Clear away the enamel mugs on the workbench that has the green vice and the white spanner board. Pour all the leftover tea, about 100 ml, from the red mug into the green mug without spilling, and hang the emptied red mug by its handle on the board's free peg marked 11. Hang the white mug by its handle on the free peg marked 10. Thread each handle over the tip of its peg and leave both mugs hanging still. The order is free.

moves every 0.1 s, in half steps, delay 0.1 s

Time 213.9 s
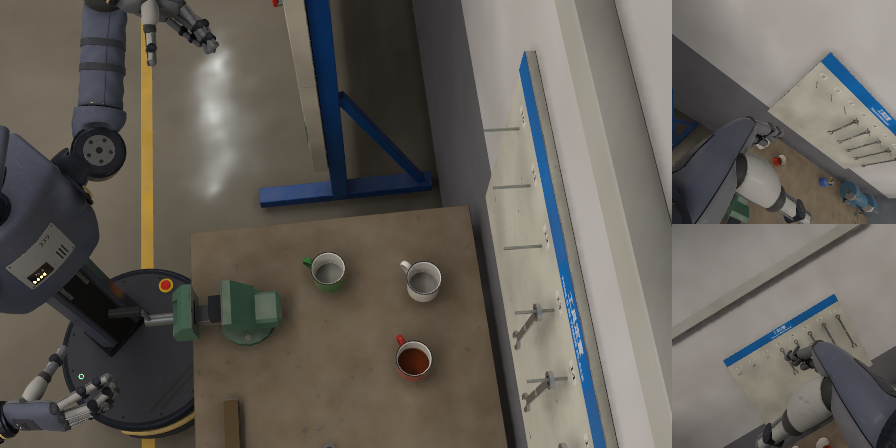C568 R381829323558518580580466450096t515488623i521606624m504606625r487607622l472604602e309905282 L417805454537537415423462450096t515512623i521394624m504394625r487393622l472396602e363848520

hold
L502500500
L508500502
L526504504498502500500
L551508508494502501500
L578512511492504500500
L596516513492504500500
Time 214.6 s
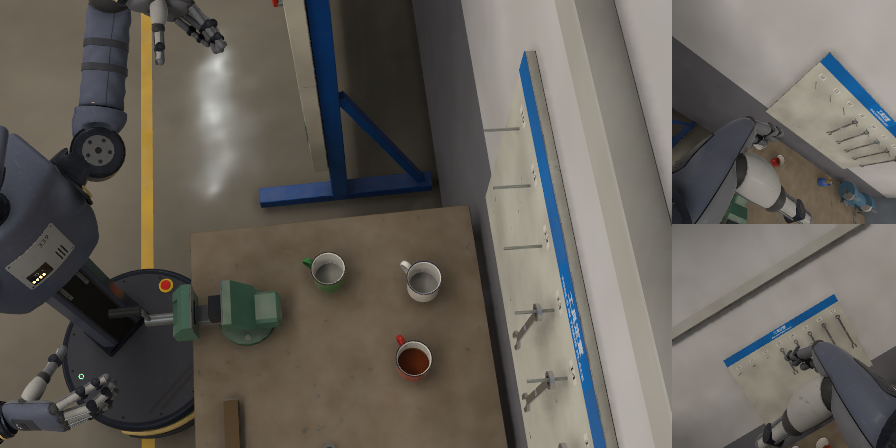C568 R380829323558518580580466450096t515488623i521606624m504606625r487607622l472604602e309905282 L422806455536535414422461451096t515512623i521394624m504394625r487393622l472396602e367849520

R502500500 L602524510494504501500
L603530507494502501500
L600532502494502501500
L597538499
L596544496498500501500
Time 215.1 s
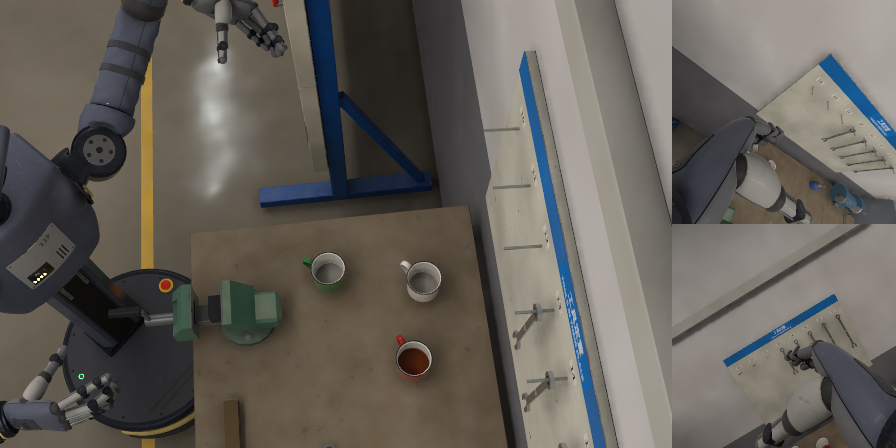C568 R381829323558518580580466450096t515488623i521606624m504606625r487607622l472604602e309905282 L448812457533530410421457457096t515512623i521394624m504394625r487393622l472396602e382856519

L595548492500500502500
L591552489502502500500
L588556484
L583560481502502500500
L579564478504502501500
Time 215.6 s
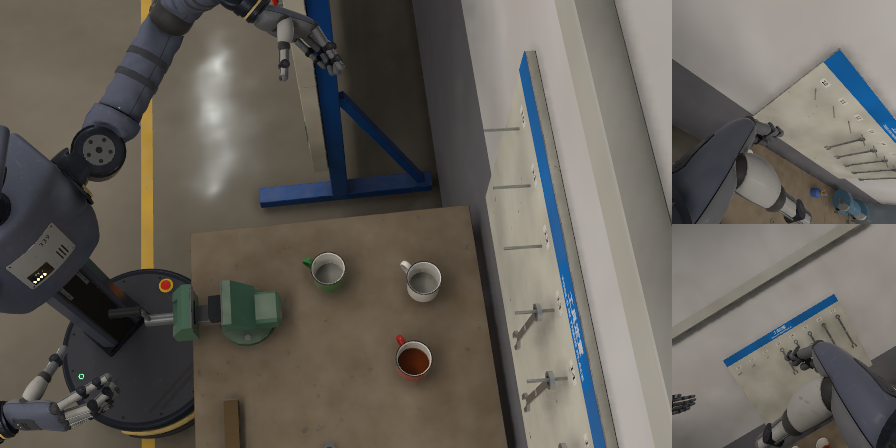C568 R381829323558519580580466450096t515488623i521606624m504606625r487607622l472604602e309905282 L473826454530530410420456458096t515512623i521394624m504394625r487393622l472396602e395863515

L576566473506502499500
L575568471508502500500
L570572467508502500500
L566574465508502500500
L560574463511502498500
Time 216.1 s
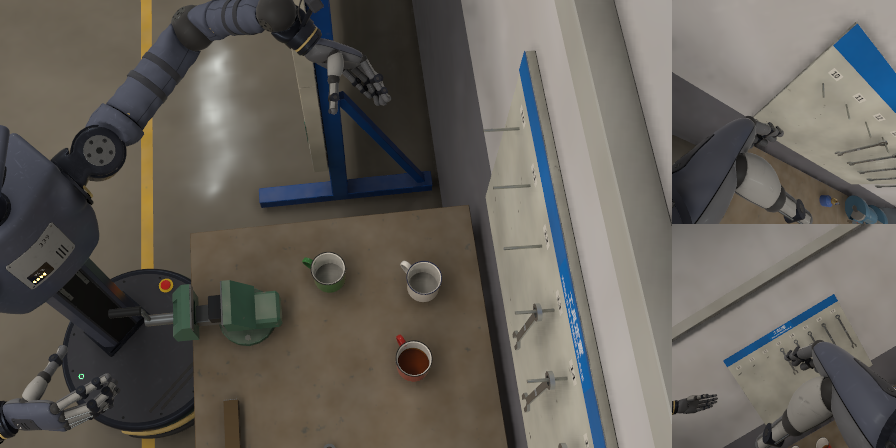C568 R381829323558518580580466450096t515488623i521606624m504606625r487607622l472604602e309905282 L494844447528536411419458458096t515512623i521394624m504394625r487393622l472396602e405869510

L555576460511504498500
L552578457513506499500
L548578454513506499500
L545580451513506497500
L541582448515506497500
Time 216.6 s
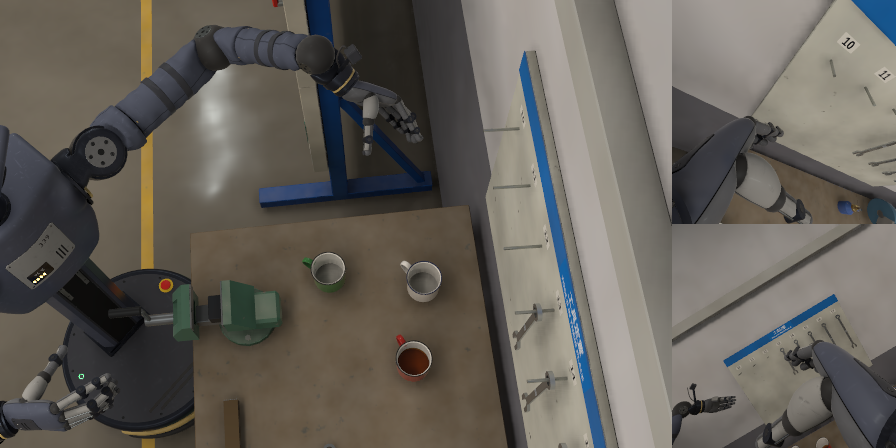C568 R381829323558518580580466450096t515488623i521606624m504606625r487607622l472604602e309905282 L508865436524545414417464458096t515512623i521394624m504394625r487393622l472396602e415877502

L536582447515508497500
L532582444515510496500
L528582443516510494500
L522582442518510494500
L519582441517512496500
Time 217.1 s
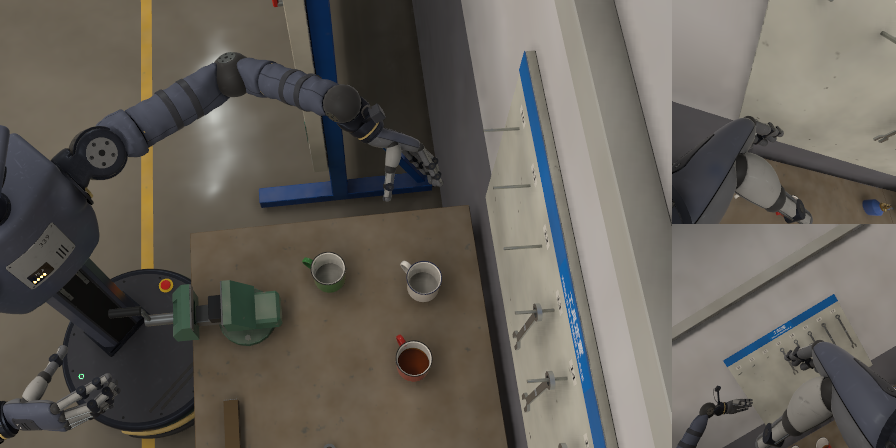C568 R381829323558518580580466450096t515488623i521606624m504606625r487607622l472604602e309905282 L518888422518556419412473461096t515512623i521394624m504394625r487393622l472396602e424887491

L515582438518514494500
L509580436518514492500
L505580435518514492500
L501580435518516492500
L498580434518518492500
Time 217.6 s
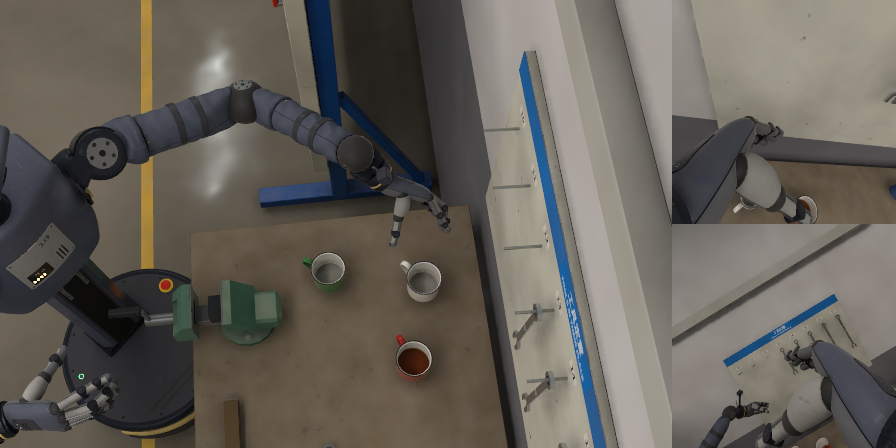C568 R381829323558518580580466450096t515488623i521606624m504606625r487607622l472604602e309905282 L521910406512568428406484469096t515512623i521394624m504394625r487393622l472396602e429896480

L494578433519518490500
L490578432519520490500
L487572435519520490500
L489560444516516492500e507516465
L491540459512512493500
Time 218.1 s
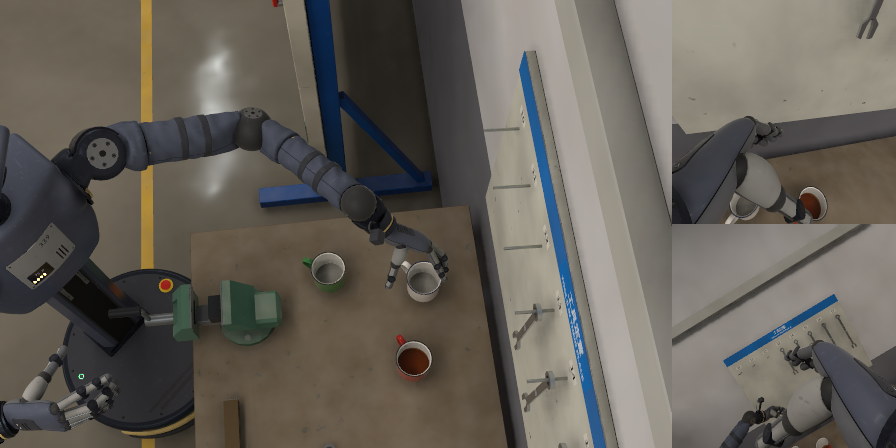C568 R381829323558518580580466450096t515488623i521606624m504606625r487607622l472604602e309905282 L519931388506579439401496485096t515512623i521394624m504394625r487393622l472396602e432905468

L495522480
L498508493502502499500
L498502500
hold
hold
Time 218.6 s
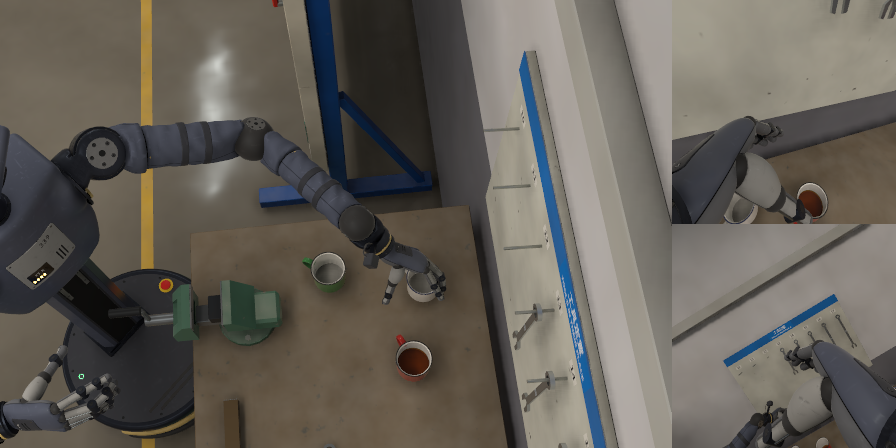C568 R381829323558518580580466450096t515488623i521606624m504606625r487607622l472604602e309905282 L518938383505582443400500490096t515512623i521394624m504394625r487393622l472396602e432906464

hold
R500504500 L500502500
R500512500e500512500 L500512500e500512500
R500522500e500524500 L500524500e500526500
R500534500e500534500 L500534500e500538500
R500544500e498544500 L500542500e500542500
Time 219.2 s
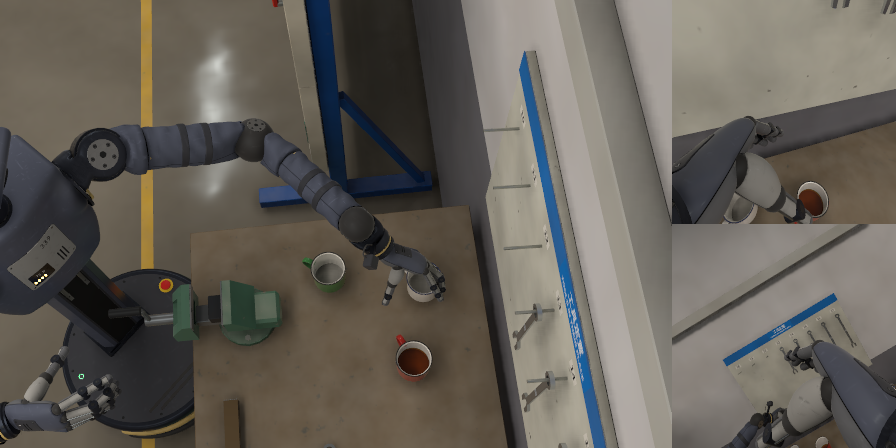C568 R381832323558518580580466450096t515488623i521606624m504606625r487607622l472604602e309908282 L517940383505582443400500490096t515512623i521394624m504394625r487393622l472396602e432909464

R500554500e496552501 L500554500e498548500
R500554500e495554503 L500554500e498548500
R498548500e498548501 L500548500e498544500
R498542500e500542500 L500542500e500542502
R500542500e502542500 L500542500e500544502
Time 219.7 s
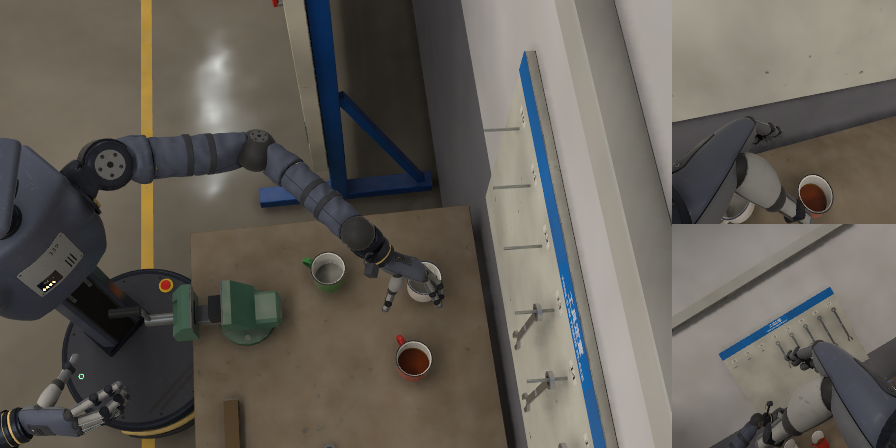C568 R381845323558518580580466450096t515488623i521606624m504606625r487607622l472604602e308921282 L518953383505582443400500490096t515512623i521394624m504394625r487393622l472396602e432921464

R500542500e502542500 L500542500e500544502
R500542502e500542500 L500542500e500544502
R500542502e500542500 L500542500e500544502
R500542500e500544500 L500542500e500544502
R500544500e500546500 L500544500e500544500
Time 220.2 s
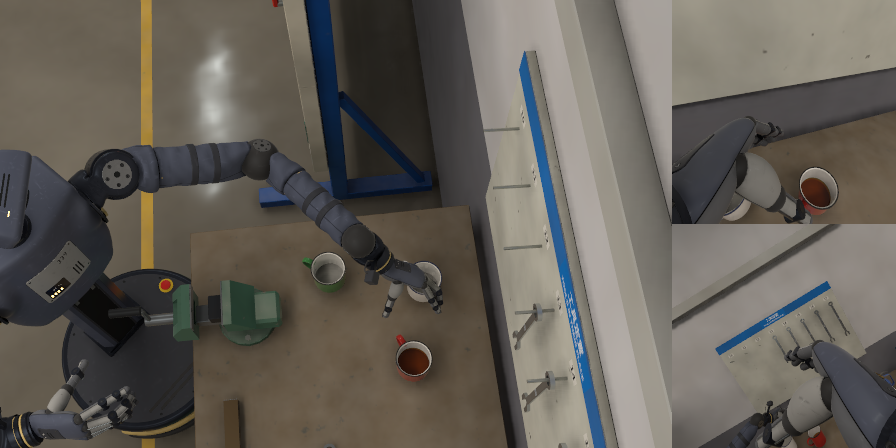C568 R381857323558518580580466450096t515488623i521606624m504606625r487607622l472604602e308932282 L518965383505582443400500490096t515512623i521394624m504394625r487393622l472396602e432933464

R500544500e500544500 L500542500e500544502
R500544500e500544500 L500544500e500546502
R498546500e500546500 L500546500e500548502
R498546500e500546500 L498546500e498548501
R500540500e502542500 L498540500e500544502
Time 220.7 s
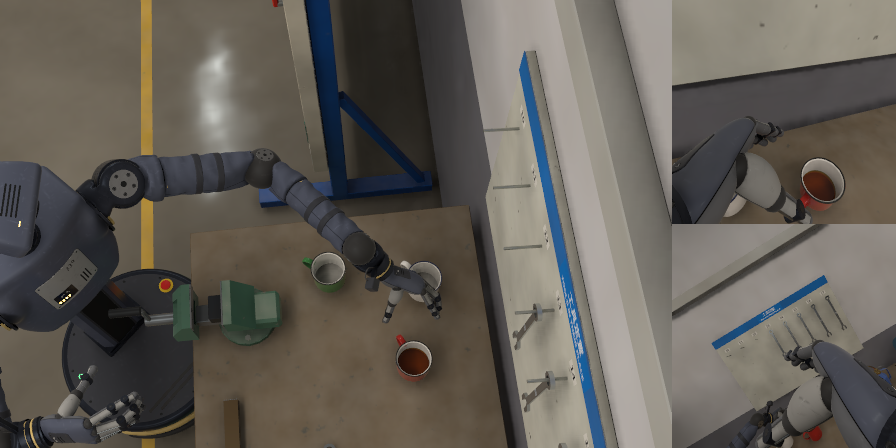C568 R381869323558518580580466450096t515488623i521606624m504606625r487607622l472604602e308944282 L518977383505582443400500490096t515512623i521394624m504394625r487393622l472396602e432945464

R500530500e507532498 L500532500e501538502
R500520500e504520499 L500518500e501526502
L500508502
hold
hold
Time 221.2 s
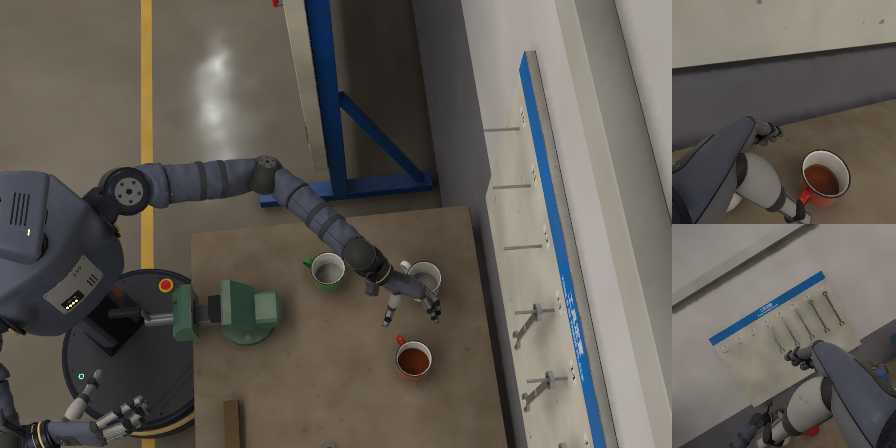C568 R381876323558518580580466450096t515488623i521606624m504606625r487607622l472604602e309951282 L518984383505582443400500490096t515512623i521394624m504394625r487393622l472396602e432953464

hold
hold
L501504496
L500510492
L502524484
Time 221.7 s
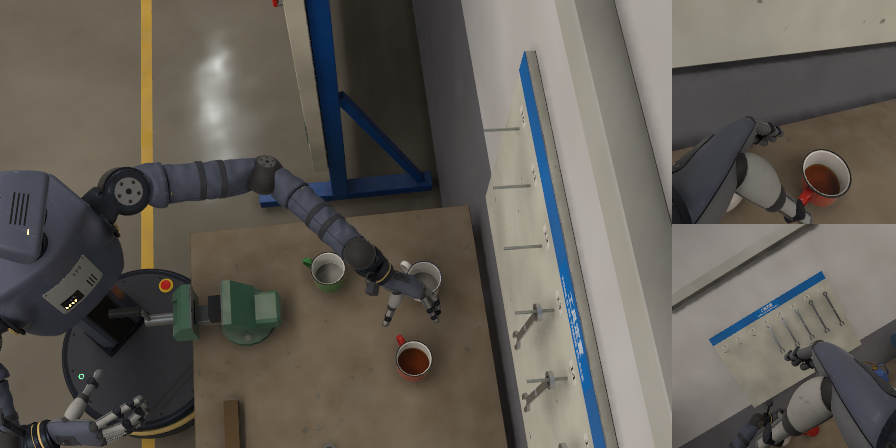C568 R381876323558518580580466450096t515488623i521606624m504606625r487607622l472604602e309951282 L518984383505582443400500490096t515512623i521394624m504394625r487393622l472396602e432953464

L506540475
L506550466
L507550463498500500500
L505546462
L504542460
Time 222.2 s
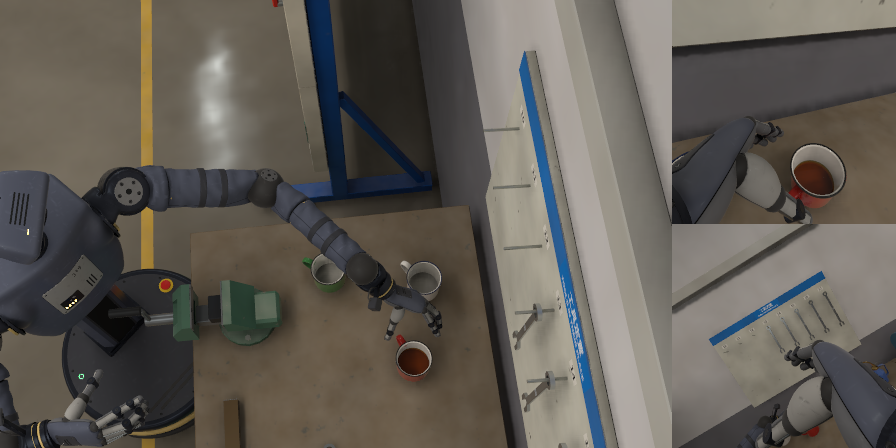C568 R381876323558518580580466450096t515488623i521606624m504606625r487607622l472604602e309952282 L519994376505582443400500491096t515512623i521394624m504394625r487393622l472396602e432957456

L503538462
L503536464
L503530470
L504524476
L501514486
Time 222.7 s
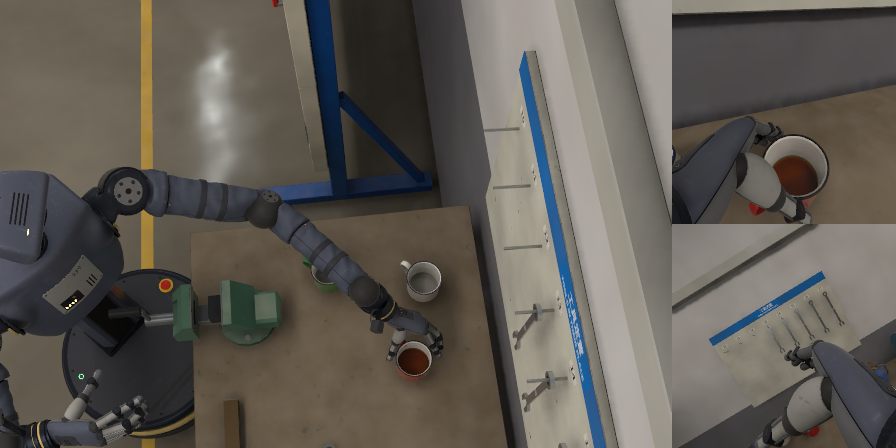C568 R381876322558518580580466450096t515488623i521606624m504606625r487607622l472604602e309952282 L520999366505582442400500491096t515512623i521394624m504394625r487393622l472396602e432961445

L500508492
hold
hold
R500500500 L500502500
hold
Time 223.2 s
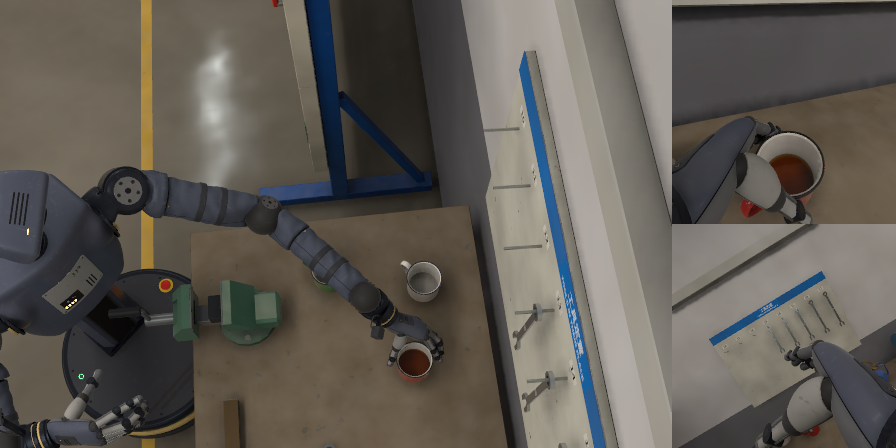C568 R381876323558518580580466450096t515488623i521606624m504606625r487607622l472604602e309952282 L520999364505582442400500491096t515513623i521394624m504394625r487393622l472396602e432961442

Lm500504500r500504500l500503502
Lm500505500r500505500
Lm500505500r500505500l500503502
Lm500505500r500505500l500504502
Lm500505500r500505500
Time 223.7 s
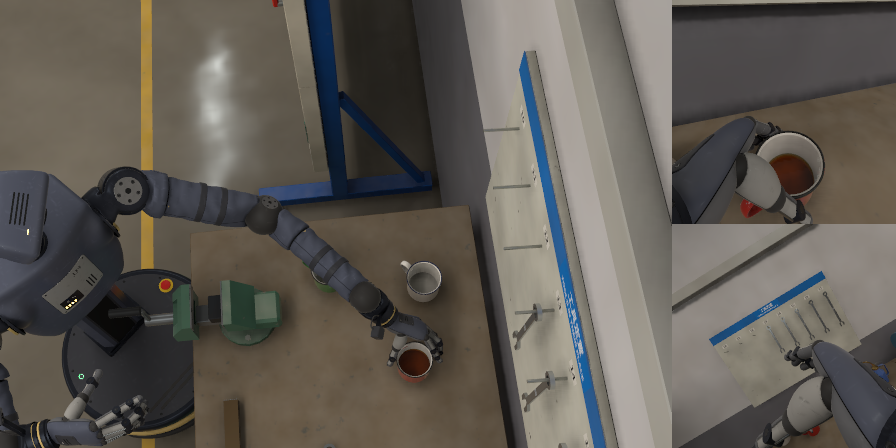C568 R381876323558518580580466450096t515488623i521606624m504606625r487607622l472604602e309951282 L520999364505582442400500491096t515513623i521394624m504398625r488398622l472399604e432961442

Lm500505500r500505500l500503502
Lm500505500r500505500
Lm500505500r500505500l500502501
Lm500505500r500505500l501505502
Lm500505500r500505500l500505502
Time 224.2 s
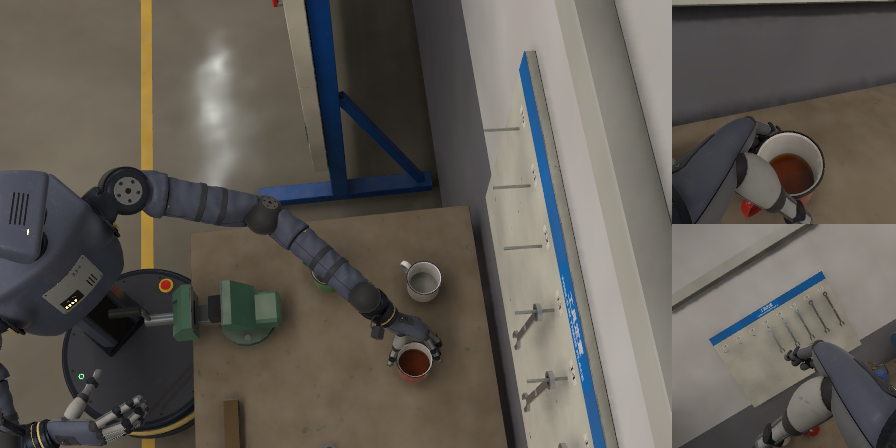C568 R381876323558518580580466450096t515488623i521606624m504606625r487607622l472604602e309951282 L520999364505582442400500491096t515513623i521394624m504406625r488406622l472404607e432961442

Lm500505500r500505500
Lt500493502i500504501m500501500r500498500l500498499
Lt500478505i500512504m500505500
Lt501462504i499518504m500509499
Lt501460502i499519504m500513499
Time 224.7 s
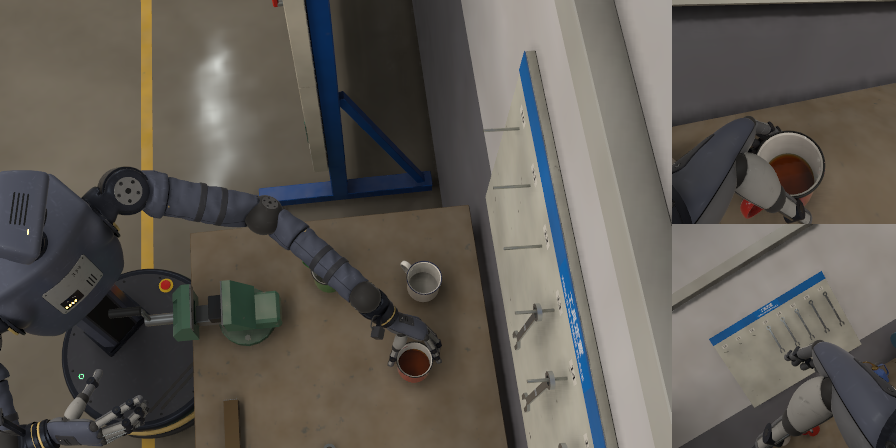C568 R381876323558518580580466450096t515488623i521606624m504606625r487607622l472604602e309951282 L520999364505582442400500491091t515509624i521397625m504408625r488408622l472406607e432961442

Lt501464501i499523504m500518498r500501500l500501501
Lt501471499i500519502m500519497r500504500l500504502
hold
Li500515501
Lt500469499i500513501
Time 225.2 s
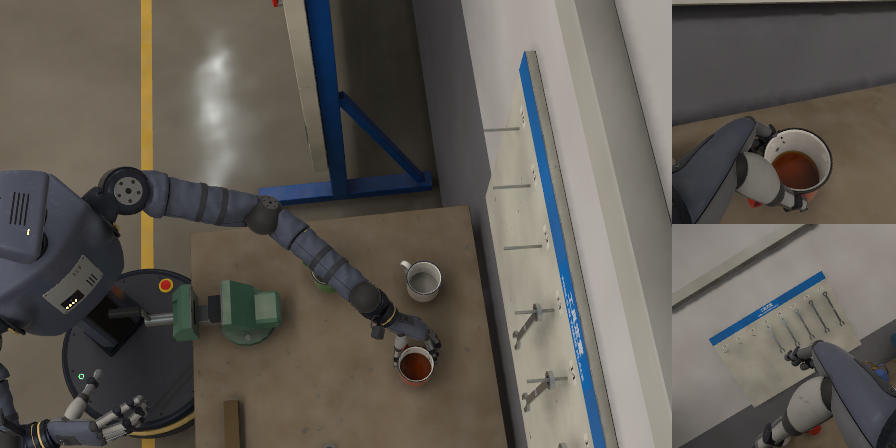C568 R381876323558518580580466450096t515488623i521606624m504606625r487607622l472604602e309952282 L520999364505581442400500490073t515497627i520407627m504412625r488410622l472408608e432961442

hold
hold
L500496500
L500492500
L495486503500498500500
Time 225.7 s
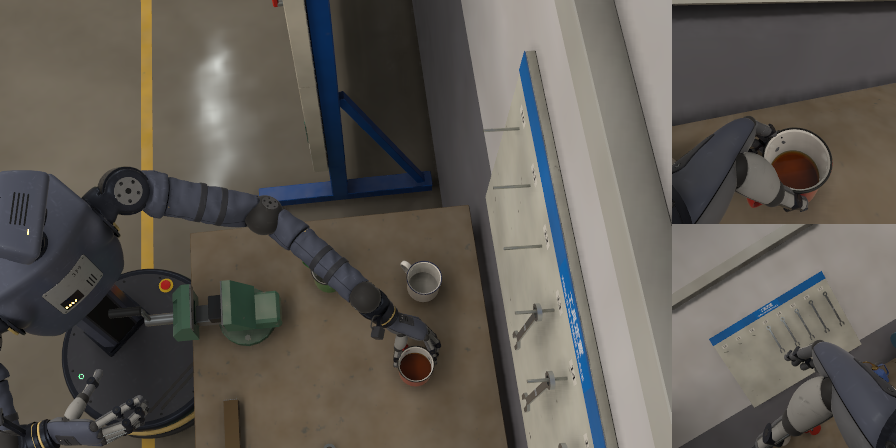C568 R381876323558518580580466450096t515488623i521606624m504606625r487607622l472604602e309951282 L520999364505582442400500491072t515497627i520407627m504412625r488411622l472409609e432961442

L486480507500494500500
L470484515500490500500
L454488520500484500500
L444494526500480500500e486514556
L442496525500478500500t499470499i501512501m501516498e485512552
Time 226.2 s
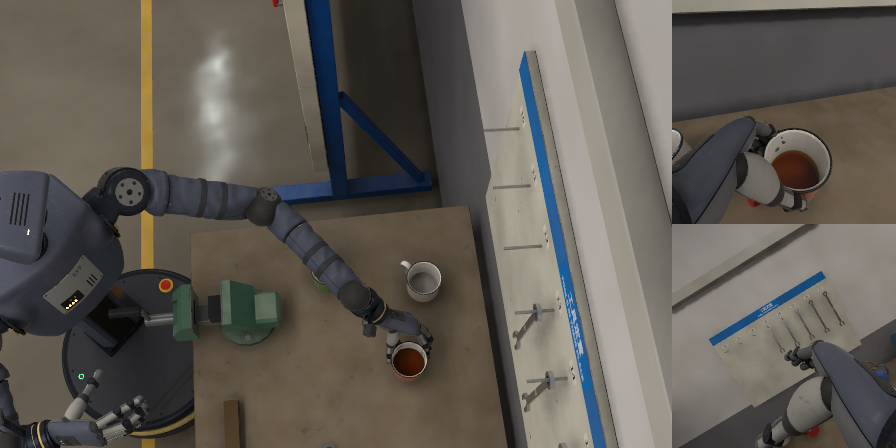C568 R381876323558518580580466450096t515488623i521606624m504606625r487607622l472604602e309951282 L514999367510582443401500483072t515497627i520407627m504412625r488411622l472409609e430963450

L442498527500478500500
L441498525500480500500
L441498525500480500500
L441500525500478502500
L442500525500478502500
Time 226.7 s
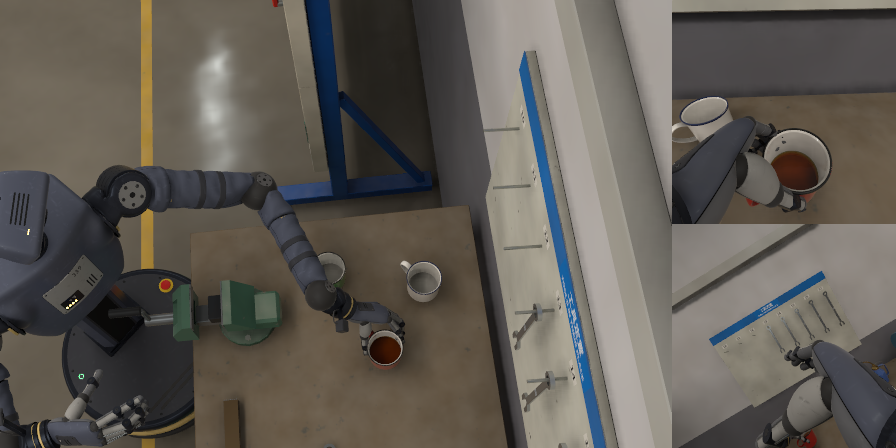C568 R381876323558518580580466450096t515488623i521606624m504606625r487607622l472604602e309952282 L500999374521582447407501464072t513497626i521407627m504412625r488411622l472409609e426967461

L442498525500478500500t502470499m500517498
L442498525500480500500e487508519
L445500524500480500500e490506516
L458506519500484502500
L473510510500490502500
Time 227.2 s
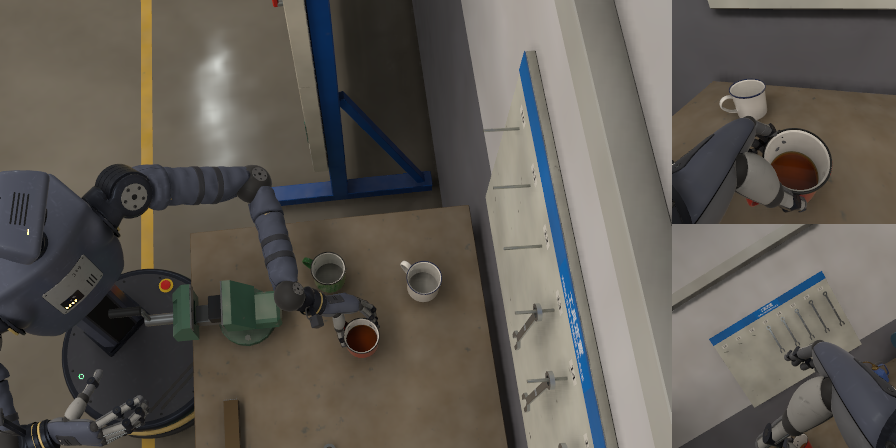C568 R381876323558518580580466450096t515488623i521606624m504606625r487607622l472604602e309951282 L485999381532582451416501446072t513497626i521407627m504412626r488411622l472409609e422970467

L487512503t503470499
L494514501
L500510502
L500504502
L500500500
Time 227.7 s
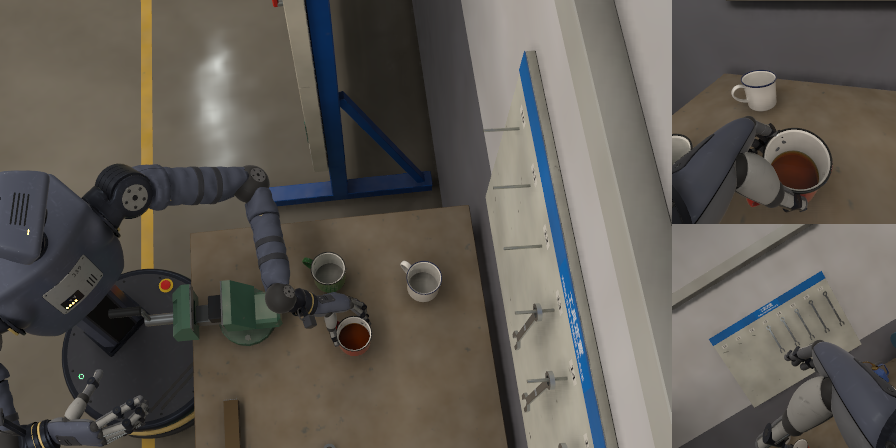C568 R381876323558518580580466450096t515488623i521606624m504606625r487607622l472604602e309951282 L481999382533582453418500442072t515497627i521407627m504412626r488411622l472409609e421972467

hold
hold
hold
Lt500485501i500506501m500508500
Lt499500500i500501500m500501500
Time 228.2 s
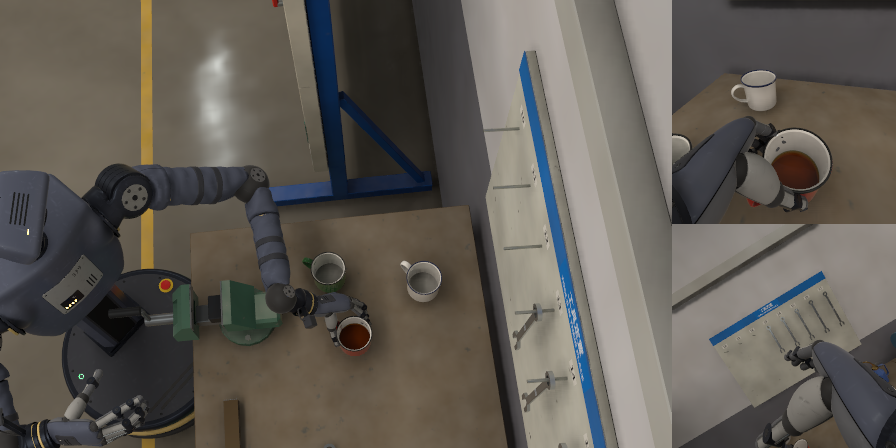C568 R381876323558518580580466450096t515488623i521606624m504606625r487607622l472604602e309951282 L481999382533582453418500442072t515497627i521407627m504412626r488411622l472409609e421972467

Lt500501500i500499500m500499500r500498500l500499499
Lt500502500i500498500m500497500r500497500l500497499
Lt501502500i500497500m500496500r500495500l500496498
Lt501505499i500495499m500488500r500490500l500490496
Lt501508498i500493498m500484500r500488500
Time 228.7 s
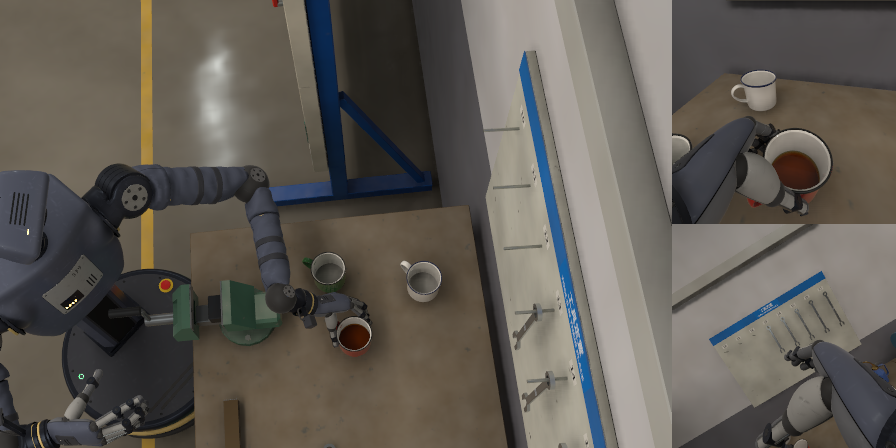C568 R381876323558518580580466450096t515488623i521606624m504606625r487607622l472604602e309952282 L481999382533582453418500442081t515501626i521403627m504409626r488408622l473408608e421972467

Lt500510497i500493497m500488499
Lt500509497i501491497m500494499r500493500l499493496
Lt500504498i500495498l499494497
Lt500501500i500497499
hold
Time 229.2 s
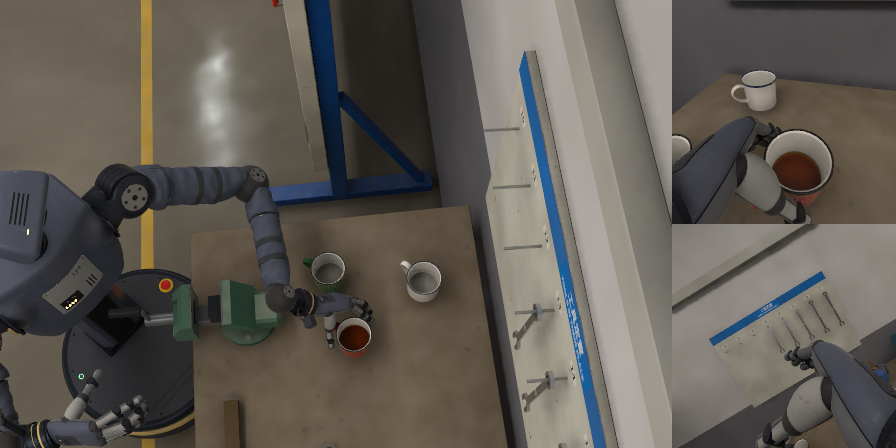C568 R381876323558518580580466450096t515488623i521606624m504606625r487607622l472604602e309952282 L481999382533582453418500442096t515513623i521394624m504394625r487394622l473399604e421972467

hold
hold
hold
hold
hold
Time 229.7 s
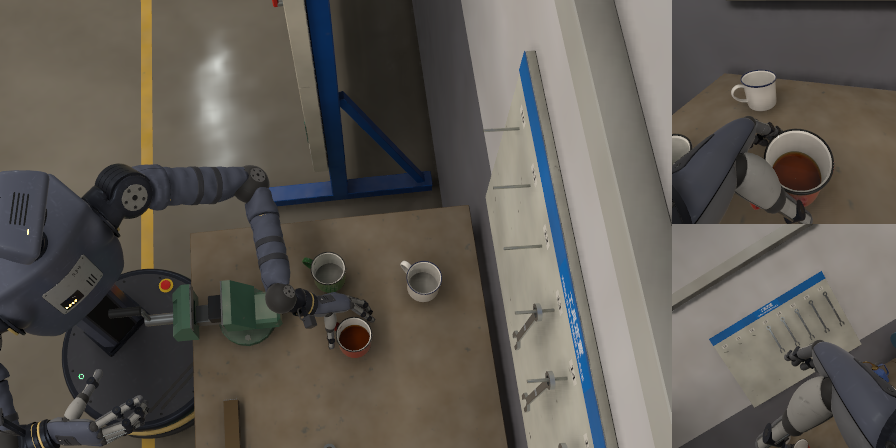C568 R381876323558518580580466450096t515488623i521606624m504606625r487607622l472604602e309952282 L481999382533582453418500442096t515512623i521394624m504394625r487393622l472395602e421972467

hold
hold
hold
L498496501
L495486505
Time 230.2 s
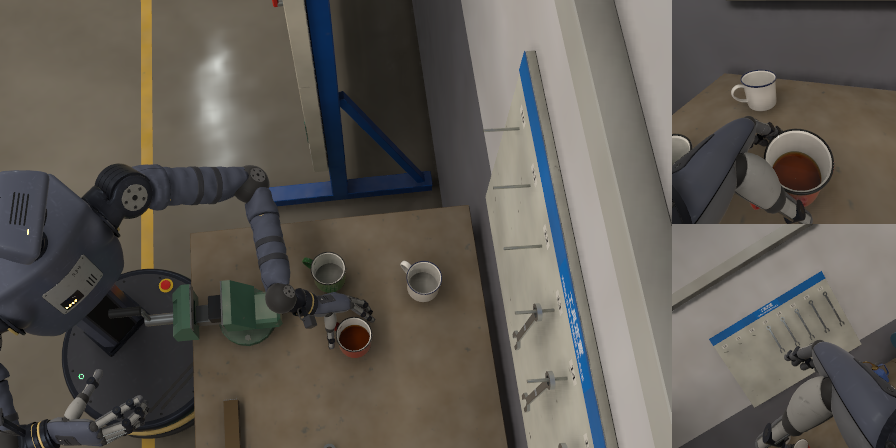C568 R381876323558518580580466450096t515488623i521606624m504606625r487607622l472604602e309952282 L481999382533582453418500442096t515512623i521394624m504394625r487393622l472395602e421972467

L490464514
L485446519
L482434522
L484432523500502498500e510466527
L492446517500512498500
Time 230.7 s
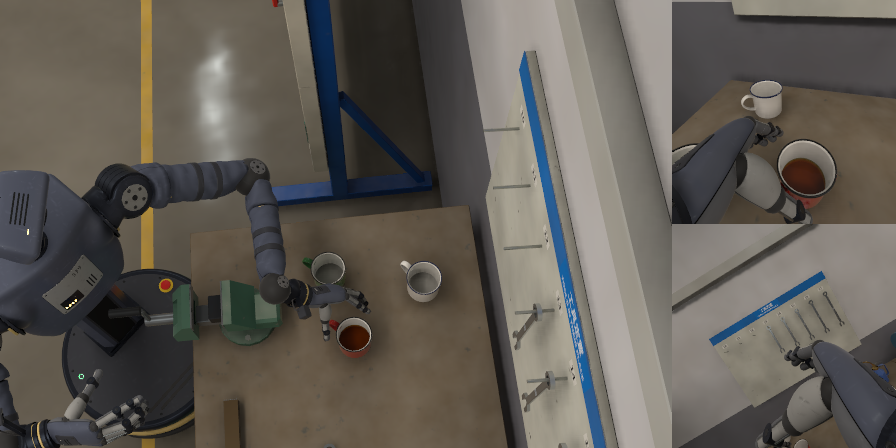C568 R381876323558518580580466450096t515488623i521606624m504606625r487607622l472604602e309952282 L478996386533582453418500442096t515512623i521394624m504394625r487393622l472395602e422968471

L502466509500524500500
L510482502500532500500
L515488499500536500500
L515490499500538500500
L515490497500538500500
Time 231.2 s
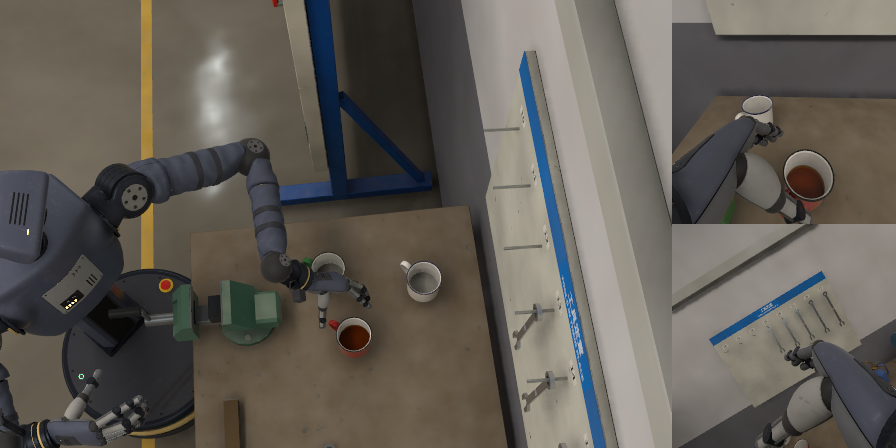C568 R381876323558518580580466450096t515488623i521606624m504606625r487607622l472604602e309952282 L479987388523582447408501461096t515512623i521394624m504394625r487393622l472395602e422959481

L515492497500538500500
L515492497500538500500
L515494497500538500500
L515496496500538500500
L517498496500538500500
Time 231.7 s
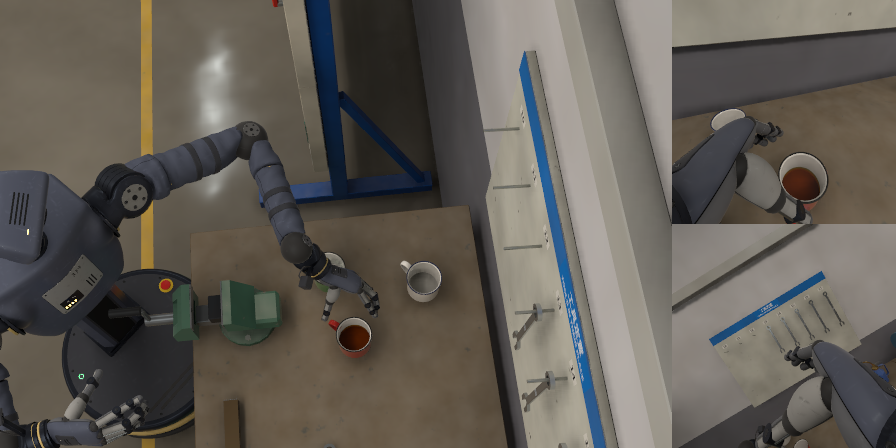C568 R381876323558518580580466450096t515488623i521606624m504606625r487607622l472604602e309951282 L482985387503582443400501496096t515512623i521394624m504394625r487393622l472395602e422951487

L517498496500538500500
L515500497500538500500
L515500496500538500500
L515502496500538500500
L514502493500538500500
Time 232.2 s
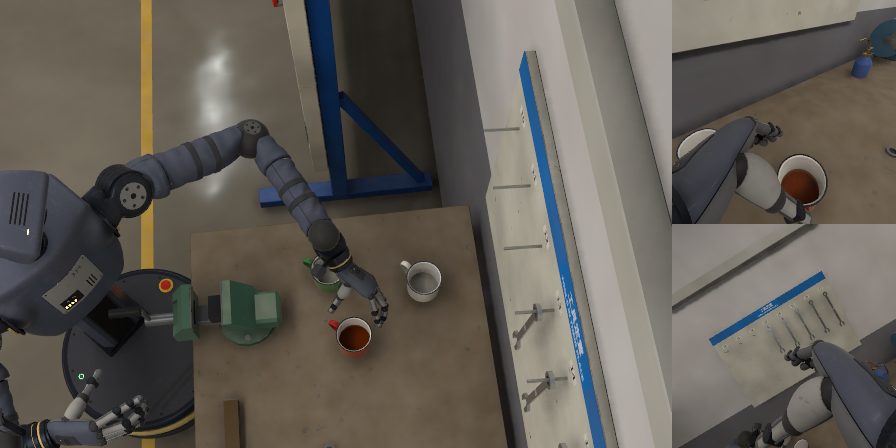C568 R381876323558518580580466450096t515488623i521606624m504606625r487607622l472604602e309951282 L486985386483582445405500530096t515512623i521394624m504394625r487393622l472395602e424949486

L514502493500538500500
L514504493500540498500
L514506495500540498500
L514508495500538500500
L516508494500538500500
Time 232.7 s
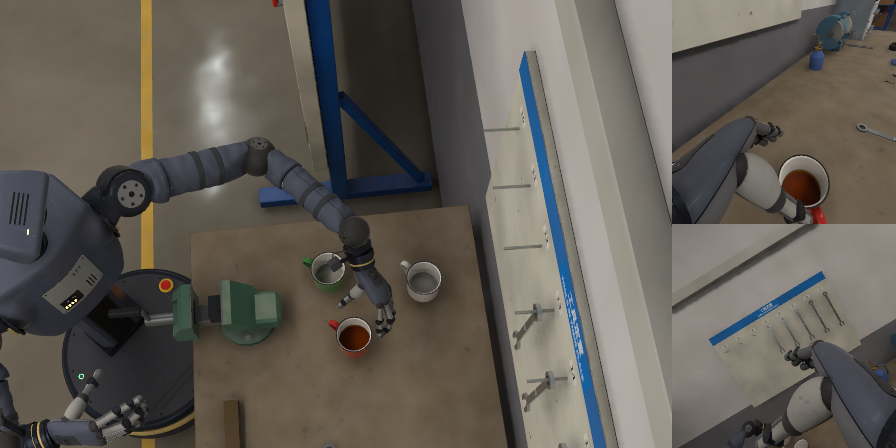C568 R381876323558518580580466450096t515488623i521606624m504606625r487607622l472604602e309951282 L489986385465582455421500562096t515512623i521394624m504394625r487393622l472395602e428953475

L516510494500538498500
L514510493500538498500
L510512492500536500500
L502518490502530500500
L494528490502522499500
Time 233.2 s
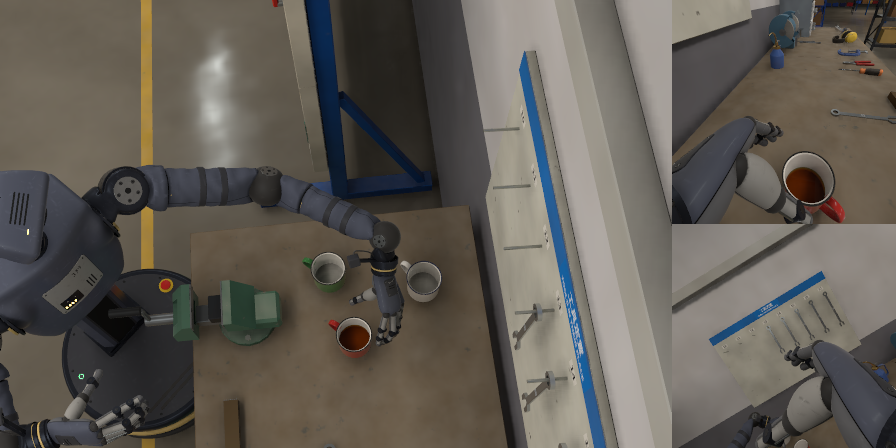C568 R381876323558518580580466450096t515488623i521606624m504606625r487607622l472604602e308951282 L492989383451581469447501585096t515512623i521394624m504394625r487393622l472395602e434953455

L486538490500512498500
L478548489
L474550490
L476546490
L482538491
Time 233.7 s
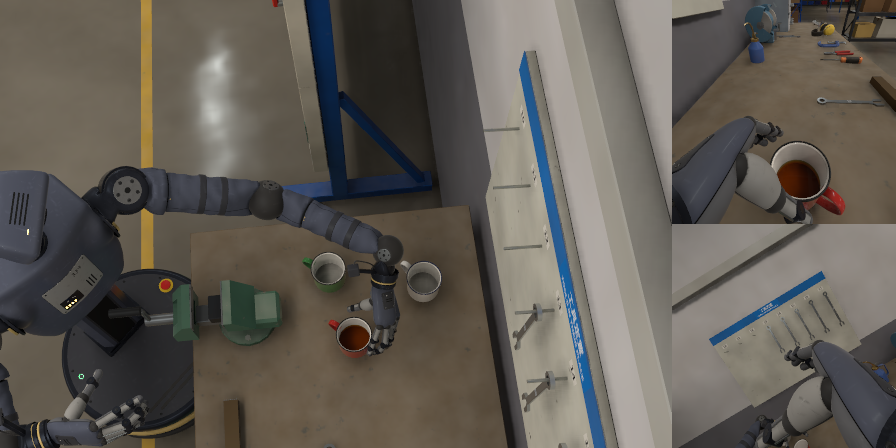C568 R381876323558518580580466450096t515488623i521606624m504606625r487607622l472604602e309951282 L488999380448582475457500590096t515512623i521394624m504394625r487393622l472395602e433957450

L483532492
L489520495
L495510497
hold
Li500501500
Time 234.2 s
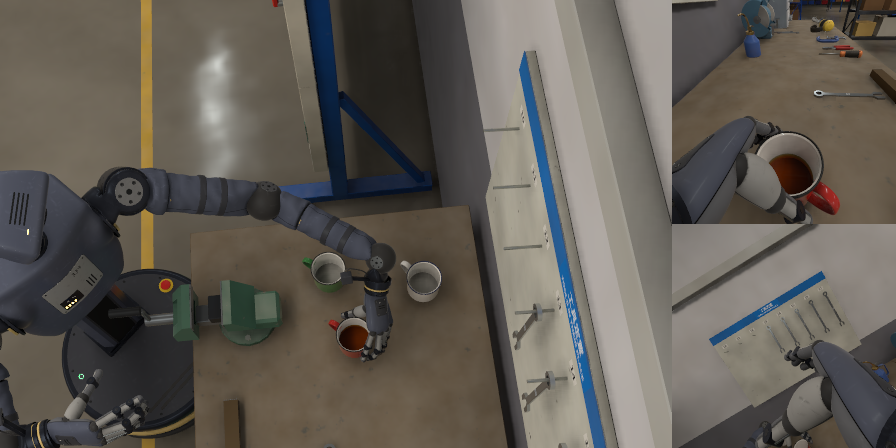C568 R381876323558518580580466450096t515488623i521606624m504606625r487607622l472604602e309951282 L484999379449582474456501590096t515513623i521394624m504394625r487393622l472395602e431961451

L498502500
hold
hold
Li500507501m500505500r500504500l500503502
Li500510501r500505500
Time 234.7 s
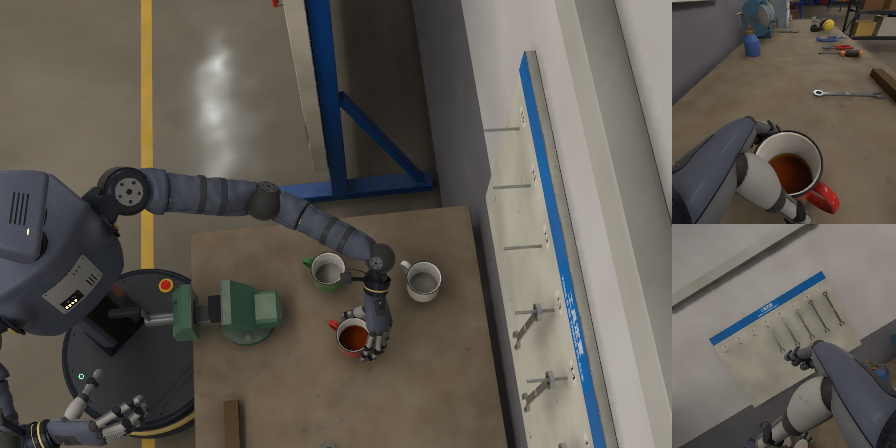C568 R381876323558518580580466450096t515488623i521606624m504606625r487607622l472604602e309952282 L484999379449582475456500590096t515513623i521395624m504394625r487393622l472395602e431961451

Lm500505500l500503502
Li500501500m500505500r500504500l500504502
Lm500505500r500504500
Lm500505500r500504500l501503502
Lm500505500r500504500
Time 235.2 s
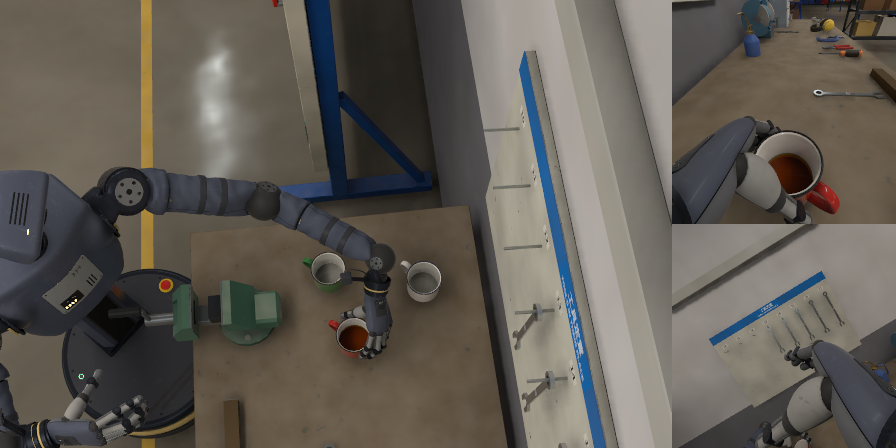C568 R381876323558518580580466450096t515488623i521606624m504606625r487607622l472604602e309951282 L484999379449582475456500590096t515513623i521402625m504402625r488400622l472401605e431961451

Lm500505500r500504500l500502501
Lm500505500r500505500l500505502
Lm500505500r500505500l500505502
Lt500493502i500506501m500502500r500505500
Lt500477505i500514502m500505500
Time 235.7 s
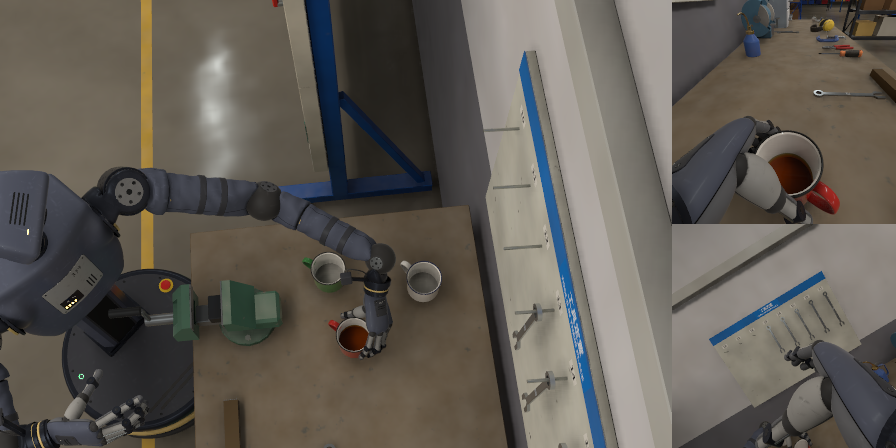C568 R381876323558518580580466450096t515488623i521606624m504606625r487607622l472604602e308951282 L484999379449582475456500590094t515513623i521402625m504407625r488407622l473408608e431961451

Lt501462504i500520501m500509499
Lt501459503i500521501m500512499
Lt502466500i500523499m500516498r500502500l499500500
Li499524498m500515498r500505500l500503500
hold
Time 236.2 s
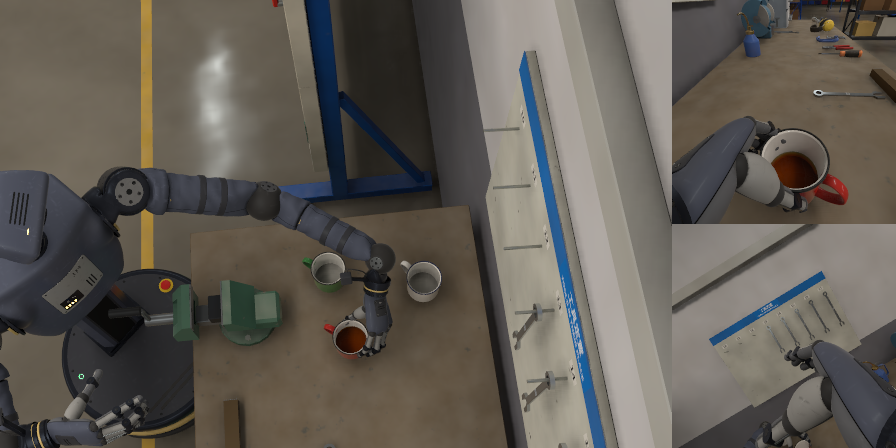C568 R381876323558518580580466450096t515488623i521606624m504606625r487607622l472604602e309951282 L484999379449582475456501590073t514497626i521408626m504411625r488410622l473410609e431961451

hold
Li499523499l499498499
hold
hold
hold
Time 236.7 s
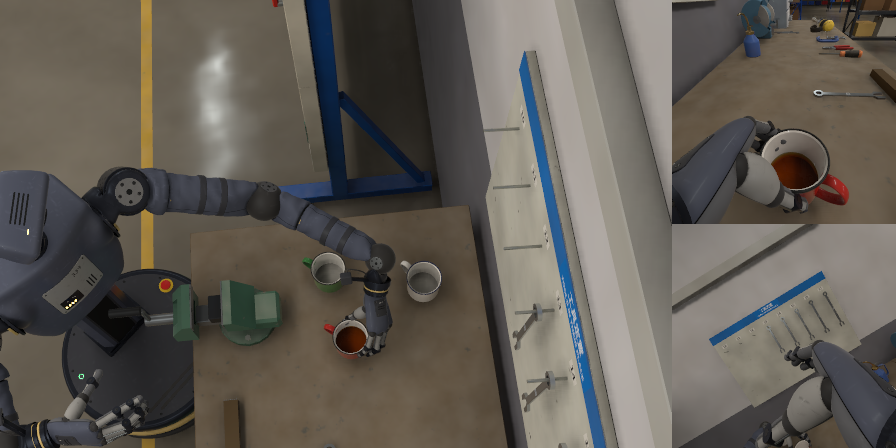C568 R381876323558518580580466450096t515488623i521606624m504606625r487607622l472604602e308951282 L484999379449582474456501590073t515498626i521409625m504412625r488415622l473417611e431961451

hold
hold
L500498500
L500492500
L500478500e508486508
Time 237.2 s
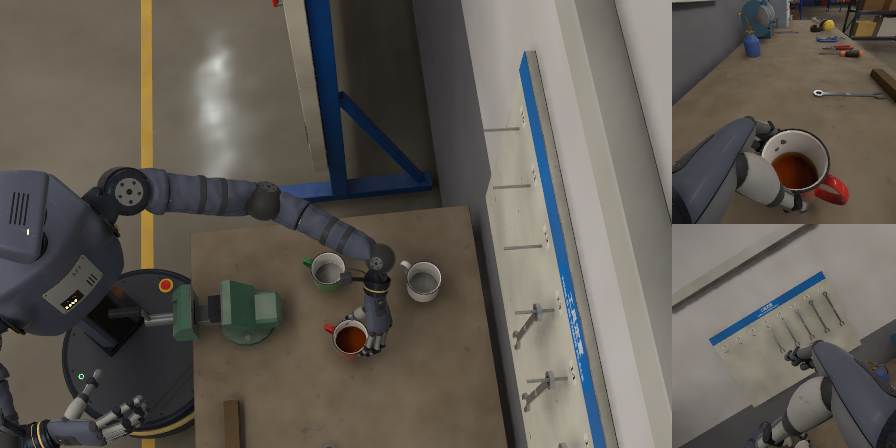C568 R381876323558518580580466450096t515488623i521606624m504606625r487607622l472604602e309951282 L484999379449582474456501590073t515498626i521409625m504412625r488415622l473417611e431961451

L500462500
L500442502
L499428506498502500500
L503424515
L504430526498502501500
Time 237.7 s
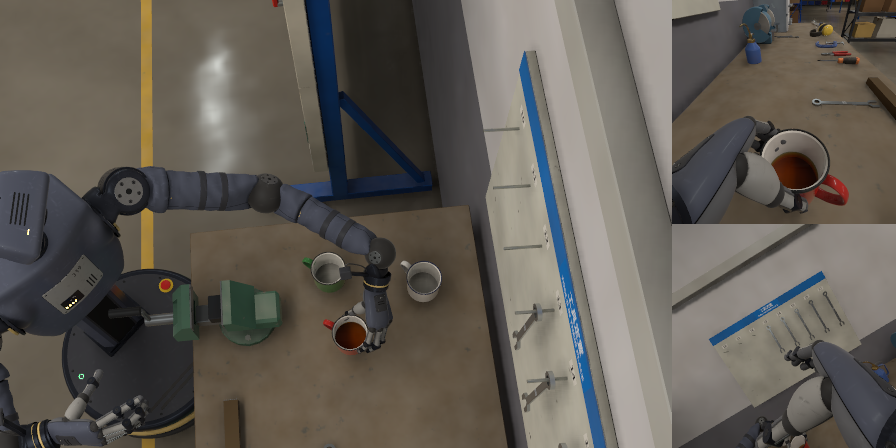C568 R381876323558518580580466450096t515488623i521606624m504606625r487607622l472604602e309951282 L484995379449582475457501590073t515498626i521409625m504412625r488415622l473417611e433957455

L507442541500504502500t502470500m501513499
L508454553500506502500
L510468562500506500500
L512482571500506500500
L511492575500508500500
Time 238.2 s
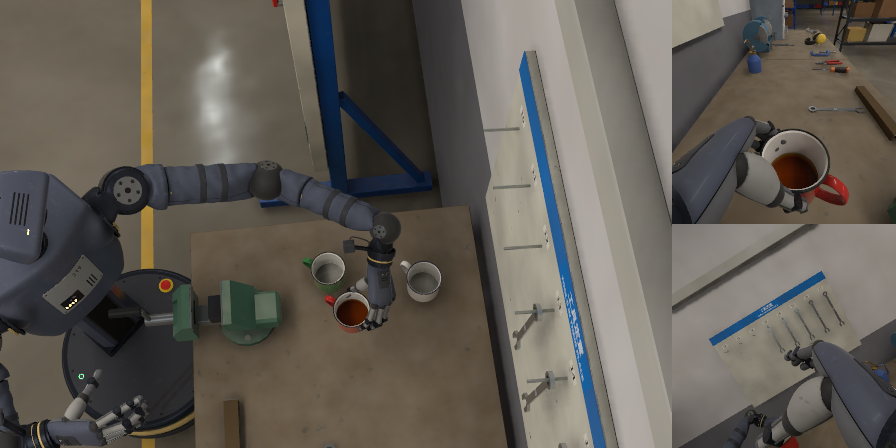C568 R381876323558518580580466450096t515488623i521606624m504606625r487607622l472604602e309951282 L486982391448582476460501592073t515498626i521409625m504412625r488415622l473416611e434951461

L513496575500508500500
L513498575500508500500
L511498575500508502500
L511498575500508502500
L511500575500508500500
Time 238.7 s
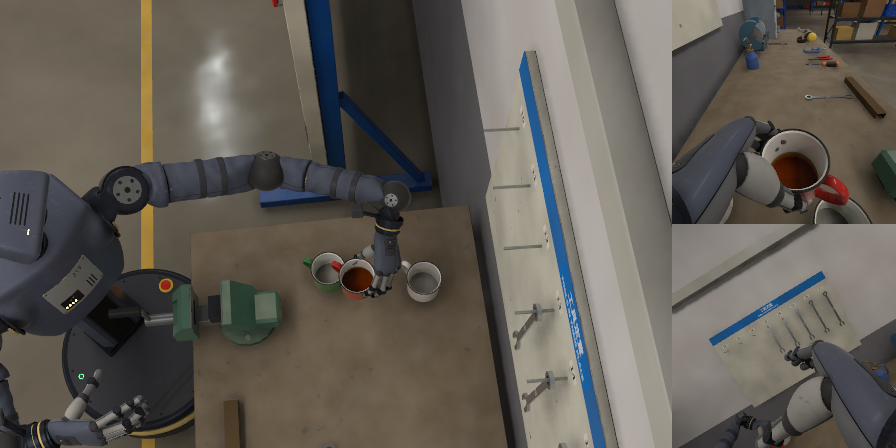C568 R381876323558518580580466450096t515488623i521606624m504606625r487607622l472604602e309951282 L489981411446582479466502594073t515498626i521409625m504412625r488415622l473416611e434947464

L510498570503508497500
L507498563503506495500
L501498546505504489500
L497500530507504481500t501471500m501513499
L490498514510502474500e469504577
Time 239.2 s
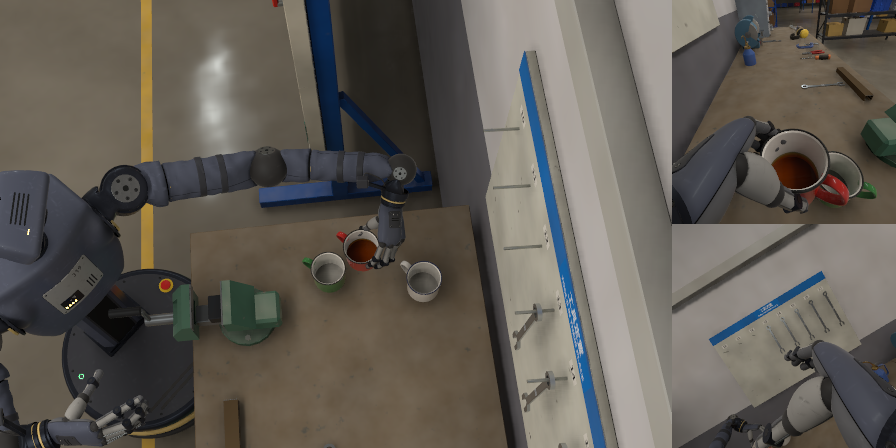C568 R381876323558518580580466450096t515488623i521606624m504606625r487607622l472604602e309951282 L492981428449584483472502596073t515498626i521409625m504412625r488415622l473416611e435943466

L487498503512500468500e463500584
L484498496512500468500e464496574
L485498494509500469500e468490562
L489498495508500475500e472486549
L493498496505500481500
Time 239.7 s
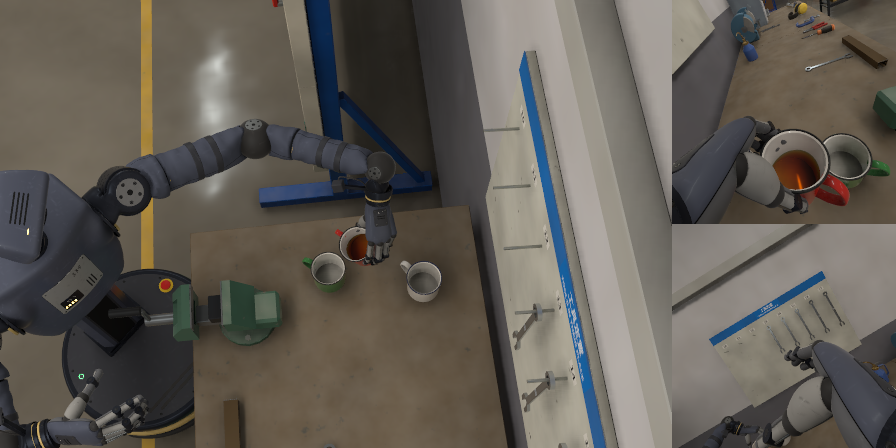C568 R381876323558518580580466450096t515488623i521606624m504606625r487607622l472604602e309952282 L490982430473596493473499596073t515499626i521410625m504413625r488415622l473416611e426943485

L497498497503500488500
L496500499
hold
hold
hold
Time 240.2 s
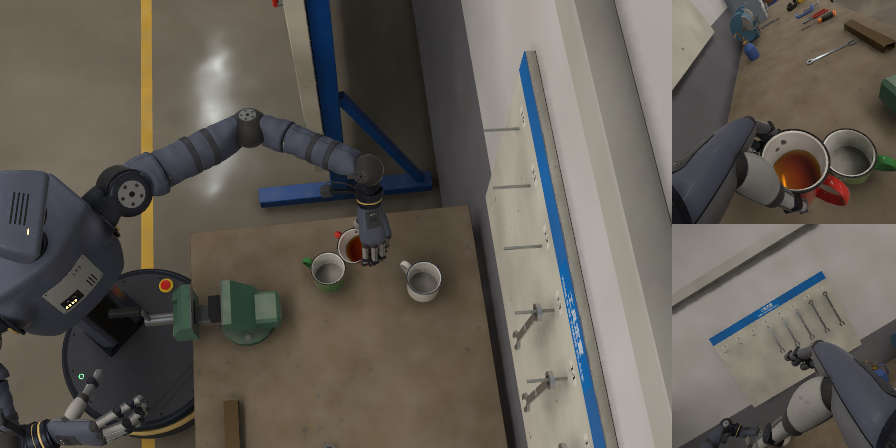C568 R381876323558518580580466450096t515488623i521606624m504606625r487607622l472604602e308951282 L489982429482598496473499596073t515499626i521409625m504413626r488415622l473416611e424941490

L498498500500500498500
L494498499502500492500
L488502497506502483500
L483504494509504473500
L479504493510504467500
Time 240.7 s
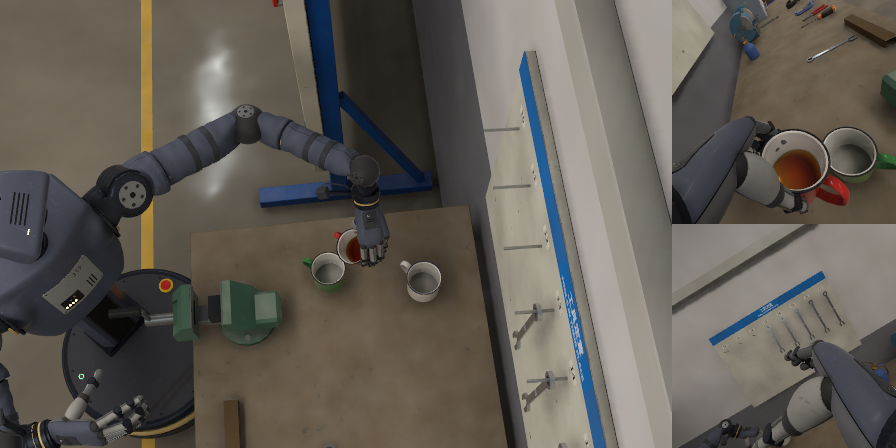C568 R381876323558518580580466450096t515488623i521606624m504606625r487607622l472604602e308951282 L488983429488599498473499596073t515499626i521409625m504413626r488415622l473415610e422939493

L477504492510504465500
L479506493510504467500
L481506493509504471500
L485502494508504475500
L487500495505502479500
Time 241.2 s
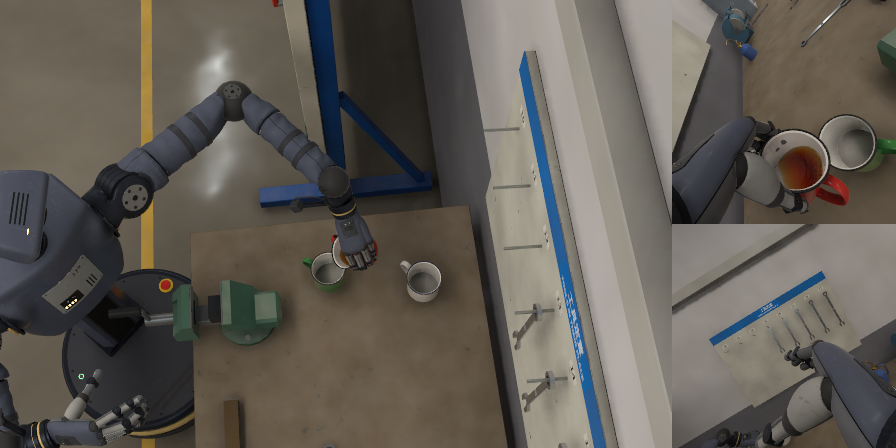C568 R381876323558518580580466450096t515488623i521606624m504606625r487607622l472604602e308951282 L484985427518598507476497597073t515499626i521409625m504413626r488415622l473415610e415928502

L488500497505500481500
L490500498507500481500
L490498498507500481500
L491498496506500483500
L490498498506500485500
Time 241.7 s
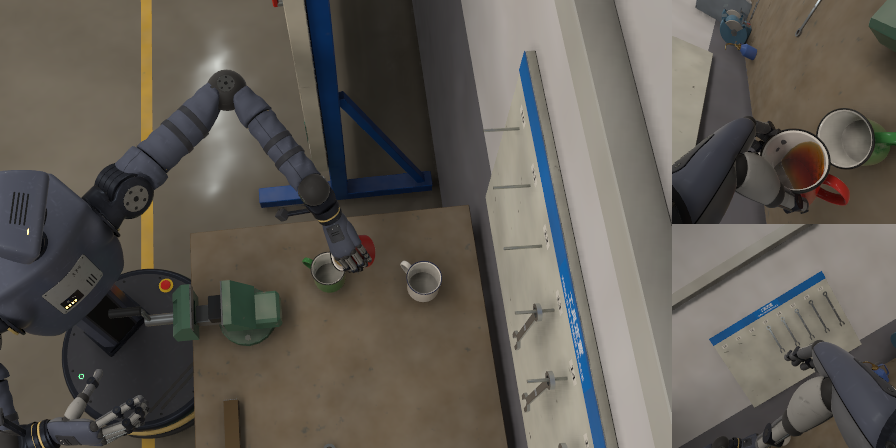C568 R381876323558518580580466450096t515488623i521606624m504606625r487607622l472604602e308951282 L482985427536593513477496597073t516499626i521409625m504413626r488415622l473415610e413921504

L492498498505500487500
L492498498503500486500
L492498498503500486500i498524499m500512500l500498499
L493498496505500489500
L493496496505500489500
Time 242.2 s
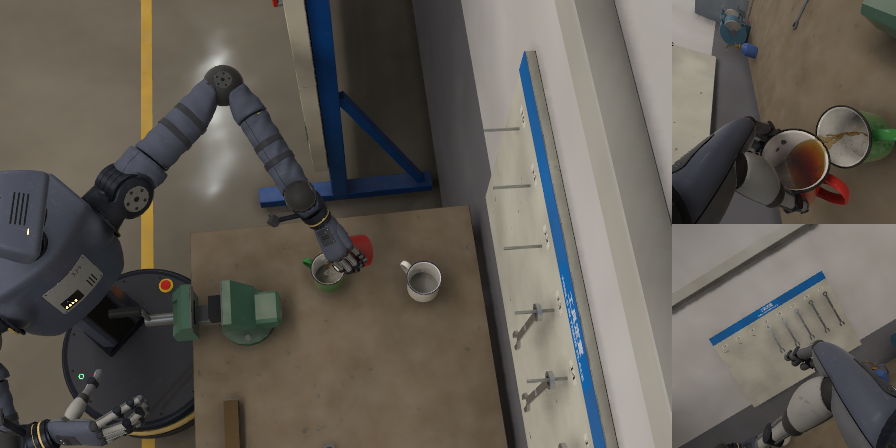C568 R381876323558518580580466450096t515488623i521606624m504606625r487607622l472604602e308951282 L481985426547586516476495597073t516499626i521410626m504413626r488415622l473415610e411918505

L492498498505500487500
L492498498505500487500
L492498498505500487500
L492496498503502486500
L492498498505500487500
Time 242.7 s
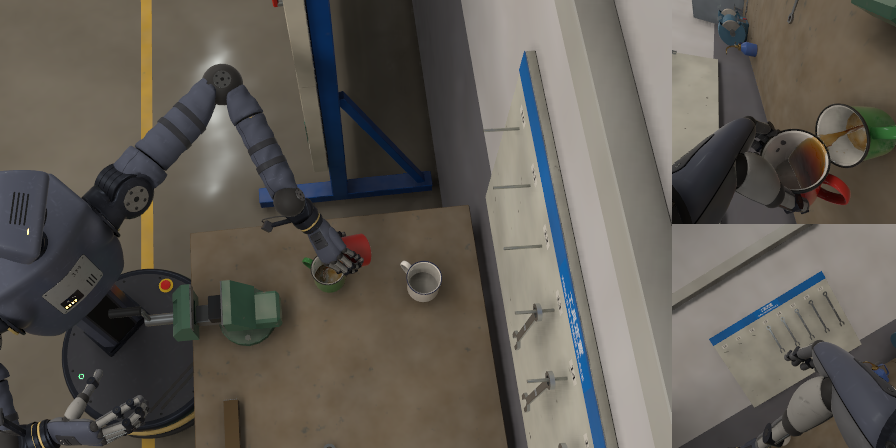C568 R381876323558518580580466450096t515488623i521606624m504606625r487607622l472604602e308951282 L479984426557580520475493597073t516499626i520410626m504413626r488415622l474416611e411917506

L493498496505500487500
L491498496505500487500t499470500i500523499m501511499
L490496498506500485500
L490498498506500485500
L490498498504500484500
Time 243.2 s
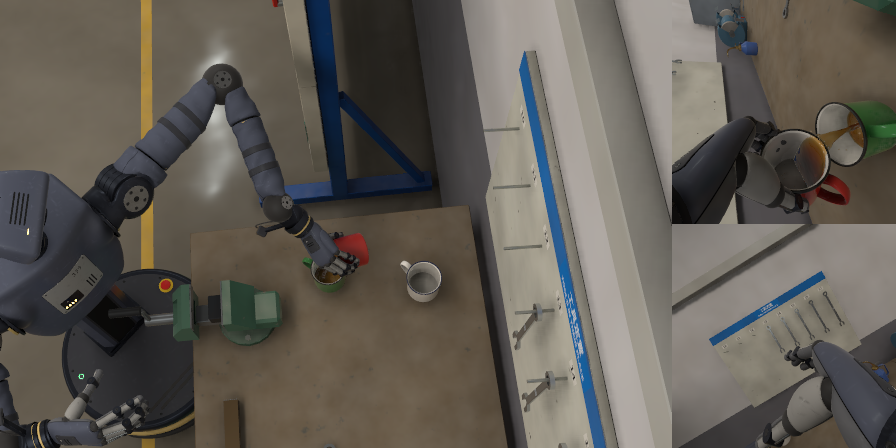C568 R381876323558518580580466450096t515488623i521606624m504606625r487607622l472604602e308951282 L478984425566571523474492596073t516499626i521410626m504413626r488415622l474416611e411917506

L489498495504500484500
L491498496506500485500
L489498495506500485500
L488498497506500483500
L484500496507500479500
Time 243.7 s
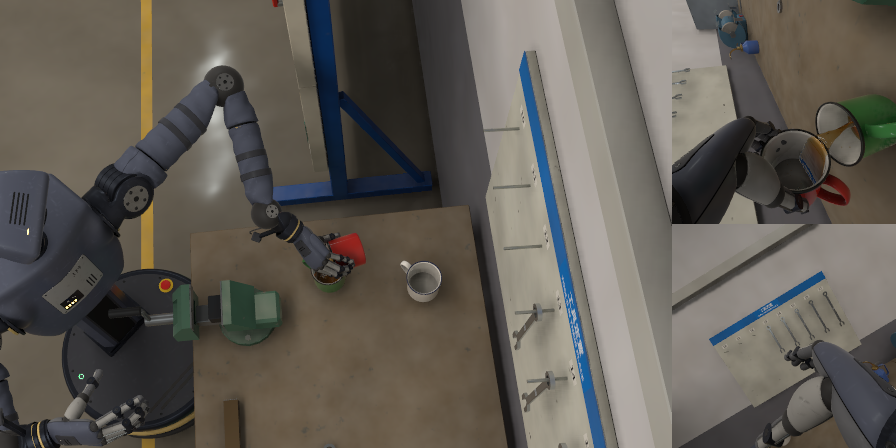C568 R381876323558518580580466450096t515488623i521606624m504606625r487607622l472604602e308951282 L476983424576560526473492596073t516499626i521410626m504413626r488415622l474416611e411919505

L485500494508500477500
L483500494508500475500
L483500494510500476500
L485500494510500478500
L485500494507500481500
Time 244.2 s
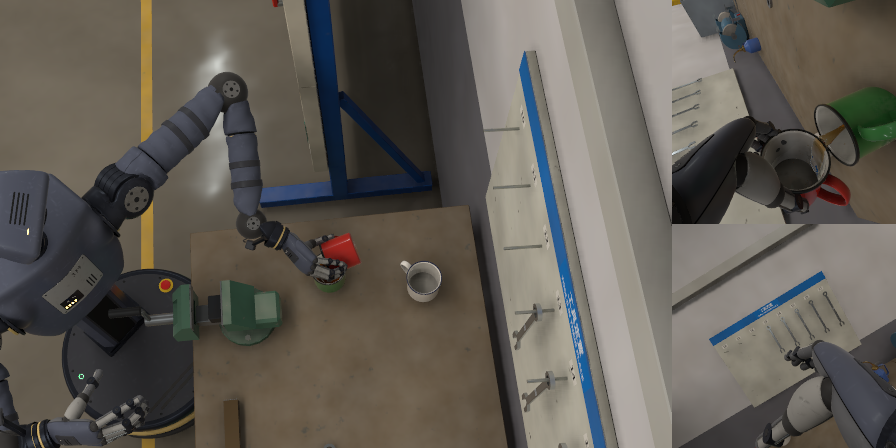C568 R381876323558518580580466450096t515488623i521606624m504606625r487607622l472604602e308951282 L472982423586541530471491595073t516499626i521410626m504413626r488415622l474416611e413925504

L490500498505500487500
L496498499504500493500
L498500500501500496500
hold
hold
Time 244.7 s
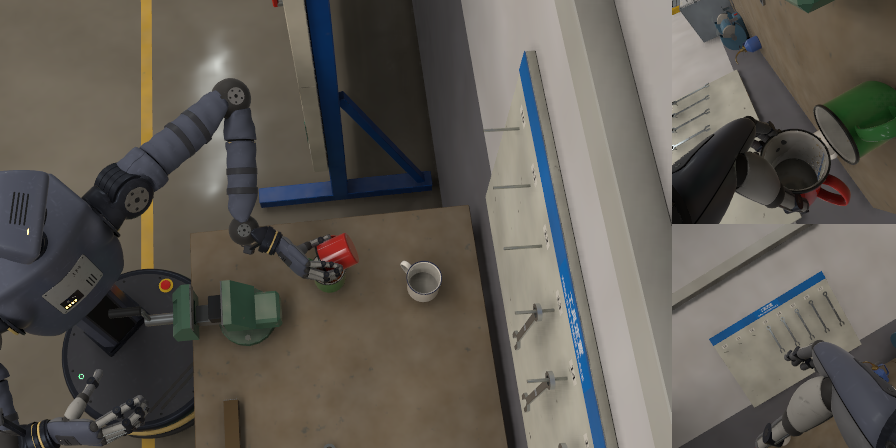C568 R381876323558518580580466450096t515488623i521606624m504606625r487607622l472604602e308951282 L470982423590531531471491595073t516499626i521410626m504413626r488415622l474416610e414929503

hold
hold
hold
hold
L500498502
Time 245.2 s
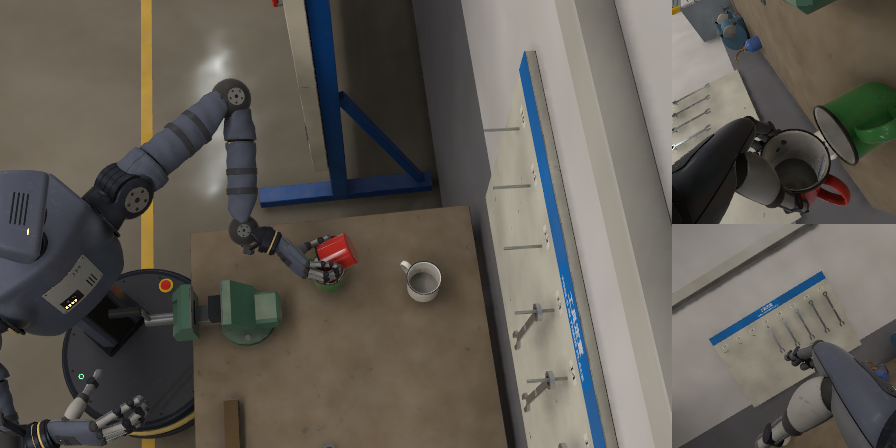C568 R381876323558518580580466450096t515488623i521606624m504606625r487607622l472604602e308951282 L470982422590531531471491595073t516499626i521410626m504413626r488415622l473415610e414929503

R500492500 L500490502
R498482500e502482500 L498480500t498469500m501510499e500482500
R498470500e500472502 L498470500e500470498
R498460501e498460501 L500460500e500460498
R498454501e500454500 L500452500e500454500
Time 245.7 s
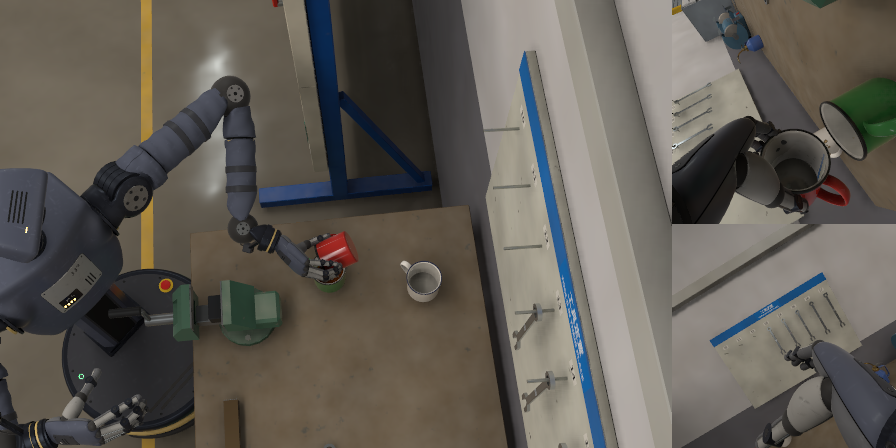C568 R381872323558518580580466450096t515488623i521606624m504606625r487607622l472604602e309948282 L470978423590531531471491595073t515499626i521410626m505413626r488415622l473415610e414925503

R500446500e503446497 L500444500e500448502
R500446498e503446497 L500446500e500450502
R500452500e502452499 L498452500e500456500
R498456500e500458500 L498456500e500458500
R498456501e500458500 L500456500e500458500
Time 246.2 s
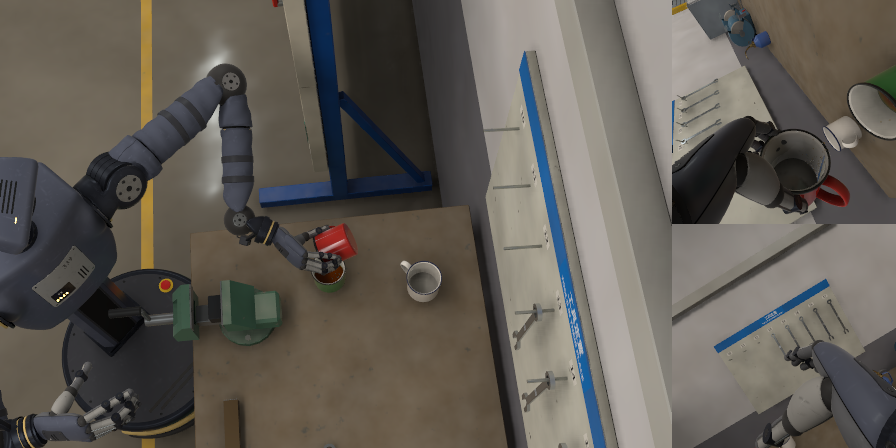C568 R381859323558519580580466450096t515488623i521606624m504606625r487607622l472604602e309935281 L470965423590531531471491595073t514499626i522410626m505413626r488415622l473415610e414913503

R498460500e500460500 L500458500t501469500m500511499l499498499e500458500
R500462500e498462501 L500460500e500460500
R500458500e500458500 L500456500e500458500
R500458500e500458500 L498458500e500458500
R498458500e500458500 L498456500e500458500
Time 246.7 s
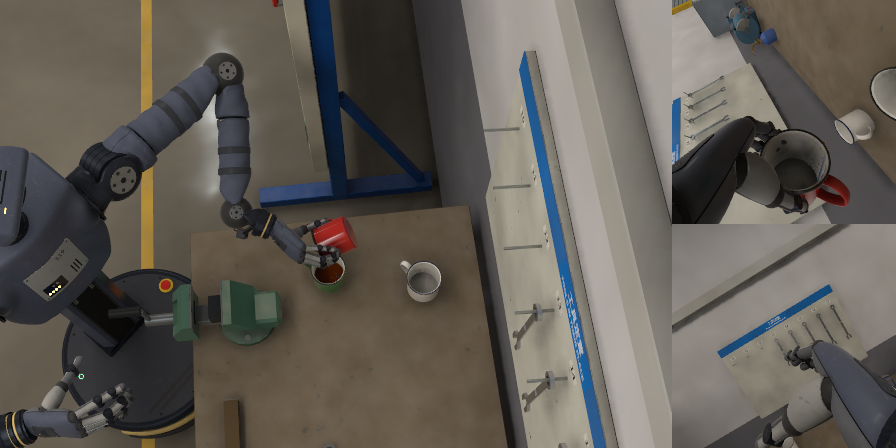C568 R381848323558518580580466450096t515488623i521606624m504606625r487607622l472604602e309923281 L470954423590531531471491595073t515499626i521410626m505413626r488415622l473416611e414901503

R498458500e500458500 L500458500e500458500
R498458500e500458500 L500458500e500458500
R500458500e500458500 L500456500e500458500
R500458500e500458500 L498458500e500458500
R500458500e500458500 L498458500e500458500
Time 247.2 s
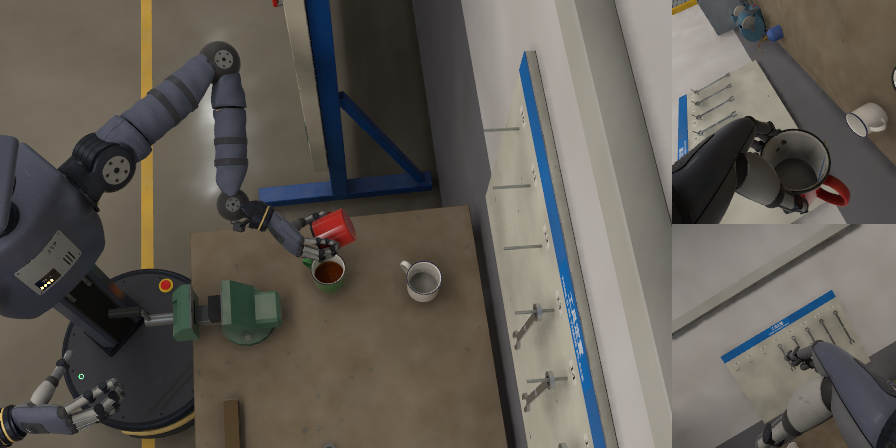C568 R381836323558519580580466450096t515488623i521606624m504606625r487607622l472604602e309912281 L470942423590531531471491595073t515499626i521410626m505413626r488415622l473416611e414890503

R498458500e500460500 L500458500e500458500
R498462501e498462501 L500460500e500460500
R498470501e495468503 L500468500e500464498
R500480500e495480503 L498480500e500476498
L500490500
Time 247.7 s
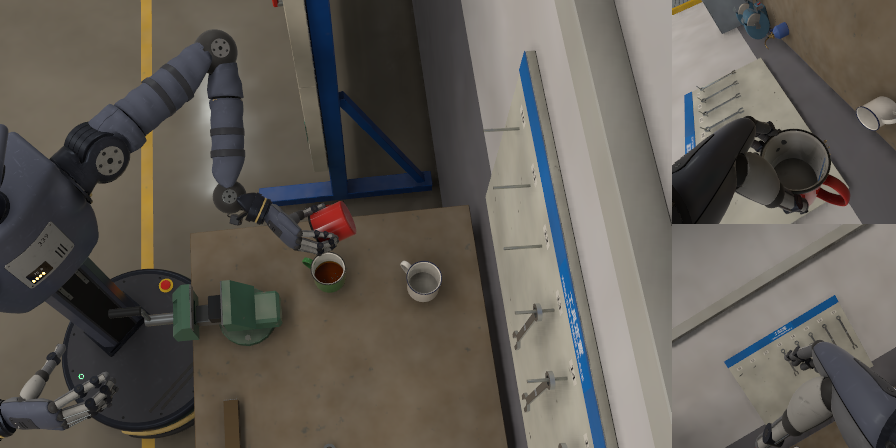C568 R381826323558518580580466450096t515488623i521606624m504606625r487607622l472604602e309902281 L470932423590531531471491595073t515499626i521410626m505413626r488415622l473416611e414879503

hold
R500498500
hold
hold
hold
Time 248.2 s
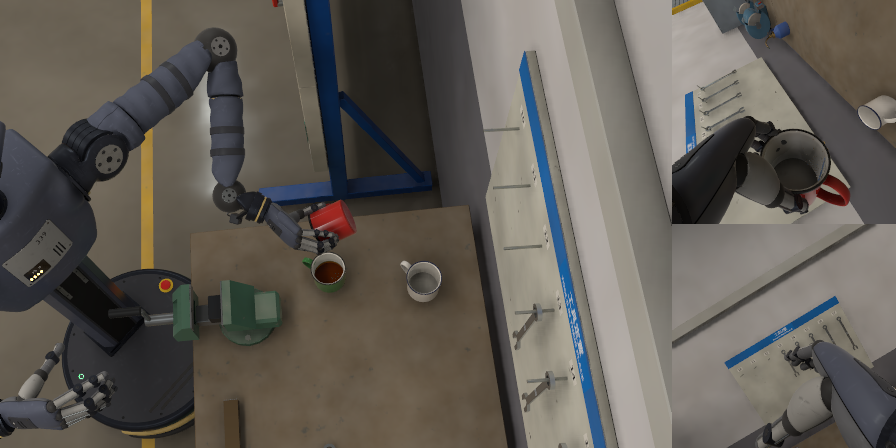C568 R381825323558518580580466450096t515488623i521606624m504606625r487607622l472604602e309901282 L470931423590531531471491595073t515499626i521410626m505413626r488415622l473416611e414878503

L502494500496498501500
L508486502489494503500
L514480501480490505500
L518472502474486506500
L522468503469484509500
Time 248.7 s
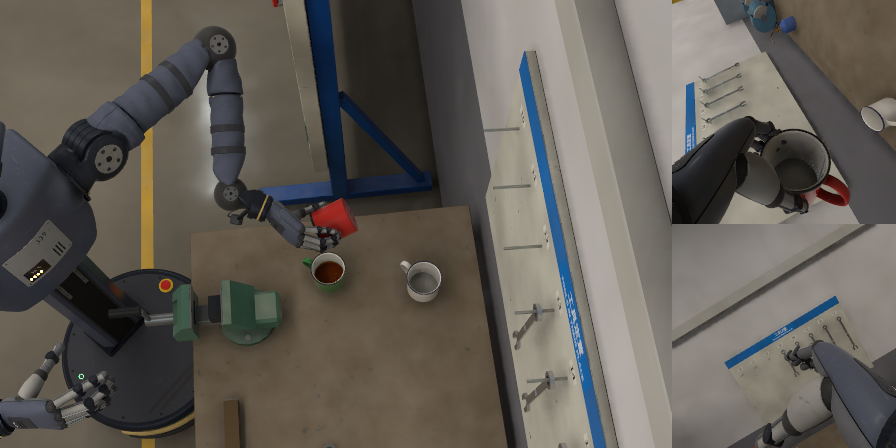C568 R381825323558518580580466450096t515488623i521606624m504606625r487607622l472604602e309901282 L472929423588535532467498594073t515499626i521410626m505413626r488415622l473416611e414877503

L522468503469484509500
L522468501467484508500
L520468501467484508500t502469500i498523499
L522466501467484508500
L522468501469484511500
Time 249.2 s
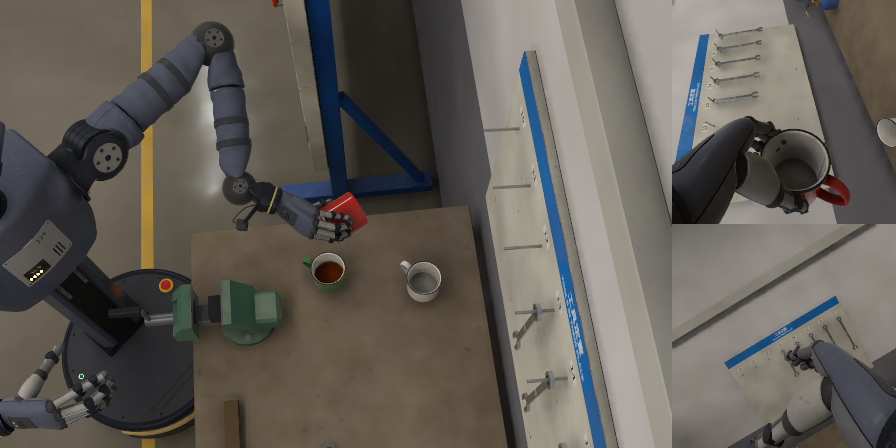C568 R381825323558518580580466450096t515488623i521606624m504606625r487607622l472604602e309901282 L478922423580552531453521586073t515499626i521410626m505413626r488415622l473416611e413874504

L520468501467484510500
L518470500467484508500
L520470501467484508500
L520470501469482509500
L519470498469482509500
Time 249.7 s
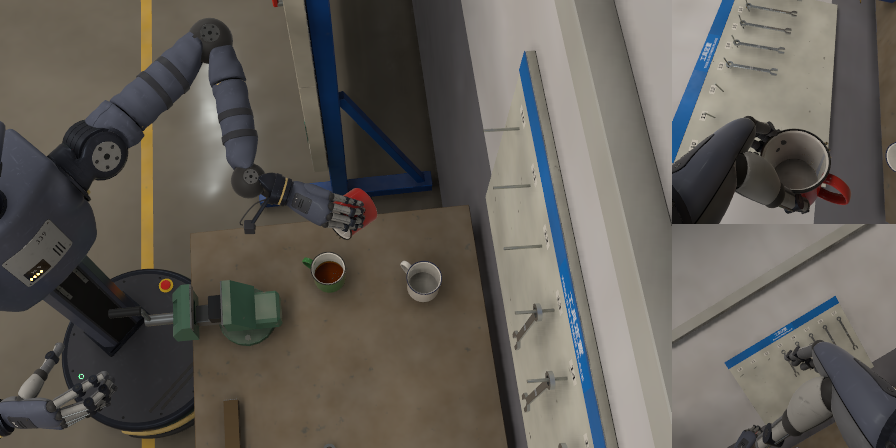C568 R381825323558518580580466450096t515488623i521606624m504606625r487607622l472604602e309901282 L483915423570568524438539568073t517499626i521410626m504413626r488415622l473415610e413872504

L519470498467484508500t499469500
L519472498467484508500
L519472498467484508500
L519472498467484508500
L519472498467484508500
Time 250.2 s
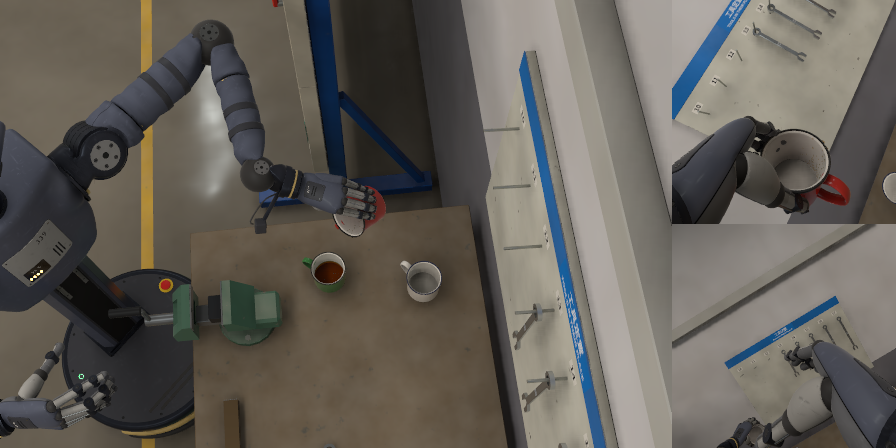C568 R381825323558518580580466450096t515488623i521606624m504606625r487607622l472604602e309901282 L488908423560579512425550544073t516499626i521410626m504413626r488415622l473415610e414873504

L517474498469484511500
L517474496469484511500
L517474498467484508500
L517476498467482508500
L517476496467482508500
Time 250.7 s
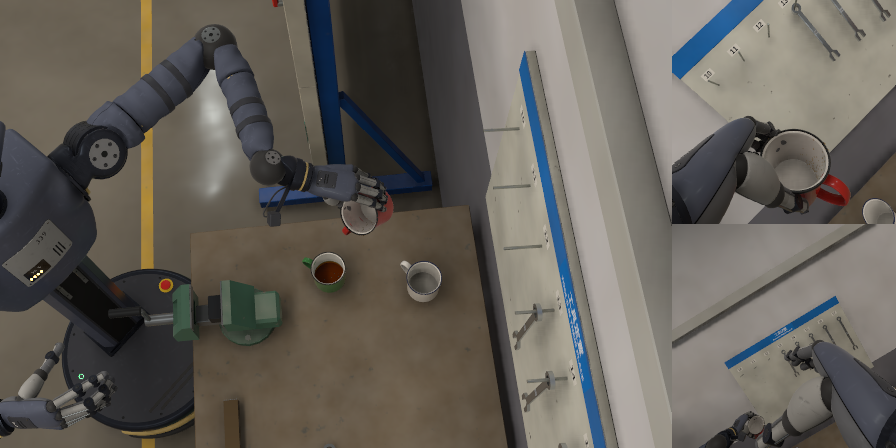C568 R381825323558518580580466450096t515488623i521606624m504606625r487607622l472604602e309901282 L493901421551586496416551516073t515499626i521410626m504413626r488415622l473415610e415875502

L516478494467484508500
L517478496467484508500
L517480496469484509500
L515480496469484509500
L515480496467484508500
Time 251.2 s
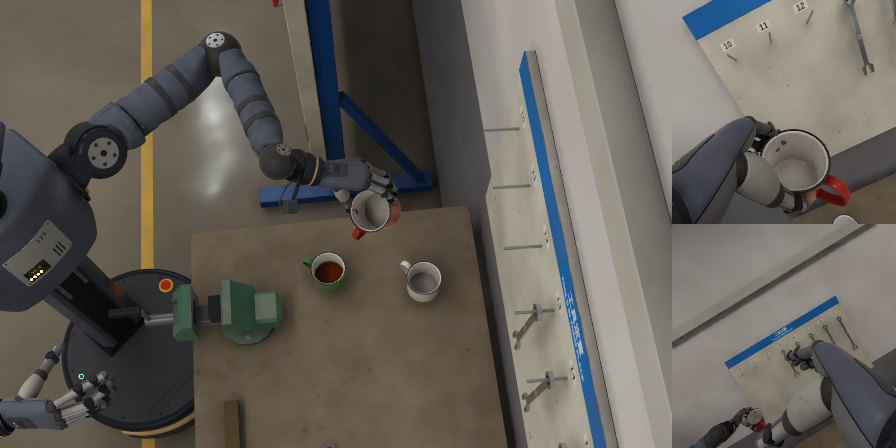C568 R381825323558518580580466450096t515488623i521606624m504606625r487607622l472604602e309901282 L497896419546586477411544488073t515499626i521410626m504413626r488415622l473414610e417878500

L515480496467484508500
L517480496467482510500
L516482494467484510500
L516484494467484508500
L515484496469484509500e512506484
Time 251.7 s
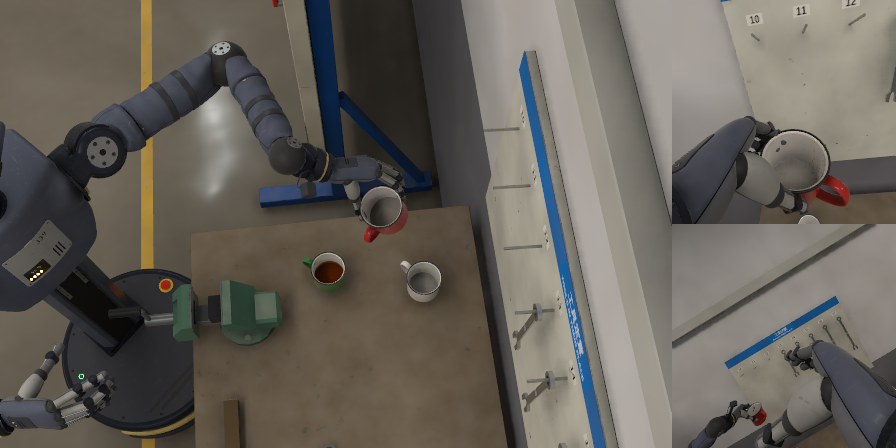C568 R381825323558518580580466450096t515488623i521606624m504606625r487607622l472604602e309901282 L502891417543580458412528463073t515499626i521410626m504413626r488415622l473414610e420882496

L515484496469482509500
L518484494467482508500
L516486494467484510500
L517486496467484510500
L517486496467484508500
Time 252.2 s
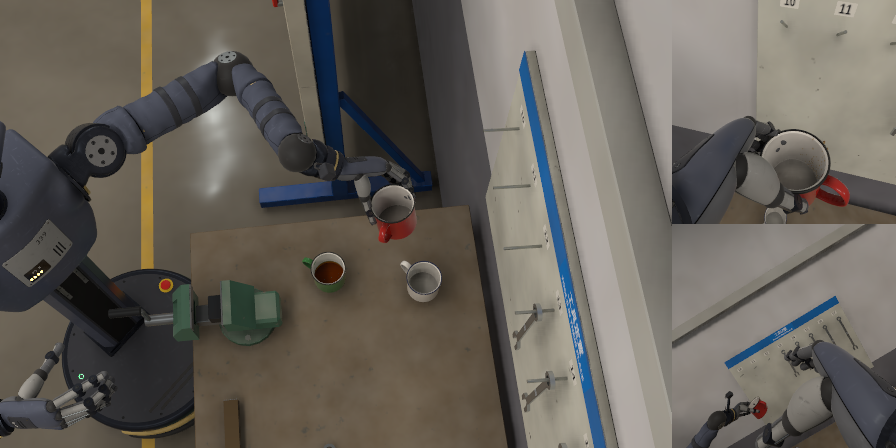C568 R381825323558518580580466450096t515488623i521606624m504606625r487607622l472604602e309901282 L507887415544569442417506444073t515499626i521410626m504413626r488415622l473414610e423885492

L516486494467484508500
L516486494467484508500
L516486494467484508500
L517488496467482508500
L518490494469482511500
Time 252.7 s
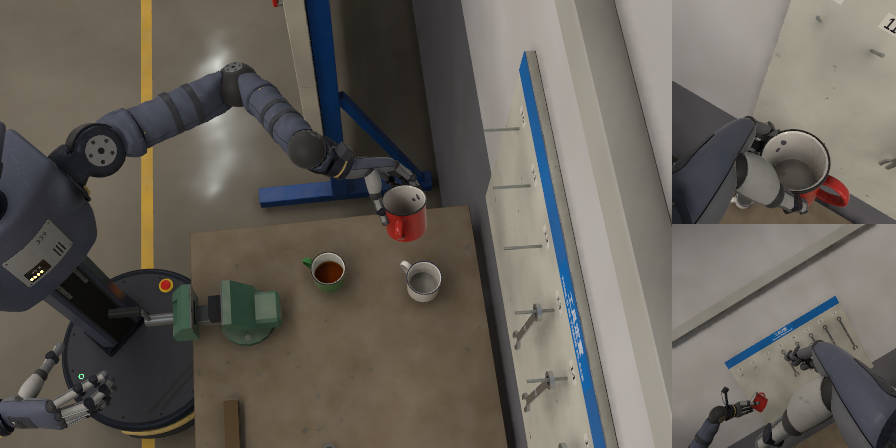C568 R381825323558518580580466450096t515488623i521606624m504606625r487607622l472604602e309901282 L511883413548553431427480434073t515499626i521410626m504413626r488415622l473414610e426889487

L518490494469484511500
L518490494467484508500
L517488496467484508500
L517488496467484508500
L515488496467484508500
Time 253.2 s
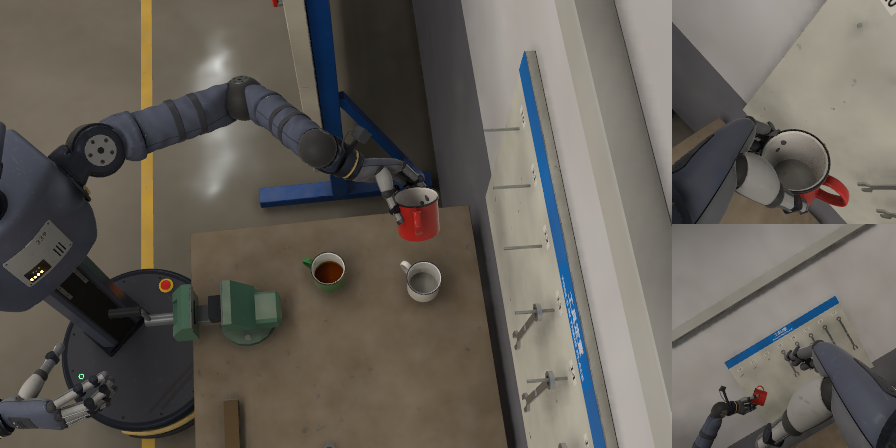C568 R381825323558518580580466450096t515488623i521606624m504606625r487607622l472604602e309901282 L517880411555537425441454434073t514499626i521410626m504413626r488415622l473414610e429893481

L517490496467482508500
L519490498467482510500e507506481
L519490496469484511500
L521482499471486507500
R498500500 L523474497476488505500
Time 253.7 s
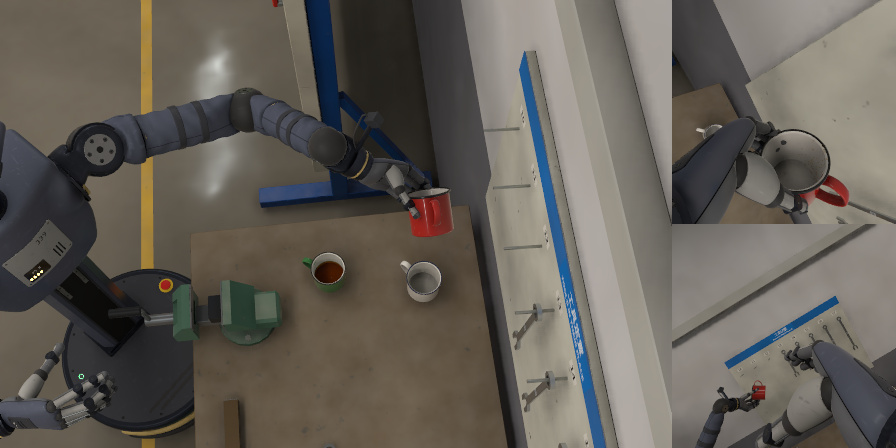C568 R381825323558518580580466450096t515488623i521606624m504606625r487607622l472604602e309901282 L522876411564519426456430443073t514499626i521410626m504413626r488415622l473414610e431895475

L527466500485492503500
L525462500493496502500
L516470502
L508484502
hold
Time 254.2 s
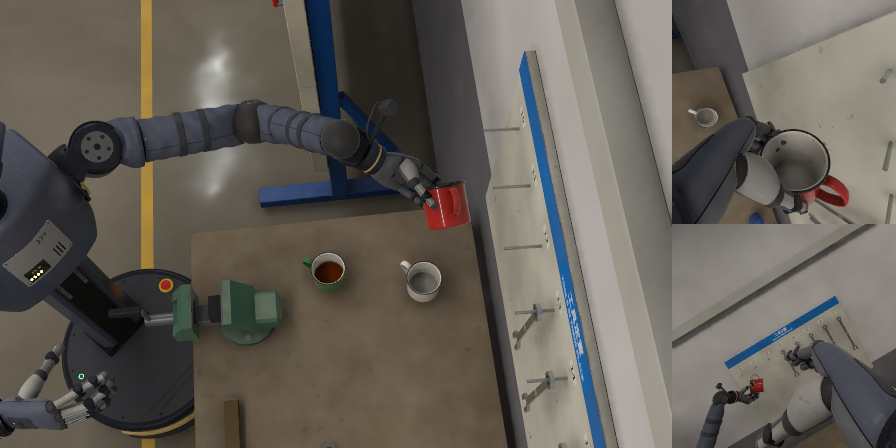C568 R381825323558518580580466450096t515488623i521606624m504606625r487607622l472604602e309901282 L529868410568513428462422450073t514499626i521410626m504413626r488415622l473414610e434892467

hold
L500498500
L500498500
hold
L502494500
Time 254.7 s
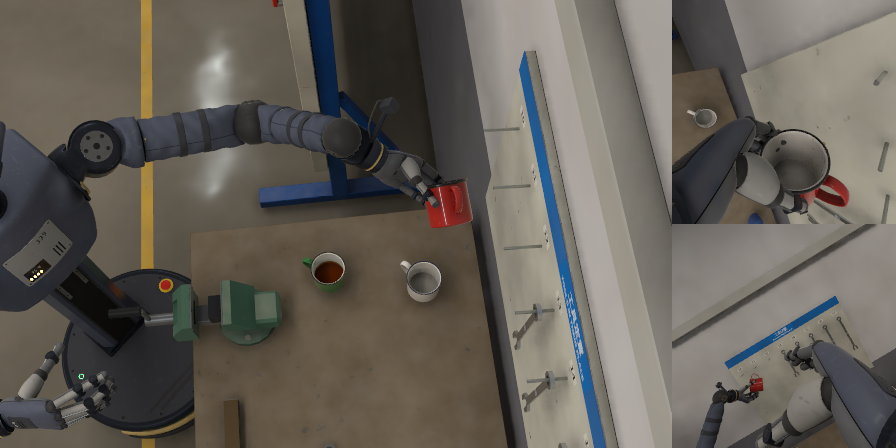C568 R381825323558518580580466450096t515488623i521606624m504606625r487607622l472604602e309901282 L529868411568513428461423450073t514499626i521410626m504413626r488415622l473414610e435892467

L508486500
L521474499498500500500
L531462499
L539462499498498500500
L539470501
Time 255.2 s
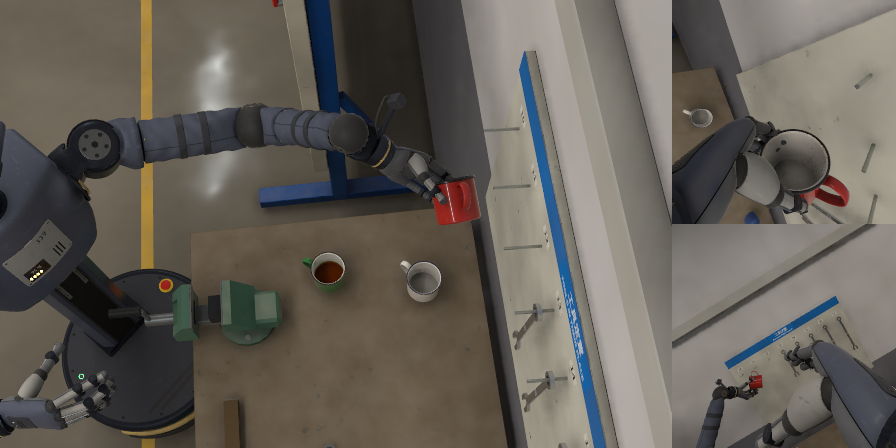C568 R381825323558518580580466450096t515488623i521606624m504606625r487607622l472604602e309901282 L534863411568512428461422450073t514499626i521410626m504413626r488415622l473414610e437888462

L538484503
L538496505
L534502504
L530504503
L528502503
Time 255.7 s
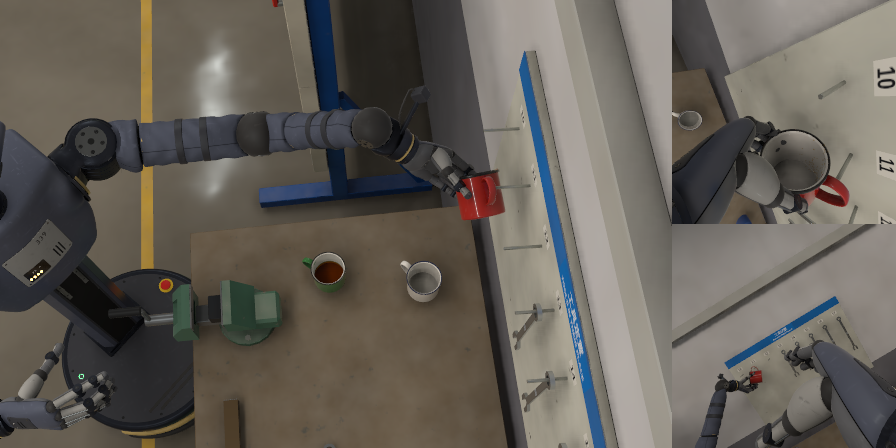C568 R381825323558518580580466450096t515488623i521606624m504606625r487607622l472604602e309901282 L544859411569512428462422450073t514499626i521410626m504413626r488415622l473414610e439881453

L528502503
L524502502
L522504503
L514510503
L506516501
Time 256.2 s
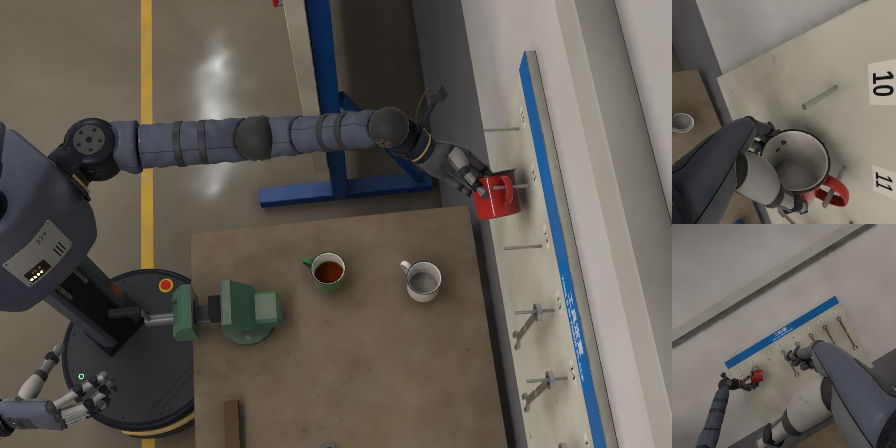C568 R381825323558518580580466450096t515488623i521606624m504606625r487607622l472604602e309901282 L552861412569512428462422450073t514499626i521410626m504413626r488415622l473414610e440875448

L500512500
L500506500
hold
hold
hold
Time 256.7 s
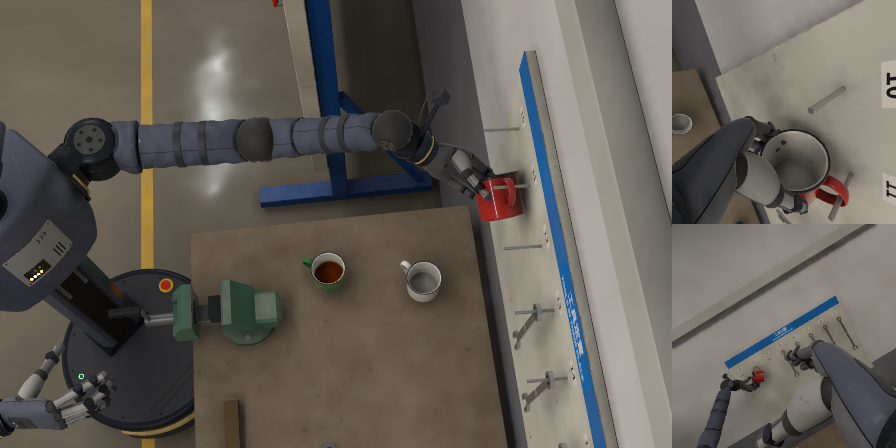C568 R381825323558518580580466450096t515488623i521606624m504606625r487607622l472604602e309901282 L553863412569512429462422450073t515499626i521410626m504413626r488415622l473414610e440876448

hold
L498500501t501485501i500511500m500505499
Lt501500500i500500501m500501500l500499500
Lt500501500i500498500m500498500r500498500
Lt499502500i500497500m500497500r500497500l500497499
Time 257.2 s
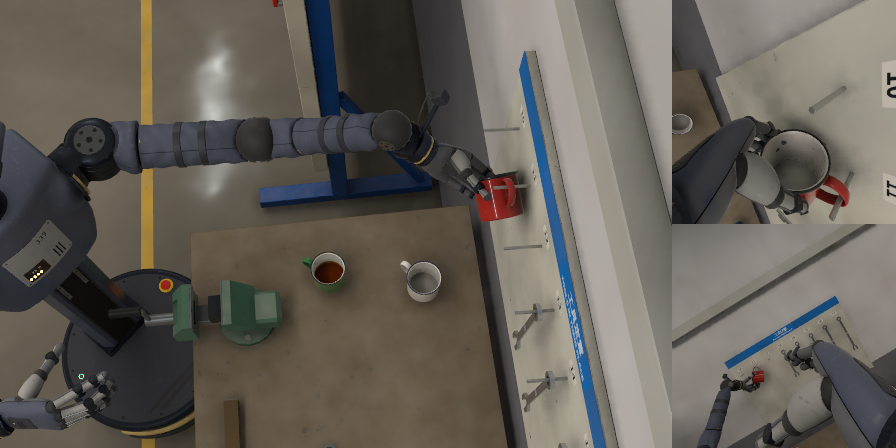C568 R381825323558518580580466450096t515488623i521606624m504606625r487607622l472604602e309901282 L552863412569512429462422450075t515500626i521409626m504413626r488415622l473414610e440877448

Lt499502500i500497500m500496500r500495500l500496499
Lt500504499i500490499m500488500r500488500l500490496
Lt501507498i500488498m500484499r500481500l500489496
Lt501508498i500490498l499487494
Li500496499r500492499
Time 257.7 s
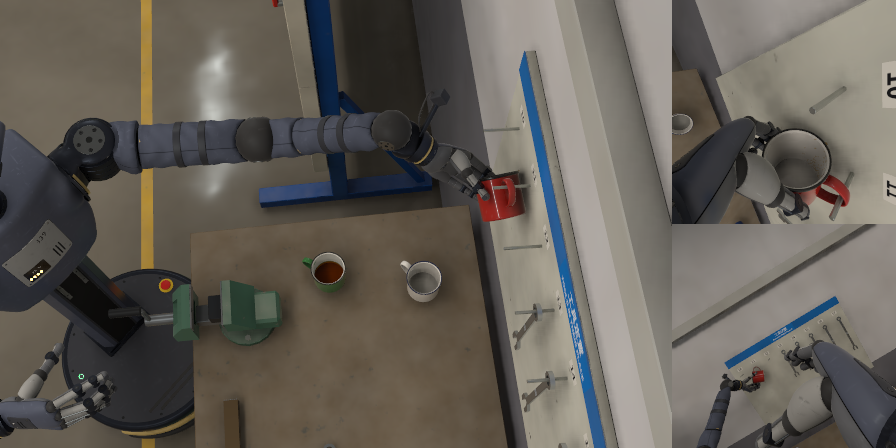C568 R381825323558518580580466450096t515488623i521606624m504606625r487607622l472604602e309901282 L552863412569512429462422450092t515506625i521398625m504400626r488402622l473406607e440877448

Lr500498500
Lr500499500l500498499
Li500501500
hold
hold
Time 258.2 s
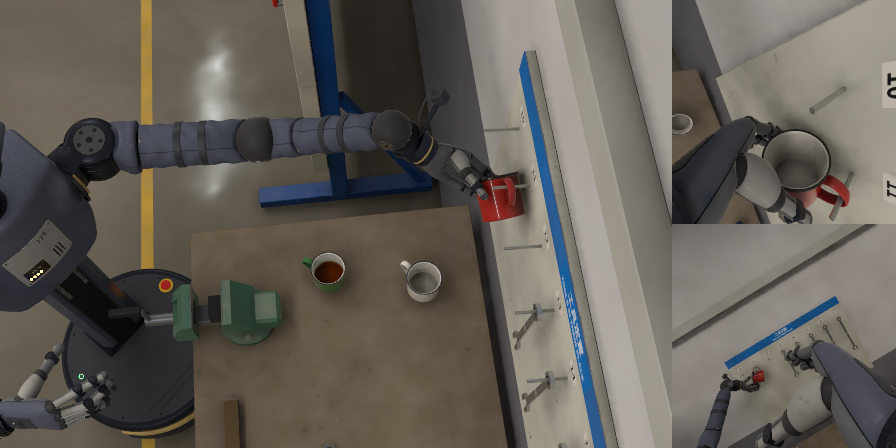C568 R381825323558518580580466450096t515488623i521606624m504606625r487607622l472604602e309901282 L552863412569512429462422450096t515512623i521394624m504394625r488393622l472396602e440877448

hold
hold
L498500500
L493498502
L482498508
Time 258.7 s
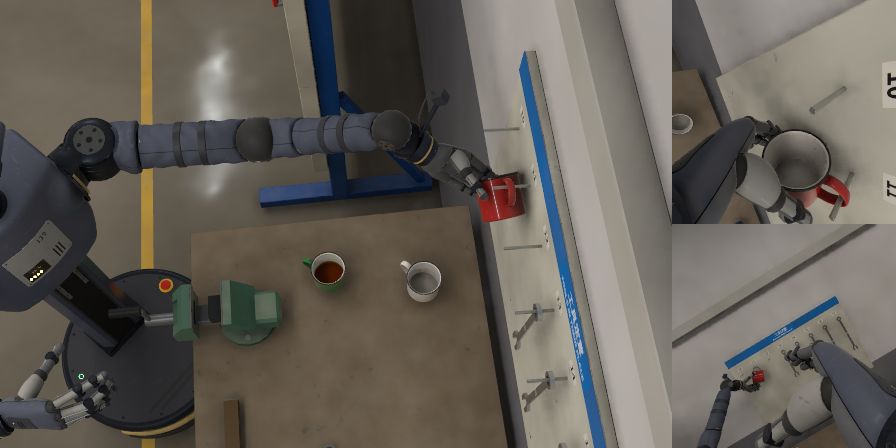C568 R381825323558518580580466450096t515488623i521606624m504606625r487607622l472604602e309901282 L552863412569512429462422450096t515512623i521394624m504394625r488393622l472396602e440877448

L468496515
L452496519e488534557
L438496520500502498500
L434502517504506499500
L441510513511508498500
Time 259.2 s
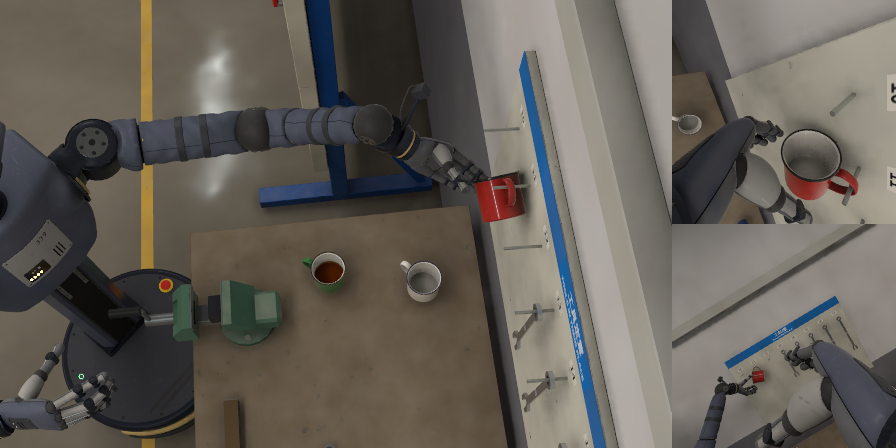C568 R381825323558518580580466450096t515488623i521606624m504606625r487607622l472604602e309901282 L542863415569511429461422450096t515512623i521394624m504394625r488393622l472396602e438884459

L463522508517512496500
L481536502522518495500
L494548501526520496500
L498556501528520494500
L497560505528520494500
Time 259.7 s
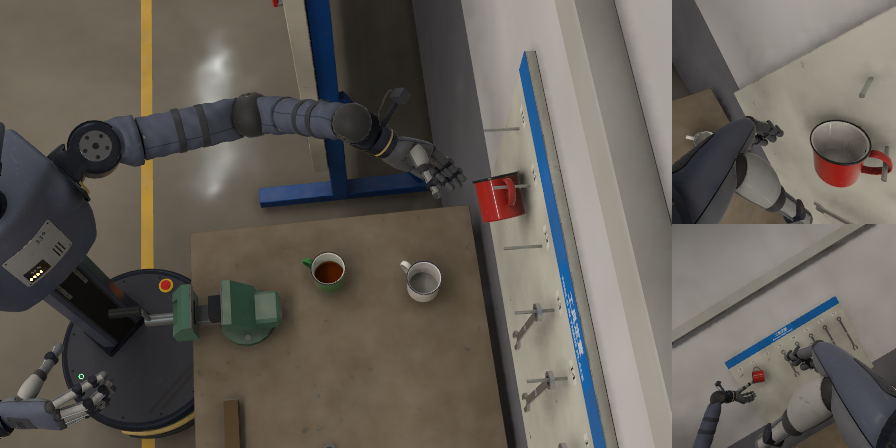C568 R381825323558518580580466450096t515488623i521606624m504606625r487607622l472604602e309901282 L533870417561521424453433443096t515512623i521394624m504394625r488393622l472396602e434890470

L495566505528520494500
L494570507528520494500
L494576507526520494500
L496582509526520494500
L495584511528520494500e482506531
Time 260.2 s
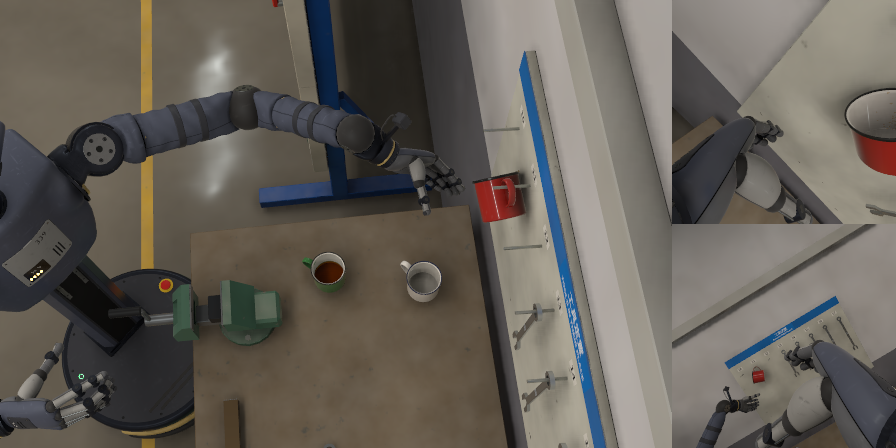C568 R381825323558518580580466450096t515488623i521606624m504606625r487607622l472604602e309901282 L531889419548538421438451438096t515512623i521394624m504394625r488393622l472396602e430894477

L493588513528520496500
L490590514528520494500
L488594514528520494500
L488594516528520494500
L488598518528518494500
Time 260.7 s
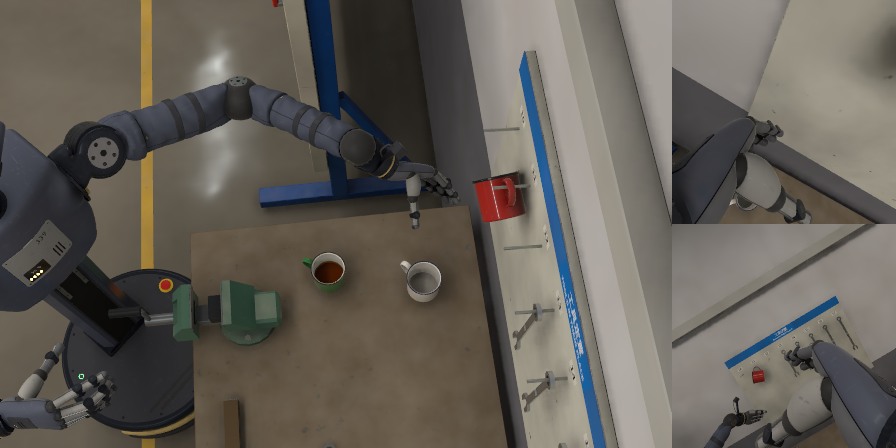C568 R381825323558518580580466450096t515488623i521606624m504606625r487607622l472604602e309901282 L529914422536556425425470441096t515512623i521394624m504394625r488393622l472396602e425897484

L487600519528518494500
L485600519526520496500
L483600519526520496500
L481598518526518494500e490512508
L481594518524516494500
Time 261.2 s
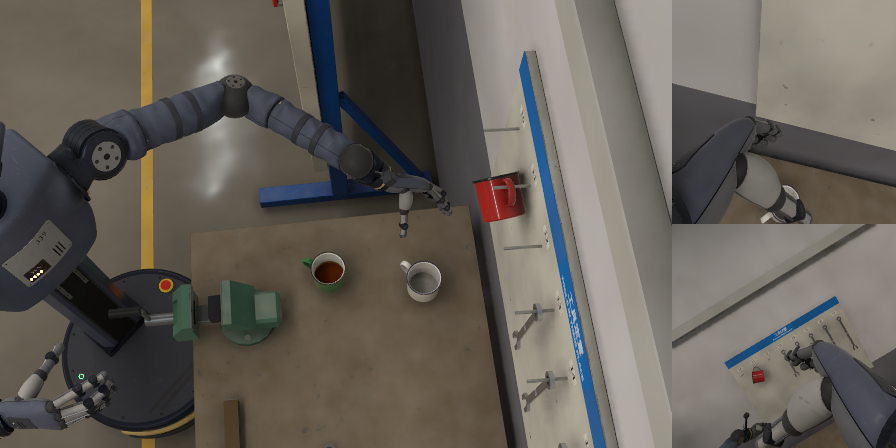C568 R381825323558518580580466450096t515488623i521606624m504606625r487607622l472604602e309901282 L525941427526572436414488451096t515512623i521394624m504394625r488393622l472396602e421901488

L484580517522514495500
L486566515517512498500
L491542510511508498500
L495520503506504499500
L498506501
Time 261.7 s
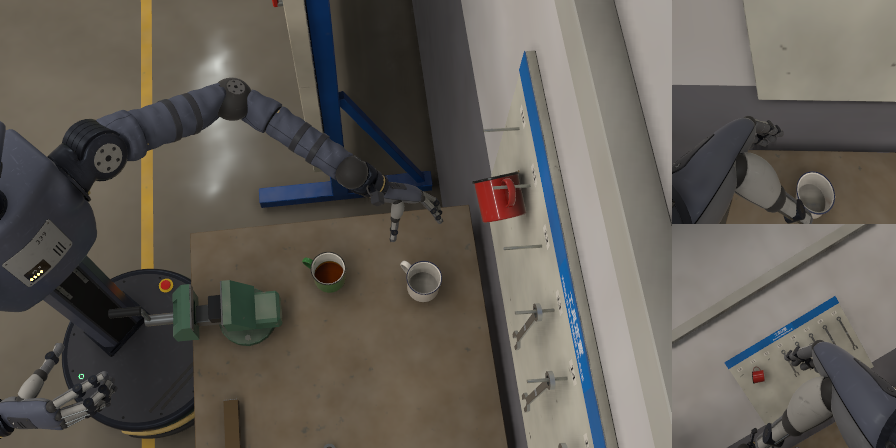C568 R381825323558518580580466450096t515488623i521606624m504606625r487607622l472604602e309901282 L521961432522581446408499461096t515512623i521394624m504394625r488393622l472396602e420905488

hold
hold
hold
L500500500
R500508500e500508500 L500508500e500506500
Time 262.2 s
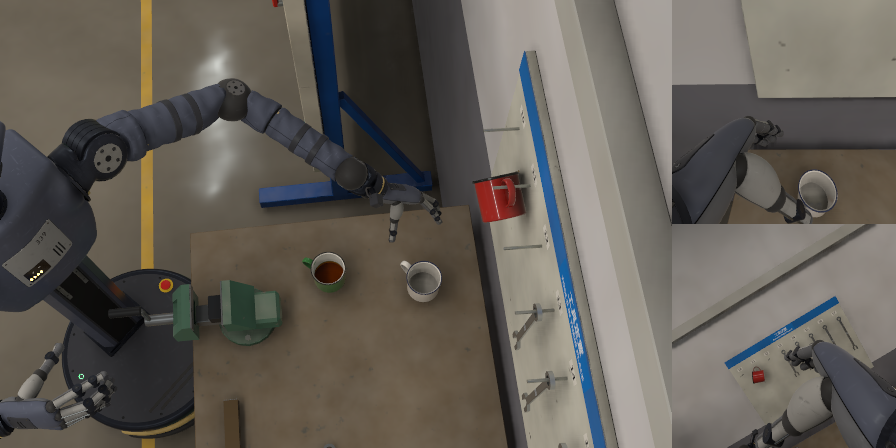C568 R381825323558518580580466450096t515488623i521606624m504606625r487607622l472604602e309901282 L521962432522582447408500461096t515512623i521394624m504394625r488393622l472396602e420905488

R500522500e500522500 L500522500e500520500
R500538500e500538500 L500536500e500536500
R500550500e498548501 L500548498e500546498
R500556498e495554503 L500556498e499550496
R500548500e496548501 L500548500e499546498
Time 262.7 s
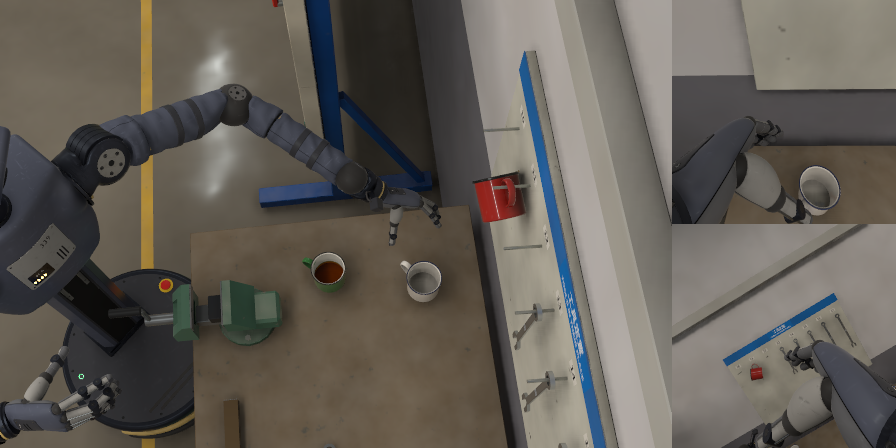C568 R381833323558518580580466450096t515488623i521606624m504606625r487607622l472604602e308908282 L521969432522582447408500461096t515512623i521394624m504394625r488393622l472396602e420912488

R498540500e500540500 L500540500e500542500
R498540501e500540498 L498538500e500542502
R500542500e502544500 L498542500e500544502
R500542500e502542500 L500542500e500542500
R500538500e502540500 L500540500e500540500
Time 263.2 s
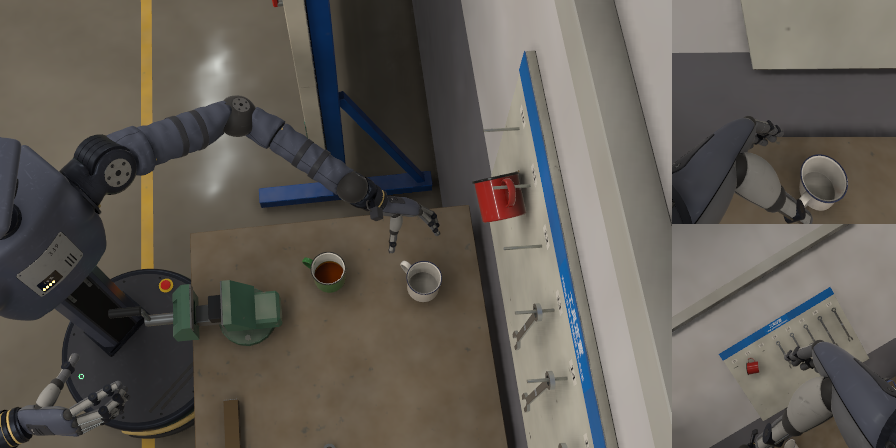C568 R381845323558518580580466450096t515488623i521606624m504606625r487607622l472604602e308920282 L521981432522582447408500461096t515512623i521394624m504394625r488393622l472396602e420924487

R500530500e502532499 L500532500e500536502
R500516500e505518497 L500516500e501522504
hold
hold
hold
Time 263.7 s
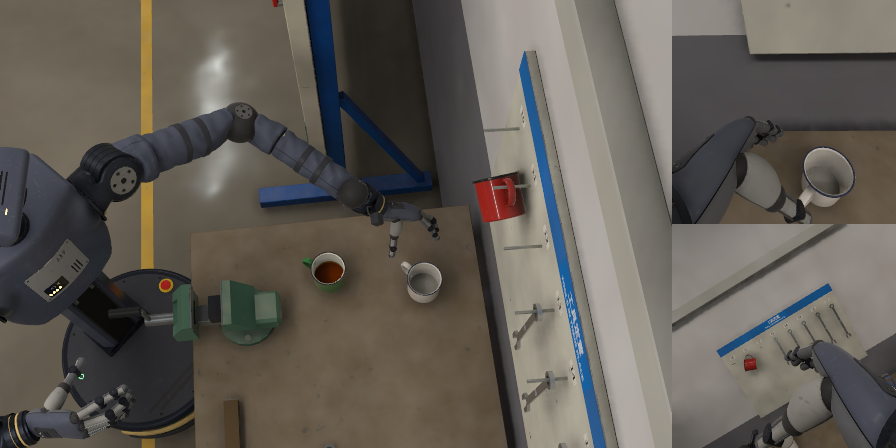C568 R381851323558518580580466450096t515488623i521606624m504606625r487607622l472604602e309927282 L521988432522582447408500461096t515512623i521394624m504394625r488393622l472396602e420931488

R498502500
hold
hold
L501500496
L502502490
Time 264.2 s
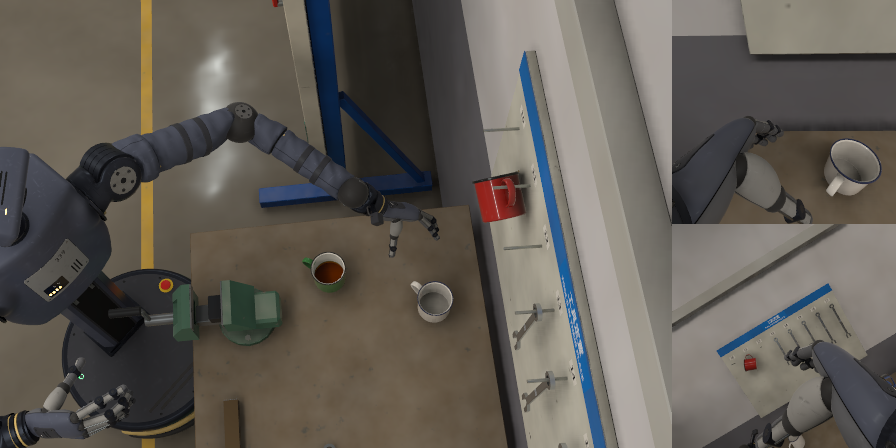C568 R381851323558518580580466450096t515488623i521606624m504606625r487607622l472604602e309927282 L521988432522582447408500461096t515512623i521394624m504394625r488393622l472396602e420931488

L510504476
R500500500 L519506457
L524508442
L527510439500498498500
L524520442
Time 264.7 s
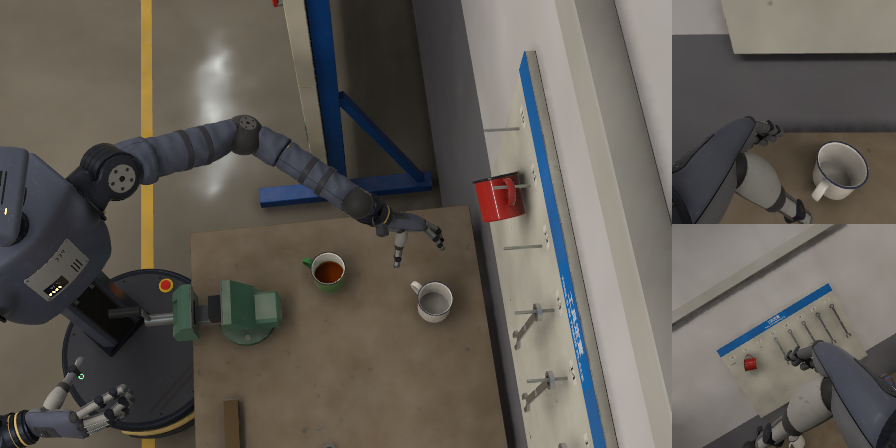C568 R381851323558518580580466450096t515488623i521606624m504606625r487607622l472604602e309927282 L524989424522582447408499461096t515512623i521394624m504394625r488393622l472396602e423935480

L521532447
L520540453
L519544457
L518544461
L517540463
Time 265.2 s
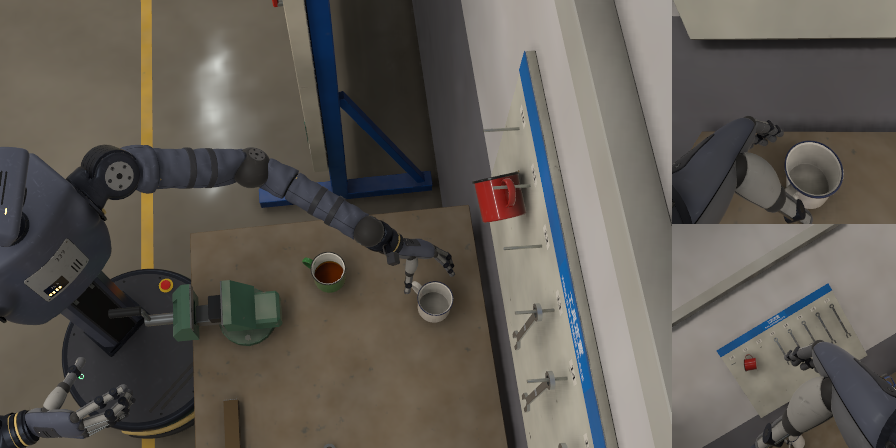C568 R381851323558519580580466450096t515488623i521606624m504606625r487607622l472604602e309927282 L530997410523582447408500461096t515512623i521394624m504394625r488393622l472396602e426942462

L514534466
L511530472
L509520482
L504510491
L502504499
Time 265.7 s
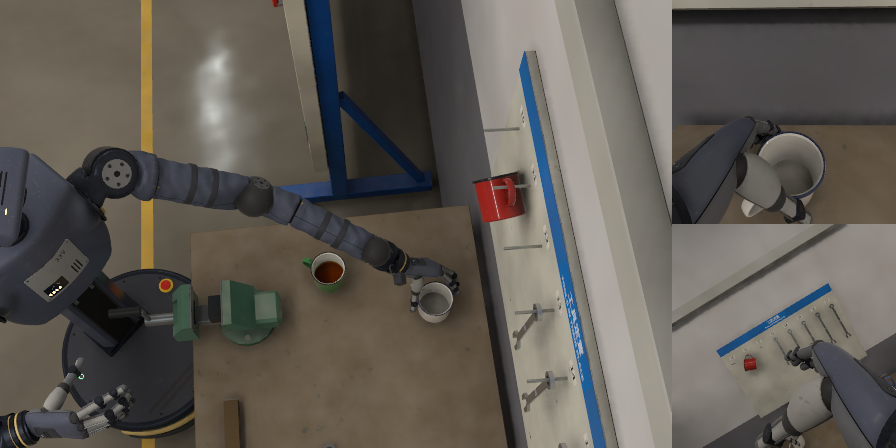C568 R381851323558518580580466450096t515488623i521606624m504606625r487607622l472604602e309927282 L534999402523582447408500461096t515512623i521394624m504394625r488393622l472396602e429942445

hold
Lt500501500
hold
Li500503501m500502500r500502500l500501501
Lt500499500i500510501m500505500r500505500l500503502
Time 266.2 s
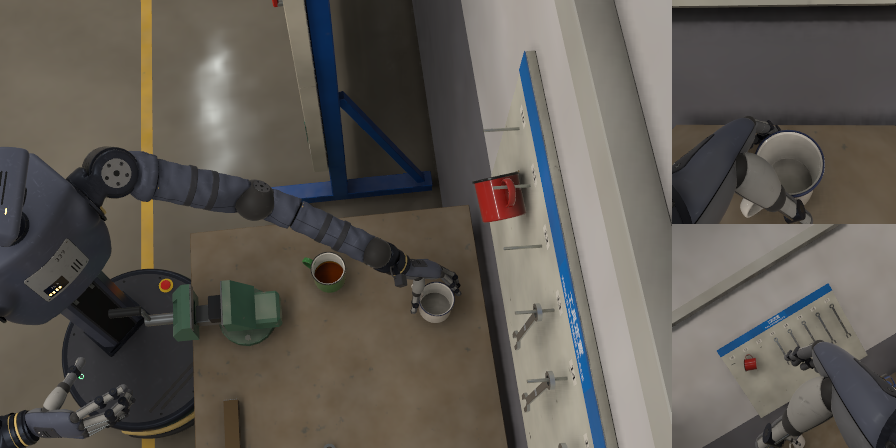C568 R381851323558518580580466450096t515488623i521606624m504606625r487607622l472604602e309927282 L534999401523582447408500460096t515513623i521394624m504394625r488393622l472396602e429942443

Lm500505500
Li500502500m500505500r500504500
Lm500505500r500504500l500503502
Li500497501m500505500r500504500l500504502
Lm500505500r500504500
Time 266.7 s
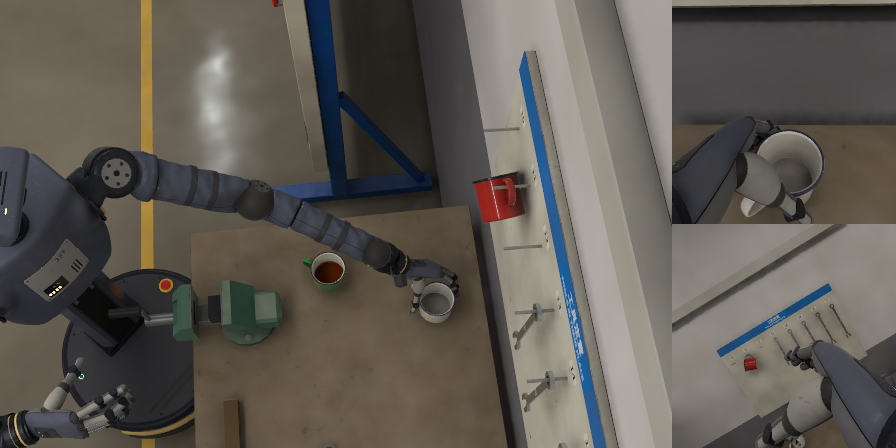C568 R381851323558518580580466450096t515488623i521606624m504606625r487607622l472604602e309927282 L534999401523582447408500461096t515514622i521400625m504401625r488399622l472399604e429942443

Lm500505500r500504500
Lm500505500r500504500l501502501
Li500502501m500505500r500504500l501502501
Lm500505500r500504500l501503501
Lm500505500r500504500l500504502
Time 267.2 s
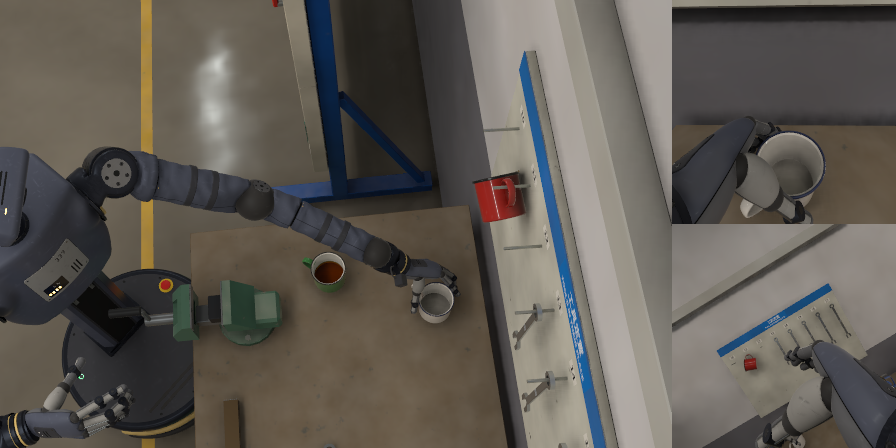C568 R381851323558518580580466450096t515488623i521606624m504606625r487607622l472604602e309927282 L534999402523582447408500460095t515513623i521397625m504408625r488406622l472404606e429942443

Li500499500m500505500r500505500
Lt500491502i499500500m500501500r500501500l500501501
Lt500475504i500508502m500503500
Lt501461503i500516503m500507499
Lt502458500i500522503m500513498
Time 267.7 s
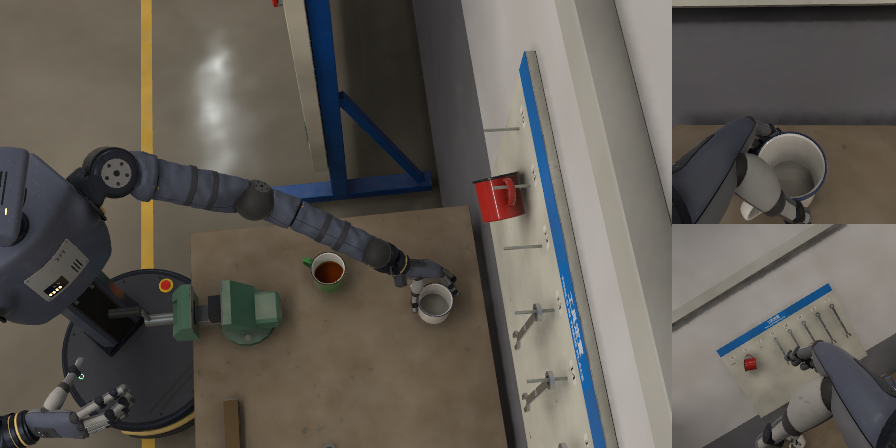C568 R381851323558518580580466450096t515488623i521606624m504606625r487607622l472604602e309927282 L534999401523582447408500460087t515506624i521398625m504411625r488410622l473408608e429942443

Lt502466499m500516498
Lt502466497i500517502m500518497r500501500l499500500
hold
Li500514502
hold
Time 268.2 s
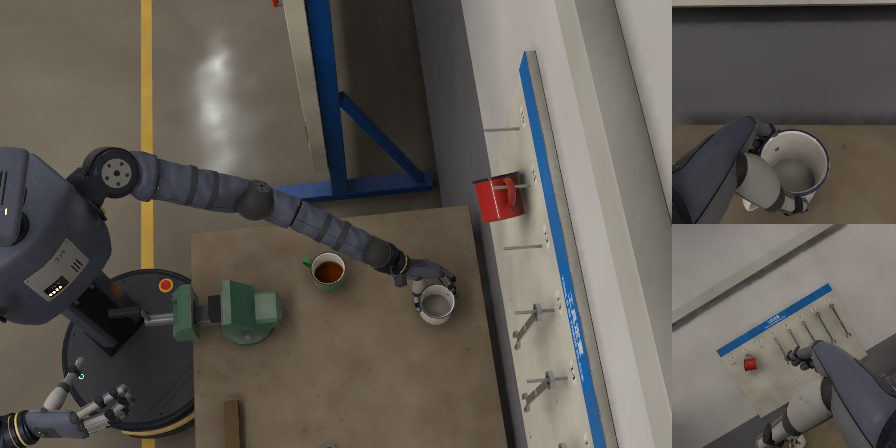C568 R381851323558518580580466450096t515488623i521606624m504606625r487607622l472604602e309927282 L534999402523582447408500460074t515498625i521407627m504412625r488410622l473410609e429942443

L500498498
L500496498
L498490501500498500500t501464497m500515498l500498499
L492484508500494500500
L481484520500484502500
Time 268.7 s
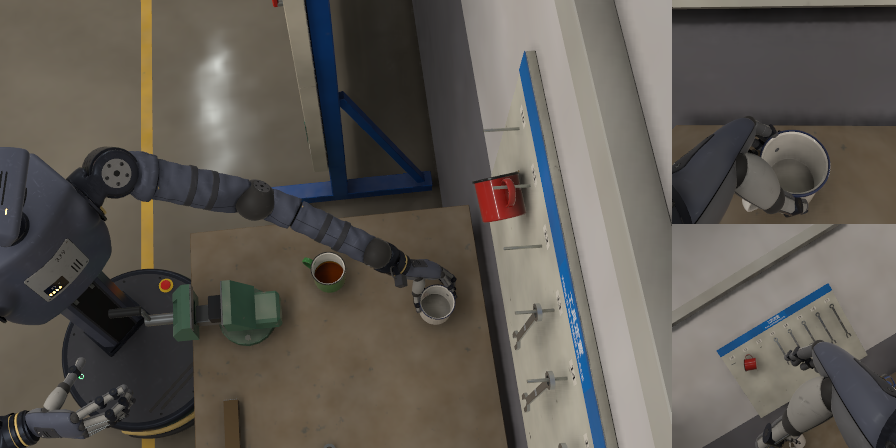C568 R381851323558518580580466450096t515488623i521606624m504606625r487607622l472604602e309927282 L534999401523582447408500460075t515499625i521407628m504413625r488410622l472411609e429942444

L469488534500474502500e482516568
L461494544500468500500
L458496545500464500500
L458498545500462500500
L458498545500462500500
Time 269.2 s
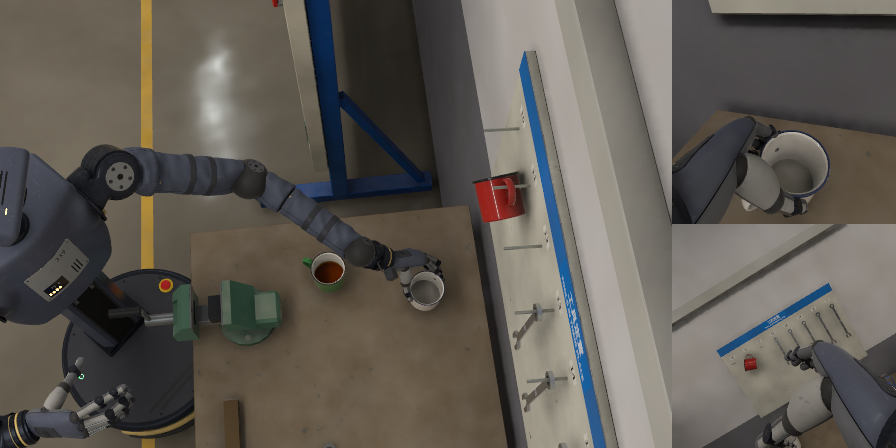C568 R381851323558518580580466450096t515488623i521606624m504606625r487607622l472604602e309927282 L526999411535582455420500440075t514499625i521407628m504413625r488410622l473412610e423947460

L458500547500462500500
L456500545500462500500
L456500545500462500500
L458500545500462500500e486506517
L458502545500462502500e488506514
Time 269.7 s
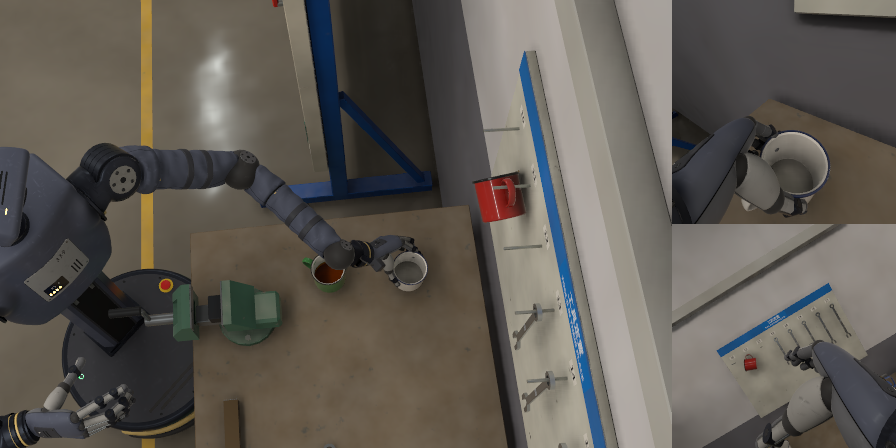C568 R381851323558518580580466450096t515488623i521606624m504606625r487607622l472604602e309927282 L516999423549582469446501416075t514499625i521407628m504413625r488410622l473412610e417951468

L458502545500460502500t503465498e489508510
L458502545500462502500
L461502542500464500500
L469506536500470500500
L478510523500480502500
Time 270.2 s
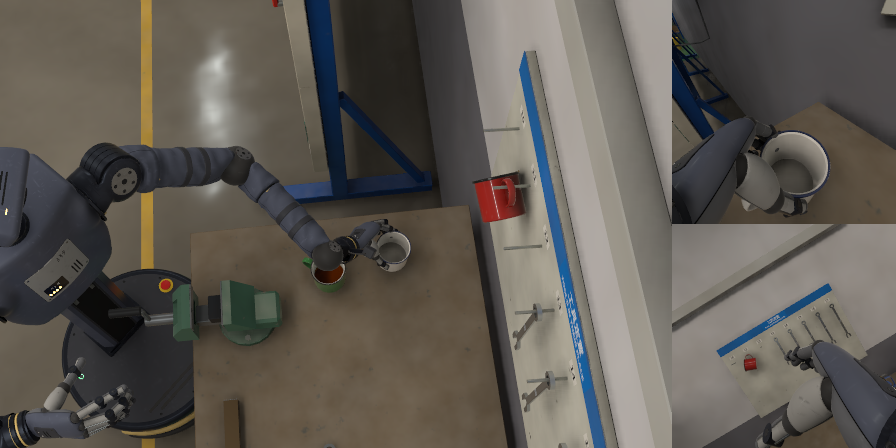C568 R381851323558518580580466450096t515488623i521606624m504606625r487607622l472604602e309927282 L505999436557581487478500402075t514499625i521407628m504413625r488410622l473412610e414953471

L489512512500490502500
L495514503
L498512500
Lt504465498i500512501m500515499
L500502500
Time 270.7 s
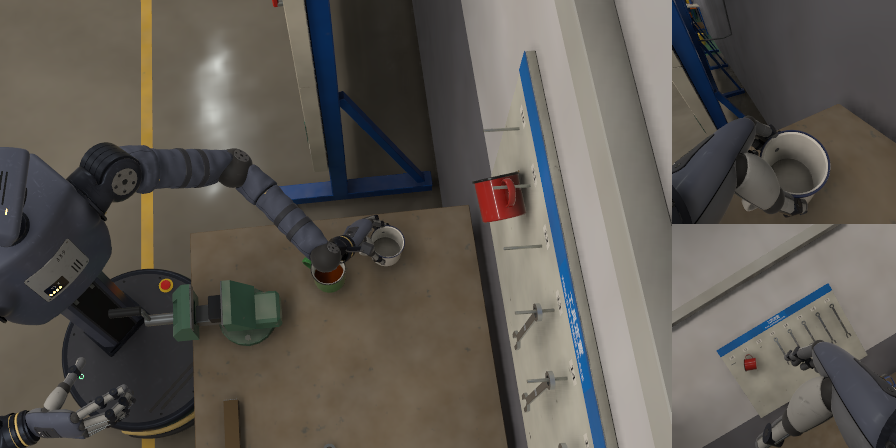C568 R381851323558518580580466450096t515488623i521606624m504606625r487607622l472604602e309927282 L502999439557582493487500401075t514499625i521407628m504413625r488410622l473412609e413955470

hold
hold
L500502500t501468498i500509501m500513498
Lt500486501i500504501m500506500l500499500
Lt500501500i500499500m500499500
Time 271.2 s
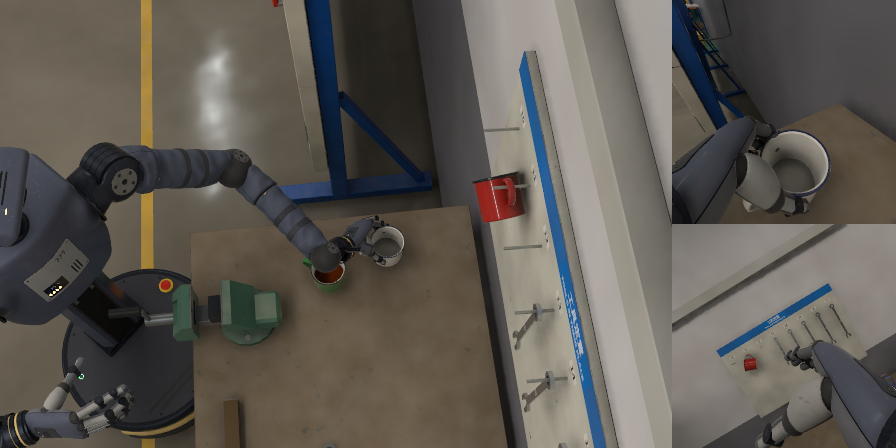C568 R381851323558518580580466450096t515488623i521606624m504606625r487607622l472604602e309927282 L502999439557582492487500401074t516499625i520408627m504413626r488410622l473412609e413955470

Lt500502500i500499500m500498500r500498500l500498499
Lt500502500i500499500m500497500r500496500l500497499
Lt500502500i500498500m500496500r500495500l500496499
Lt500507499i500494499m500486500r500485500l499488495
L500498500t500509498i501492498m500484500l499488494
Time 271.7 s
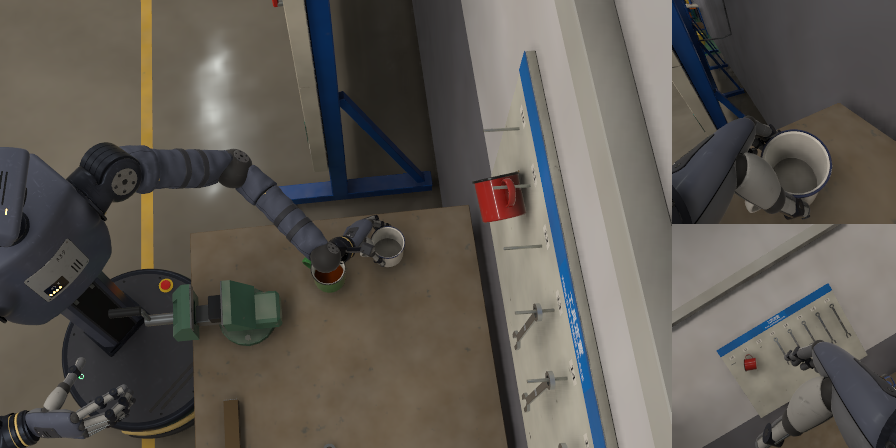C568 R381851323558518580580466450096t515488623i521606624m504606625r487607622l472604602e309927282 L502999439557582493487500401084t516504625i520403627m504409626r488406622l473408608e413955470

Lt500509497i501491497
Lt500506498i501492497
Lt500501500i500496499
Li500498499l499496498
hold
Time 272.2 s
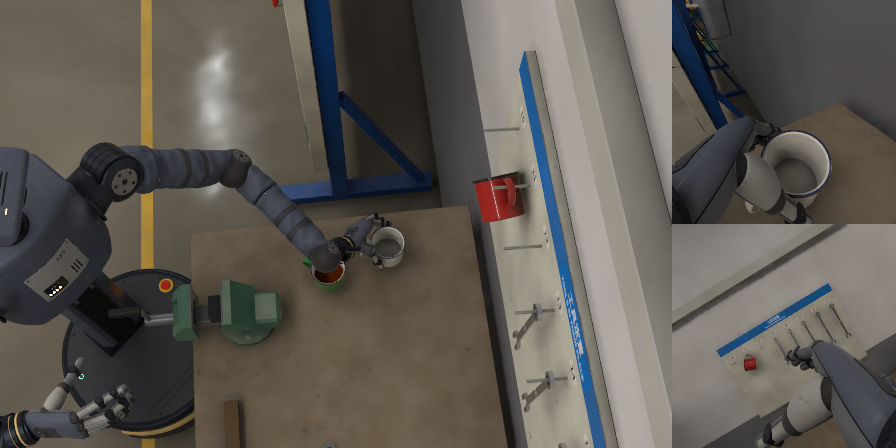C568 R381851323558518580580466450096t515488623i521606624m504606625r487607622l472604602e309927282 L502999439557582492487500401096t515514622i521395624m504394626r488394622l473399604e413955470

hold
hold
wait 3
L498494500
L496486501
L489464502500498500500
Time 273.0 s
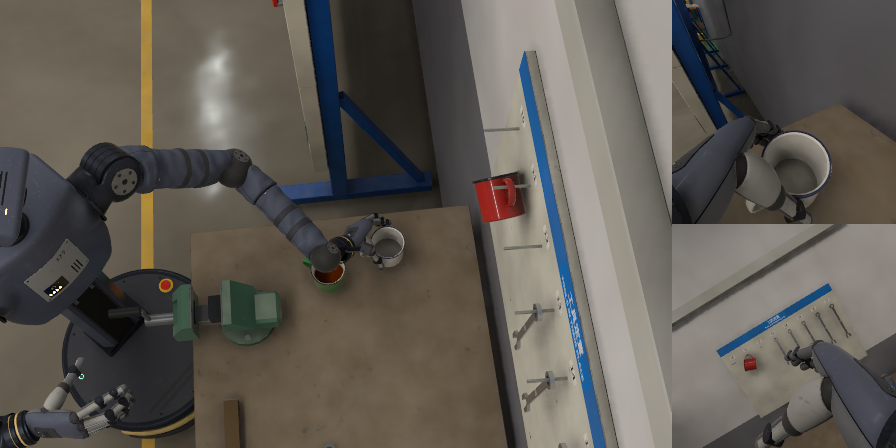C568 R381851323558518580580466450096t515488623i521606624m504606625r487607622l472604602e309927282 L502999439557582493487500401096t516513623i521394624m504394626r488394622l472396602e413955470

L483444502
L479432501500500500500e505476530
L481432504502504500500
L488446505502512500500
L496466507500522500500
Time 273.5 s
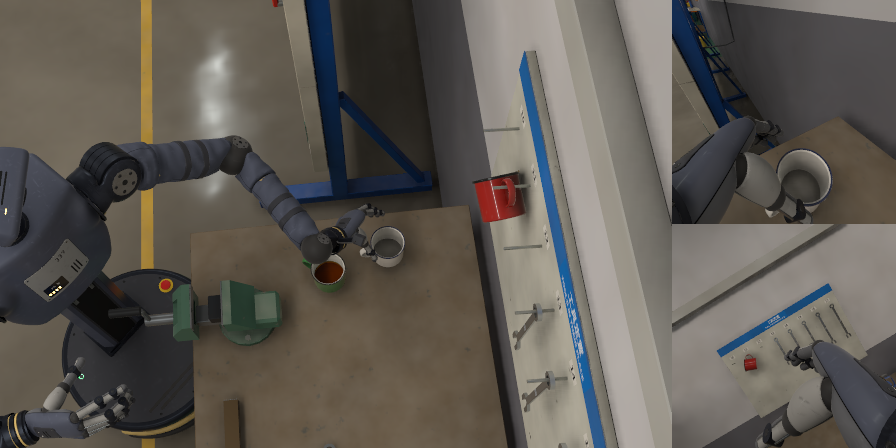C568 R381851323558518580580466450096t515488623i521606624m504606625r487607622l472604602e309927282 L498991440557582492486501401096t516513623i521394624m504394626r488394622l472396602e413951477

L504480509500532500500
L508488510500536500500
L510490509500538502500
L510492509500538502500e494446552
L510492509500540500500
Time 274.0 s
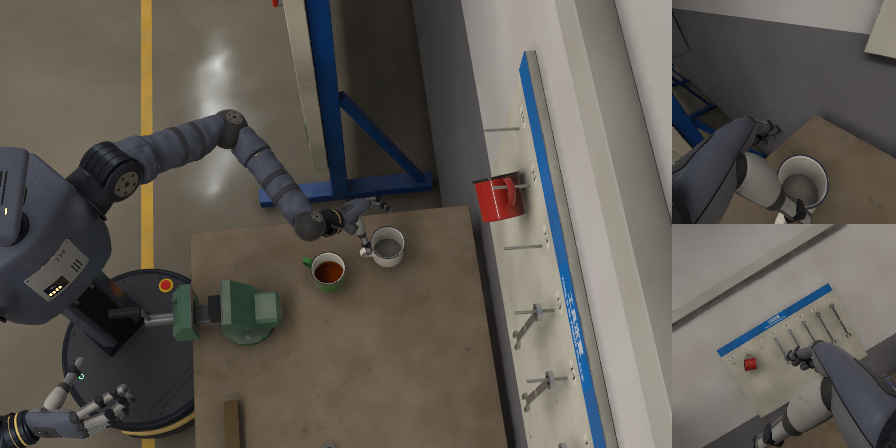C568 R381851323558518580580466450096t515488623i521606624m504606625r487607622l472604602e309927282 L499986442552582476457500410096t516513623i521394624m504394626r488394622l472396602e411942490

L510492509500540500500
L508494508498538500500
L510496509498538500500
L510498509500538500500
L512498509500538500500
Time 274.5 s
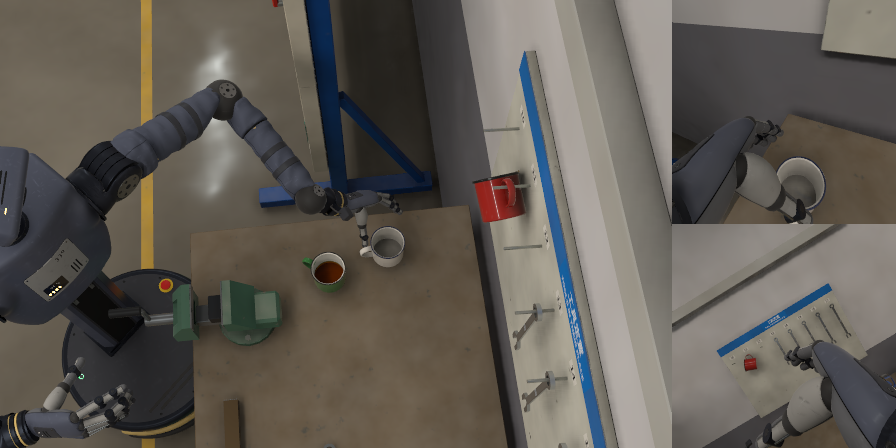C568 R381851323558518580580466450096t515488623i521606624m504606625r487607622l472604602e308927282 L501985443540582459428500431096t516513623i521394624m504394626r488394622l472396602e410927501

L510500509500538500500
L510500509500538500500
L511500507500538500500
L513502507500536500500
L511502507500532500500
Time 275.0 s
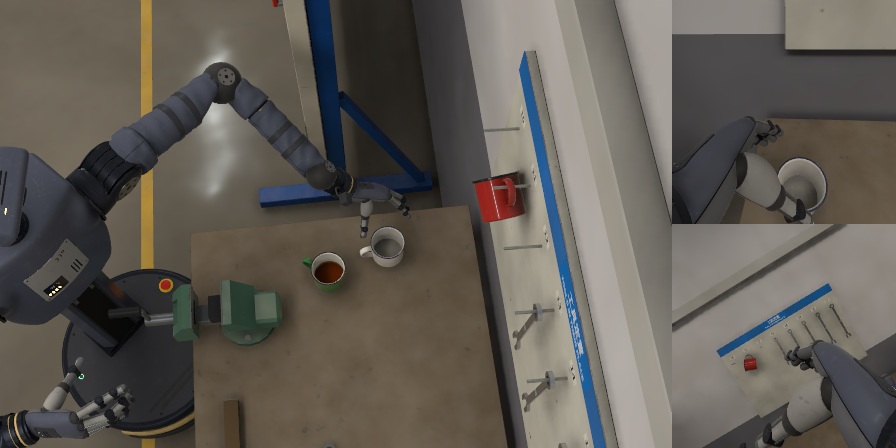C568 R381851323558518580580466450096t515488623i521606624m504606625r487607622l472604602e308927282 L504985445523582448408500460096t516513623i521394624m504394626r488394622l472396602e411913504

L509502506500528500500
L507502506500526500500
L507502504500522500500
L507504504500520500500
L507506504500520500500
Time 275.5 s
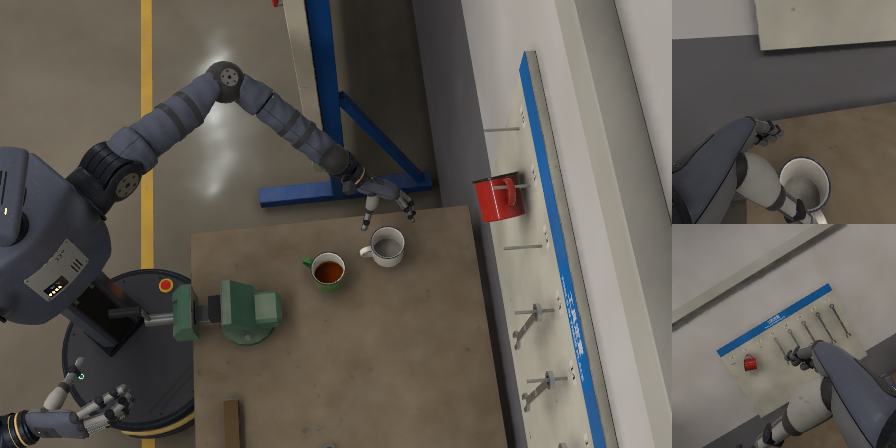C568 R381851323558518580580466450096t515488623i521606624m504606625r487607622l472604602e308927282 L506986446510582443401500483096t516513623i521394624m504394626r488394622l472396602e414910503

L507504504500520500500
L508506502500526500500e492560492
L509506504500534498500e490582483
L510510509500538500500
L511510507500538500500
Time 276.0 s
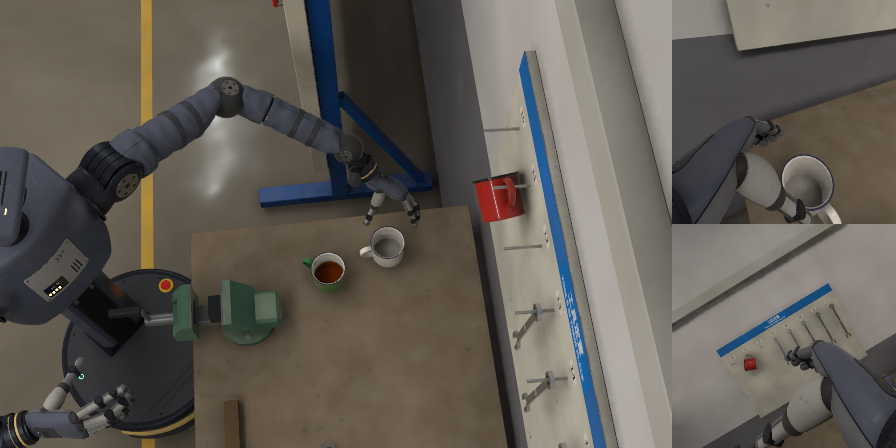C568 R381851323558518580580466450096t515488623i521606624m504606625r487607622l472604602e309927282 L507987447496582443400500507096t516513623i521394624m504394626r488394622l472396602e413922500

L507518496500532498500
L503528488500524498500
L496540481
L492546475502504500500
L490548473
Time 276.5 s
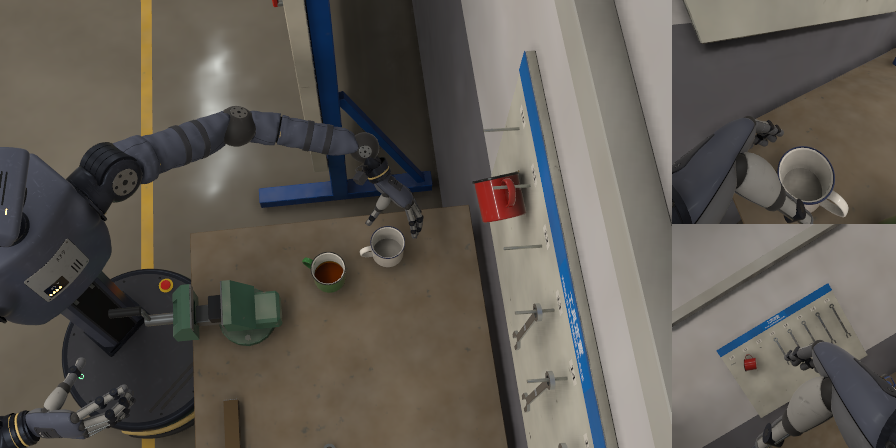C568 R381851323558518580580466450096t515488623i521606624m504606625r487607622l472604602e309927282 L508995445484582445404500528096t516513623i521394624m504394626r488394622l472396602e417935488

L494546476
L495542478
L495532480
L497520489
L497510495
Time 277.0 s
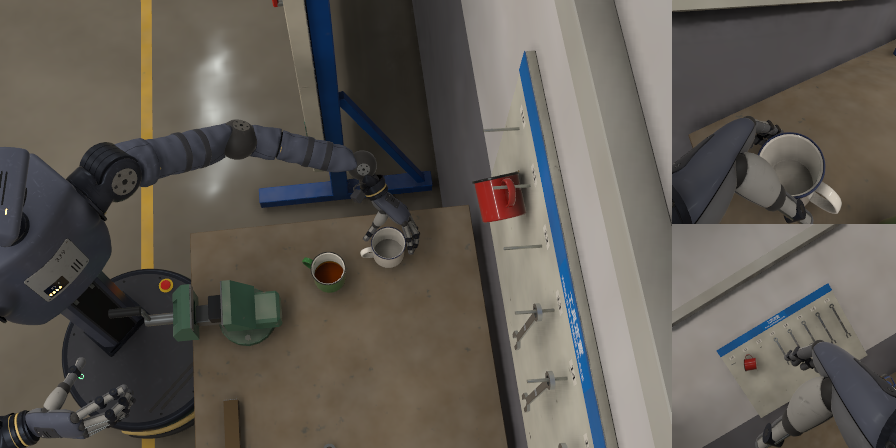C568 R381851323558518580580466450096t515488623i521606624m504606625r487607622l472604602e309927282 L506999439484582445404500529096t516513623i521394624m504394626r488394622l472396602e417942483

L499504498t499499500
hold
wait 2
Lt500498501
hold
hold
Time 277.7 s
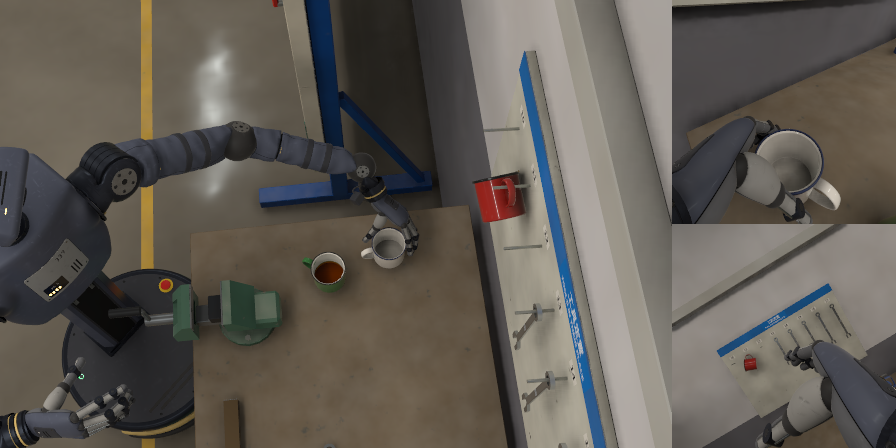C568 R381851323558518580580466450096t515488623i521606624m504606625r487607622l472604602e309927282 L506999438484582445404500529096t515513623i521394624m504394626r488394622l472396602e417943482

Lt500498501i500506502m500503500r500503500l500502501
Lm500505500r500505500l501503502
Lt501500500
Lt500501500m500504500r500504500
Lm500504500r500504500l500502501
Li500501500r500504500l500502501
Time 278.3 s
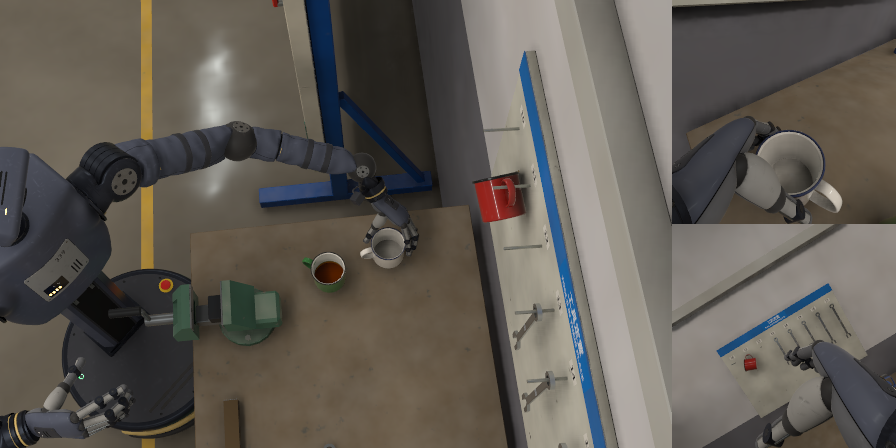C568 R381851323558518580580466450096t515488623i521606624m504606625r487607622l472604602e309927282 L506999438484582445404500529096t515511623i521398625m504399626r488399622l472399604e417943482

Lm500504499r500504500
Lm500504500r500504500
Lm500505500r500504500
Lm500505500r500504500l500501501
Lm500505500r500504500
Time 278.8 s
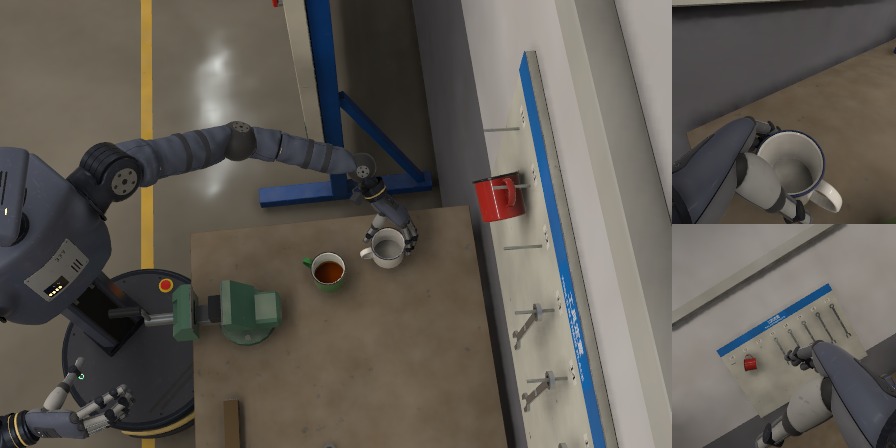C568 R381851323558518580580466450096t515488623i521606624m504606625r487607622l472604602e309927282 L506999438484582445404500529095t515512623i521399625m504406625r488406622l472400605e417943482

Lm500505500r500504500l500497499
Lt500492502i500503501m500501500r500501500l500501500
Lt501476504i499511502m500504500
Lt501461503i499519502m500508499l500499499
Lt502459501i499522502m500513499l500506503
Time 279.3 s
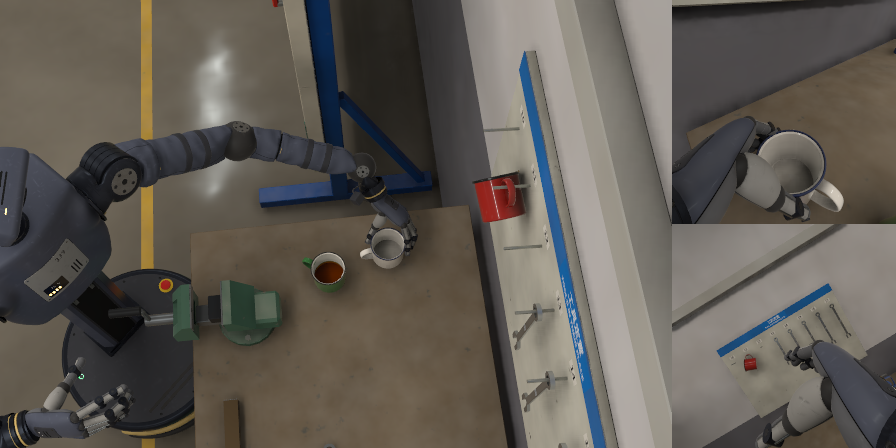C568 R381851323558518580580466450096t515488623i521606624m504606625r487607622l472604602e309927282 L506999438484582445404500529081t515501626i521403626m504409625r488409622l472402605e417943482

Lt501468499i500520501m500516498r500501500l500507503
Lt502468498r500502500l500508504
Li500519500
hold
hold
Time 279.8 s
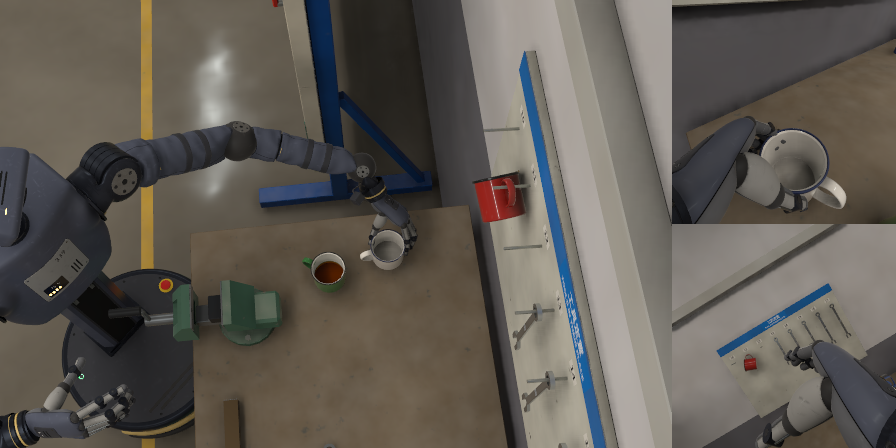C568 R381851323558518580580466450096t515488623i521606624m504606625r487607622l472604602e309927282 L506999438484582445404500529073t515497626i521408626m504411625r488410622l472409609e417943482

L500498500t501468498l500502501
R498492500e500492500 L500490500e502490500
R498476500e500476500 L500474500e502474500
R498458500e500460500 L500456500e501460502
R498450501e502450499 L500446502e499452504
R498446501e502448499 L500444502e501450506
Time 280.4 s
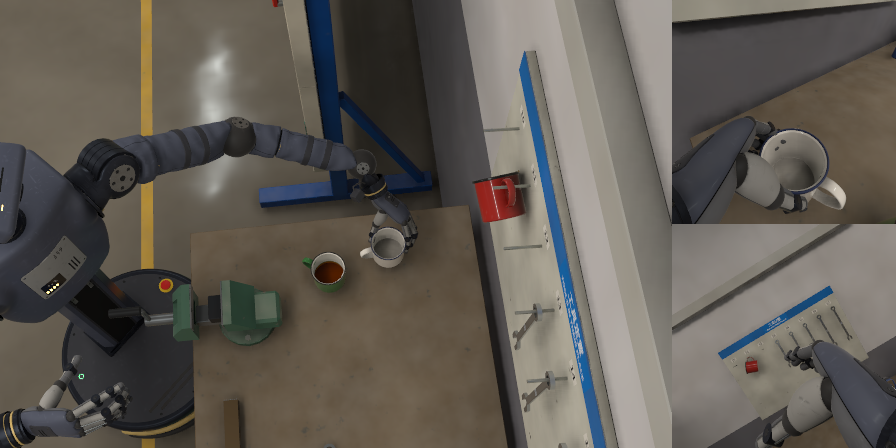C568 R381845323558518580580466450096t515488623i521606624m504606625r487607622l472604602e309922281 L506999438484582445404500529073t515497626i521408626m504411625r488411622l472412610e417938482

R500452500e502452499 L500450500e499454504
R500462500e500462500 L498462500e500460498
R500476500e495474503 L498474500e502468490
R498488500 Le502484492
hold
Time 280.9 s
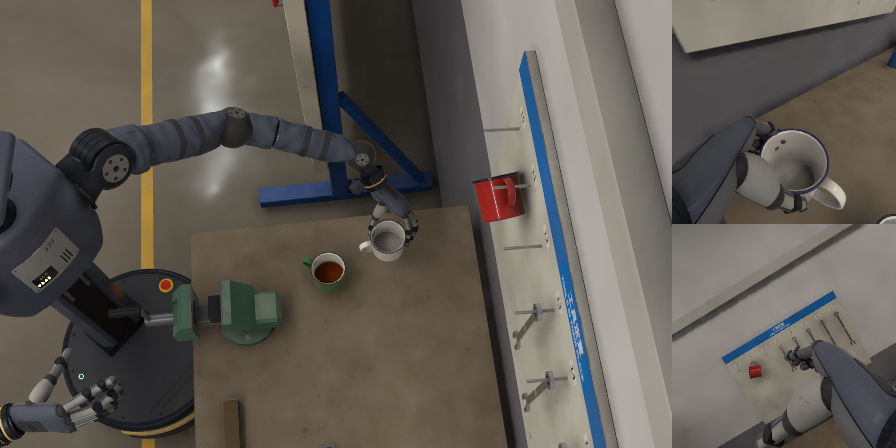C568 R381835323558519580580466450096t515488623i521606624m504606625r487607622l472604602e309911282 L506990438484582445404500529073t515497626i521408626m504411625r488411622l472412610e417926482

hold
hold
R500500500 Lt500468498
hold
L500494500
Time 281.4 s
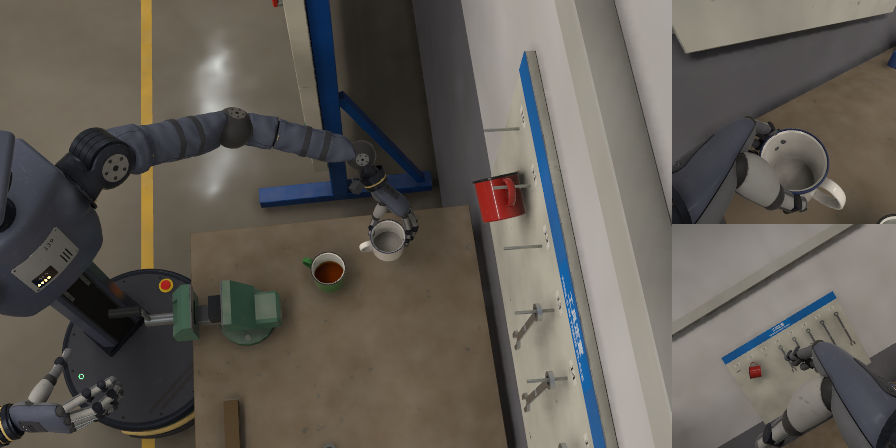C568 R381835323558519580580466450096t515488623i521606624m504606625r487607622l472604602e309911282 L506990438484582445404500529073t514497626i521408626m504411625r488411622l472412610e417926482

L500484500
L500466500
L500448502
L498432500
L500422498498498501500
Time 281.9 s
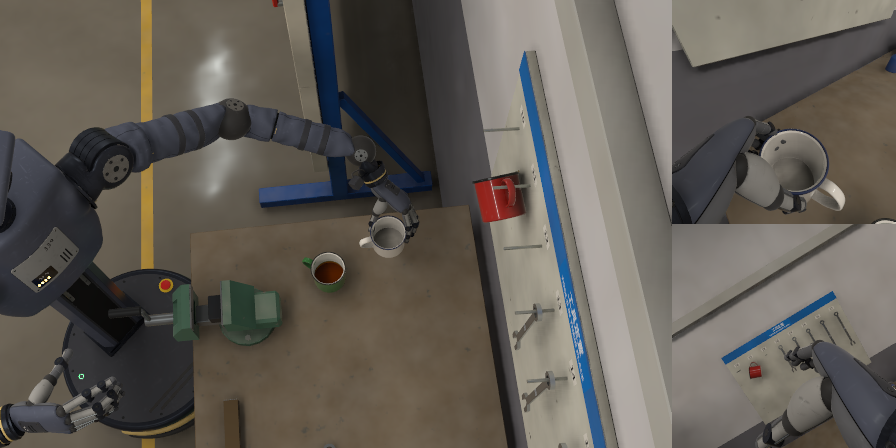C568 R381835323558518580580466450096t515488623i521606624m504606625r487607622l472604602e309911282 L506982438484582445404500528073t513497626i521408626m504410625r488411622l472412610e416923486

L503418497495494503500t503469498m500515499
L506414493491490504500e500450533
L511410488486482507500e503446530
L516406485481476510500
L516406485479474511500
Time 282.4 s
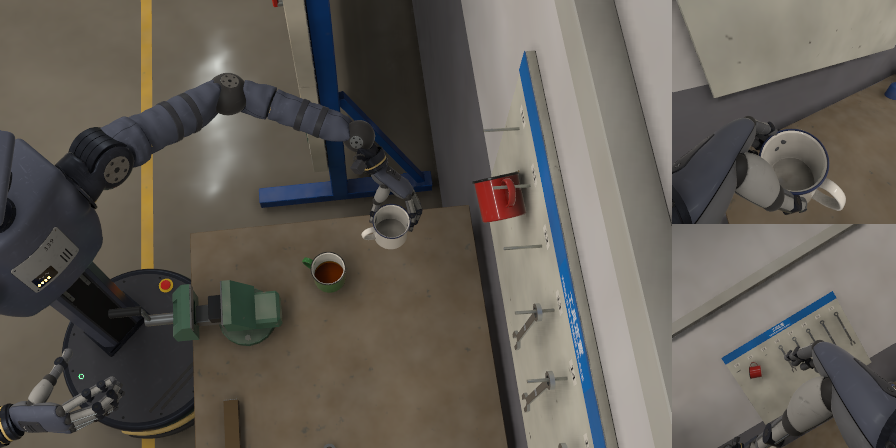C568 R381835323558518580580466450096t515488623i521606624m504606625r487607622l472604602e309911282 L508959436487577438402498518073t514497626i521408626m504411626r488411622l472412610e416910495

L515406487478474513500
L515408487480474514500
L517408488481474512500
L517410490479472511500
L516414494479472511500
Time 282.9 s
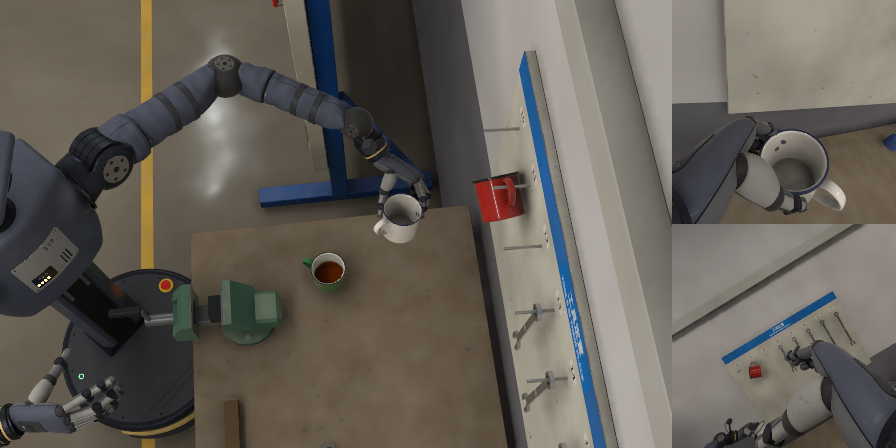C568 R381835323558518580580466450096t515488623i521606624m504606625r487607622l472604602e309911282 L513934432496563422401488495073t514497626i521408626m504411626r488411622l472412610e416898499

L515418496481472512500
L515420496481474512500
L515422496479474511500
L515426497479472511500
L513430499481472512500
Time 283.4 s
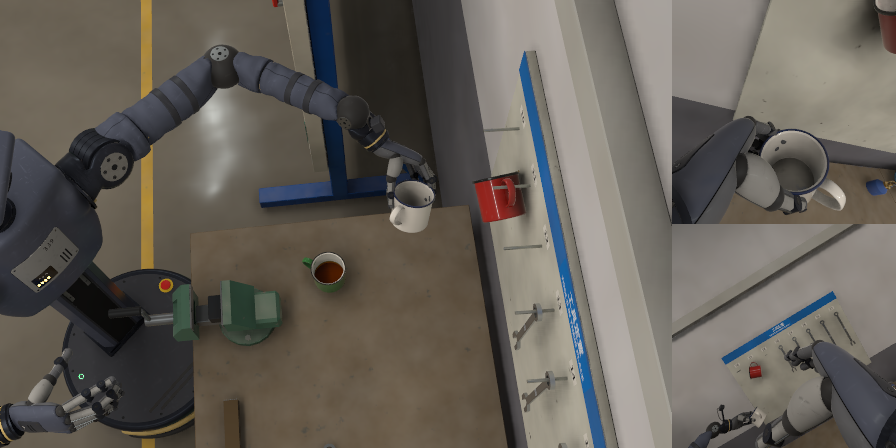C568 R381835323558518580580466450096t515488623i521606624m504606625r487607622l472604602e309911282 L518913430511548413407475474073t514497626i521408626m504411626r488411622l472412610e416891500

L511434498481472512500
L510438500479474511500
L510442502479474511500
L507446504479472511500
L507450504479472511500
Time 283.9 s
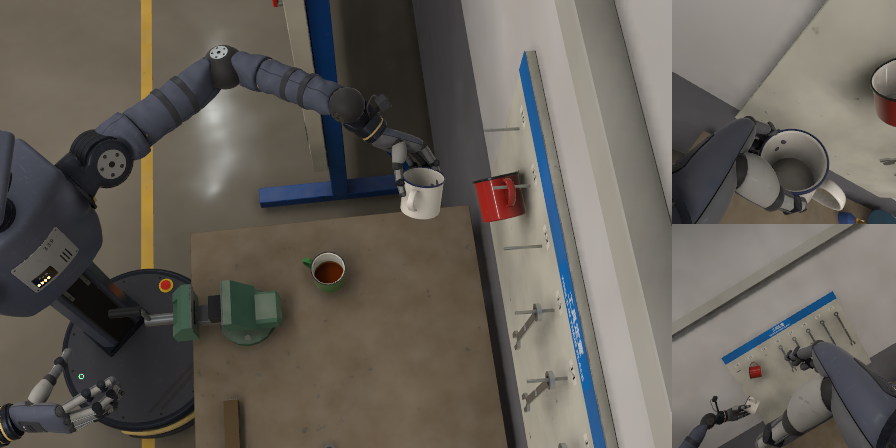C568 R381835323558518580580466450096t515488623i521606624m504606625r487607622l472604602e309911282 L521896431529534411419459458073t514497626i521408626m504411626r488411622l472412610e417890500

L505454505479474511500
L503456505481474512500
L502462507481472512500
L501466506479472511500
L498470508479474511500
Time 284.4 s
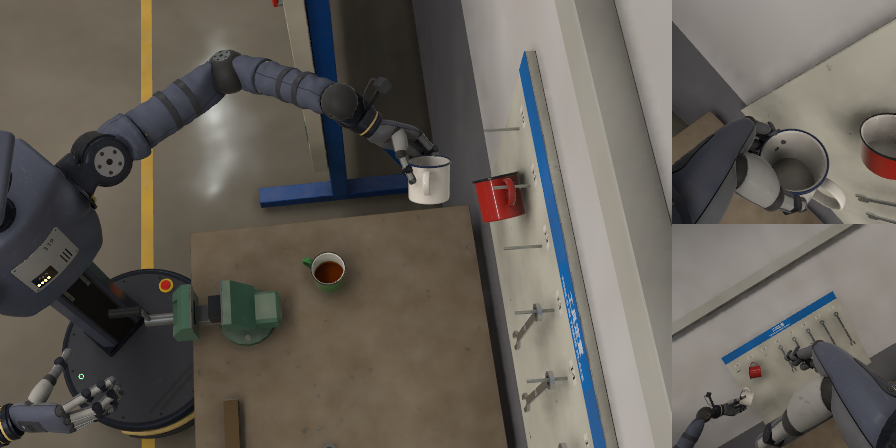C568 R381835323558518580580466450096t515488623i521606624m504606625r487607622l472604602e309911282 L524884433548522415436442449073t514497626i521408626m504411626r488411622l472412610e419891497

L496472507481474512500
L496474509481474512500
L493478511479472511500
L491480510479472511500
L494480509481476512500
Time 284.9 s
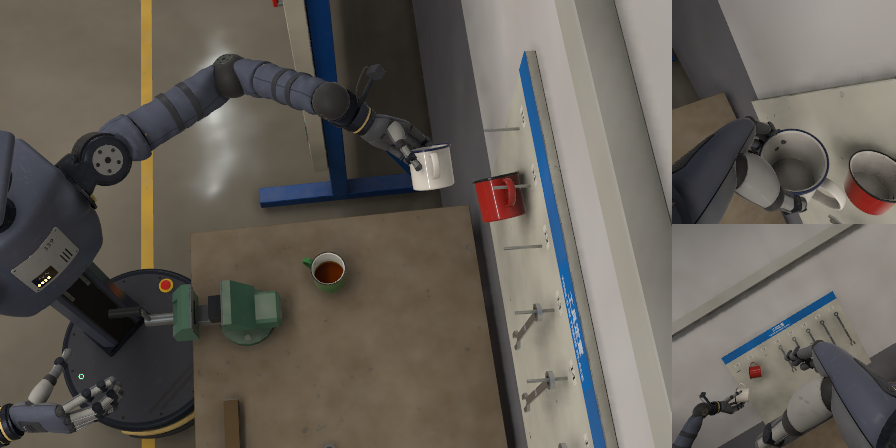C568 R381835323558518580580466450096t515488623i521606624m504606625r487607622l472604602e309911282 L523877436566514427457427448073t514497626i521408626m504411626r488411622l472412610e421891495

L500474508485480511500
L509468506488484507500
L517462504493490502500
L520466503
L512478501
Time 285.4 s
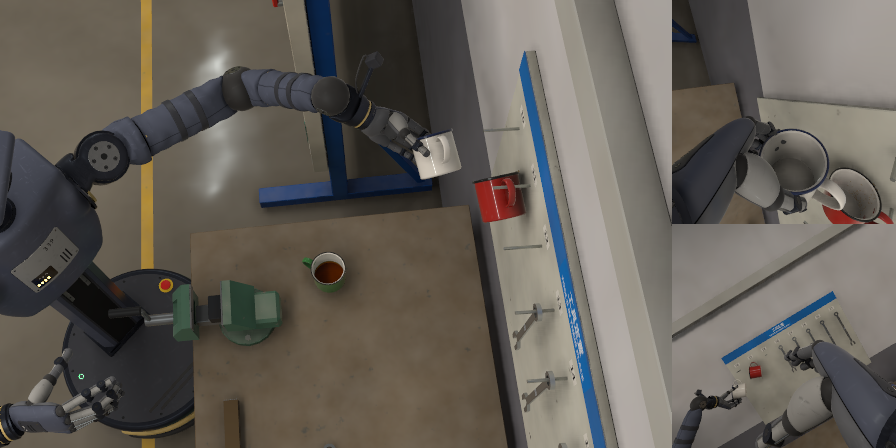C568 R381835323558518580580466450096t515488623i521606624m504606625r487607622l472604602e309911282 L526869438576511436470419451073t514497626i521408626m504411626r488411622l472412610e426893488

L504488499500500500500
hold
hold
hold
L504494501
L510486500
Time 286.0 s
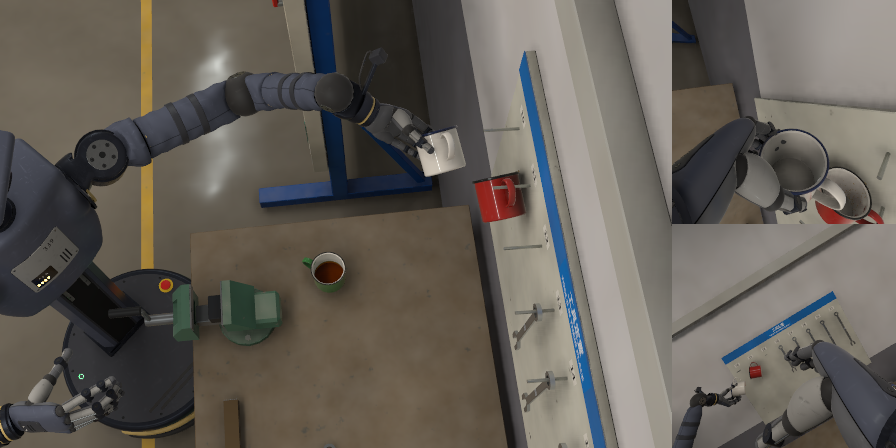C568 R381835323558518580580466450096t515488623i521606624m504606625r487607622l472604602e309911282 L527867438576511436470418451073t514497626i521408626m504411626r488411622l472412610e429893484

L520472501
L532462504498498500500
L538464503
L538472503
L536486503
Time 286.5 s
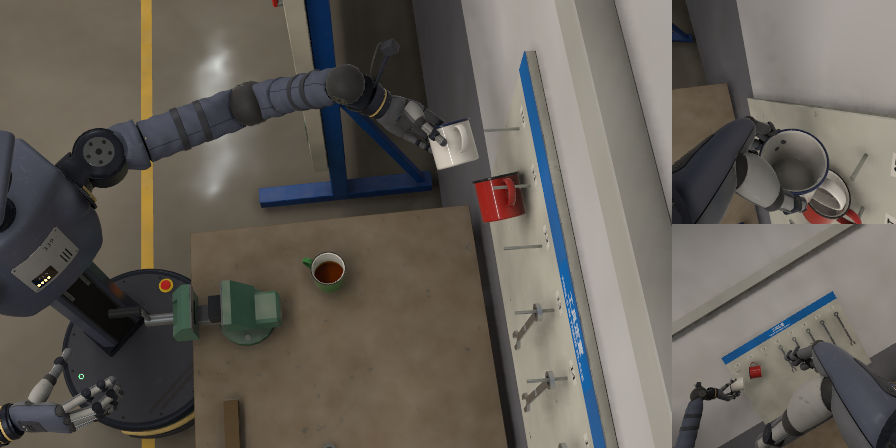C568 R381835323558518580580466450096t515488623i521606624m504606625r487607622l472604602e309911282 L534861439576511436470418451073t514497626i521408626m504411626r488411622l472412610e433889475

L534496504
L530502503
L530502503t502470498m501514499
L529502501
L526502502
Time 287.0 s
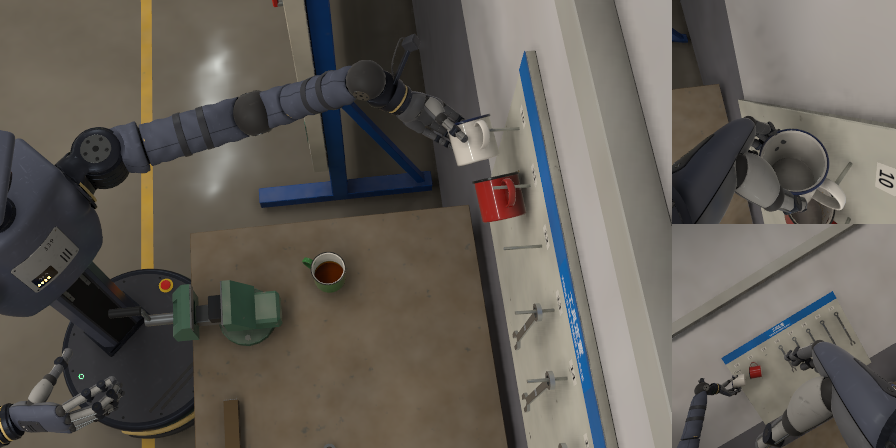C568 R381835323558518580580466450096t515488623i521606624m504606625r487607622l472604602e309911282 L543859439576511436470418451073t514497626i521408626m504411626r488411622l472412610e437884467

L524504502
L522504503
L514510501
L506514501
L500512502
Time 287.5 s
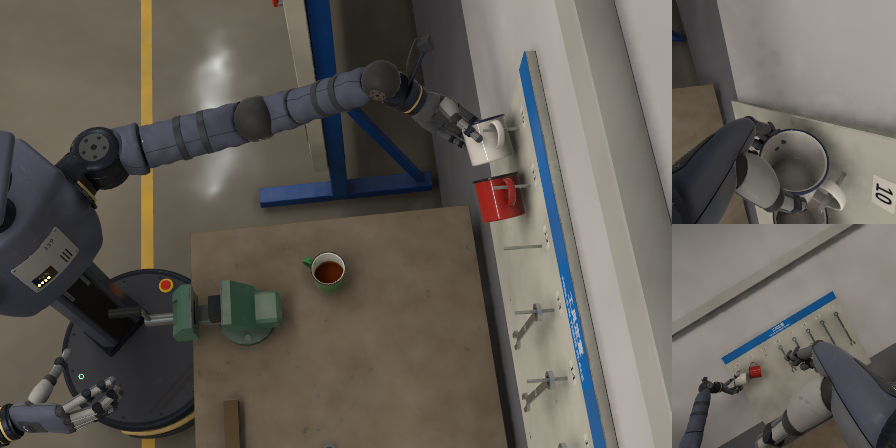C568 R381835323558518580580466450096t515488623i521606624m504606625r487607622l472604602e309911282 L549861440576510436470418451073t514497626i521408626m504411626r488411622l472412610e438880462

L498506501
hold
hold
hold
hold
Lt501484501i499509501m500506500
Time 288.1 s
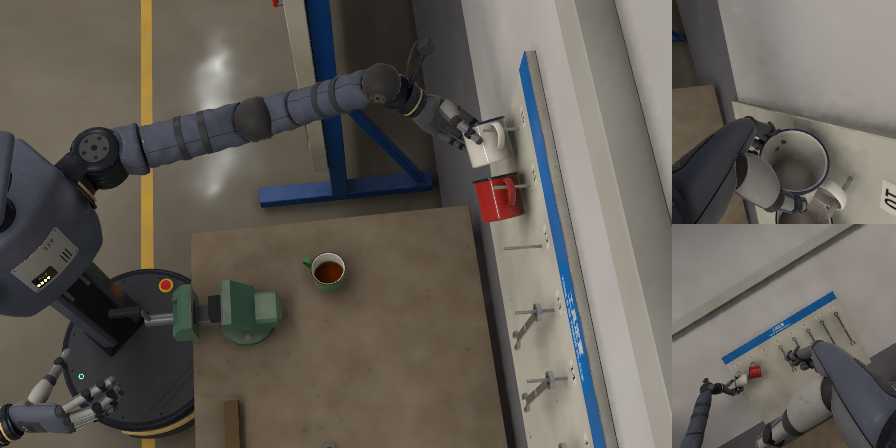C568 R381835323558518580580466450096t515488623i521606624m504606625r487607622l472604602e309911282 L549863440576510436470418451074t515498626i521408626m504411626r488411622l472412610e438882463

Lt500499500i500499500m500500501l500499500
Lt500501500i500498500m500498500r500498500
Lt500502500i500497500m500497500r500497500l500497499
Lt500503500i500497500m500496499r500495500l500496499
Lt500508499i500494500m500489500r500488500l500490496
Lt500509498i500493499m500486499r500486500l501491496
Lt500508498i500492498l500489494
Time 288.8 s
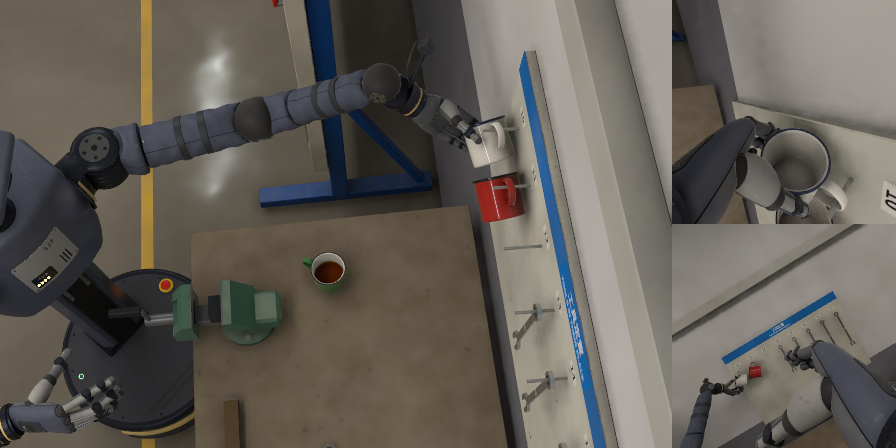C568 R381835323558518580580466450096t515488623i521606624m504606625r487607622l472604602e309911282 L549863440576510436470418451089t515505625i521401626m504402626r488401622l472405607e438882463

Li500494498l499493496
Lt500503499m500498500r500498500l499495497
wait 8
L500500500
hold
hold
hold
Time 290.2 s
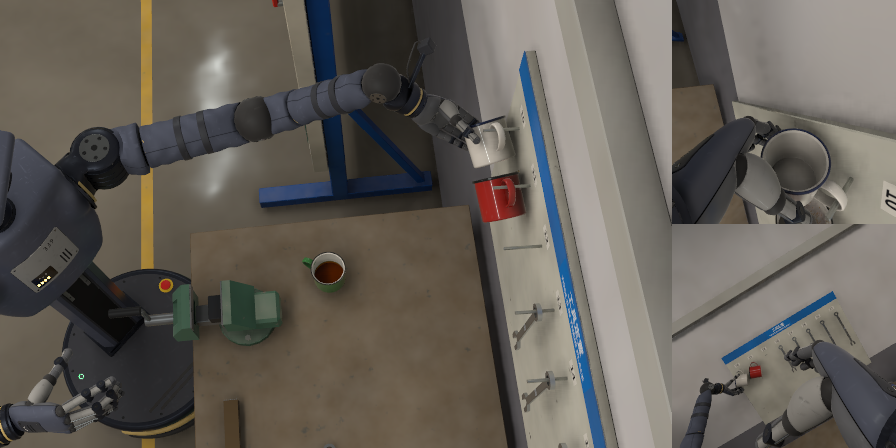C568 R381835323558518580580466450096t515488623i521606624m504606625r487607622l472604602e309911282 L549863440576510436470418451096t515512623i521394624m504394625r488393622l473399604e438882463

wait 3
L496500501
L489498503
L477498509
L464496514e487518546
L448496518e477526560
L434498519e471530569
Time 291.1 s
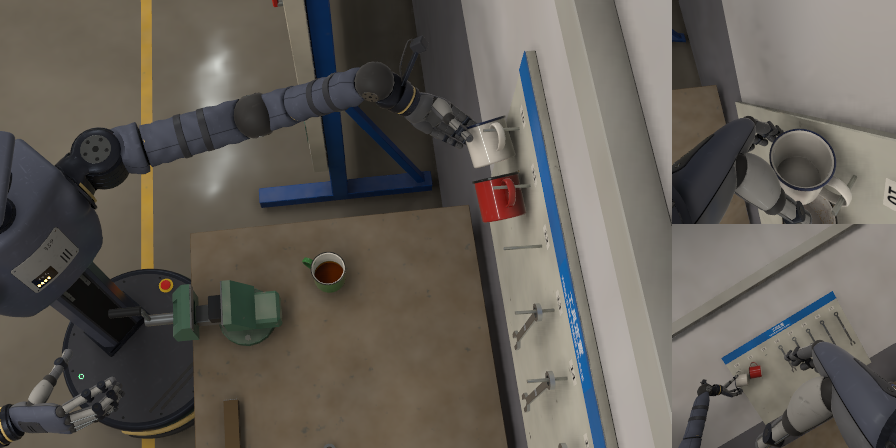C568 R381835322558518580580466450096t515488623i521606624m504606625r487607622l472604602e309911282 L545863441576510436470418451096t515512623i521394624m504394625r488393622l473399604e436885468

L421500514
L412506507
L409512501
L408520496e428474600
L407520494
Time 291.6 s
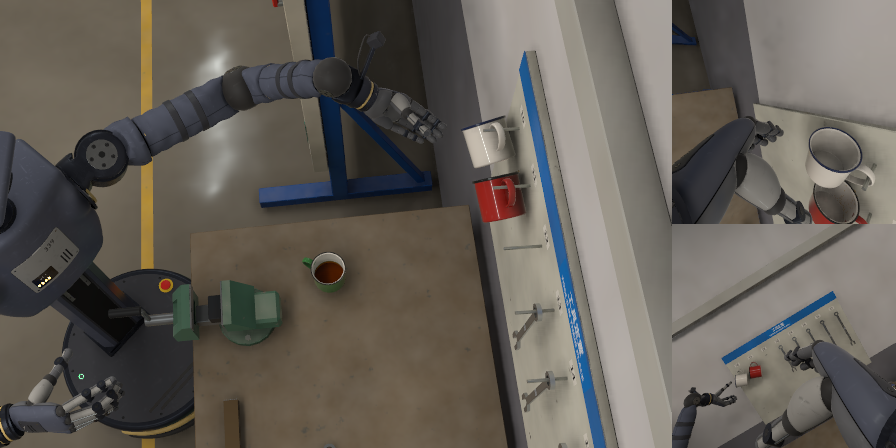C568 R381835323558518580580466450096t515488623i521606624m504606625r487607622l472604602e309911281 L524864444577510437470418451096t515512623i521394624m504394625r488393622l472399604e426890489

L414518491e403402596
L426518490e419410563
L448516494e444444536
L474510496
L492506500
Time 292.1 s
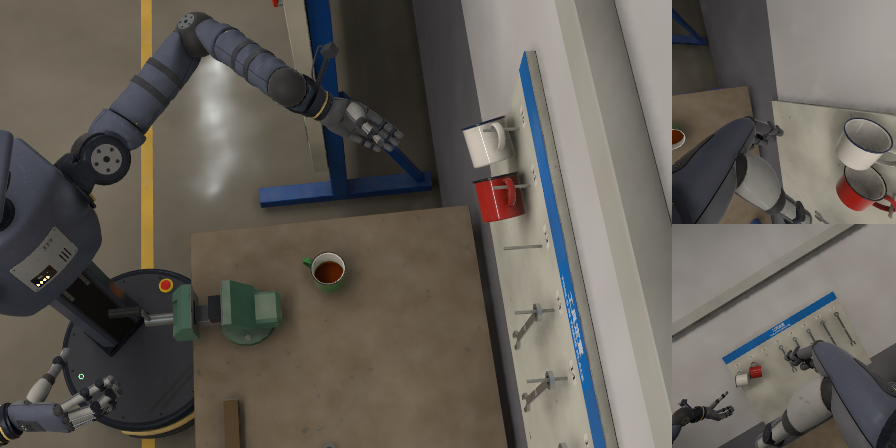C568 R380835323558518580580466450096t515488623i521606624m504606625r487607622l472604602e309911282 L504869443577510437470418451096t515512623i521394624m504394625r488393622l472398604e405872509

hold
hold
hold
hold
hold
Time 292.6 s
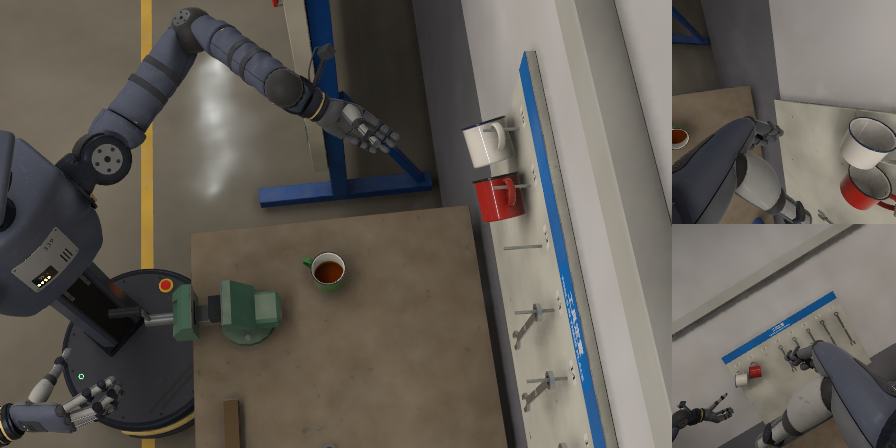C568 R381835323558519580580466450096t515488623i521606624m504606625r487607622l472604602e309911282 L503870443576510436470418451096t515512623i521394624m504394625r488393622l472398604e403870510

hold
hold
hold
hold
hold
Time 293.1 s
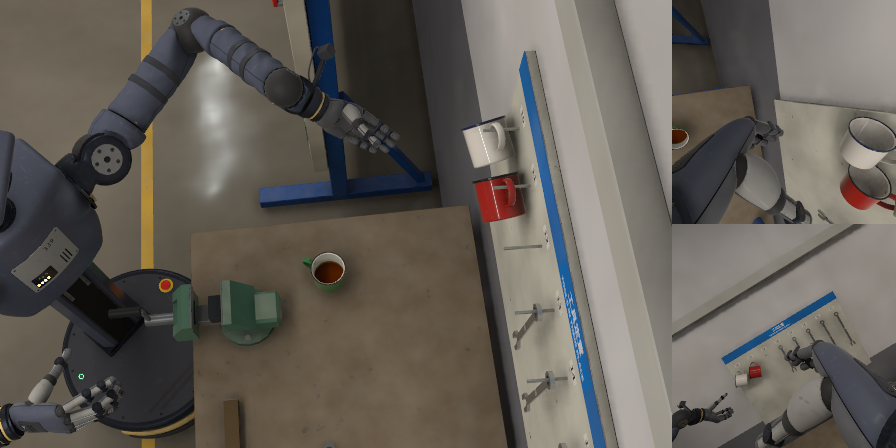C568 R381835323558518580580466450096t515488623i521606624m504606625r487607622l472604602e309911282 L503870443576510436470418451096t515512623i521394624m504394625r488393622l472398603e403870510

hold
hold
hold
hold
hold
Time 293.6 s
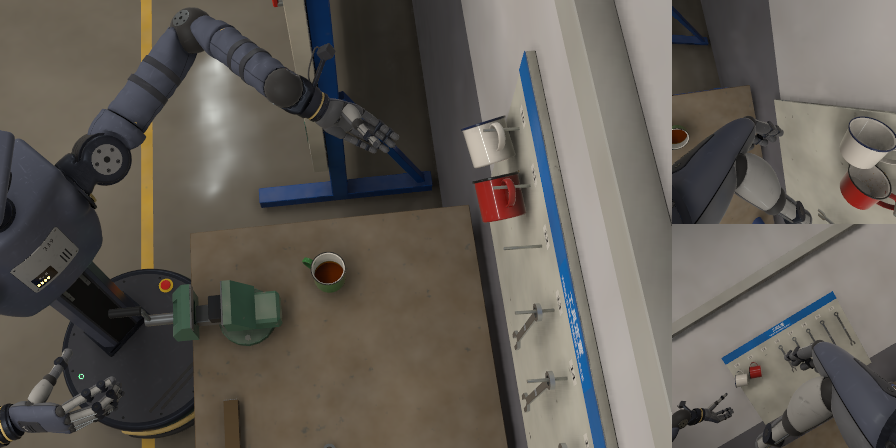C568 R381835323558518580580466450096t515488623i521606624m504606625r487607622l472604602e309911282 L503870443576510436470418451096t515512623i521394624m504394625r488393622l472398603e403870510

hold
hold
hold
hold
hold
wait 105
done
